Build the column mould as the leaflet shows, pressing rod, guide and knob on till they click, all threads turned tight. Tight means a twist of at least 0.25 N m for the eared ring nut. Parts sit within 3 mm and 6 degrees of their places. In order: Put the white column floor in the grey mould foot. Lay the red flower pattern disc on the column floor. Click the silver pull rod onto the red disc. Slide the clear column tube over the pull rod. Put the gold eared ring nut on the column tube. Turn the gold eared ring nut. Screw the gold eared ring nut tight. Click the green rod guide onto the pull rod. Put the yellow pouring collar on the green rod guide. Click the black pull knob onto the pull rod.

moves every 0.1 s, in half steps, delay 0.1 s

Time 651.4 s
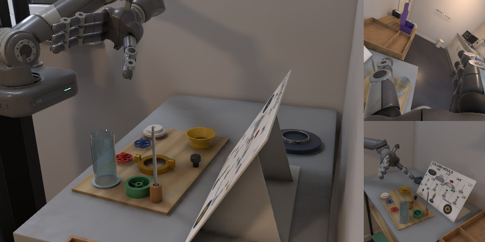C522 R451553485461529413412461526152t500408676i530590678m500590678r470590678e435529635

hold
B505500500
B518500500
B533500500
B541500500
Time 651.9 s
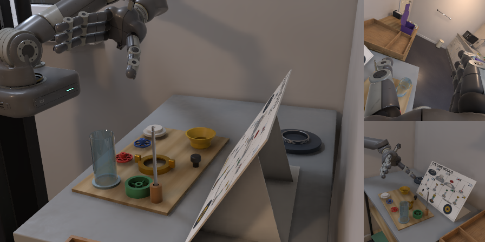C522 R455553483462529412412461525152t500408676i530590678m500590678r470590678e438529633

B537500500
B524500500
hold
hold
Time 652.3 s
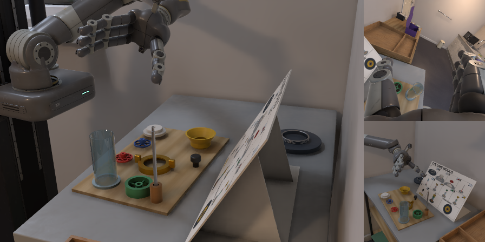C522 R468553476461530413412460526152t500408676i530590678m500590678r470590678e451529626

hold
hold
hold
hold
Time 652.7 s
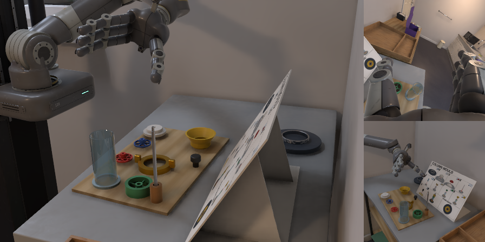C522 R467553476461530413412461526152t500408676i530590678m500590678r470590678e451529626

hold
Re503496500
Re504492501
Re504490501
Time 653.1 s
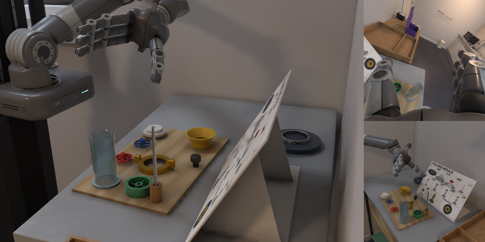C522 R467553477461529413412461526152t500408676i530590678m500590678r470590678e451529626

R499502499e504490501
Re504488501
Re504486501
Re506484503
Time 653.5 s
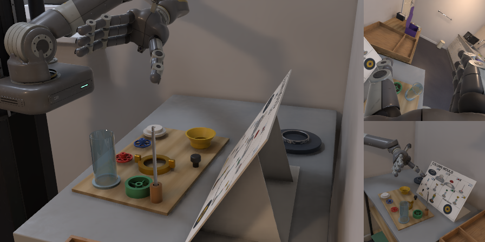C522 R467553476461529413412460526152t500408676i530590678m500590678r470590678e452527626

Re507482501
Re507480501
Re507480501
Re507478501
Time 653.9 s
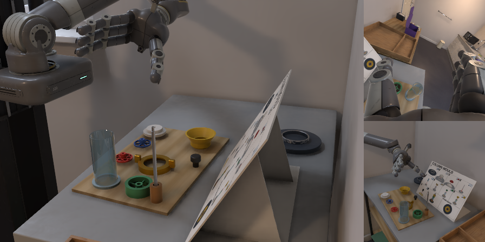C522 R467553476461529413412461526152t500408676i530590678m500590678r470590678e454523627

Re507478501
Re508480500
Re508480500
Re508478500
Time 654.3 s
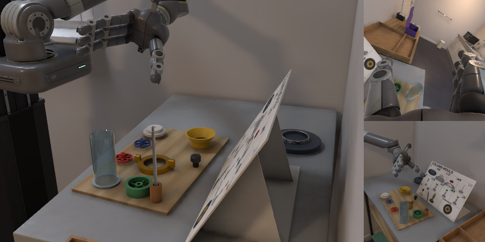C522 R467553476461529413412461526152t500408676i530590678m500590678r470590678e456519627

Re508478500
Re508478500
Re507478499
Re507480499
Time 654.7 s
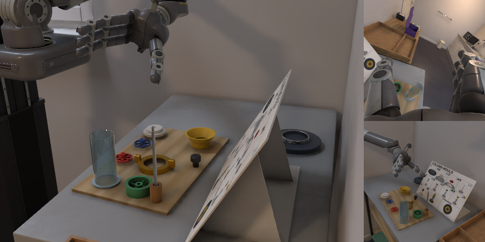C522 R467553476461529413412460526152t500408676i530590678m500590678r470590678e458515627

Re507480499
Re507478499
Re507478499
Re507480499
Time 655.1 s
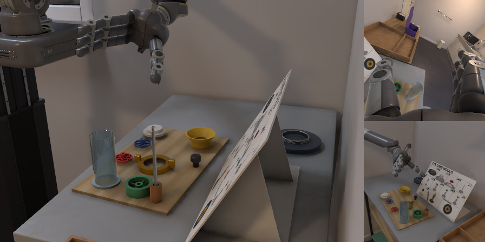C522 R467553476461529413412461526152t500408676i530590678m500590678r470590678e459511627

Re507478496
Re506482497
Re504486499
Re504486499
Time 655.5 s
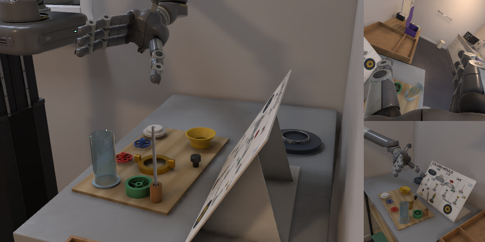C522 R467553476461529413412461526152t500408676i530590678m500590678r470590678e461507626

R500498500
Re503488497
Re503490497
hold
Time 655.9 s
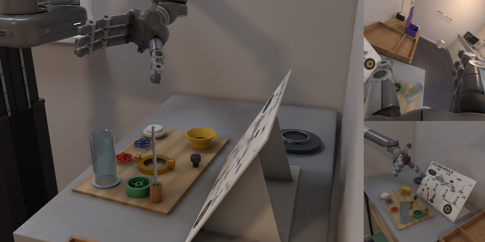C522 R467553476461529413412461526152t500408676i530590678m500590678r470590678e462505626

Re501494499
R500498500
hold
hold
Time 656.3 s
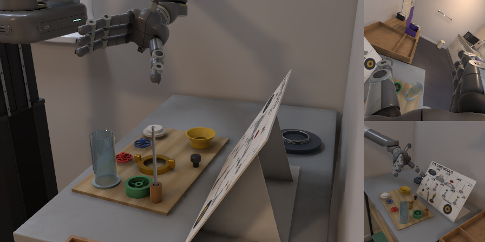C522 R467553477461529413412461526152t500408676i530590678m500590678r470590678e462503626

hold
Ri500502499r500502499
Ri500510495r500510495
Ri500520490r500520490
Ri500523487r500523487
Ri500524484r500524484
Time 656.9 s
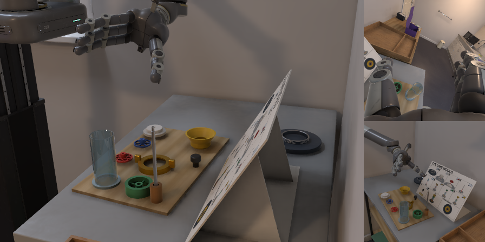C522 R467553477461530413412461526152t500408676i530595676m500590678r470595676e462503626

hold
Ri500510492r500510492
hold
hold
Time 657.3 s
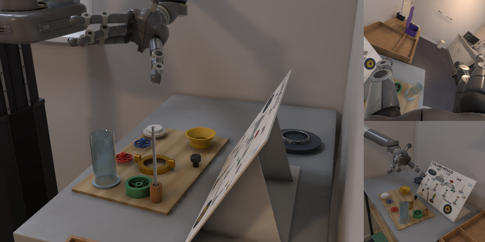C522 R467553477461530413412461526152t500407676i530623659m500590678r470623659e462503626

R503512517504502496500t500508500m500493500
R505526537510504493500t500512500m500488500
R508536551511506492500t500511500m500489500
R510542558514508489500t500509499m500490499
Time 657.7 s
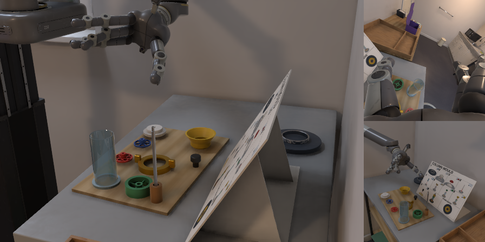C522 R467555479461532414411462526151t500412677i530624657m500586679r470624657e461501627

R508546559517510489500t500508499m500489499
R508546559518510487500t500507500m500489500
R510544558518510487500t500507500m500488500
R508544559520510486500t500507500m500487500e493456496
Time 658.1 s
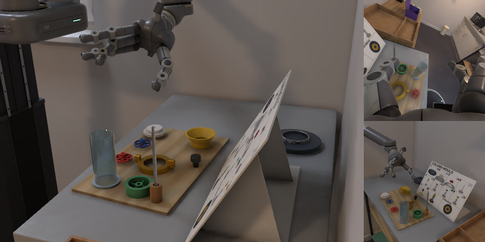C522 R470566494459546421410467527121t500425676i530624657m500569678r470624657e457495630

R508546559520510486500t500507500m500488500e494454491
R508546559520508486500t500508499m500488500
R508546559517494489500t500508499m500488500
R507544561514480492500t500509500m500490500
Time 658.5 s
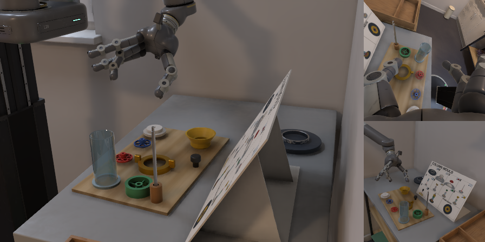C522 R471577507460561432408473529099t500432676i530624657m500555678r470624657e455487629

R504544564511474492500t500509500m500495500
R505546562513472490500t500510500m500497500e453488535
R507546561514470492500t500510500e455484531
R505544559514468492500t500510500
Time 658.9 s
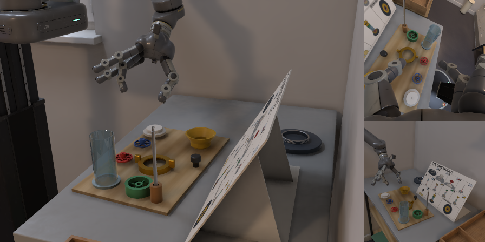C522 R473588521477569432403477510081t500442676i530624657m500546678r470624657e446483637

R504544558514468489500t500501500m500495500
R504544555514468489500t500508499i500496504m500484497r500496504
R505542554516468490500t500501500i500501500m500499500r500501500
R505542554516468490500t500510499i500497502m500492499r500497502
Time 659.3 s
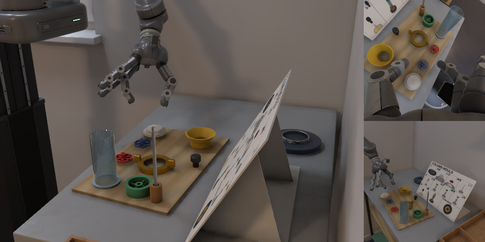C522 R475597533496576435402483487071t500449676i530624657m500543678r470624657e438476639

R504544550514468489500t500502500i500502498m500509501r500502498
R503546542514470489500i500503497r500503497
R501544530513480493500i500505496r500505496
R503540514509492497500i500505496r500505496
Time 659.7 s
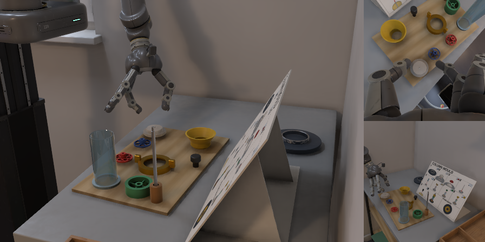C522 R476608545519582446409494460064t500454675i530621660m500541678r470621660e443467631

R501526504504498499500i500503497r500503497
R500512503i500501499r500501499
R499504501e510496487
Ri500503497r500503497e509494489
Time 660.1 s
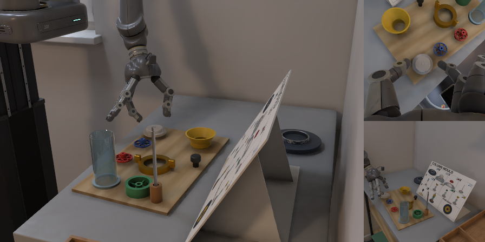C522 R477614548522584450410497456067t500454676i530623659m500544678r470623659e448468626

Ri500503498r500503498
hold
Ri500501499r500501499
hold
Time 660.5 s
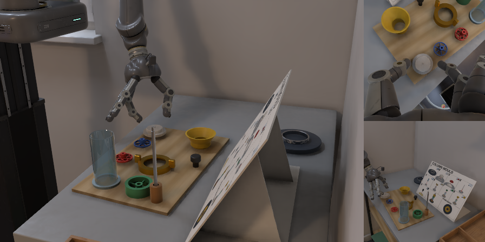C522 R477614548522584450410497456067t500454676i530624657m500544678r470624657e450468625

hold
R501518499500498500500
R501536499
R501542499
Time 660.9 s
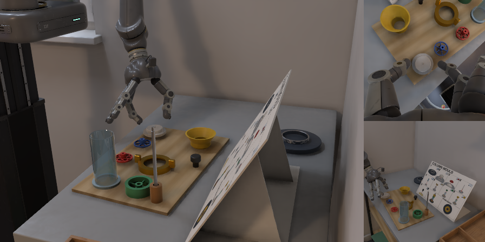C522 R477616548522584450410498456067t500454676i530625657m500544678r470625657e451469624

R501536501t500504500m500496500
R499522501t500512500m500488500
R500508500
R500502500t500512500m500488500
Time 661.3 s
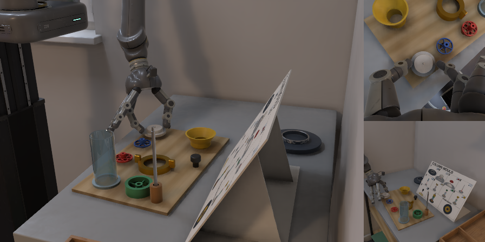C522 R477623548522584450410497456060t500457676i530625657m500541678r470625657e455476624

Rt500502500m500498500
Rt500505499i500497503m500491498r500497503
Rt500510497i500493506m500483495r500493506
Rt500512497i500493506m500480494r500493506
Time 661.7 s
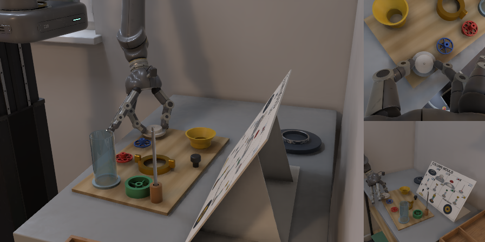C522 R477623548522584450410498456047t500464676i530623658m500535678r470623658e455476624

Ri500492506m500480494r500492506
Ri500492506r500492506
Ri500492506r500492506
Ri500492505r500492505
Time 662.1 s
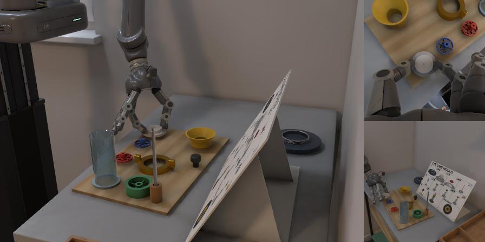C522 R477623548522584450410498456046t500465675i530614666m500534678r470614666e455476624

Ri500492505r500492505
R500498500i500493504r500493504
R501480499i500493504r500493504
R504456499500498500500
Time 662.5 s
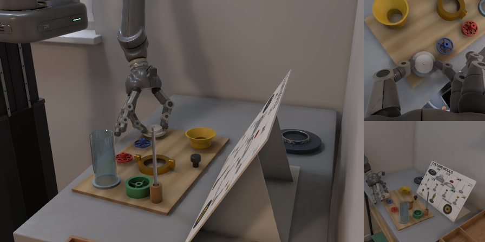C522 R477623548522584450411497455046t500465675i530605672m500534678r470605672e455476624

R517434497i500495503r500495503
R534424495
R561440490500498500500
R584464488
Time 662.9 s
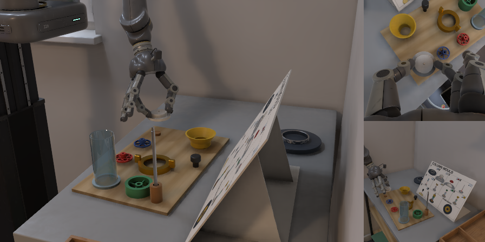C522 R483609547523584451411498454046t500465675i530599675m500534678r470599675e449464623

R598486485500498500500
R602500486
R600506485499496499500
R599508486
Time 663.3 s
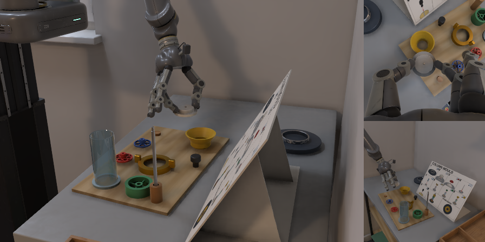C522 R504606544523584451412497453046t500465675i530599675m500534678r470599675e451466622

R599508486e535540485
R600506485500496500500
R599508486
R599508486
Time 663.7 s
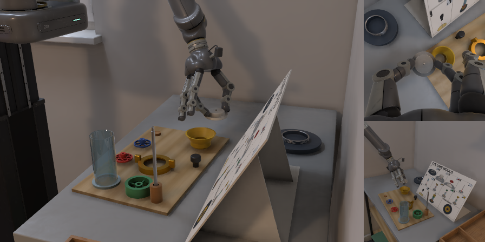C522 R526608541524584451413497451046t500465675i530599675m500534678r470599675e459476619

R599506486500496497500
R599506486
R598508485501496499500
R599508486501496499500
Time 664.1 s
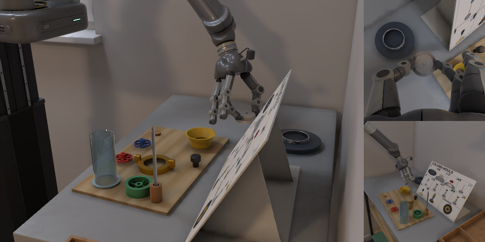C522 R549610538525584452414497449046t500465675i530599675m500534678r470599675e467487614

R599508486
R599508486500496497500
R595512485
R585518486501496499500
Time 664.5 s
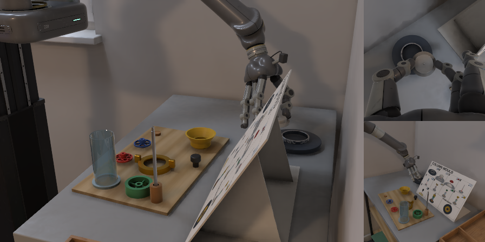C522 R568612536526584452415497448046t500465675i530599675m500534678r470599675e475501605

R557528492
R525532497
R507522499t500513497m500478494
R501508499
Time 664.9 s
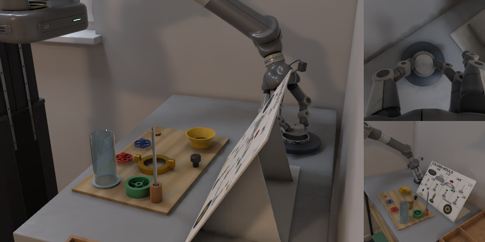C522 R581618534526584453415497447046t500465675i530599675m500534678r470599675e479514595

hold
R500500500
hold
hold
R500500500
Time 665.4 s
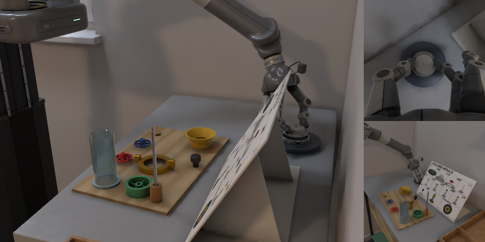C522 R581619533527584453416497446046t500465675i530599675m500534678r470599675e479515594

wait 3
R500500497
R500502497
R499506499
R500508500
R500508500
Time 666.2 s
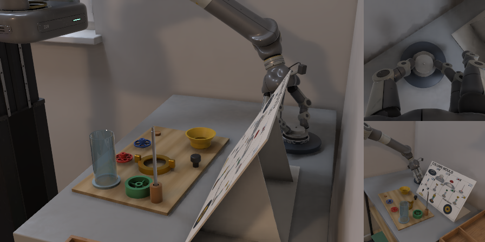C522 R581619533527584453416498446046t500465675i530599675m500534678r470599675e479515594

R499506499
R499506499t500510498m500483496
Rt500503500m500494499
R500502500t500499500m500501500
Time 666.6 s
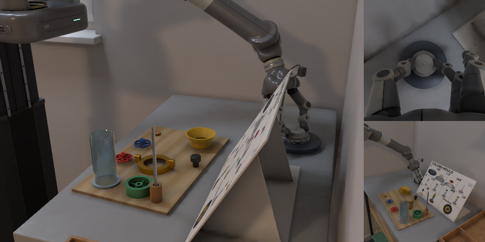C522 R581621533527584453416498446046t500465675i530599675m500534678r470599675e479517594

Rt500498500m500502500
Rt500496500m500504500
Rt500491500i500510494m500509500r500510494
Rt500491500i500515491r500515491
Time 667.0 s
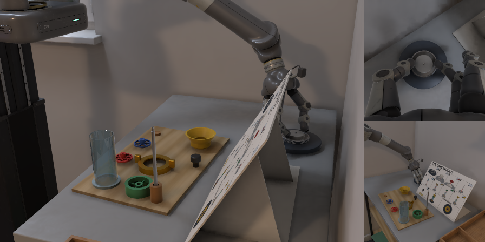C522 R581621533527584453416498446050t500463676i530599675m500536679r470599675e479517593

Ri500515490r500515490
Ri500513490r500513490
Ri500511491r500511491
Ri500510492r500510492
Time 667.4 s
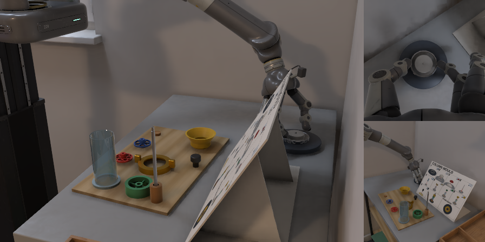C522 R581621533527584453416498446065t500455676i530614665m500543679r470614665e479517593

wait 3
Ri500501499r500501499
hold
hold
Rt500497501m500502500
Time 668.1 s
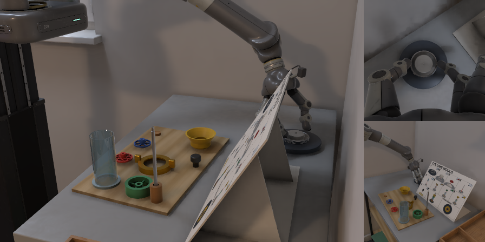C522 R581621533527584453416498446066t500455676i530625657m500543679r470625657e479517593

Rt500486504m500514502
Rt500469504m500530503
Rt500458500m500535501
Rt500466497m500533497
hold
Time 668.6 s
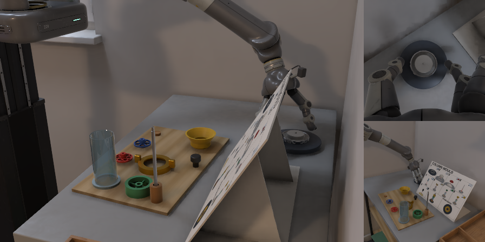C522 R581621533527584453416498446119t500428680i530625657m500570682r470625657e479517593

Rt500491497
Rt500495498
Rt500497499
Rm500501500
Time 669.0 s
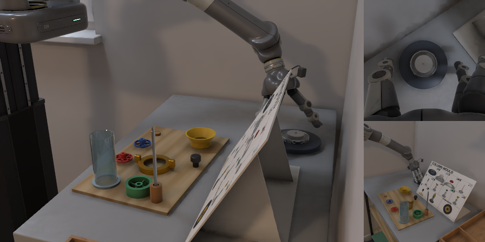C522 R581621533527584453416498446152t500409676i530625657m500590678r470625657e479517593

Re494508508
Re491522517
Re490526518
Re493532516
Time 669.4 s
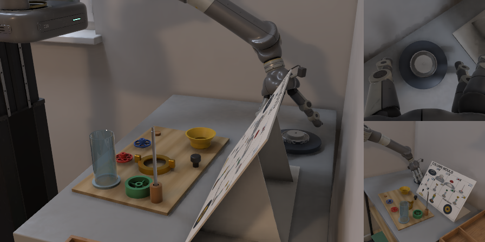C522 R581621533527584453416498446152t500407676i530625657m500591678r470625657e479519595

Re490530515
Re487532515
R499500499e491534511
Re490534510
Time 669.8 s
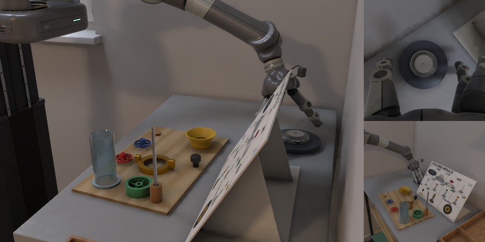C522 R581621533527584453416498446152t500407676i530625657m500591678r470625657e477526598

Re489536508
Re487536507
R500500500
Re496512501
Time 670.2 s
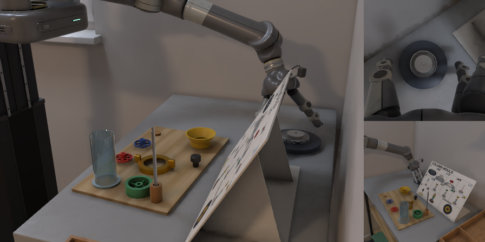C522 R581621533527584453416498447152t500407676i530625657m500591678r470625657e474534600

hold
hold
R499478499501500499500t500502500m500498500
R496454499503500500500t500511500m500490500
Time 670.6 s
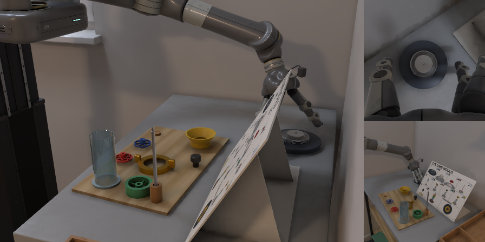C522 R581621533527584453416498446152t500407676i530625657m500591678r470625657e474535600

R489430500504502501500t500512500m500489500
R479422498t500511499m500490499
R462424498503502503500t500509499m500490499
R443434497504504504500t500507500m500489500e481444547
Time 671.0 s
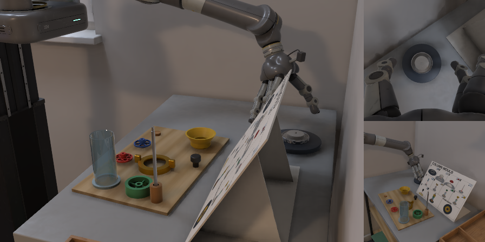C522 R579608533527585455415499447137t500419676i530625657m500579678r470625657e474525606

R429452494507504504500t500507500m500488500e480452545
R418472491507504504500t500506500m500488500e476452544
R412490491506504506500t500507500m500488500
R414496492504504504500t500507500m500488500
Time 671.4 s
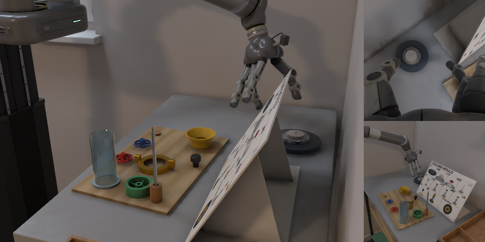C522 R564597532525588459414500448115t500427676i530625657m500565678r470625657e469513617

R408510492504504504500t500508500m500488500
R411506492503502503500t500509500m500488499
R411508492504502504500t500509499m500488493e477472525
R411510492504504504500t500509500m500488488e480474520
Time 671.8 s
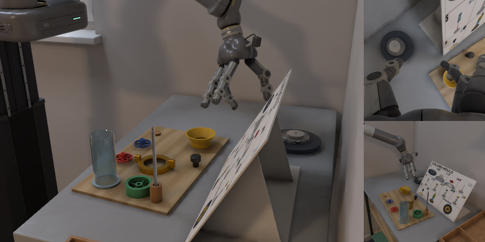C522 R544598530523589461414500450092t500435676i530625657m500550678r470625657e463504624

R412510491504504504500t500510500m500487484e480476520
R412508491504504504500t500510500m500489488
R412510488504502504500t500510499m500490494
R414512487506502503500t500511492m500491498
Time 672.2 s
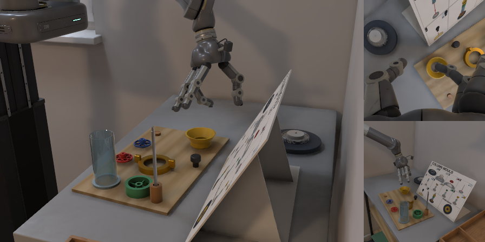C522 R524600529520591464412500452065t500445676i530625657m500533662r470625657e459498629

R412512485507504504500t500512487m500495500
R414512481506504506500t500512484m500495500e500484497
R415512480507504504500t500512488e506492492
R415514477507504504500t500509493m500498500e510490487
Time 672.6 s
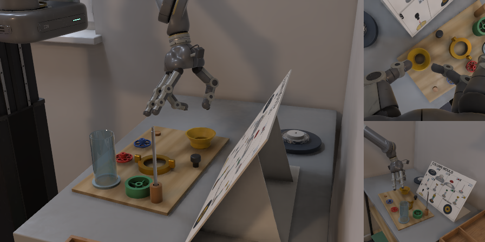C522 R505602525518593467412500453042t500461665i530625657m500526660r470625657e458492628

R417514473507504504500t500507498
R418514468507504504500t500505500
R421516466510504504500t500505501
R422516459511506506500t500504500i500499501m500498499r500499501
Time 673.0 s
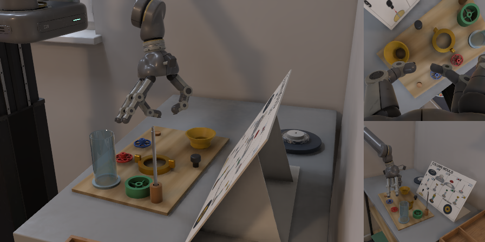C522 R486606520515595472410500456030t500470657i530625657m500524660r470625657e461491624

R424516454511506506500t500505499i500495504m500495498r500495504
R425518456510504504500t500500499i500500501m500499500r500500501e543514435
R427524457508506506500t500501500i500501499m500502500r500501499
R434528459510506507500m500503501
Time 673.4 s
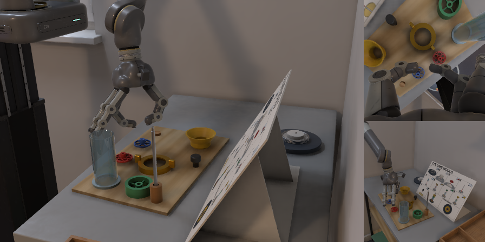C522 R469610510511597479409501459023t500475657i530622659m500521659r470622659e471492610

R456532470507504504500t500500501
R480534486504502501500
R493524499
R499512501
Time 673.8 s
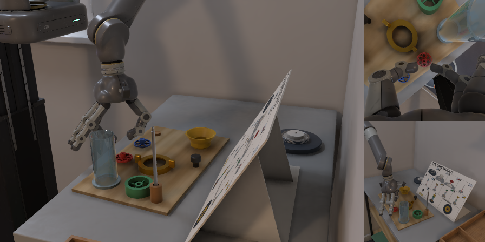C522 R460617504507598484408500462026t500474658i530624657m500523660r470624657e477497597

hold
R499500499
hold
R500500500
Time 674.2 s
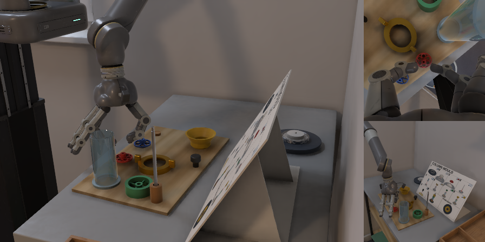C522 R459618504507598484408500462026t500474658i530624657m500523660r470624657e478499597

hold
hold
hold
R500518500
R501538499501500501500
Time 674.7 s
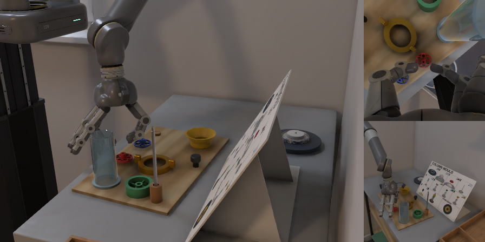C522 R459619504507598484408500462026t500474658i530624657m500523660r470624657e478499597

R500544500
R500536500t500505500m500496500
R497522500t500506500m500495500
R500510500
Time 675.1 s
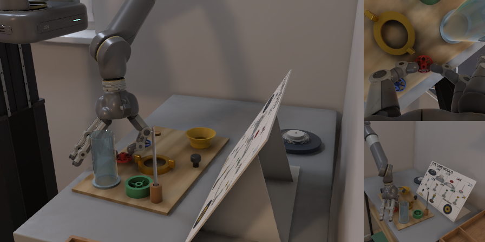C522 R459627504506599484408500462023t500476658i530624657m500522660r470624657e479506595

Rt500504500m500495500
Rt500503500m500495500
Rt500503500m500495500
Rt500504499m500495500
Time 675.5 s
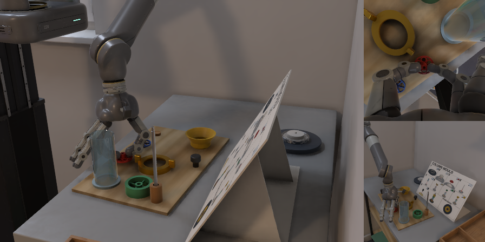C522 R459628504506599484408500462012t500480658i530624657m500516660r470624657e479507595

Rt500500499m500499499
Rt500501498i500496504m500496497r500496504
Rt500502498i500493506m500495497r500493506
hold
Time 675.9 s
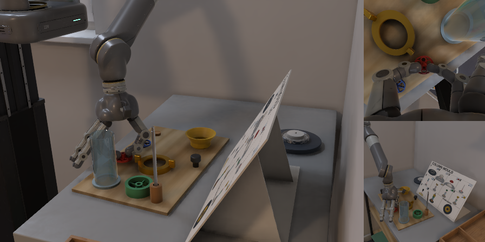C522 R459628504506599484408500462011t500481658i530623658m500515659r470623658e479507595

Rt500503498i500492506m500495498r500492506
Ri500492506r500492506
Ri500492506r500492506
Rt500503499i500492505r500492505
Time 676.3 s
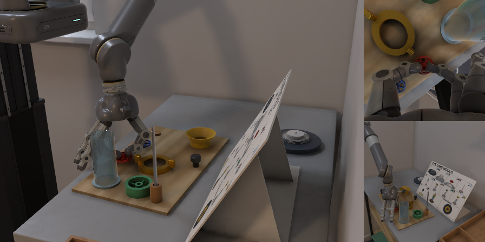C522 R459628504506599484408500462010t500481657i530614665m500514659r470614665e479507595

R500496500i500492505r500492505
R500478500i500492505m500495498r500492505e497486506
R504458504i500492504r500492504e493468513
R522444523500498500500
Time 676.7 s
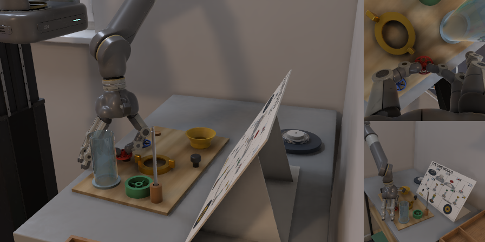C522 R459625504506599484408500462010t500481657i530604672m500514659r470604672e479506596

R544444544500496500500
R560462558i500495502r500495502
R570484568500498500500
R575494573500496500500e459482569
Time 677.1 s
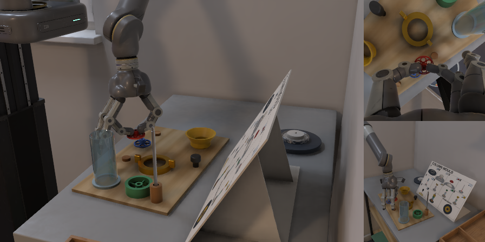C522 R470615515507598484408500460010t500481657i530597675m500514659r470597675e473493606

R573494574500496500500e459488563
R573492574500496500500e460488554
R573492571e464490544
R579492566501496499500e470496538
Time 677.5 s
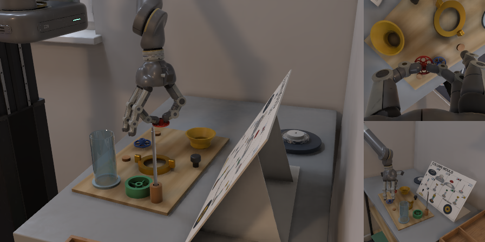C522 R486613531507598484409500458010t500481657i530595676m500514659r470595676e464490620

R583494561501496499500
R587494554500496500500
R593492543500496500500
R597492533501496499500
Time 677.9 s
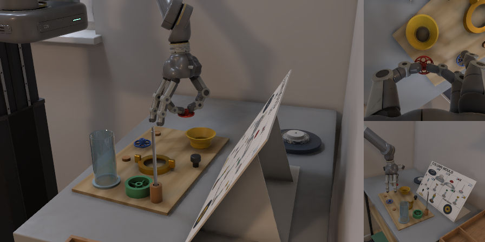C522 R505612544507599484410500455010t500481657i530595676m500514659r470595676e459490627

R597492522501496499500
R600492510501496499500e523528480
R603492499500496497500
R602492489500496497500
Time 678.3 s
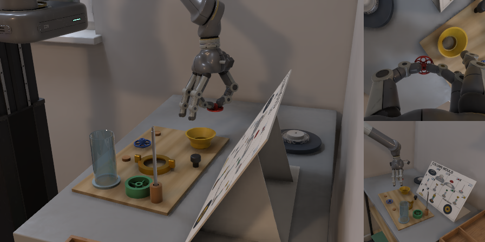C522 R527610548508599485412500453010t500481657i530595676m500514659r470595676e462494624

R601492479501496499500
R599492472501496499500
R598492465500496497500
R598492465500496497500e541540425
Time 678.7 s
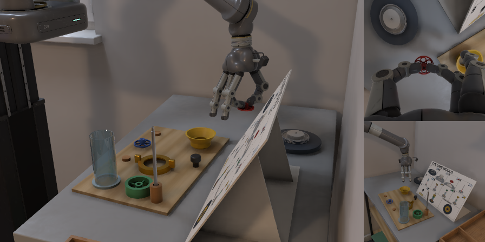C522 R550608543508599485413500451010t500481657i530595676m500514659r470595676e471501612

R595494465
R588498467500496497500
R579502469
R568512475
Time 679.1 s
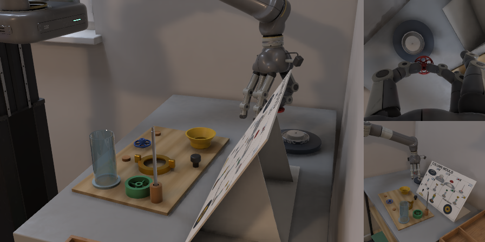C522 R568607537508599485414499449010t500481657i530595676m500514659r470595676e480510594

R551530481501496496500
R538544485
R531546489
R518544493501498499500
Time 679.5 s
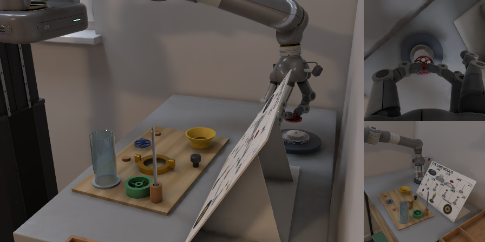C522 R580614532509598485415499447010t500481657i530595676m500514659r470595676e483520575

R507536496
R503520500
R503508503
hold
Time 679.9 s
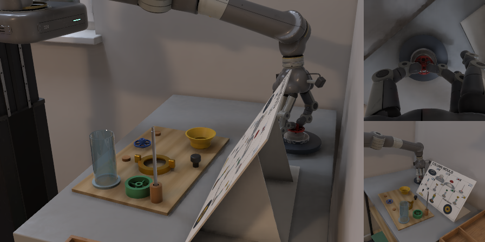C522 R582621532509599485415500447010t500481657i530595676m500514659r470595676e483528565

hold
hold
R500500500
hold
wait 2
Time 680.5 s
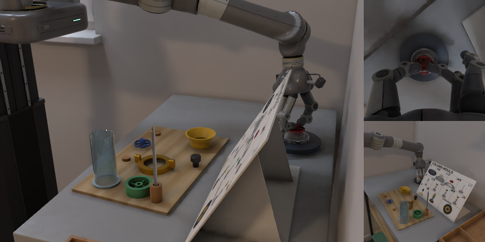C522 R582621532509599486415500447010t500481657i530595676m500514659r470595676e483528565

R499502499
R500504497497500500500
R501506499
R500506500
R499506499
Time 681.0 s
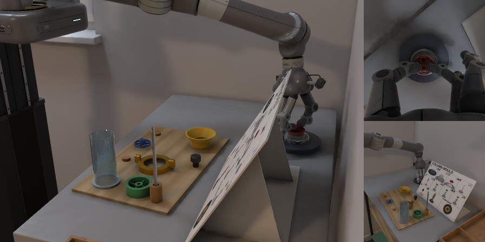C522 R582622532509598484416500446010t500481657i530595676m500514659r470595676e483529564

R500506500
R500506500
R500504500t500502499m500496498
R500502500t500501500m500499500
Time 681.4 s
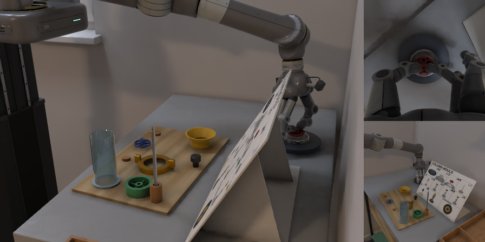C522 R582623532509598484415500447010t500481657i530595676m500514659r470595676e482530563

Rt500499500m500501500
Rt500498500m500502500
Rt500496500m500503500
Rt500496500m500504500
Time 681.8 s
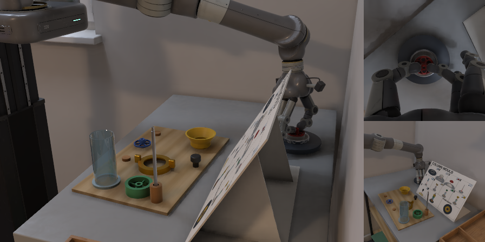C522 R582624531509598484415500447012t500480658i530595676m500516660r470595676e482530563

Ri500504498m500504500r500504498
Rt500499500i500515492m500503500r500515492
Ri500520489m500502500r500520489
Ri500519488r500519488
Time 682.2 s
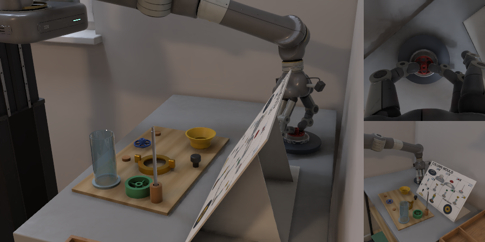C522 R582624531509598484415500447020t500477658i530599674m500520660r470599674e482530563

Ri500515489r500515489
Ri500510492r500510492
Ri500507494r500507494
hold
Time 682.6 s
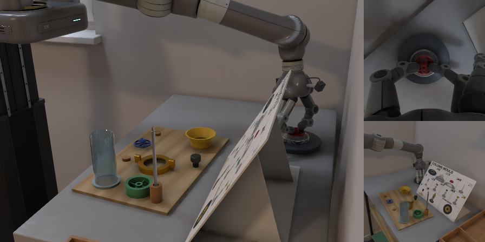C522 R582624531509598484415500447021t500477658i530619661m500521660r470619661e482530563

hold
Ri500501499r500501499
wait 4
Re500492497
hold
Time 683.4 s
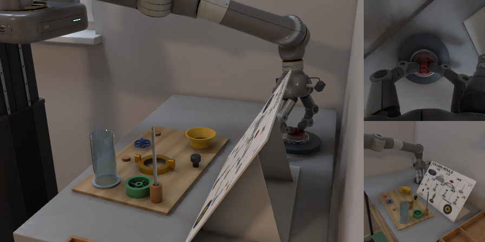C522 R582624531509598484415500447021t500477658i530624657m500521660r470624657e482530563

hold
Re501492493
hold
hold
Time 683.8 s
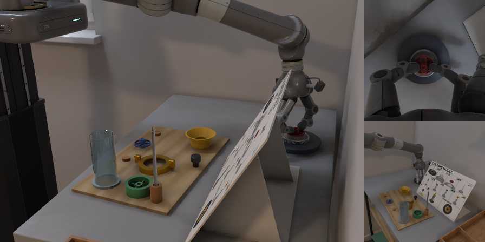C522 R582624532509598484415500447021t500477658i530624657m500521660r470624657e483528562

R500478500t500496500m500504500e503466517
R499454501499500499500e511438534
R496428504497500497500t500497500e508418551
R492410500496500499500e503414554
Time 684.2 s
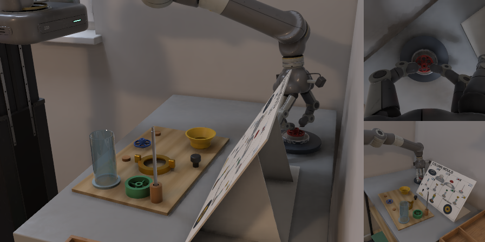C522 R582619531510598484416500446025t500475658i530624657m500523660r470624657e484521565

R487398499496500499500
R482398496494500500500
R472398494493500499500
R462402493493500499500
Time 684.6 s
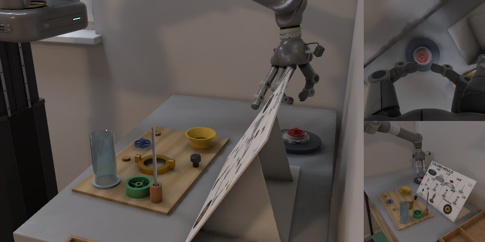C522 R580598531512597481416500446028t500474658i530624657m500525660r470624657e483501577

R448410490490500496500
R434422487486500494500
R419444484486500494500
R408464481486500494500
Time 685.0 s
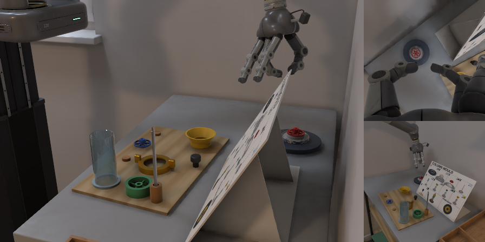C522 R569579529517595475416501446028t500474658i530624657m500525660r470624657e475479590

R401486477484500493500
R398502477484500493500
R398512474486500494500
R401516468486500494500
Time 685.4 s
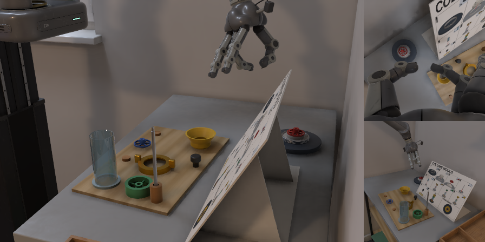C522 R551574525523591466417500445028t500474658i530624657m500525660r470624657e464463601

R403520461486500494500
R404520454486500494500
R408518447487502493500
R411520441486502491500
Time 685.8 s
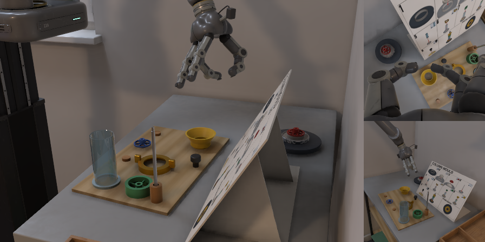C522 R527578516529585456417499444028t500474658i530624657m500525660r470624657e457452599

R417520436484500493500e492460404
R423516430484498493500e496476402
R431516427485498490500
R435516423485500490500
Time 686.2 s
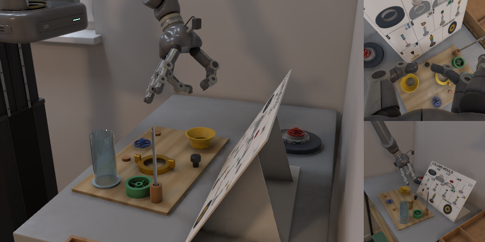C522 R508582501534578447417498444028t500474658i530624657m500525660r470624657e455443578

R438518418486500491500
R443518416486498491500
R443518416486498491500
R441518415485500490500e526542427
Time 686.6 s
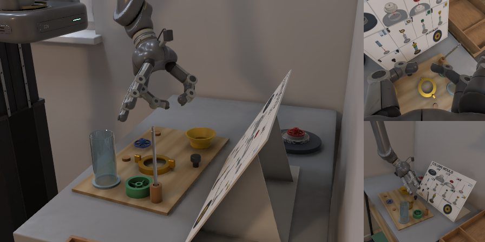C522 R495586484539569439417497444028t500474658i530624657m500525660r470624657e458445558

R444522418485500490500e529554429
R450526426486498491500e526560427
R466532449490498493500e522556434
R482536476493500496500e519550453
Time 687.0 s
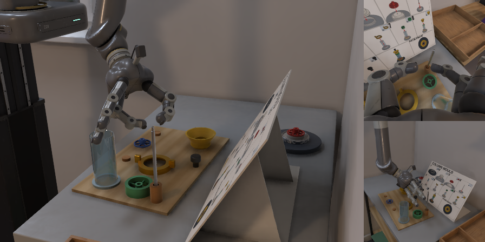C522 R483590465544559433418497443028t500474658i530624657m500525660r470624657e464456542

R492526491e513534479
R499512499
R500504500499500499500
hold
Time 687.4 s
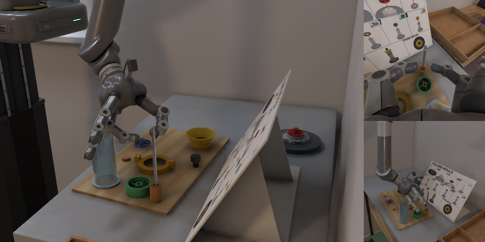C522 R480596462546556431418497443028t500474658i530624657m500525660r470624657e466463535

hold
hold
hold
R509500483
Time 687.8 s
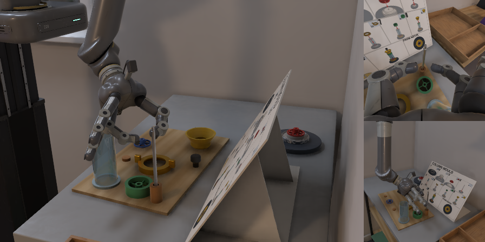C522 R480596462546556431418497443028t500474658i530624657m500525660r470624657e467464535

R519502468
R521502465501500501500
R519500470t500506500m500496500
R511498483m500495500
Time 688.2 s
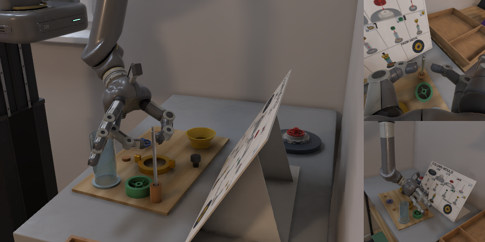C522 R484596456546556431418497443028t500474658i530624657m500525660r470624657e466464533

R504498493t500506500m500495500
Rm500495500
Rt500502500m500495500
Rt500502500m500495500
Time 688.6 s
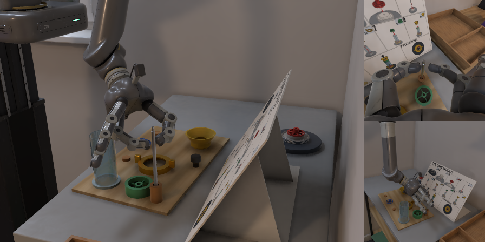C522 R485596454546556431418497443016t500480658i530624657m500518660r470624657e466464532

Rt500503500m500495500
Rt500504500m500495500
Rt500504500m500495500
Rt500504500m500495500
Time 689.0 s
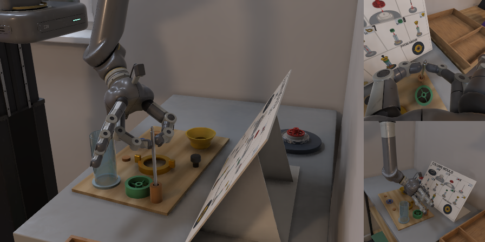C522 R485596454546556431418497443007t500482658i530624657m500513660r470624657e466464532

Rt500501498m500497498
Rt500506495i500495504m500489492r500495504
Rt500511492i500493506m500481487r500493506
Rt500513492i500492506m500479486r500492506
R500500500t500513493i500492506m500480488r500492506
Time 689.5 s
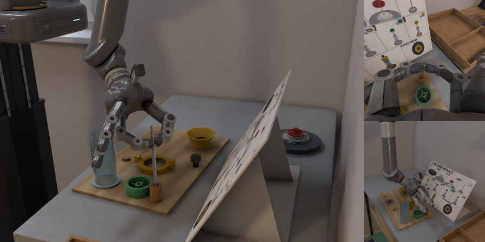C522 R485596454546556431418497443002t500484657i530621660m500510658r470621660e466464532

R500496500i500492506r500492506
R500478500i500492505r500492505
R501454501i500492505r500492505e482458518
R503428506i500492505r500492505e467434532
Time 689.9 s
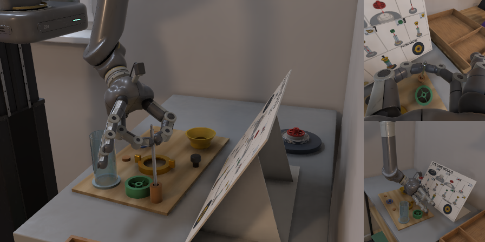C522 R485594454546556431418497443001t500485656i530611667m500510658r470611667e465462533

R507418516i500492504r500492504e457424542
R525444545i500492504r500492504e476446558
R543478575500502500500i500493504r500493504e502476574
R556496591e514492582
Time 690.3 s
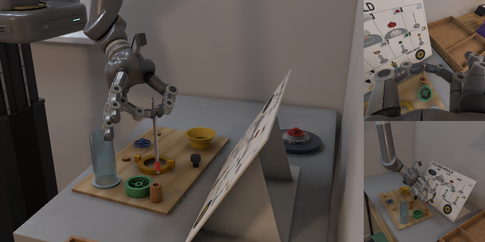C522 R488580459546556431418497443001t500485656i530601672m500510658r470601672e458449542

R557498592i500496503r500496503e514498585
R552498589e511500585
R552498589500502500500e505502585
R556500588e501504583
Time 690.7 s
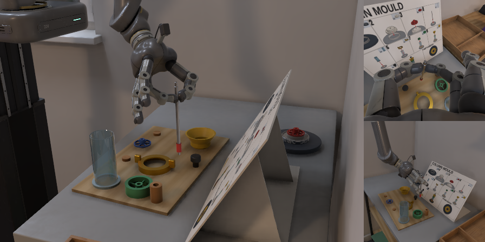C522 R500579479545556431417497444001t500485656i530597676m500510658r470597676e460447560

R562498585e500508582
R566498581e500512576
R569498575500502500500
R577498570
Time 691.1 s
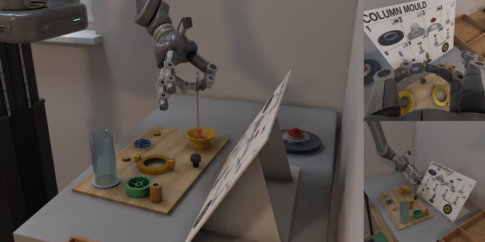C522 R513579498545556430417497444001t500485656i530596676m500510658r470596676e460449578

R583498564
R586498558
R590498551
R594498544500502500500
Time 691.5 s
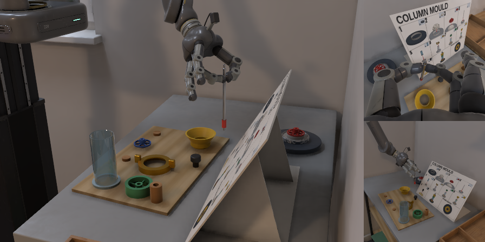C522 R531578512544556430417497445001t500485656i530596676m500510658r470596676e461454591

R596498537
R597498533
R599496529
R600496527
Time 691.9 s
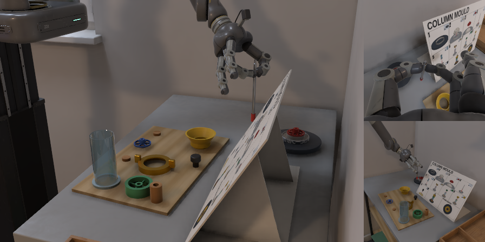C522 R552578521543556429416496446001t500485656i530596676m500510658r470596676e466461592

R599498526
R596502526
R586510525500500497500
R558522516
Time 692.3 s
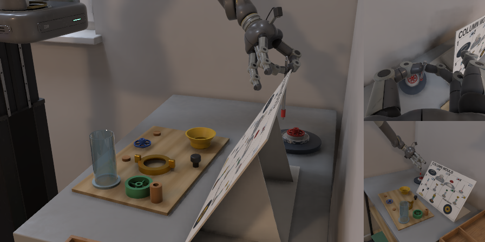C522 R574578528542556429416496446001t500485656i530596676m500510658r470596676e473472586

R528530509
R507522501
R501510501
hold
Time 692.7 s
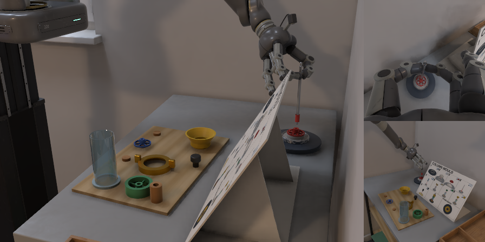C522 R582584530542556429415497447001t500485656i530596676m500510658r470596676e477481584

hold
hold
hold
hold
R501502499500500503500
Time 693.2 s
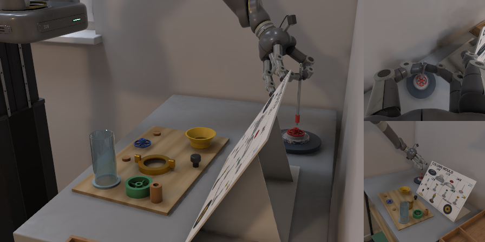C522 R583584530543556429416497446001t500485656i530596676m500510658r470596676e477481584

R501504499500500506500
R500506497
R500508500
R500508500
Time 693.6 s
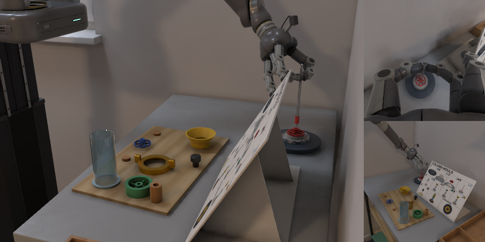C522 R583585530542557429416495446001t500485656i530596676m500510658r470596676e478482583

R500510500
R499512499
R499512501
R499512501
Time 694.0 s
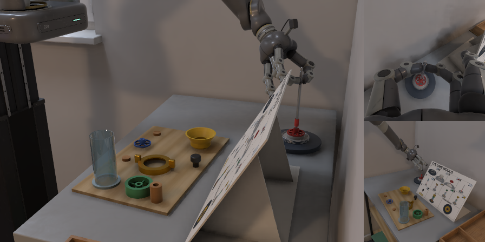C522 R583587530542557429416495446001t500485656i530596676m500510658r470596676e478484583

R500514500
R500514500
R497520500
R497520500
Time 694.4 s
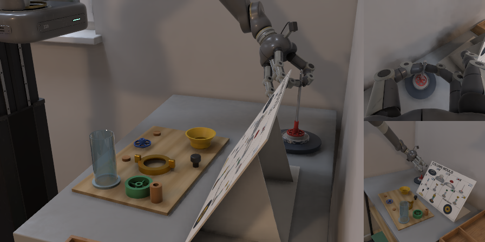C522 R583588530542557429416495446001t500485656i530596676m500510658r470596676e479486583

hold
R499510499
R499502499
R499494499
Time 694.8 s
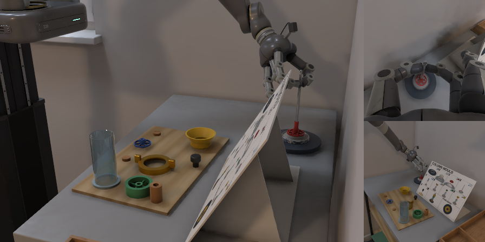C522 R583589530542557429416496446001t500485656i530596676m500510658r470596676e479486583

R500488500
R500488500
hold
hold
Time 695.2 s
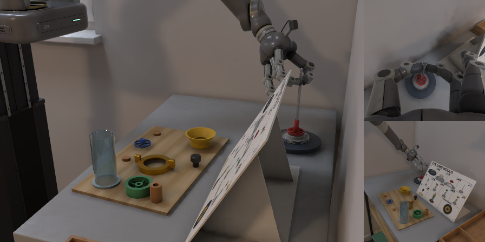C522 R583587530542557429416495446001t500485656i530596676m500510658r470596676e478484583

R500498500
hold
hold
hold
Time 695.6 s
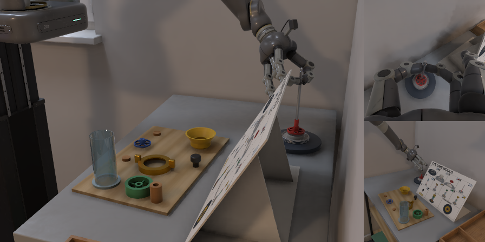C522 R583587530542557429416495446001t500485656i530596676m500510658r470596676e478484583

R500504500
R500510500t500509495i500499500m500484491r500499500
R499508499t500503498m500494497
R499504499t500499500i500501500m500501500r500501500
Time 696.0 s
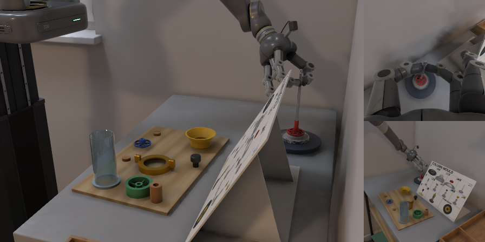C522 R583588530542557429416495446001t500485656i530595676m500510659r470595676e479485583

Rt500498500i500501500m500502500r500501500
Rt500497500m500503500
Rt500496500m500503500
Rt500492501i500514492m500508500r500514492
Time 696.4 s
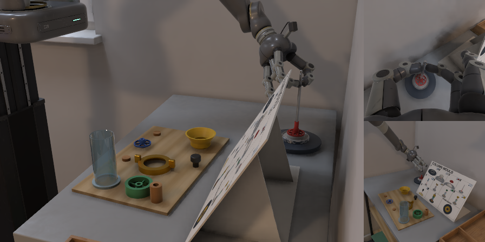C522 R583588530542557429416495446006t500483657i530596676m500512659r470596676e479485583

Rt500494501i500521487r500520487
Rt500497501i500520487m500505501r500520487
Ri500515489r500516489
Rt500501500i500510492m500501501r500510493
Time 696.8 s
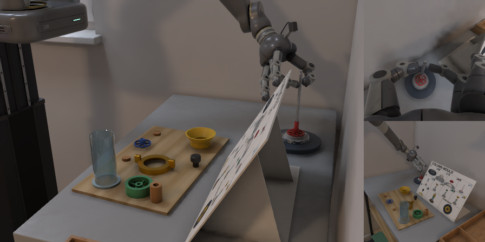C522 R583589530542557429416495446020t500477658i530616664m500520660r470615664e479485583

Rr500506495
Ri500504497r500503497
Ri500502498
Rr500504496
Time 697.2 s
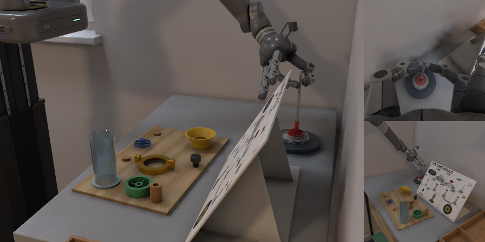C522 R583589530542557429416495446020t500477658i530624658m500520660r470622660e479485583

hold
hold
Rt500497504m500503503
Rt500483515m500518513
Rt500460521m500543520
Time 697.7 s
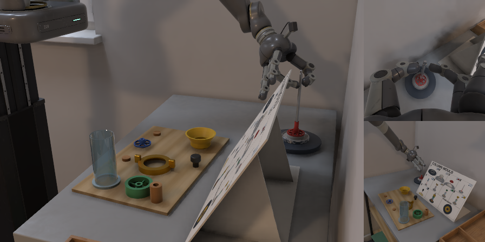C522 R583589530542557429416495446020t500477658i530624657m500521661r470621660e479485583

Rt500444516m500557515
Rt500446505m500551505
Rt500467499
Rt500483496m500513497
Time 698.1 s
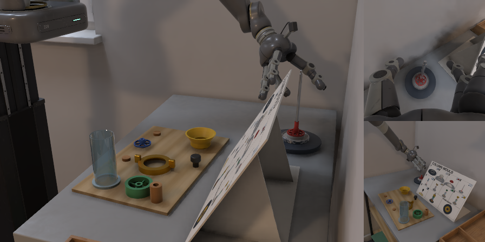C522 R583589530542557429416495446128t500426680i530624657m500577681r470621660e479485583

Rt500493497
Rt500495498m500502499
R500488500t500505499m500493500r500504497
R499466499501498501500t500511500m500488500
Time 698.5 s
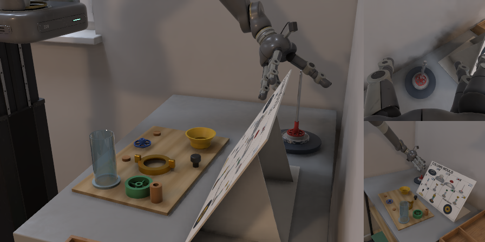C522 R583589530542557429416495446152t500409676i530624657m500590678r470621660e479485583

R492438497503494503500t500511500m500489500
R480418491503492503500t500510499m500490499
R459414481503488506500t500507499m500490499
R437426473504484507500t500507500m500489500
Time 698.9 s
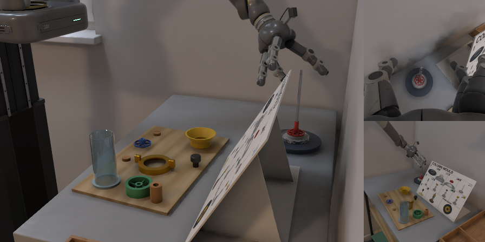C522 R582579530543558431418495444135t500420676i530624657m500578679r470624657e475473581

R418450466506484509500t500506500m500488500
R407476463507484507500t500507500m500488500
R405498461507484507500t500508500m500488500
R408510464506486509500t500508500m500488500
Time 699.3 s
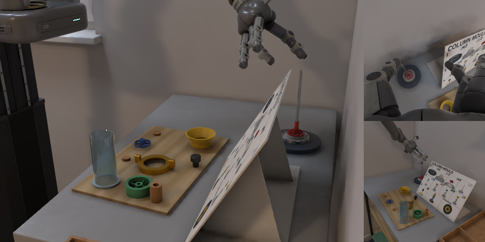C522 R564565522549563440427493432110t500428676i530624657m500562678r470625657e462451578

R413514463504488507500t500508500m500489500
R413516463504488507500t500509500m500495500e469462455
R410518463504488507500t500509500m500496500e466460432
R407518460506488506500t500510500
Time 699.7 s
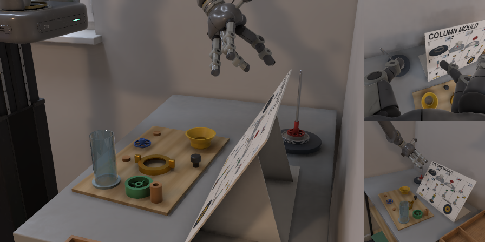C522 R544568515552568448435492425089t500437676i530624657m500549678r470625657e454441572

R404516460507486507500t500510500
R403516461506484509500t500500499m500496500
R403516461504484507500t500507499i500496504m500484498r500496504
R403518461506486506500t500500499i500501500m500499500r500500499
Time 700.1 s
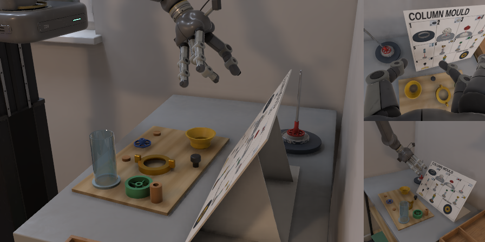C522 R523572506553572456443492418078t500446676i530624657m500547678r470625657e445434554

R405518461506486506500t500511500i500497503m500491499r500497502
R405518461507484507500t500502500i500501499m500509501r500502498
R407516463507484507500
R405516461506486506500i500503497
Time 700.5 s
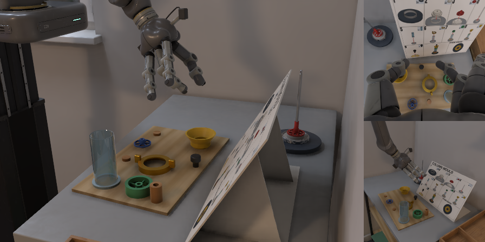C522 R505575499554575463452492413066t500451676i530622659m500539677r470622659e434430538

R408516461506486506500i500504497
R408516461506486506500
R408516461506486506500i500502498
R405518461506484506500i500501499
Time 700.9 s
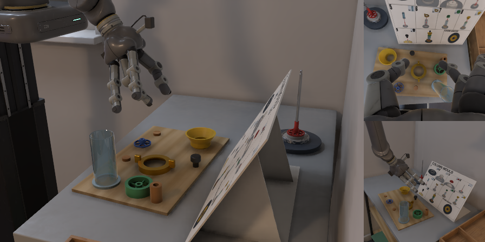C522 R481579490554580473463494407074t500450676i530624658m500547678r470625657e421429524

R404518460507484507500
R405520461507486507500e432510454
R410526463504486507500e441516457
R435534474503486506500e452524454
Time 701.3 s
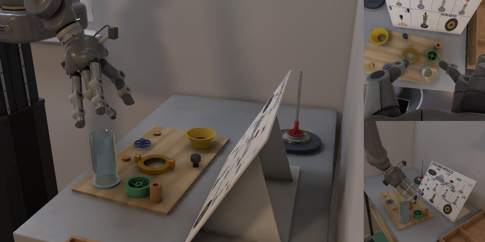C522 R463583483553583481473496404074t500450676i530625657m500548678r470625657e405430513

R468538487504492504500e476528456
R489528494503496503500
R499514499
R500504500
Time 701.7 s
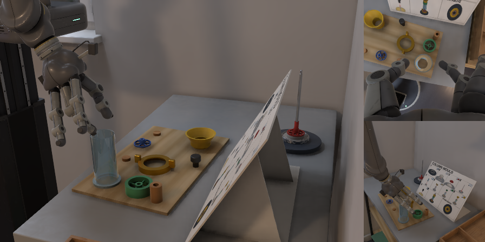C522 R451590478552585488481498402074t500450676i530625657m500548678r470625657e399436504

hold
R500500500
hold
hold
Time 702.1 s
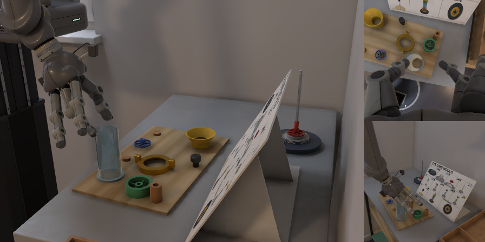C522 R451591478551585488481498402074t500450676i530625657m500548678r470625657e399436503

R503492509500492500500
R506486517500482500500
R506484520500474500500
R507490521500472500500
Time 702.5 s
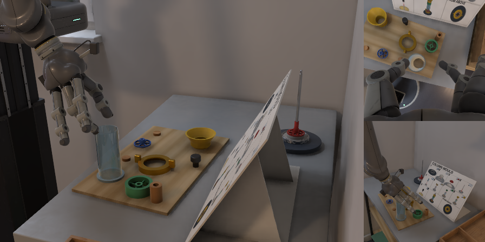C522 R451589480552585491488497401074t500450676i530625657m500548678r470625657e398435505

R506508517500480500500
R504522513
R503520506501498499500
R500508503
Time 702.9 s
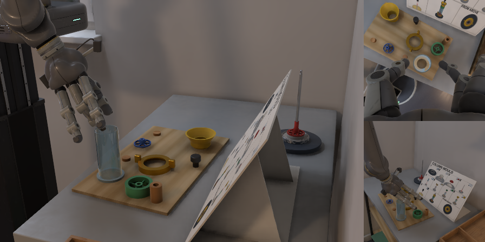C522 R452590484553585499502497400074t500450676i530625657m500548678r470625657e397436503

R499502501
hold
hold
hold
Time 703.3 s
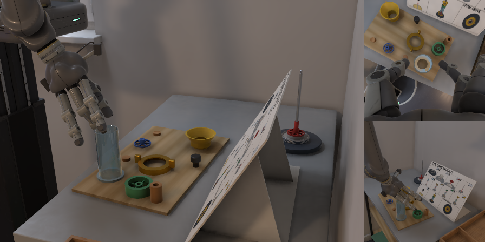C522 R453592484553585499502498400074t500450676i530625657m500548678r470625657e397437502

hold
R501512501
R501526501
R501534499
R500534497
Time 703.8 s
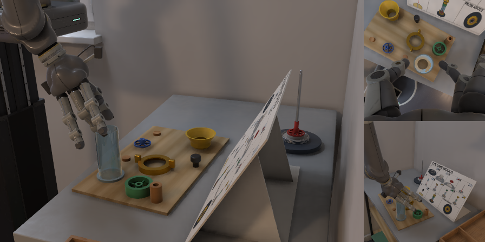C522 R453594484553585499502498400074t500450676i530625657m500548678r470625657e398440499

R500530500
R499524501t500504500m500496500
R499516501t500512500m500488500
R500506500m500488500
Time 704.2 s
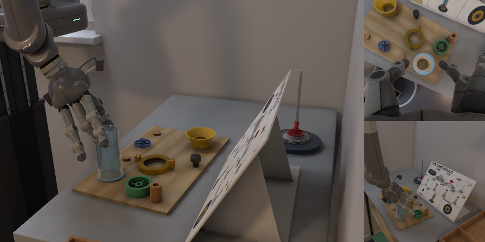C522 R453601484553585500503498400073t500450676i530625657m500547678r470625657e400446494

Rt500512500m500488500
Rt500502500i500499501m500496499r500499501
Rt500509498i500495505m500483495r500495505
Rt500518495i500493506m500470490r500493506
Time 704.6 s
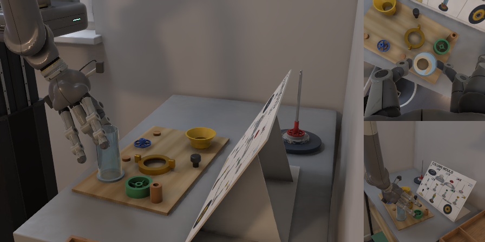C522 R453602484553585499502498400054t500460676i530625657m500538679r470624657e400446493

Rt500523493i500493506m500465488r500493506
Rt500526493i500492506m500464488r500492506
Ri500492506r500492506
Ri500492506r500492506
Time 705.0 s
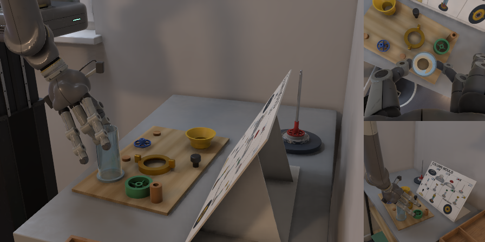C522 R453602484553585499502498400051t500461675i530617664m500535677r470617664e400446493

Ri500492505r500492505
Ri500492505m500463487r500492505
R500496500
R506476503500504500500i500494503r500493504
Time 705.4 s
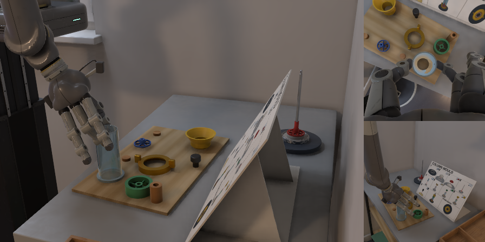C522 R453602484553585499502498400051t500461675i530606671m500536677r470607671e400446493

R516456507500506500500
R544446519500510500500
R573446529500514500500i500496502r500497501
R590448534500516500500i500495502
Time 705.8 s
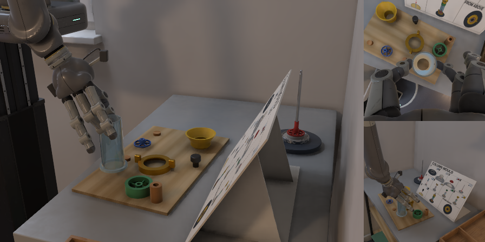C522 R455596485553585497499498400051t500461675i530601674m500536677r470601674e401439500

R592450536500516500500r500498501
R589450536500516500500i500496501r500497501
R589448536500516500500
R590448534500516500500
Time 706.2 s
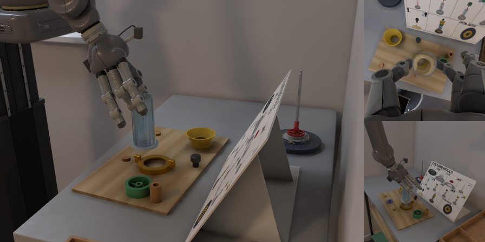C522 R475584493552585491486498401051t500461675i530596676m500536677r470598675e411431515

R592450533499516499500
R582454532499514499500
R573458529500514500500
R568462526500514500500
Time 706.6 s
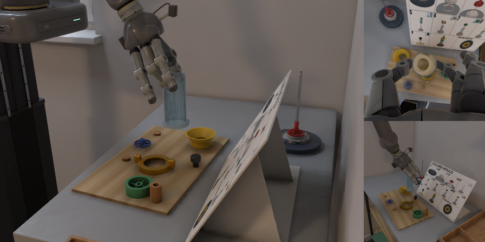C522 R497572501550585484473498404051t500461675i530594676m500536677r470595676e420426530

R563464524499512501500
R559466523497510500500
R558466522499510499500
R558466522500510500500
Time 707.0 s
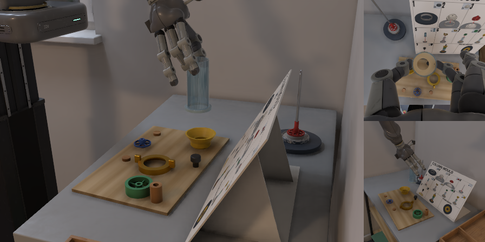C522 R511564506548585479464498407051t500461675i530594676m500536677r470595676e426424544

R559466520500510500500
R562466523499512499500
R569462527499512499500e528510557
R575456530500514500500e528512551
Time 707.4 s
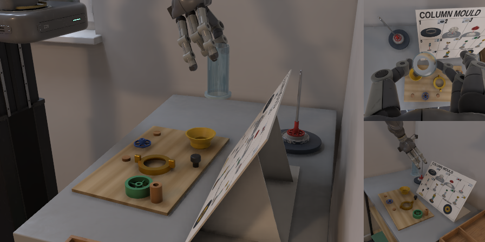C522 R524557511547585475456498410051t500461675i530594676m500536677r470595676e431425556

R582454529499516501500e535518553
R589452533497516500500
R592450536499516499500
R592448536500516500500
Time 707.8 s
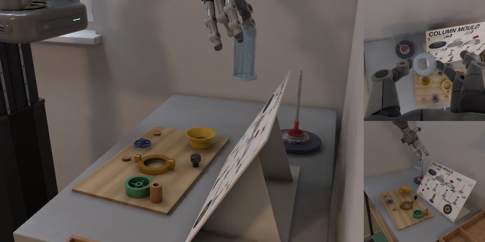C522 R542547518543585470446498416051t500461675i530594676m500536677r470595676e438429567

R592450533500518500500
R593454532499518499500
R595468536499520499500
R595486536499522499500
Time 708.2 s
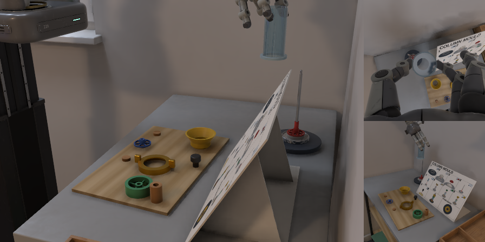C522 R563536526539585465435498424051t500461675i530594676m500536677r470595676e449437575

R579522529499516499500
R556552520499510499500
R531570511500506497500
R514578506500504497500
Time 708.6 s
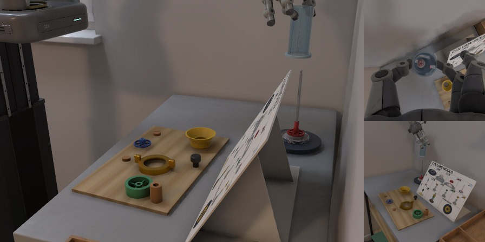C522 R579540532533585459425497434051t500461675i530594676m500536677r470595676e464453581

R504582501
R501584499501502499500
R499584499
R499582499500502500500
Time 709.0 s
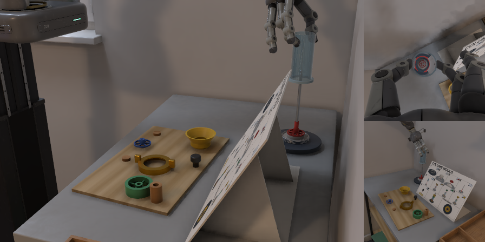C522 R582558533532585459423498436051t500461675i530594676m500536677r470595676e470463582

R499582501499504499500
R500584500e521546502
R500584500500502500500
R499580499500502500500
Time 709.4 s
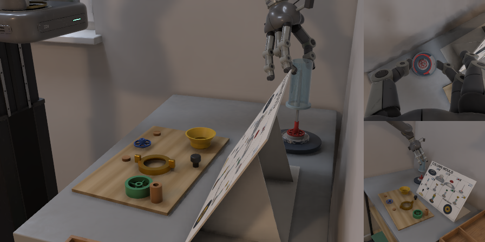C522 R581577533531585458422498438051t500461675i530594676m500536677r470595676e474473583

R499564499500502500500
R500544500501502499500
R500524500
R497510500
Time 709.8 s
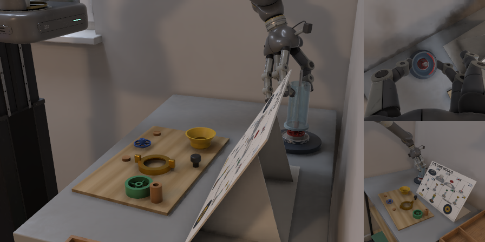C522 R582592533530585457421498439051t500461675i530594676m500536677r470595676e478483583

R499502499
hold
R500500500
hold
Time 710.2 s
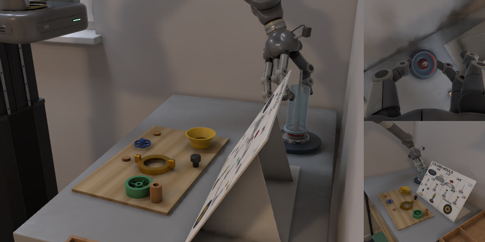C522 R581593533531585458421498439051t500461675i530594676m500536677r470595676e478483583

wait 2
R500500500497500500500
R500504500
R499508501
R499510499
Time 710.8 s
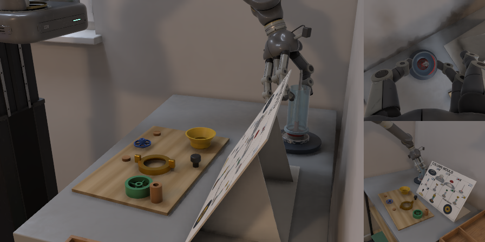C522 R582594533531585457421498439051t500461675i530594676m500536677r470595676e478484584

R499510499
R500512500
R499512501
R499512501
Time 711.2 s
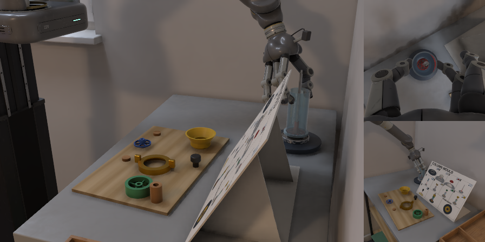C522 R581596533531585457421498439051t500461675i530594676m500536677r470595676e479486584

R500510500t500519495m500472492r500499500
Rt500506499m500490498r500499500
R500502500t500499500m500501500r500501500
Rt500498500m500502500r500501500
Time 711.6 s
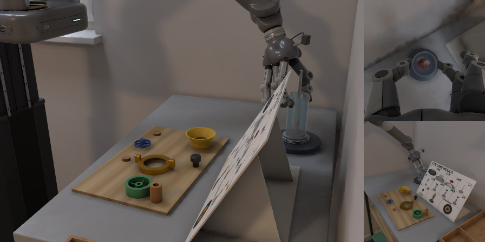C522 R581598533531585457421498439052t500461675i530594676m500536678r470594676e479488584

Rt500497500m500502500
Rt500496500m500503500
Rt500490500i500514493m500510500r500514492
Rt500492500i500517491m500509500r500517491
Ri500521488m500506500r500517490
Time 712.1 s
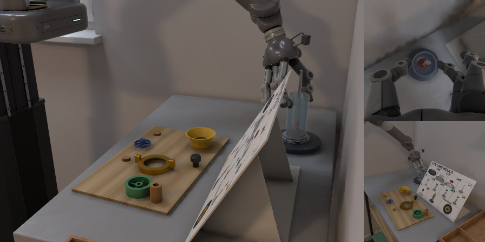C522 R581599533531585457421498439062t500456676i530597675m500541678r470598675e479488584

Ri500515490r500515489
Ri500512491r500512490
Ri500509493r500510492
hold
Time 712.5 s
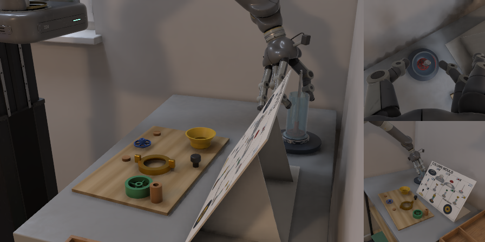C522 R581599533531585457421498439073t500451676i530617663m500547678r470617663e479488584

hold
hold
hold
R499478499
R496452499500498500500
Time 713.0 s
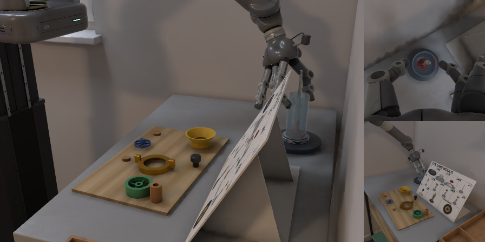C522 R581599533531585457421498439073t500450676i530625657m500547678r470624657e479488584

R484428501500494500500
R469418505500492500500t500504500m500496500
R445426507500490500500t500512500m500488500
R419446509499490501500m500488500
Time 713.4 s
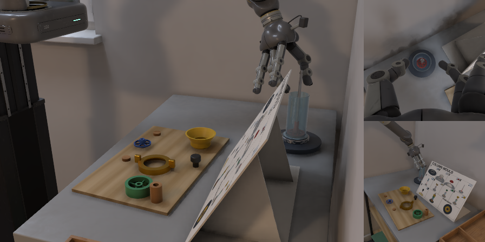C522 R578585533533585458423498436073t500451676i530624657m500547678r470624657e474474586

R405476512497488500500t500512500m500488500
R400502512497488500500t500512500m500488500
R398520511499490501500t500512500m500488500
R400528512499492501500t500502500m500497500
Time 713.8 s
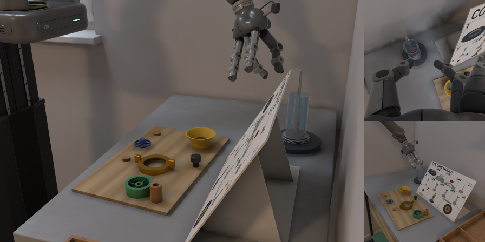C522 R558578536537584460430498429045t500464676i530624657m500532678r470624657e462456591

R400530506499492501500t500509498i500498502m500486496r500496504
R401530502499490501500t500502500i500500499m500499500r500500499
R401532494499490501500t500510498i500498501m500487496r500497502
R401532488499490501500t500501501i500502498m500503502r500502498
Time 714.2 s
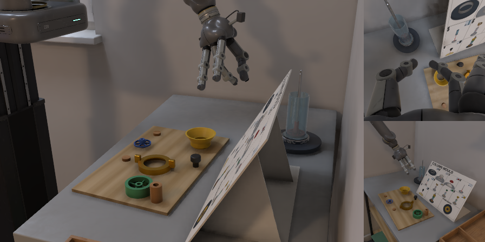C522 R536584538540583462435497424025t500472675i530623658m500521676r470622659e455450597

R401532480500490500500t500504499i500503497m500494499r500501500e494498511
R403532473500490500500t500499501i500503497m500506502r500502498e503506506
R407532466499490501500t500499501i500505496e513510493
R410532457497488500500i500503497r500501499e524516482
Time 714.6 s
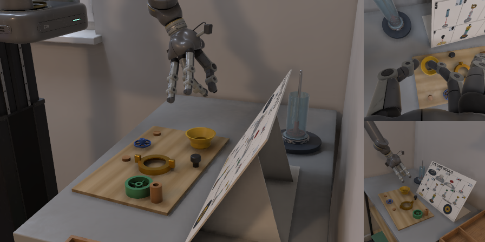C522 R517591534543583465441497419020t500475675i530620661m500518677r470624657e454450599

R413530451499488499500e534524472
R414530444500488500500i500505496e543532461
R418530440499488501500i500503497
R420530439499488501500
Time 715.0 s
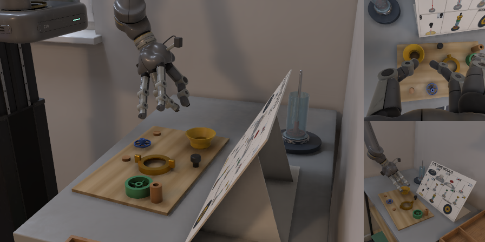C522 R497597525547582468449496414026t500474676i530619662m500523678r470625656e461455593

R421530437499488499500i500505496e556554423
R421530437499488499500i500505496e553566414
R424534440500488500500e549570404
R432538446500490500500i500504496e540572401
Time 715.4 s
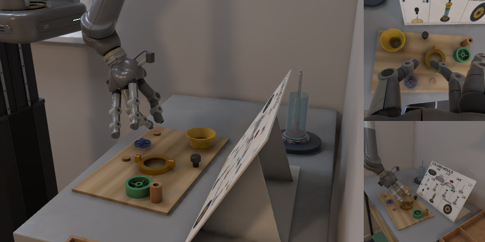C522 R478605509550582471458494409026t500474676i530621660m500523678r470625657e473467577

R456540464499492499500i500502498e529568427
R480538483e517552458
R494524497500498500500e509528480
R499510499e504508493
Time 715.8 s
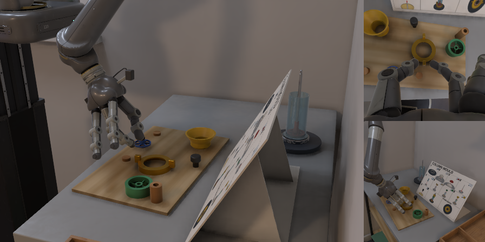C522 R468612501552582474463494407026t500474676i530624657m500523678r470625657e479481561

Re501504499
hold
R501500501
hold
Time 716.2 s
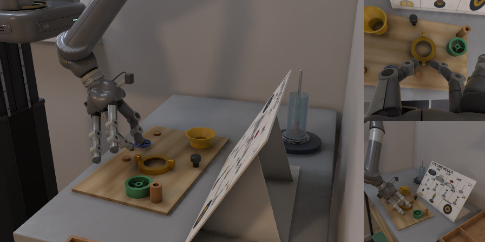C522 R467615501552582474464494407026t500474676i530625657m500523678r470625657e480483560

hold
hold
R500518497
R501534496t500504500m500497501
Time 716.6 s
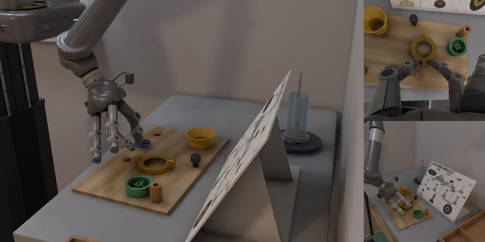C522 R467615501552582474464494407026t500474676i530625657m500523678r470625657e480483560

R503538497t500505500m500496501e509538489
R500534497t500505500m500496500e509536494
R500522500t500505500m500494500e503524492
R500508500t500505500m500494500e500512497
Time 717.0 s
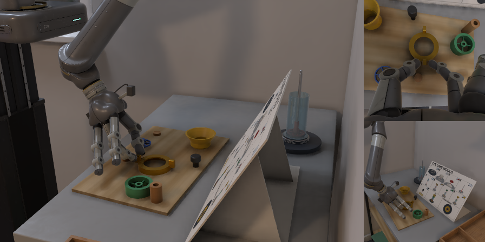C522 R468623501552582475464494407018t500479676i530625657m500520678r470625657e482490558

R500502500t500505500m500495500
Rt500505500m500494500
Rt500505500m500494500
Rt500501500m500499500
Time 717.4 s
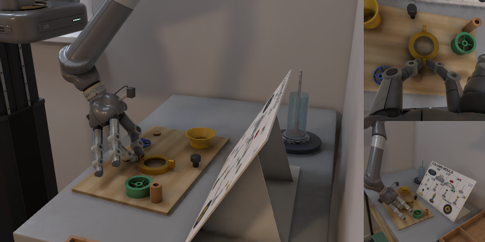C522 R468624501552582474464494407008t500484676i530625657m500514679r470625657e482492557

Rt500508496i500497503m500486493r500497503
Rt500517492i500493506m500474486r500493506
Rt500523488m500465479r500493506
Ri500492506m500466481r500492506
Ri500492506r500492506
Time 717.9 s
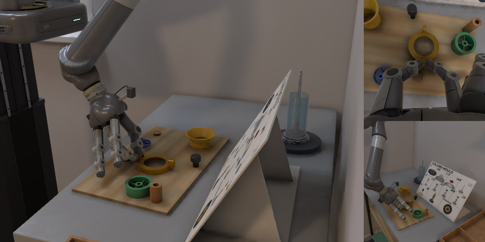C522 R468624501552582474464494407004t500485675i530619662m500512678r470619661e482492557

Ri500492506r500492506
Ri500492505r500492505
Ri500492505r500492505
Ri500492505r500492505
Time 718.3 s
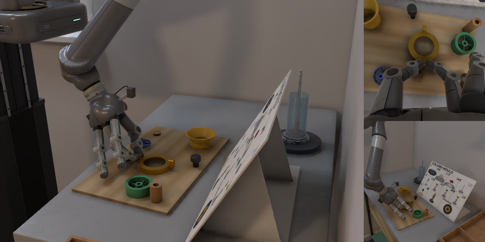C522 R468624500552582474464494407003t500486675i530611668m500512678r470612667e482492557

Ri500492505r500492505
R500496500r500492504
R504478501501502499500
R511456506501504499500e490450524
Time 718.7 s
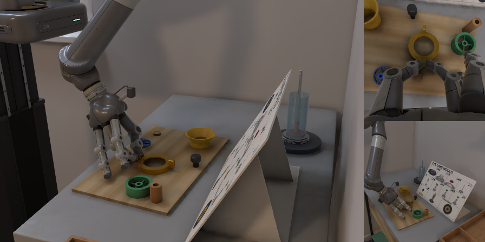C522 R468624500552582474464494407003t500486675i530601674m500512678r470601674e482491557

R538444516500508500500r500496501e481428561
R565442529500510500500e471414585
R580442533497512500500e461412592
R582442534497512500500e453416586
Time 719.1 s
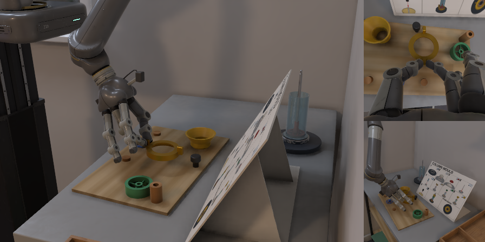C522 R476612504551582472459495409003t500486675i530600675m500512678r470595676e478476568

R585442534499512499500e447422575
R585442534499512499500e446430562
R583444536500512500500e446440553
R585444534499512499500e449448542
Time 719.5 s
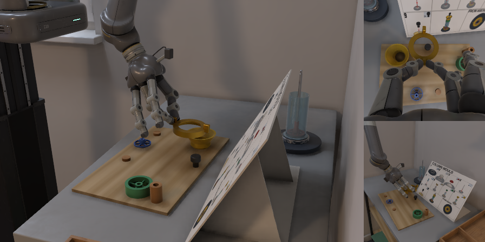C522 R494600511548581467451494413003t500486675i530600675m500512678r470594676e467459584

R583444533499512499500e452456534
R585442534499512499500e457464528
R585442534499512499500e465470524
R583444533499512499500e473480521
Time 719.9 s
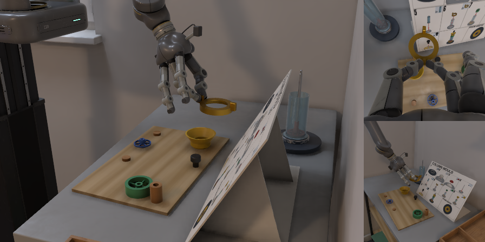C522 R513587519546581462443494418003t500486675i530600675m500512678r470594676e456448592

R583444533499512499500
R583444533499512499500
R583444533499512499500
R583444533499512499500
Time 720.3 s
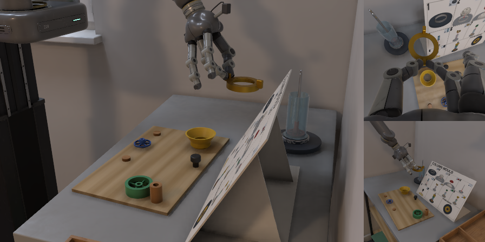C522 R531575526542580458435494424003t500486675i530600675m500512678r470594676e451445595

R585444534499510499500
R583444533499510499500e510512504
R585446534499512499500
R586454533499514499500
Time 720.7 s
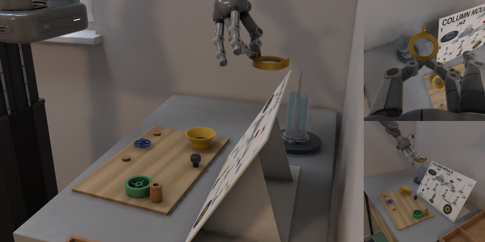C522 R550562534539580454429494430003t500486675i530600675m500512678r470594676e452446597

R586478536499514499500
R580506533499514499500
R561538524499510499500
R537564514500506497500
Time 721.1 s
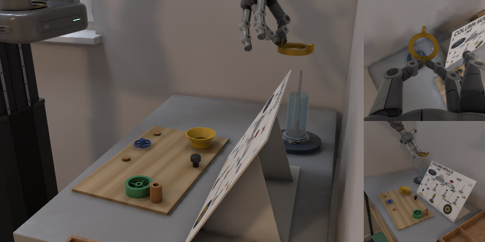C522 R568557542533579449421493439003t500486675i530600675m500512678r470594676e460458599

R517576506499504496500
R504578501
R501580501499502499500
R499578499501504499500
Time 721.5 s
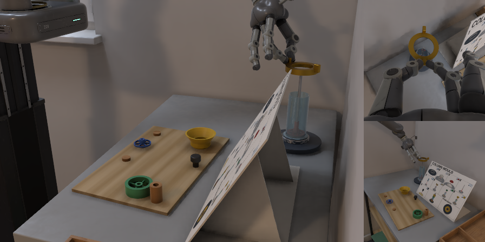C522 R574573544532579447419494442003t500486675i530600675m500512678r470594676e467472602

R500562497
R499544499e511524497
R497524500499500499500e507514499
R499510501e503506500
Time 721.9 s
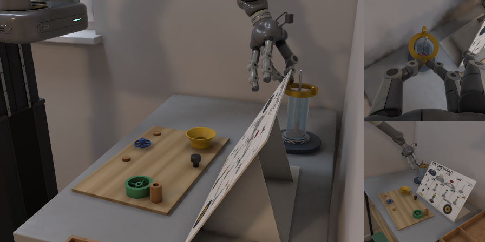C522 R574587544531579447418494444003t500486675i530600675m500512678r470594676e471481602

R499502501500500500500e501504501
R499500499
hold
hold
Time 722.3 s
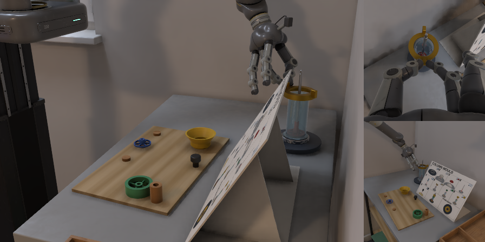C522 R574589544531579446417494444003t500486675i530600675m500512678r470594676e471482603

hold
R499502501
hold
R500504500500500503500
R500506500
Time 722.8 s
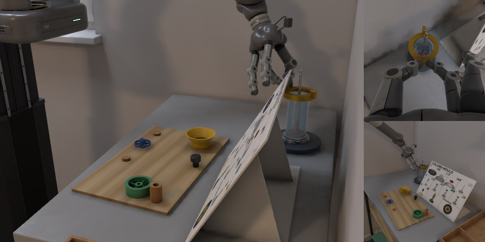C522 R574589544531579446417494444003t500486675i530600675m500512678r470594676e471482603

R500508500500500500500
R501510501
R500520500
R500532500
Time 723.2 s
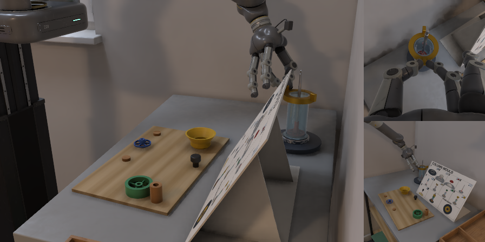C522 R574592544530579447417494444003t500486675i530600675m500512678r470594676e472484602

R499544499
R499550499
R500558500
R500560500
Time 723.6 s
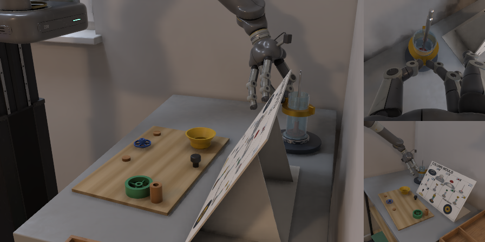C522 R574602544530579447417493444003t500486675i530600675m500512678r470594676e474490602

R499558499
R499552499
R499544499
R500534500
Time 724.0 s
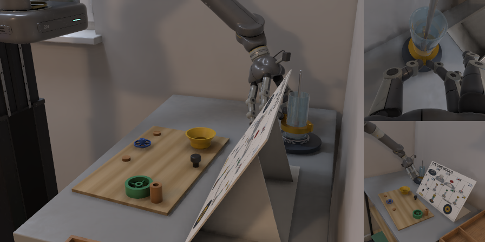C522 R573615544530579446417493444003t500486675i530600675m500512678r470594676e476501602

R499522501
R499514501t500516493m500474487
R500506500t500506498m500491497
R500504500t500499500m500501500
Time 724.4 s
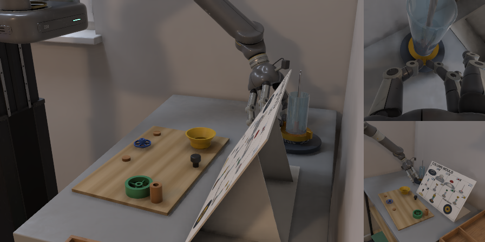C522 R574619544530579446417494444004t500486675i530600675m500513678r470594676e476505602

Rt500498500m500502500
Rt500497500m500502500
Rt500496500m500503500
R499500499t500487500i500512493m500511499r500514493
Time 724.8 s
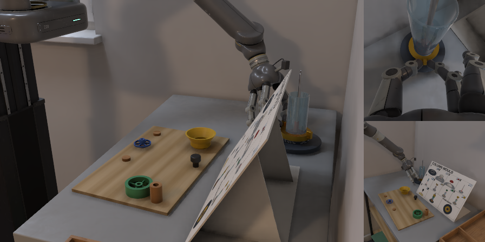C522 R574620544530579447417494444009t500483675i530600675m500516678r470594676e476506602

Rt500486500i500518488r500517491
Ri500517488m500507500r500521488
Rt500496501i500514489r500515490
R499498499t500497501i500509492m500504501r500512491
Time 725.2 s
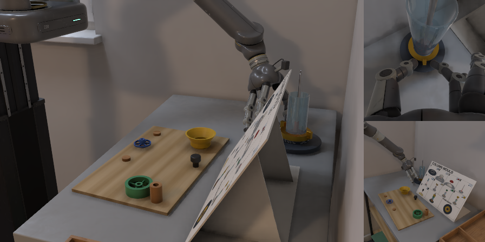C522 R573620544530579447417494444031t500471675i530616664m500525678r470613666e476506602

R496486496i500506495r500508493
R489474494t500497500i500503497m500505500r500506495
R480468494494504503500t500493500m500508500
R472468494486510506500t500497500i500501499m500503500
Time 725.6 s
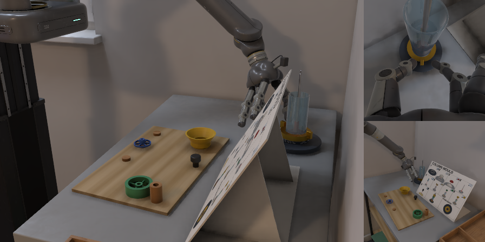C522 R572616543530579446417493444038t500468676i530624658m500529678r470624658e476502603

R462478493483512508500t500490500m500510500
R453486487483510508500t500497500m500503500
R453492476483510508500t500489500m500511500
R456494470483512508500t500497500m500503500
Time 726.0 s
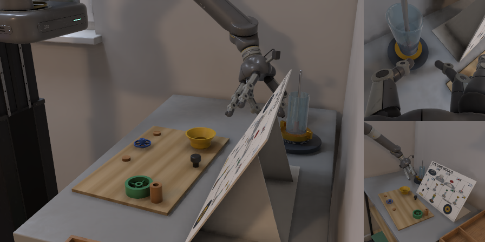C522 R563611540521573435414482452052t500461676i530625657m500537678r470625657e472502610

R466500472484512507500t500489500m500510500
R476508479484510507500t500497500m500503500
R485516484489506506500t500489500m500510500
R490522493t500496500m500503500
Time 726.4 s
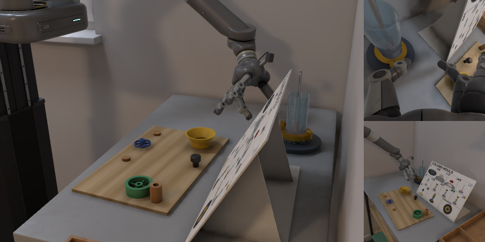C522 R556612535512566426412473461067t500454676i530625657m500545678r470625657e471508613

R494516500t500489500m500510500
R503508511t500496500m500503500
R518502524t500489500m500511500
R534498528t500496500m500504500
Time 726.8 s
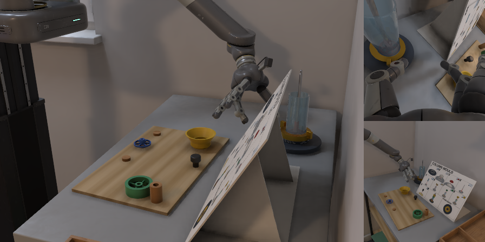C522 R556615536512565425412472462083t500446676i530625657m500552678r470625657e471512613

R547498519t500489500m500511500
R555498505t500481499m500516499
R558500488t500470497m500523499
R558502471t500471496
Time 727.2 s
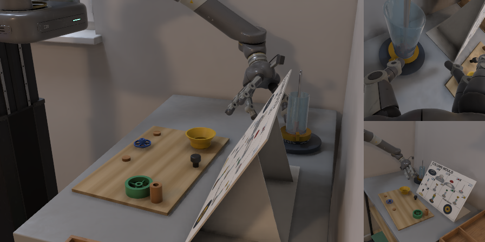C522 R566614539511565425412472462110t500433677i530625657m500567678r470625657e474518607

R550502456t500478496
R534500455501500499500t500491498m500503500
R503490494t500498500
R471480539
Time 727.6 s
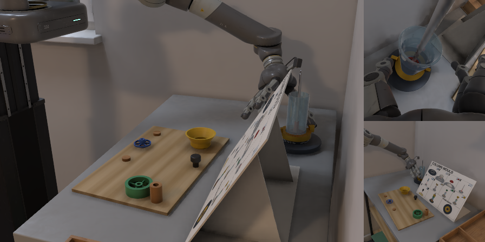C522 R575614531511566425412472462147t500410673i530625657m500580678r470625657e479526592

R446474551t500504502
R429476531t500506502
R421480500t500506502
R415482474
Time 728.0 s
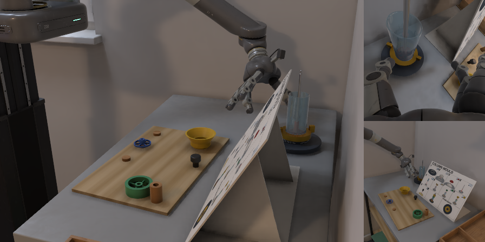C522 R563609539512566426412473461143t500414675i530625657m500581678r470625657e474514608

R424486449e480462534
R448494425
R478508418
R503524429
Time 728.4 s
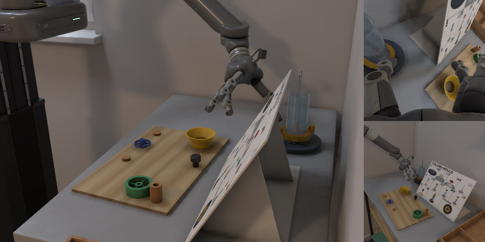C522 R549607526512566426412473462141t500417676i530625657m500581678r470625657e469505616

R514530455
R514530483
R506524514
R491512545
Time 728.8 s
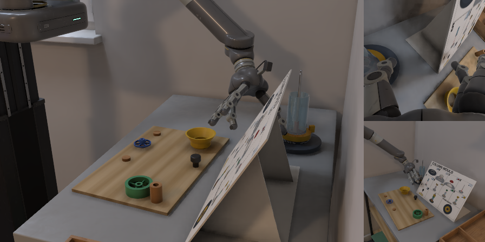C522 R551614518511566425412472462141t500417676i530625657m500581678r470625657e473510609

R491502565
R502502571
R522502565
R541502555e497538506
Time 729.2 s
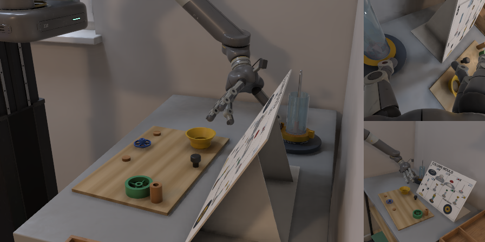C522 R551614532512566426412473462139t500419676i530625657m500581678r470625657e470511615

R555502539e507542484
R565502523t500497499
R569500502
R567500482
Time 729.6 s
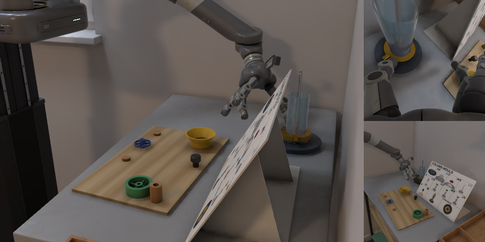C522 R564615539511566425412472462139t500418676i530625657m500581678r470625657e471519612

R558500465t500498499
R548502449
R533500454
R513500476
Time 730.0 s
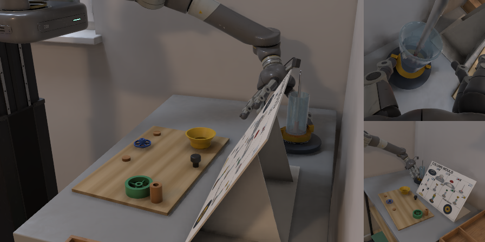C522 R575615531511566425412472463141t500416675i530625657m500581678r470625657e478528595

hold
R500498500
Rt500501501
R491494514
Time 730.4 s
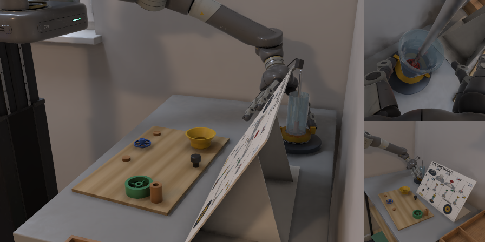C522 R576615530511566425412472462141t500416675i530625657m500581678r470625657e479529591

R473486544
R454476553
R438476536
R426478514
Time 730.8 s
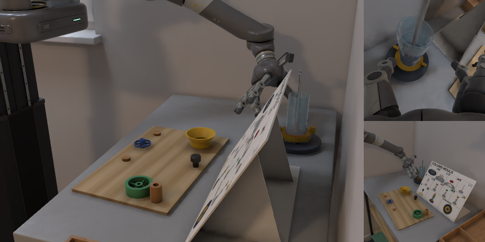C522 R569611538512566426412473462141t500417676i530625657m500581678r470625657e475522603

R417480487
R418482463
R435490435
R462502416
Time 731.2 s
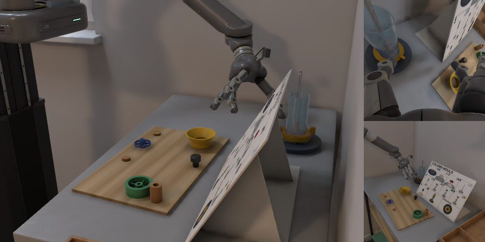C522 R552607533512566426412473461141t500417676i530625657m500581678r470625657e468509618

R492518421
R512526441
R516530470
R510530496
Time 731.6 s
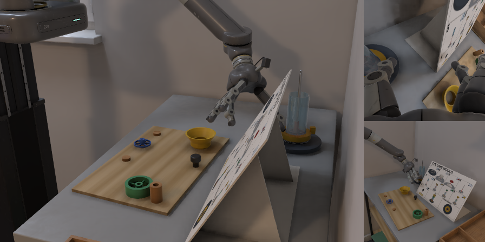C522 R550611519511566426412472462141t500417676i530625657m500581678r470625657e472510612

R497518531
R488506557
R497500571
R514500568
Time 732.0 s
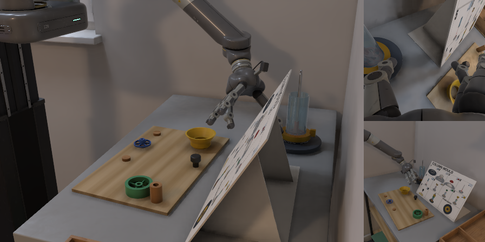C522 R550615526511566426412473462140t500417676i530625657m500581678r470625657e470514614

R534500560t500499499e497512503
R549502547e510520482
R559502529
R565502512t500498499
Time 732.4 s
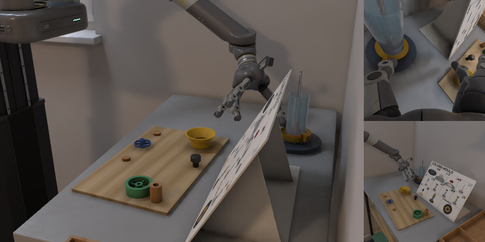C522 R558615538511566425412472462139t500419676i530625657m500581678r470625657e469517616

R568500492t500497499
R565500475
R553502456
R537500452
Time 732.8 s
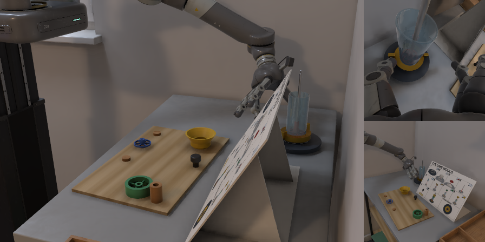C522 R572615536511566425412472463141t500417675i530625657m500581678r470625657e476526601

R504490493
R471480539
R447474549t500501501
R431476529
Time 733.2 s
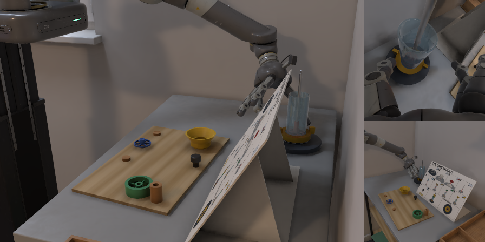C522 R571613537512566426412472462141t500416675i530625657m500581678r470625657e476525600

R421480500
R414480473
R424486449
R448496425
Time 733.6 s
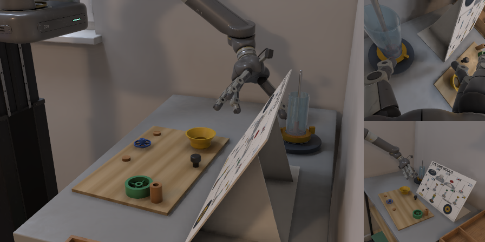C522 R554608535512566426412473461141t500417676i530625657m500581678r470625657e469511617

R478510418
R503522429
R514528455
R514530483
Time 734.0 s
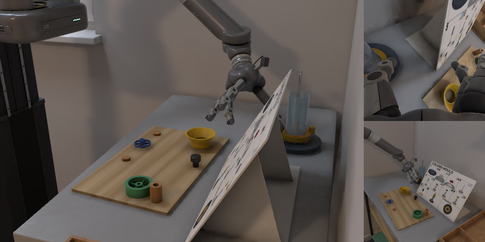C522 R550611519511566426412472462141t500417676i530625657m500581678r470625657e471510613

R504524513
R491512545
R493502566
R504502572e484502527
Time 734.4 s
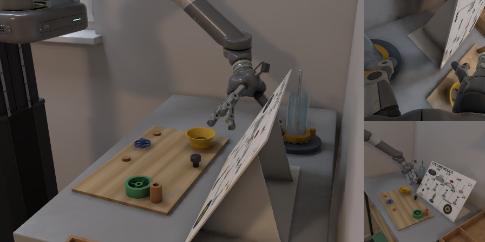C522 R550615524512566426411473462140t500417676i530625657m500581678r470625657e471514613

R524502564
R542500554t500498499
R554502540
R564504522
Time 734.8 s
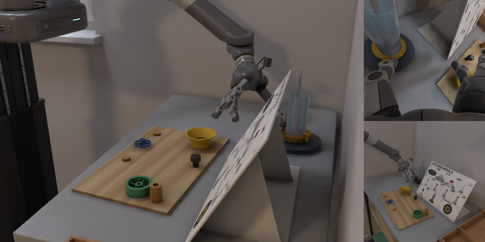C522 R556615537512566425412473462138t500419676i530625657m500581678r470625657e469516616

R568502503t500497499
R568500483
R558500465
R547500448t500498499
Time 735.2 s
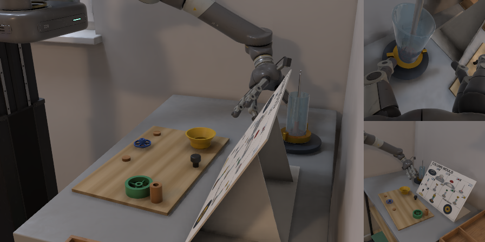C522 R569615538511566425412472463140t500417676i530625657m500581678r470625657e475525603

R531500455
R513500476
hold
Rt500501500
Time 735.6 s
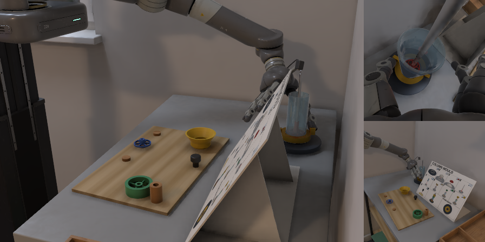C522 R576616530511566425412472462142t500415675i530625657m500581678r470625657e479530591

Rt500502501
R491496514
R474486542
R454476553
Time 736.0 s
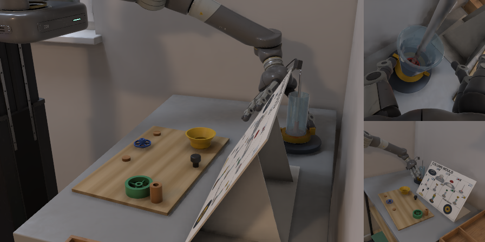C522 R575615532511566426412472462141t500417676i530625657m500581678r470625657e478529593

R436474538
R426478514
R418480485
R417482461
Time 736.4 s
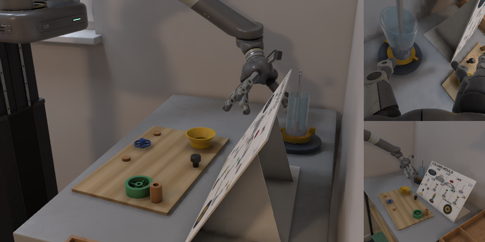C522 R561610538512566426412473461140t500417676i530625657m500581678r470625657e471516612

R437490436
R464502418
R492518421
R512528441
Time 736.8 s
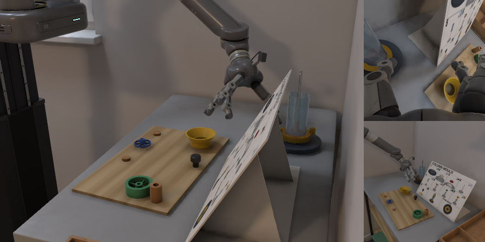C522 R549609523512566426412473462140t500417676i530625657m500581678r470625657e469508617

R514530469
R510528496
R498516530
R488504557
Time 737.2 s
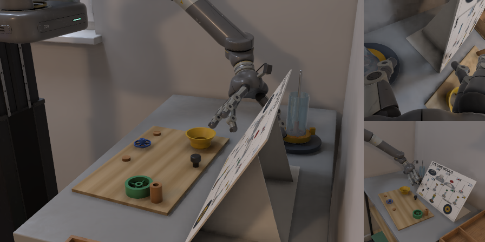C522 R551616519511566425412472462140t500417676i530625657m500581678r470625657e472514610

R497500571e480498534
R514500568e490506518
R532502558e497514503
R548504548e507522484
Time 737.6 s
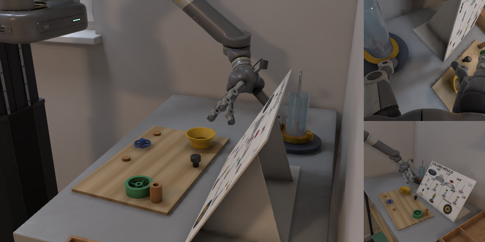C522 R551615532512566425412473462139t500418676i530625657m500581678r470625657e469515617

R561502530t500497499
R565502512
R567500490
R565500475
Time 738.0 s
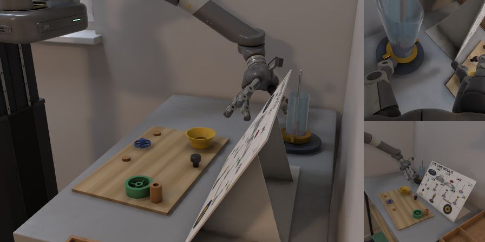C522 R564616539511565425412472463139t500418676i530625657m500581678r470625657e472521610

R554502458t500498500
R536500454
R503490492
R471480537t500501500
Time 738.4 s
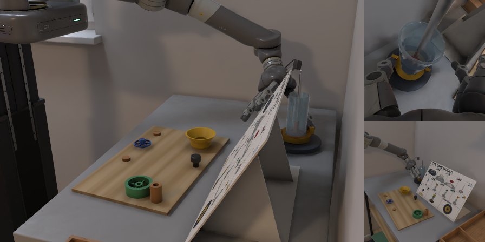C522 R575616531511566425412472463142t500415676i530625657m500581678r470625657e478529593

R447474549
R431476529
R421480500t500501500
R415480474
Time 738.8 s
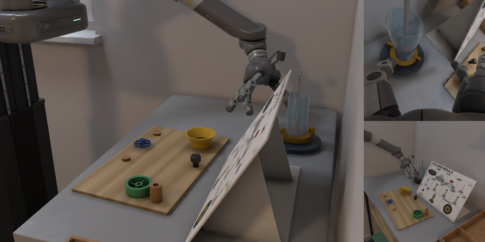C522 R563611539512566426412473461141t500417676i530625657m500581678r470625657e472518610

R425486447
R448496425
R476510419
R503522429
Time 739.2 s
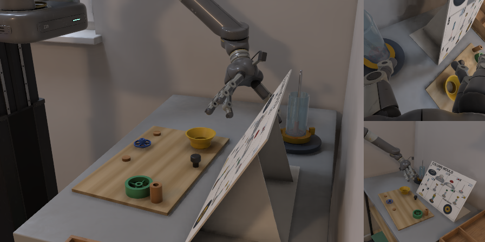C522 R549609526512566426412473462140t500417676i530625657m500581678r470625657e468508617

R514530455
R514532483
R506524514
R491510545
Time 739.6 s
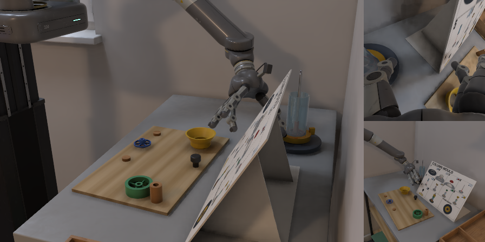C522 R552615518511566425412472462140t500417676i530625657m500581678r470625657e473514610

R491502565
R502502571
R522502565
R541502555
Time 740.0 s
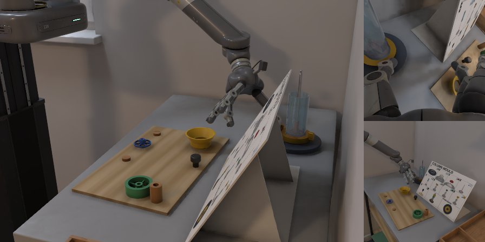C522 R551616530512566426411473462139t500418676i530625657m500581678r470625657e469515616

R555502539t500498500
R564502522t500497500
R568502503
R568500483
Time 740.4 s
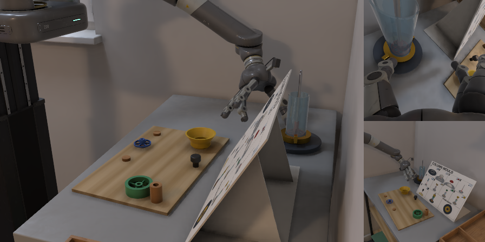C522 R563616539511566425412472462140t500418676i530625657m500581678r470625657e471521612

R560500464
R547500448
R530500454
R513500476
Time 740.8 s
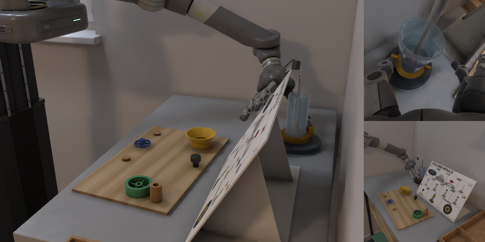C522 R575616531511566425412472463141t500416676i530625657m500581678r470625657e478530594

hold
Rt500501499
Rt500501500
R491494514
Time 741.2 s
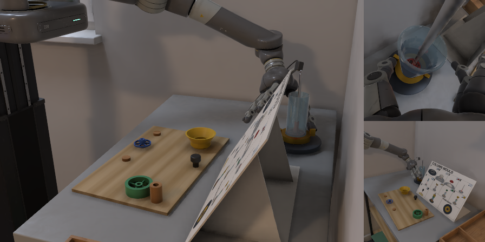C522 R576616530511566425412472462141t500417676i530625657m500581678r470625657e478531591

R474484542
R454476553
R436476538
R425478515
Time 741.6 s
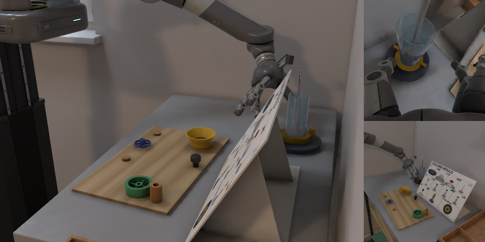C522 R571614537512566426412473462140t500417676i530625657m500581678r470625657e475524603

R418480485
R418482460e476444544
R435492435
R462502419
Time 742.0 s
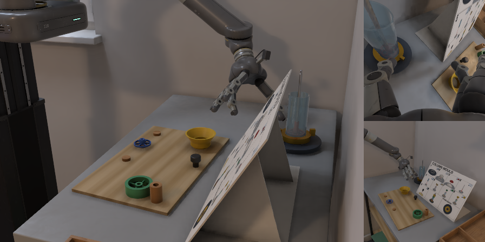C522 R552609533512566426412473461140t500417676i530625657m500581678r470625657e468511618

R492516424
R512526441
R516532468
R511528494
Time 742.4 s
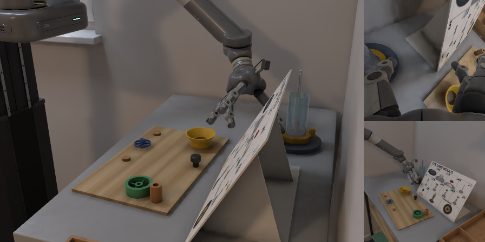C522 R551613518511566426412472462140t500417676i530625657m500581678r470625657e472512612

R498516524
R488506542
R490502552
R498500552
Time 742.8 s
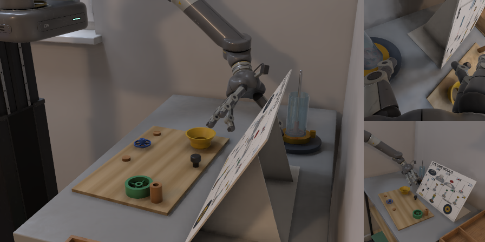C522 R550616524511566425412473462140t500417676i530625657m500581678r470625657e471515613

R512500550
R522500545e499504501
R531500540
R538500533
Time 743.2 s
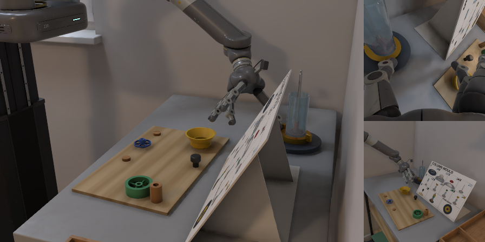C522 R552616534512566425412473462139t500419676i530625657m500581678r470625657e469516617

R532502521t500498499
R524502510
R516500504t500495498
R513500501t500492498
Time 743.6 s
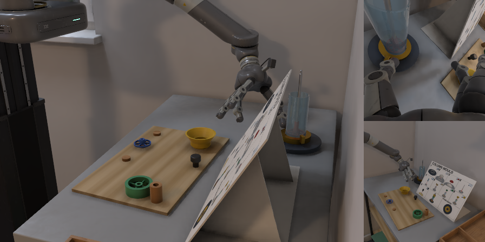C522 R558616539511566425412472463134t500423677i530625657m500581678r470625657e470519614

R511500503t500490497
R510500501t500488497
Rt500486496
Rt500484496
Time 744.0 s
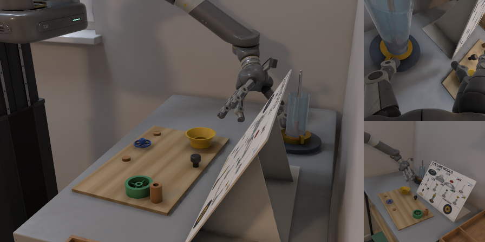C522 R559616539511566425412472462133t500425677i530625657m500581678r470625657e471520613

Rt500483495
Rt500482495
Rt500482494
R507500501t500481494
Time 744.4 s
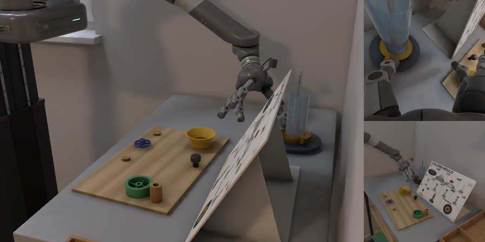C522 R559616539511566425412472462135t500422677i530625657m500581678r470625657e471520613

R503496500t500481494
R497490503t500481494
R491478511t500483494
R489466523
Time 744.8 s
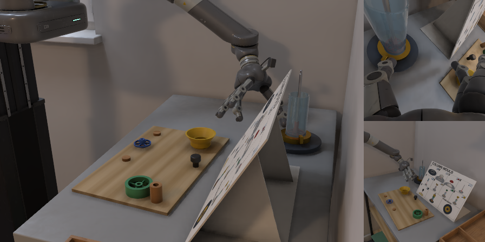C522 R557615538511566425412471462143t500415676i530625657m500581678r470625657e470518614

R481456538
R474458545t500501500
R483472531t500511504
Rt500512504
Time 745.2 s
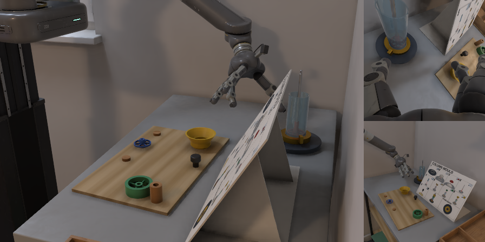C522 R553607547512566426412473461152t500405672i530625657m500581678r470625657e465510622

Rt500510503
hold
Rt500503501
Re494514508
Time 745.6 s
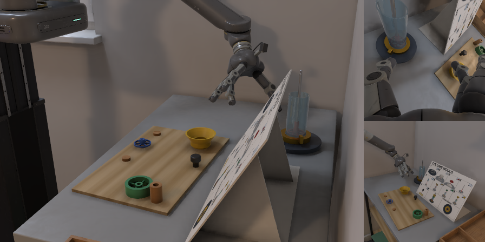C522 R553607547511566425412472462141t500416675i530625657m500581678r470625657e464510623

hold
hold
hold
hold
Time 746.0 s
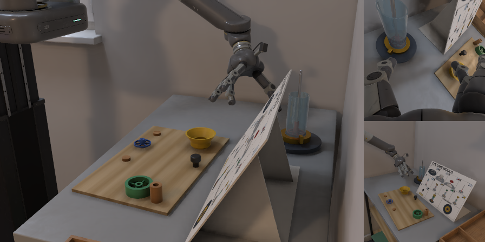C522 R553606547511566425412472462140t500417676i530625657m500581678r470625657e464511624

hold
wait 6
R485500487501500499500t500505500m500494500
R468500470504498499500t500512500m500488500
R449500449507496499500m500488500
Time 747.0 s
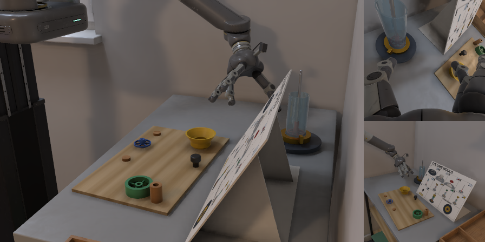C522 R552607546512566426412473462138t500418676i530625657m500579678r470625657e463511624

R435502435508496500500t500509500m500488500
R425504427510496499500t500505500m500488500
R423502425510496499500t500505500m500488500
R421502423510496499500t500506500m500488500
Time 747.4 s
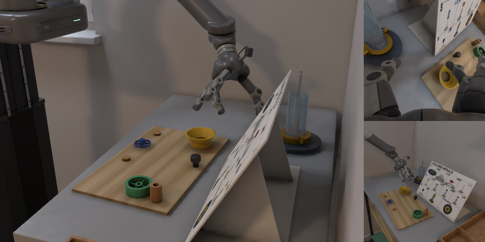C522 R539607533515570430413476458111t500429676i530625657m500564678r470625657e462500625

R421502423510496499500t500508500m500495500
R421504423511496497500t500509500m500495500
R423504425511494497500t500510500
R424502423510494499500t500510500
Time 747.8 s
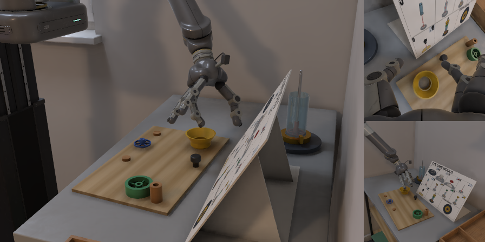C522 R522608516518575437414481453094t500437676i530625657m500554678r470625657e466486615

R424502423510496499500t500501500i500499501m500494500r500499501
R423504425510496499500t500507500i500495504m500482498r500495505e523448387
R421504423511496497500t500502500i500501500m500501500r500501500e519452380
R421502423513496499500i500501499r500501499e512456370
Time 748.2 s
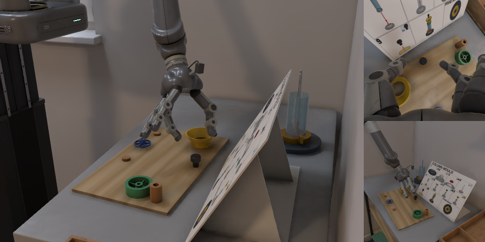C522 R505609499522579443416486448080t500443676i530623658m500546678r470623658e472474594

R423504425513496499500t500501500m500510501
R423504422511496497500r500501499
R424504423511494497500m500501500r500503497
R424506426511494497500e475482364
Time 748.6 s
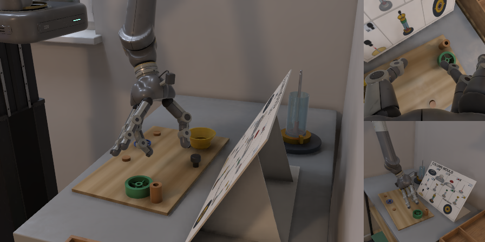C522 R488610482525583451417492444082t500446676i530624657m500551678r470622660e473466565

R430512432510496499500e474494380
R452524454508498500500e484510412
R479532479506498500500
R493526493
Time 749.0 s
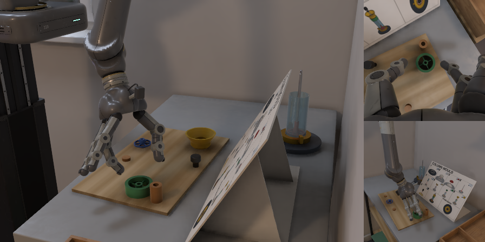C522 R474613468528586458419497441082t500446676i530624657m500552678r470622659e469465539

R499510499
R500502500
hold
R500502500
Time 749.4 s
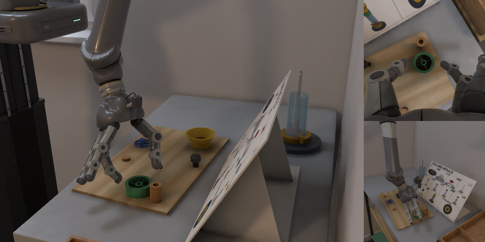C522 R473617468528587459420498441082t500446676i530624657m500552678r470622659e469468537

hold
hold
hold
R500516497
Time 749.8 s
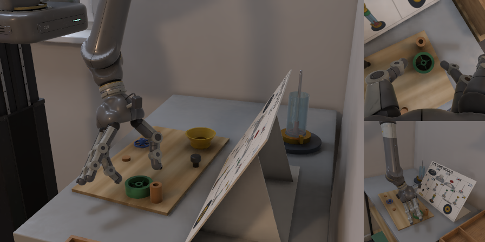C522 R473617468528587458420497441082t500446676i530624657m500552678r470622659e469468536

R500534494501500499500
R500538497
R499534499t500504500m500496500r500503497e514536494
R500520500t500512500m500488500e511526503
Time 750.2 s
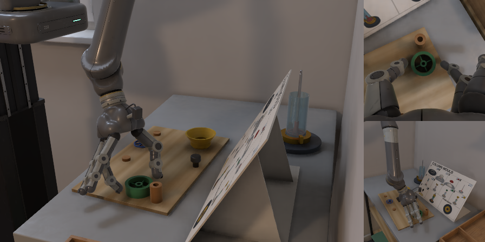C522 R473624467528587459420498441082t500446676i530624657m500551678r470622659e471474534

R501508501m500488500
R500502500t500512500m500488500r500503497
Rt500504499i500499501m500495499r500503498
Rt500511497i500496504m500482496r500500499
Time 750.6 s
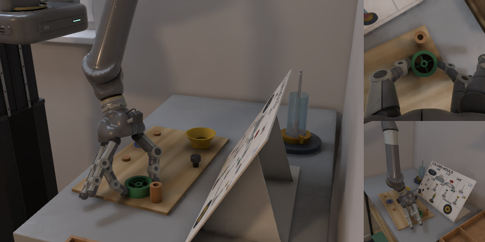C522 R473626467529587459420498441062t500456676i530624657m500541678r470621660e473477534

Rt500520495i500493506m500468491r500496503
Rt500524494i500492506m500463488r500492506
Rt500526494i500492506m500462488r500492506
Ri500492506r500492506
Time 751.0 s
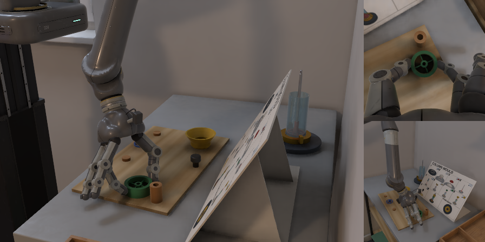C522 R473626467528587459420498441059t500457676i530617663m500539678r470617663e473477534

Ri500492505r500492505
Ri500492505r500492505
Ri500492505r500492505
R500496500i500492505r500492505
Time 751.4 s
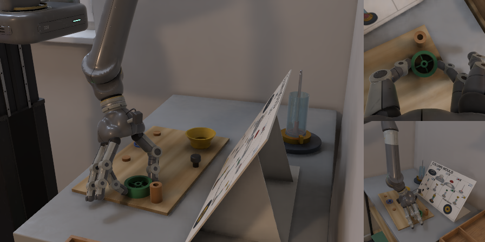C522 R473626467528587459420498441059t500457676i530608669m500540678r470608669e473477534

R503478503i500492505r500492505
R510458507i500492504r500492504
R535446521
R562446537e490444558
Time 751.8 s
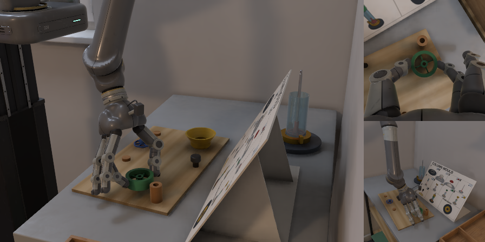C522 R475620468528587459419498441059t500457676i530598675m500540678r470598675e471472535

R578448547i500497501r500497501e491450568
R580448547e487452564
R578448547500502500500
R576448546
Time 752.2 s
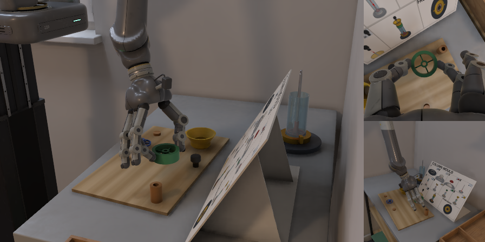C522 R489609477529587459420498441059t500457676i530595676m500540678r470595676e468460548

R579448549
R580448547
R579448546
R576448546
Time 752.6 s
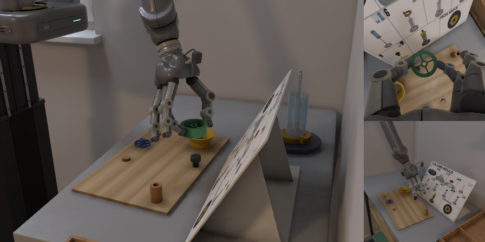C522 R506598487528587459419498441059t500457676i530594676m500540678r470594676e464452559

R578448547500502500500
R578450547
R578450547
R578448547e490490515
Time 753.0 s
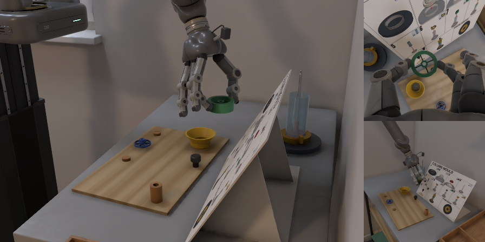C522 R526585499527587458418498442059t500457676i530594676m500540678r470594676e460448568

R579448546e493492510
R578448544e498498516
R578450547
R578448547
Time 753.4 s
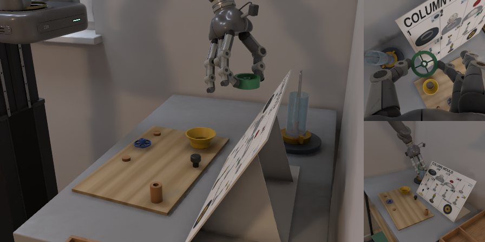C522 R543573509527587458418498442059t500457676i530594676m500540678r470594676e459446572

R578448547501502499500
R578448547
R579452546500500500500
R580458547
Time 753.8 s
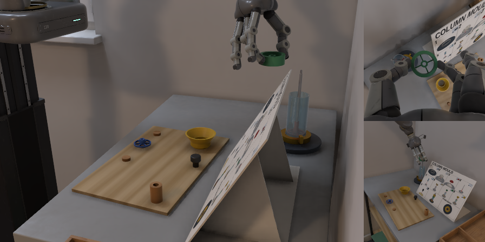C522 R560562520527587459418499443059t500457676i530594676m500540678r470594676e461449575

R583476550
R579502549
R561542536
R538572521500502497500
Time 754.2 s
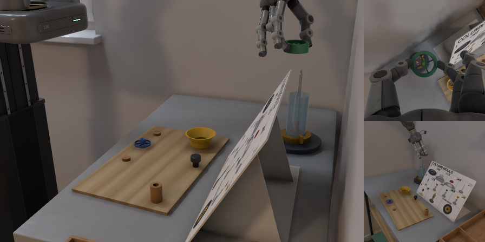C522 R577559531527587459418498443059t500457676i530594676m500540678r470594676e468459577

R518568510
R506548503
R499524499
R499510499500498500500
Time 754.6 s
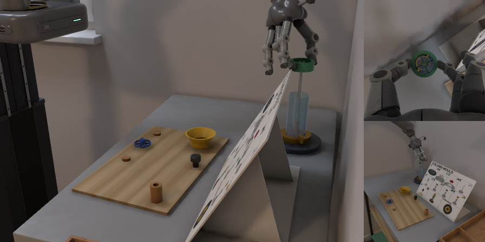C522 R581571533527587458417499444059t500457676i530594676m500540678r470594676e474471579

hold
R499502499
hold
hold
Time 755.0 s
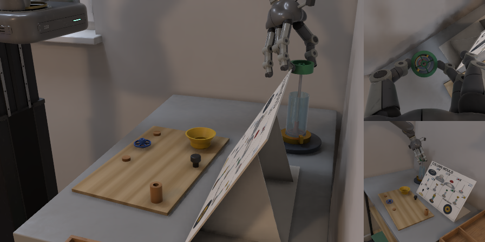C522 R581573533527587458417498444059t500457676i530594676m500540678r470594676e474471579

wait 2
R500502500
R501506501
R501508501
R500508500
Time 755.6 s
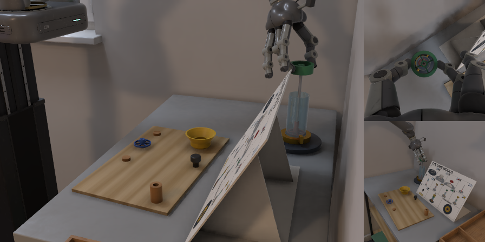C522 R581573533527587458417499444059t500457676i530594676m500540678r470594676e475472579

R500508500
R499512499
R501518499
R500526500
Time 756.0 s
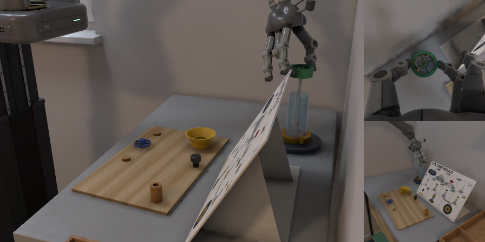C522 R581576533527587458417498444059t500457676i530594676m500540678r470594676e475473579

R500532500
R500538500
R500536500
R499534499
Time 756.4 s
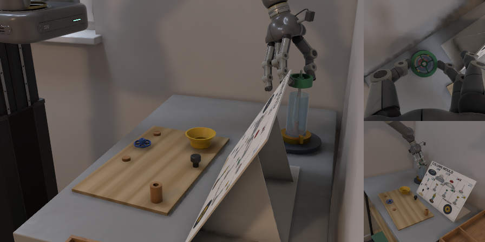C522 R581584533527587458417498444059t500457676i530594676m500540678r470594676e477477579

R500524500500500497500e503508494
R499516501e504506496
R499512499
R500512500
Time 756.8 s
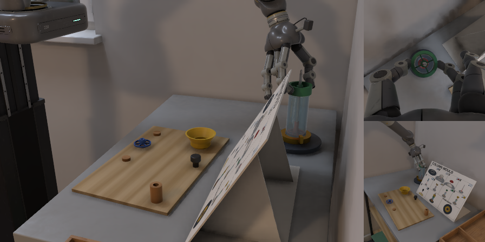C522 R581589533528587458417499444059t500457676i530594676m500540678r470594676e478480579

R500512500
R500512500
R499512499
R499514499
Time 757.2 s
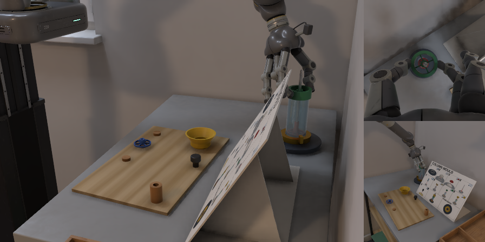C522 R581592533528587458417499444059t500457676i530594676m500540678r470594676e478482579

R500518500
R500520500
R500522500501500501500
hold
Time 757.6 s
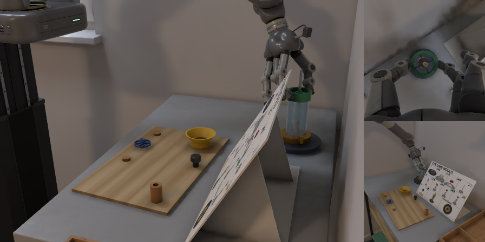C522 R581593533528586458417500444059t500458676i530594676m500540677r470594676e479483579

R500510500
R500502500
R500498500
R499492499
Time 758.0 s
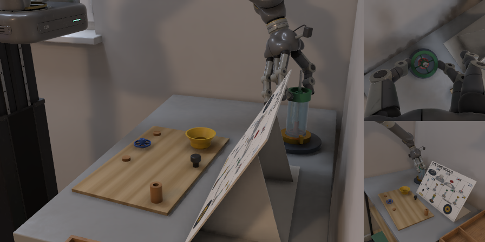C522 R581593533528587458417499444059t500458676i530594676m500540677r470594676e479483579

R500492500
R500492500
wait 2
R500496500
R500498500t500519496m500471492
R500500500t500506499m500490498
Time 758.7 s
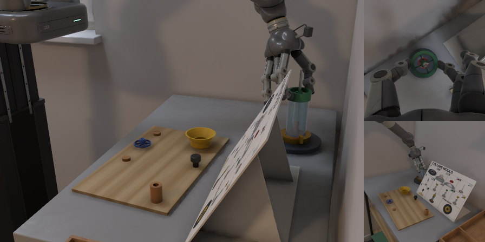C522 R581593533527587459417499444059t500458676i530594676m500540678r470594676e479483578

Rt500499500m500501500
Rt500498500m500502500
Rt500497500m500502500
Rt500496500m500503500
R497502500t500490500i500514493m500510500r500514493
Rt500492500i500517491m500509500r500517491
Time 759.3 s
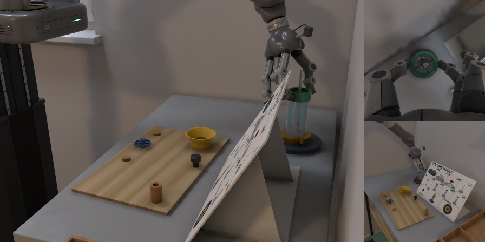C522 R582593533528587459417499444066t500454676i530594676m500544678r470594676e479483579

Ri500521488m500506500r500517490
Ri500517488r500516489
Ri500513490r500513490
Ri500506495r500511492
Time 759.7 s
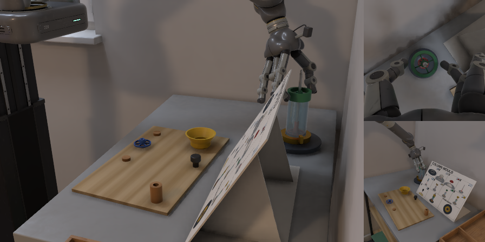C522 R581593533527587459417499444082t500447676i530619662m500551678r470616664e479483579

Ri500505496r500506495
Ri500504496
Ri500502498r500501499
Ri500503497
Ri500504496
R500496500t500496500m500504500
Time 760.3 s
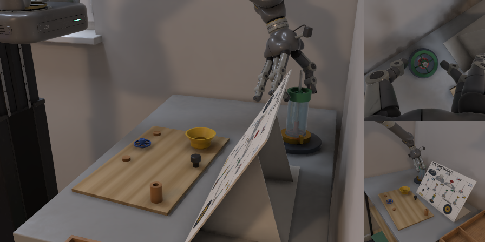C522 R581593533527587459417499444082t500447676i530622660m500551678r470624657e479483579

R499476499t500491500m500509500
R493456499500498500500
R467442498499492499500m500505500
R439444495499488499500
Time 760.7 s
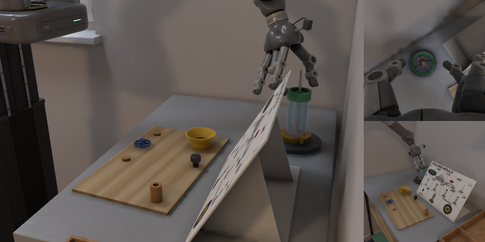C522 R580587533528587459418499442096t500440676i530622660m500559678r470624657e477479579

R417472492499486499500
R404510491497486500500
R401532494499486501500
R401538494499488501500
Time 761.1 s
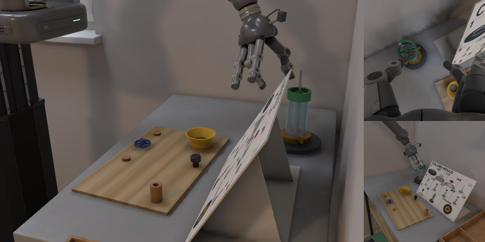C522 R564582531534586461424500435098t500438676i530622660m500560678r470624657e468461582

R401538491497488500500
R401540494499486499500
R402538492500486500500
R401538491499488501500
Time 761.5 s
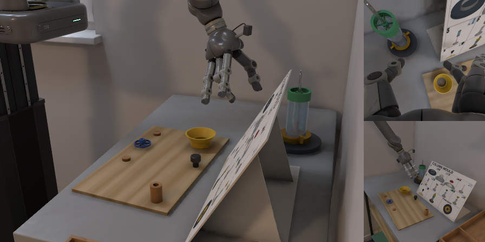C522 R540592530539585464433499426098t500438676i530622660m500560678r470624657e463455587

R402540492497488500500e497502517
R404542491499488499500e504510510
R417552492499488499500
R432562494500488500500
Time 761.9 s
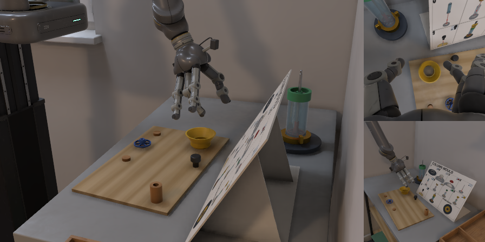C522 R518601528543584467441499420098t500438676i530622660m500560678r470624657e462455590

R460558497499492501500
R484546498
R494526500
R497510500500500500500
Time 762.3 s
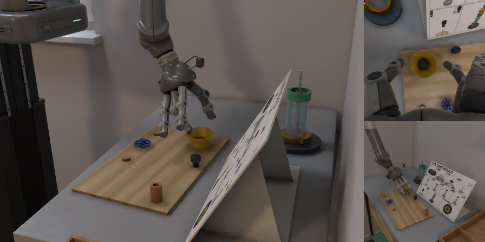C522 R511613528544584469445498417098t500438676i530622660m500560678r470624657e468465592

R500504500
hold
hold
hold
hold
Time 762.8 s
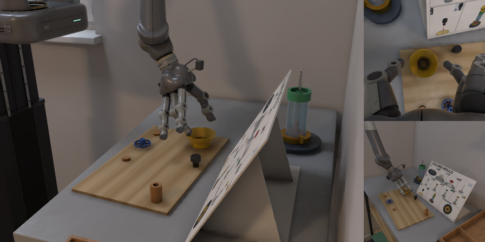C522 R511613528544584469445498417098t500438676i530622660m500560678r470624657e469467592

R501514496
R501528496501498499500
R503530497
R500526500t500506500i500503497m500495500
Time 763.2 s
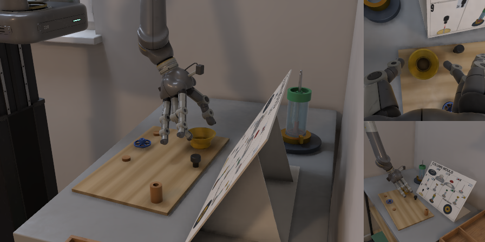C522 R511617527545584469445499416098t500438676i530622660m500560678r470624657e471470591

R497518500t500514500m500488500
R500508500m500488500
Rt500508500m500489500
Rt500495500i500503497m500497500
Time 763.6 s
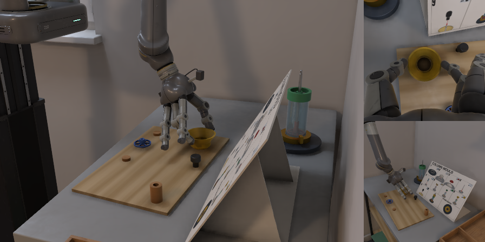C522 R512620527545584469445499416083t500447676i530621660m500553678r470624657e472473590

Rt500498500i500501499m500492500r500495504
Ri500497503r500493506
Rt500505500i500495504m500492500r500493506
Rt500506500i500494504r500492506
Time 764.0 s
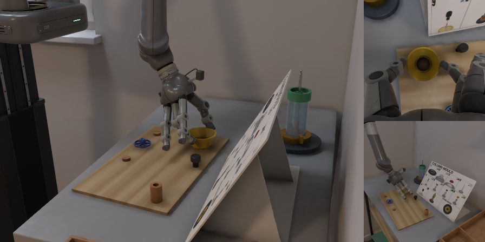C522 R511620527545584469445499416083t500443676i530619662m500550678r470621660e472473590

Rt500507500i500495504r500492506
Ri500494504r500492506
Ri500493504m500493499r500492505
Rt500505500i500497502r500492505
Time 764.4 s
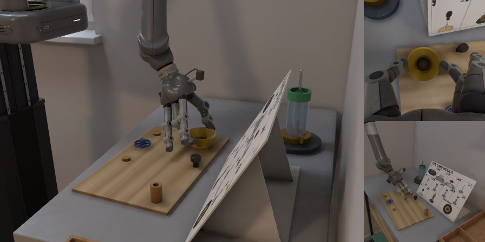C522 R512620527545584470445499416082t500444676i530611668m500550678r470611668e472473590

Ri500496503
Ri500495503r500495503
R500496500i500497502r500496502
R503476500500502500500
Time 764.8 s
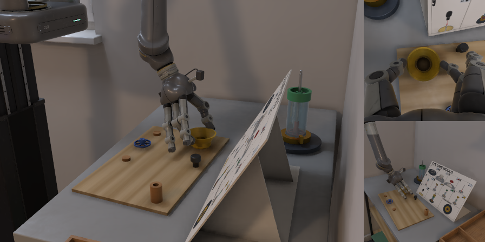C522 R511620527545584470445499416082t500444676i530605672m500550678r470603672e472473590

R511454500i500499500r500498501
R534436503500506500500i500499500
R558426505500508500500
R572422507499508501500i500497501r500499500
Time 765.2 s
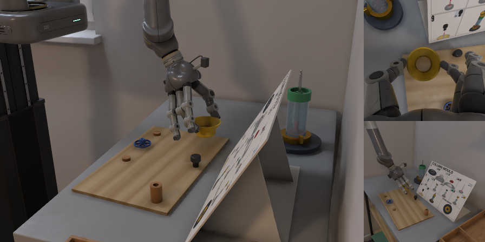C522 R517609527544584468443499418082t500444676i530604672m500550678r470601674e468465589

R574422506499510501500
R574422506500510500500
R575422505500510500500
R576422506500510500500
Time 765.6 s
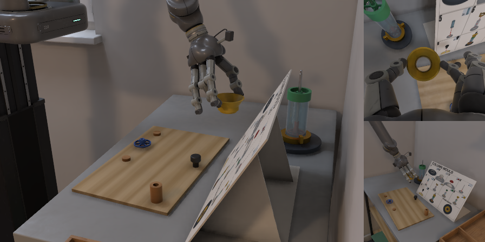C522 R533592529542584465437499422082t500444676i530601673m500550678r470600674e461454588

R575422508500508500500
R575422508501508499500e490482484
R575424505501508499500
R576422503500508500500
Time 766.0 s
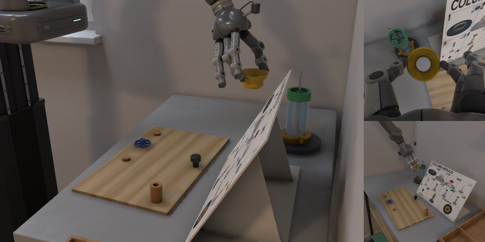C522 R547577530539584463432499426082t500444676i530601673m500550678r470600674e458449587

R575424508500510500500
R578424508499510499500
R579432506499510499500
R581464505500512500500
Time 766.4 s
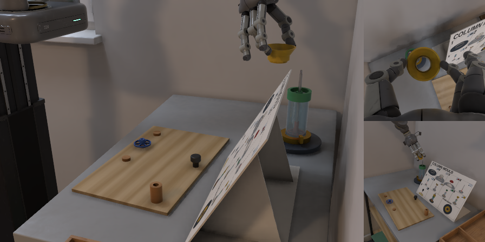C522 R567558532536584459426499432082t500444676i530601673m500550678r470600674e459450585

R575502505500512500500
R552544505501508499500
R528570503500504497500
R508580500
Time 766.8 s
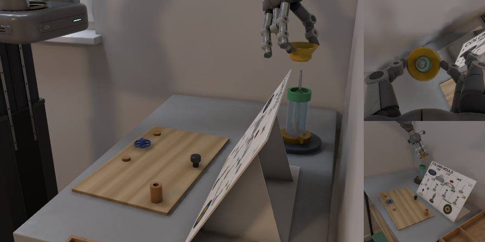C522 R580561533532584457421499438082t500444676i530601673m500550678r470600674e468462584

R500580500
R499566501500500497500
R499546501e513522496
R499524501500500500500e506512494
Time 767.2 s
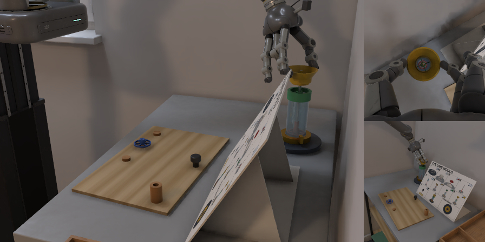C522 R581577533533584457421499439082t500444676i530601673m500550678r470600674e473472586

R499510499
hold
R500502500
hold
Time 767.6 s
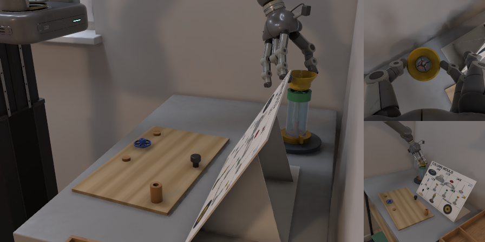C522 R581579533533584457421499439082t500444676i530601673m500550678r470600674e474474585

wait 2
R499500499
R499504499
R500506500
R500506500
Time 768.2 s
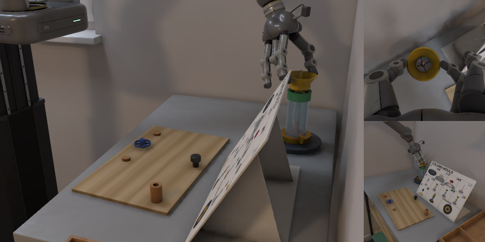C522 R581580533533584457421499439082t500444676i530601673m500550678r470600674e474474585

R500506500
R500506500
R500506500
R500506500
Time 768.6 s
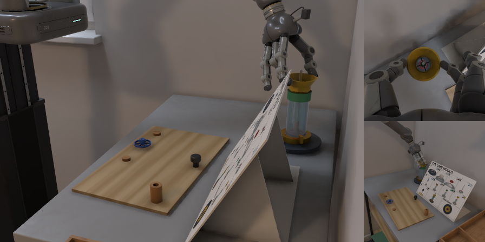C522 R581582533533584457421499439082t500444676i530601673m500550678r470600674e475475585

R499504499
R499502499
hold
hold
Rt500503500m500496500
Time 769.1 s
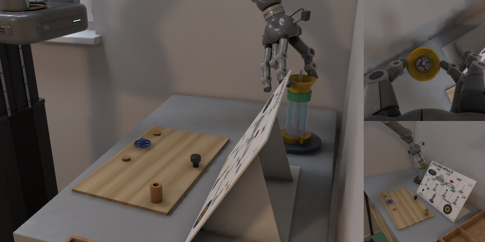C522 R581583533533584457421499439082t500444676i530601673m500550678r470600674e475476585

Rt500499500m500499500
Rt500498500m500502500
Rt500497500m500503500
Rt500496500m500504500
Rt500493500i500507496m500509500r500507496
Rt500495500i500514491r500514492
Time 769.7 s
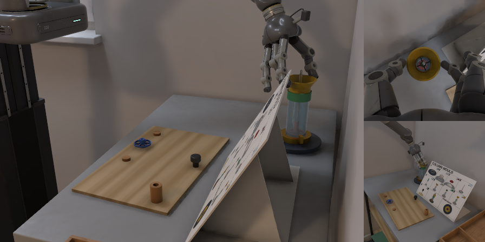C522 R581583533533584457421499439089t500441676i530601673m500553678r470600674e475476585

Rt500498500i500516490r500516490
Ri500513491r500514490
Ri500510493r500512491
Ri500508494
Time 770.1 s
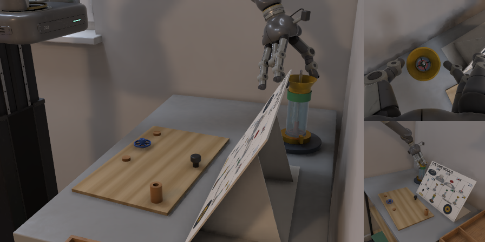C522 R581583533533584457421499439099t500438676i530618663m500560678r470617663e475476585

Rr500505496
Rt500499500i500502498
Rr500501499
Ri500501499
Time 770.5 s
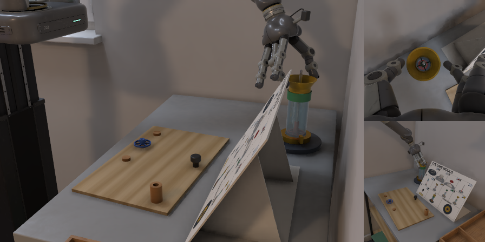C522 R581583533533584457421499439099t500438676i530623658m500560678r470624658e475476585

R500488500i500503497
R499466499
R492442497t500508500i500502498m500492500
R479422490500498500500t500512500m500488500
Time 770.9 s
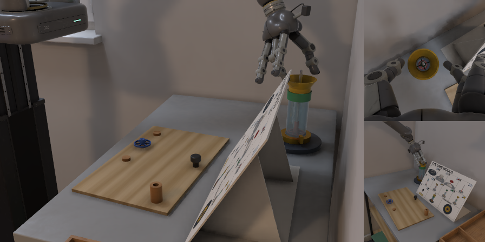C522 R581578533533584457421500439099t500438676i530622659m500560678r470624657e474474585

R458430480499494501500m500488500
R431462467497492500500t500507500i500503497m500488500
R417500458497492500500t500504500m500488500
R414530458499492501500t500509500m500488500
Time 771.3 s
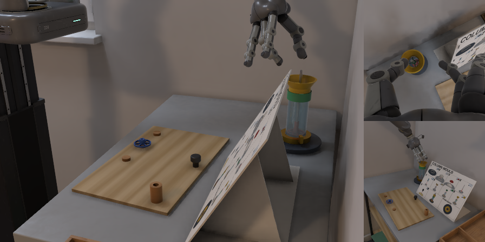C522 R569566527536583457424499435074t500448676i530621660m500546678r470624657e466459585

R418548460499494501500t500511500m500489500
R420556461500496500500t500512500m500495500
R421556463500496500500t500507500m500499500
R420558461499494501500t500506499i500502498m500489498r500498502
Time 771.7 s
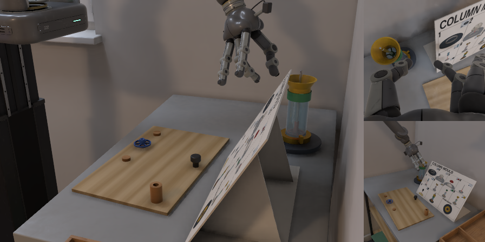C522 R551577518538583458427499431053t500459676i530621660m500535678r470624657e462452583

R421558460499494501500i500504496m500498500r500501500
R421558463499494501500t500507498i500503497m500492498r500499501
R421558463500494500500t500514497i500500499m500484495r500496503
R421558463500494500500t500502501i500503497m500503501r500500499e519518479
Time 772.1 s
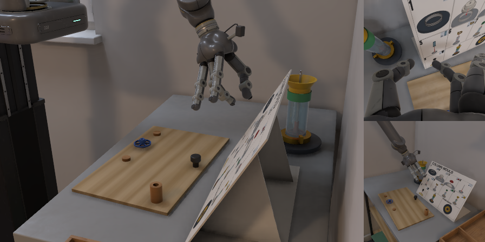C522 R534590510539582459431497428040t500465675i530620661m500528677r470623658e463453579

R420556461499494501500i500503497r500504496e523526483
R421558463499494501500i500504497r500503497e524530476
R424558463499496499500
R428562464499496499500t500499500r500503497
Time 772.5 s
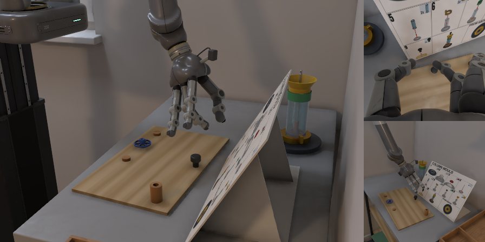C522 R516603502541582460434497425042t500466676i530618663m500532678r470619662e468458574

R446558474500494500500i500505496r500503497
R470548487i500505496r500504496
R489534494
R497518500r500506495
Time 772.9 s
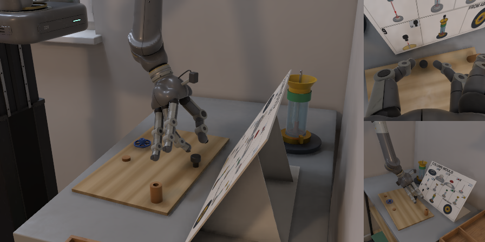C522 R507614497542582462436497423043t500466676i530623658m500532678r470616665e474468568

R500506500i500502498r500506495
hold
Rr500505496
Rr500505496
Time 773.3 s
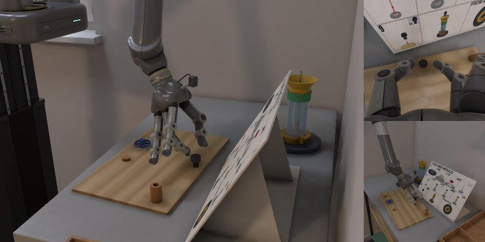C522 R507616497542582462436497423043t500466676i530623659m500532678r470618663e475470567

Rr500505496
Rr500504496
hold
Rr500503497
Rr500503497
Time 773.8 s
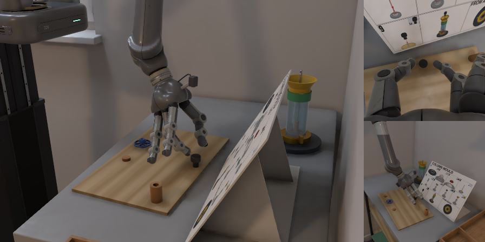C522 R507616497542582462436497423043t500466676i530623659m500532678r470621660e475470567

R500510500e507516510
R500526497499498499500e514532509
R501534496
R500534497r500503497
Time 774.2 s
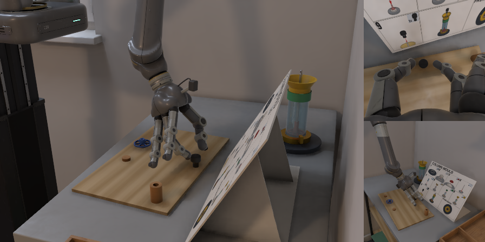C522 R507619496543582461437496422043t500466676i530623659m500532678r470620661e476474568

R500526500t500509500i500502498m500491500r500504496
R500514500t500512500m500487500
R500506500t500513500m500487500
Rt500504499m500495498
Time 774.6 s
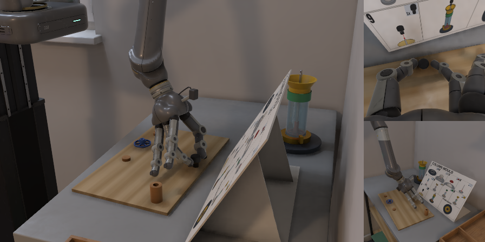C522 R507624496543582461437497422027t500473676i530622659m500524678r470620661e479479568

Rt500510496i500500499m500485494r500502498
Rt500518492i500497503m500472487r500499501
Rt500523490i500493505m500466483r500495504
Ri500493505r500494505
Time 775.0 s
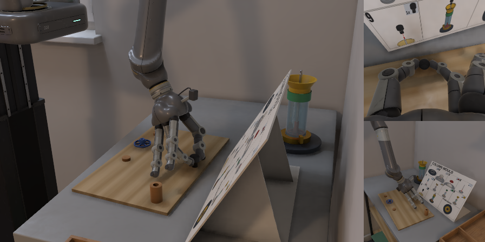C522 R507624496543582461437497422021t500477675i530618663m500520677r470618663e479480567

Rt500522491i500492506r500493505
Ri500492505m500467484r500494504
Ri500492505r500496503
hold
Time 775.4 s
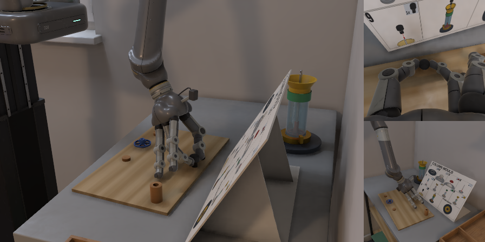C522 R507624496543582461437497422020t500477675i530608670m500520677r470607671e479480567

Ri500493504r500502499
R501486501
R504464504
R523448514500502500500i500496502e480452523
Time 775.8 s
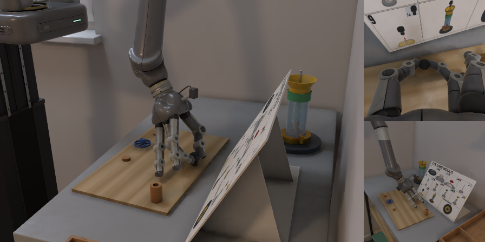C522 R507622496543582461437497422020t500477675i530601674m500520677r470608670e478479568

R551440529500504500500e476448541
R572438541499504501500
R578438544499504501500
R576440546500504500500i500498501
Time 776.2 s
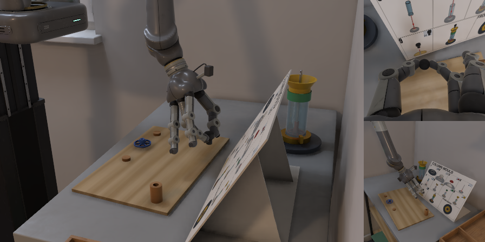C522 R519609503542581460435496424020t500477675i530598675m500520677r470608670e473468574

R575438544500506500500
R578438544500506500500
R579440546500504500500
R578440544500504500500
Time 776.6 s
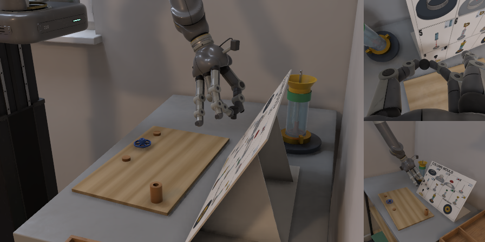C522 R536595513540582459432496427020t500477675i530597676m500520677r470608670e467460582

R578438544500504500500
R576438546500504500500
R578440544500504500500e494498517
R576440543499504499500e499502513
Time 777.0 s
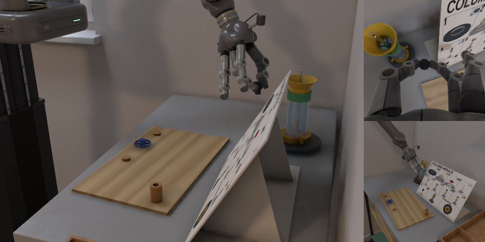C522 R553582523539582458430496429020t500477675i530597676m500520677r470608670e464457588

R575440541499504499500e501508513
R576442543500504500500
R576444546500504500500
R563464536
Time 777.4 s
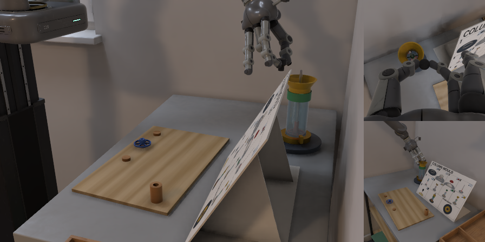C522 R569569533537582456427496431020t500477675i530597676m500520677r470608670e464459591

R538500521501502499500
R517518509
R507514501
R503504500499500499500
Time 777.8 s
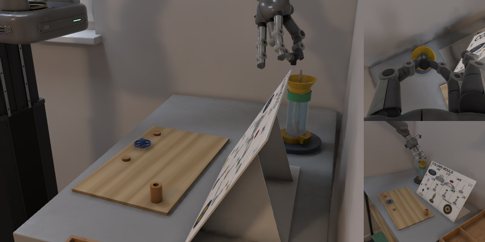C522 R577568537537582456426497433020t500477675i530597676m500520677r470608670e468464591

hold
hold
R500502500
hold
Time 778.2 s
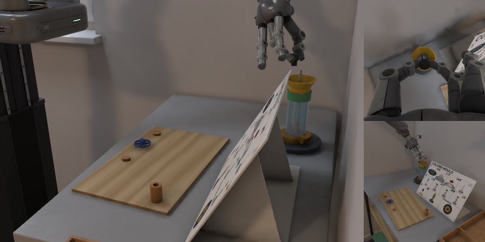C522 R577568537537581455426497433020t500477675i530597676m500520677r470608670e468465592

hold
hold
R509498489
R517498477
R519502476
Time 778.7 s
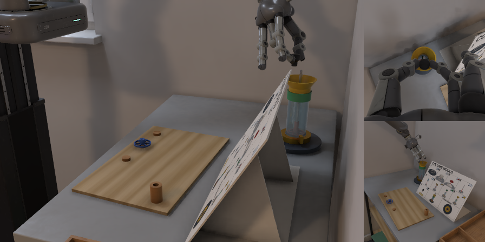C522 R578569537537581455426497433020t500477675i530597676m500520677r470608670e468466591

R514502483
R509502492
hold
R500504497
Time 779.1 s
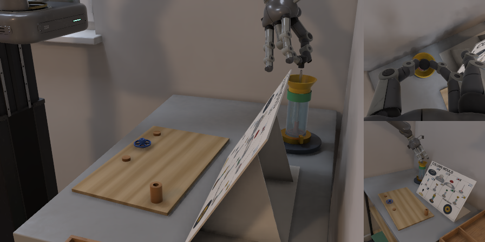C522 R581569533537581455426497433020t500477675i530597676m500520677r470608670e471468588

R499506499
R500508500
R500510500
R500512500
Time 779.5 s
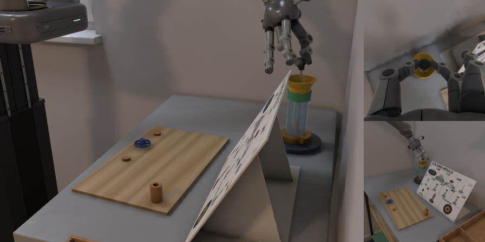C522 R581570533537581455426497433020t500477675i530597676m500520677r470608670e471469588

R500512500
R500512500
R499514499
R497514500
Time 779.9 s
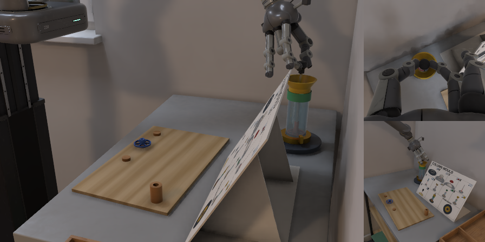C522 R582573533537581455426497433020t500477675i530597676m500520677r470608670e472471588

R497518500
R500520500
hold
R499512499
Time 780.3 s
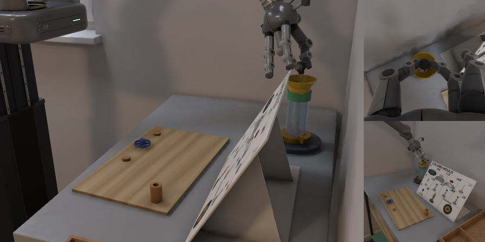C522 R582573533538581455426497432020t500477675i530597676m500520677r470608670e472471588

R499504499
R499498499
R499494499
R500492500
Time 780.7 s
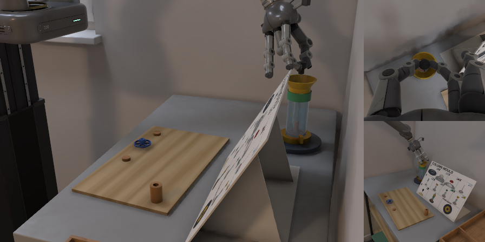C522 R582573533537581455426497433020t500477675i530597676m500520677r470608670e472471588

hold
hold
hold
R499502499
R499504499t500517494m500474490
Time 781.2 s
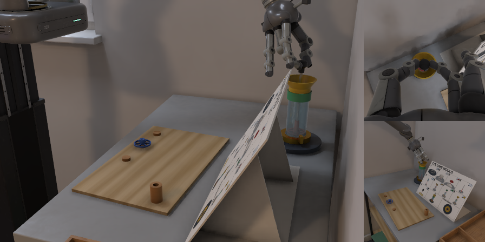C522 R582572533537581455426497433020t500477675i530597676m500520677r470608670e472470588

Rt500506498m500491497
R500502500t500499500m500501500
Rt500498500m500502500
Rt500497500m500502500
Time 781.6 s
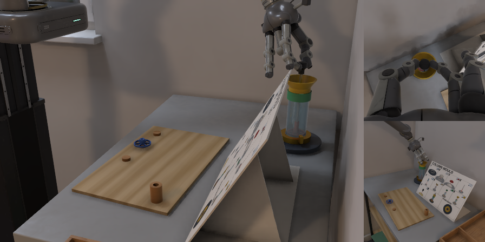C522 R582573533537581455426497433024t500476675i530597676m500523678r470608670e472471588

Rt500496500m500503500
Rt500490500i500514492m500509500r500508494
Ri500517490
Rt500494500i500516490r500508494
Ri500514490r500510492
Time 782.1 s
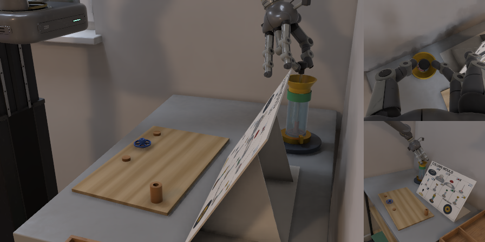C522 R582573533537581455426497433039t500468675i530607670m500530678r470613667e472471588

Ri500512491r500509493
Ri500509492
Rr500503497
Ri500503497
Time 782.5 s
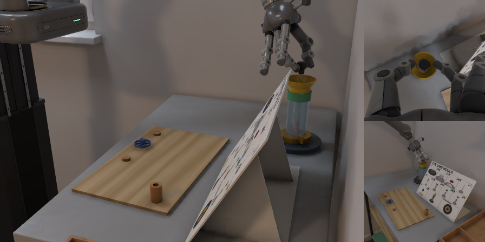C522 R582573533537581455426497433043t500466675i530622660m500532678r470622659e472471588

Rr500503497
Ri500505496r500504496
Ri500505496
R499498501t500495500m500505500
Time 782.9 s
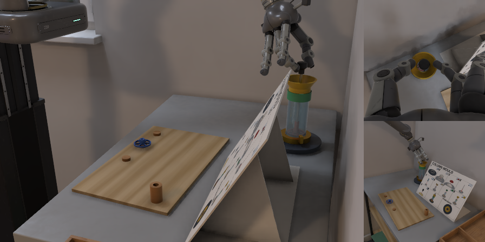C522 R582573533537581455426497433043t500466675i530622660m500532678r470621660e472471588

R491486508t500486500i500501499m500513500r500505496
R482472518i500501499
R469460534r500503497
R459456546
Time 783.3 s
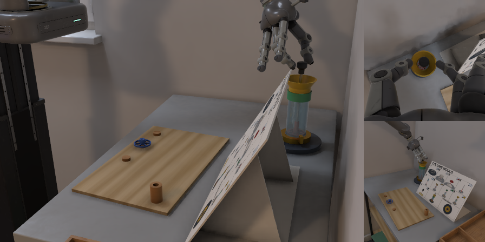C522 R580570535537581455426497433062t500457675i530623658m500542678r470624657e470467590

R450462558
R444470560
R444476560e452460539
R450478555
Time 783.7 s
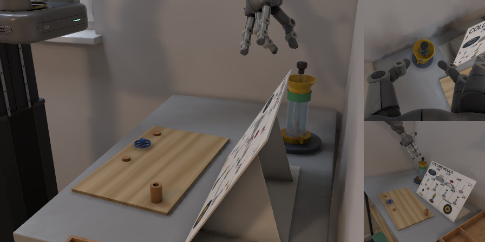C522 R569562547538581456426497432069t500452675i530623658m500545678r470625656e460457599

R462484541
R474490528
R487496515
R494500506
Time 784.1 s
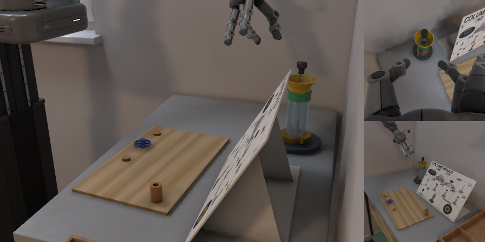C522 R560558556538581455426497432069t500452675i530623658m500545678r470625656e451451605

hold
R500498500
hold
hold
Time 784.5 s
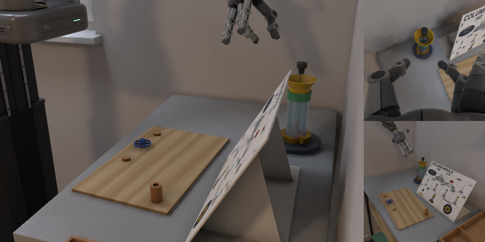C522 R560558557537581455426497433069t500452675i530623658m500545678r470625656e451451606

hold
hold
hold
hold
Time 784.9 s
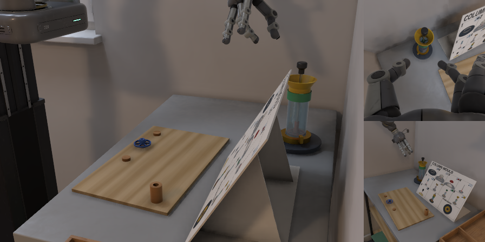C522 R560558557537581455426497433069t500452675i530623658m500545678r470625656e451451606

hold
hold
hold
hold
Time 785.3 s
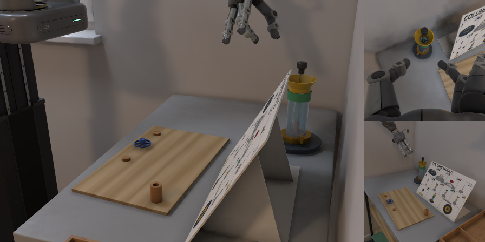C522 R560558557537581455426497433069t500452675i530623658m500545678r470625656e451451606

done
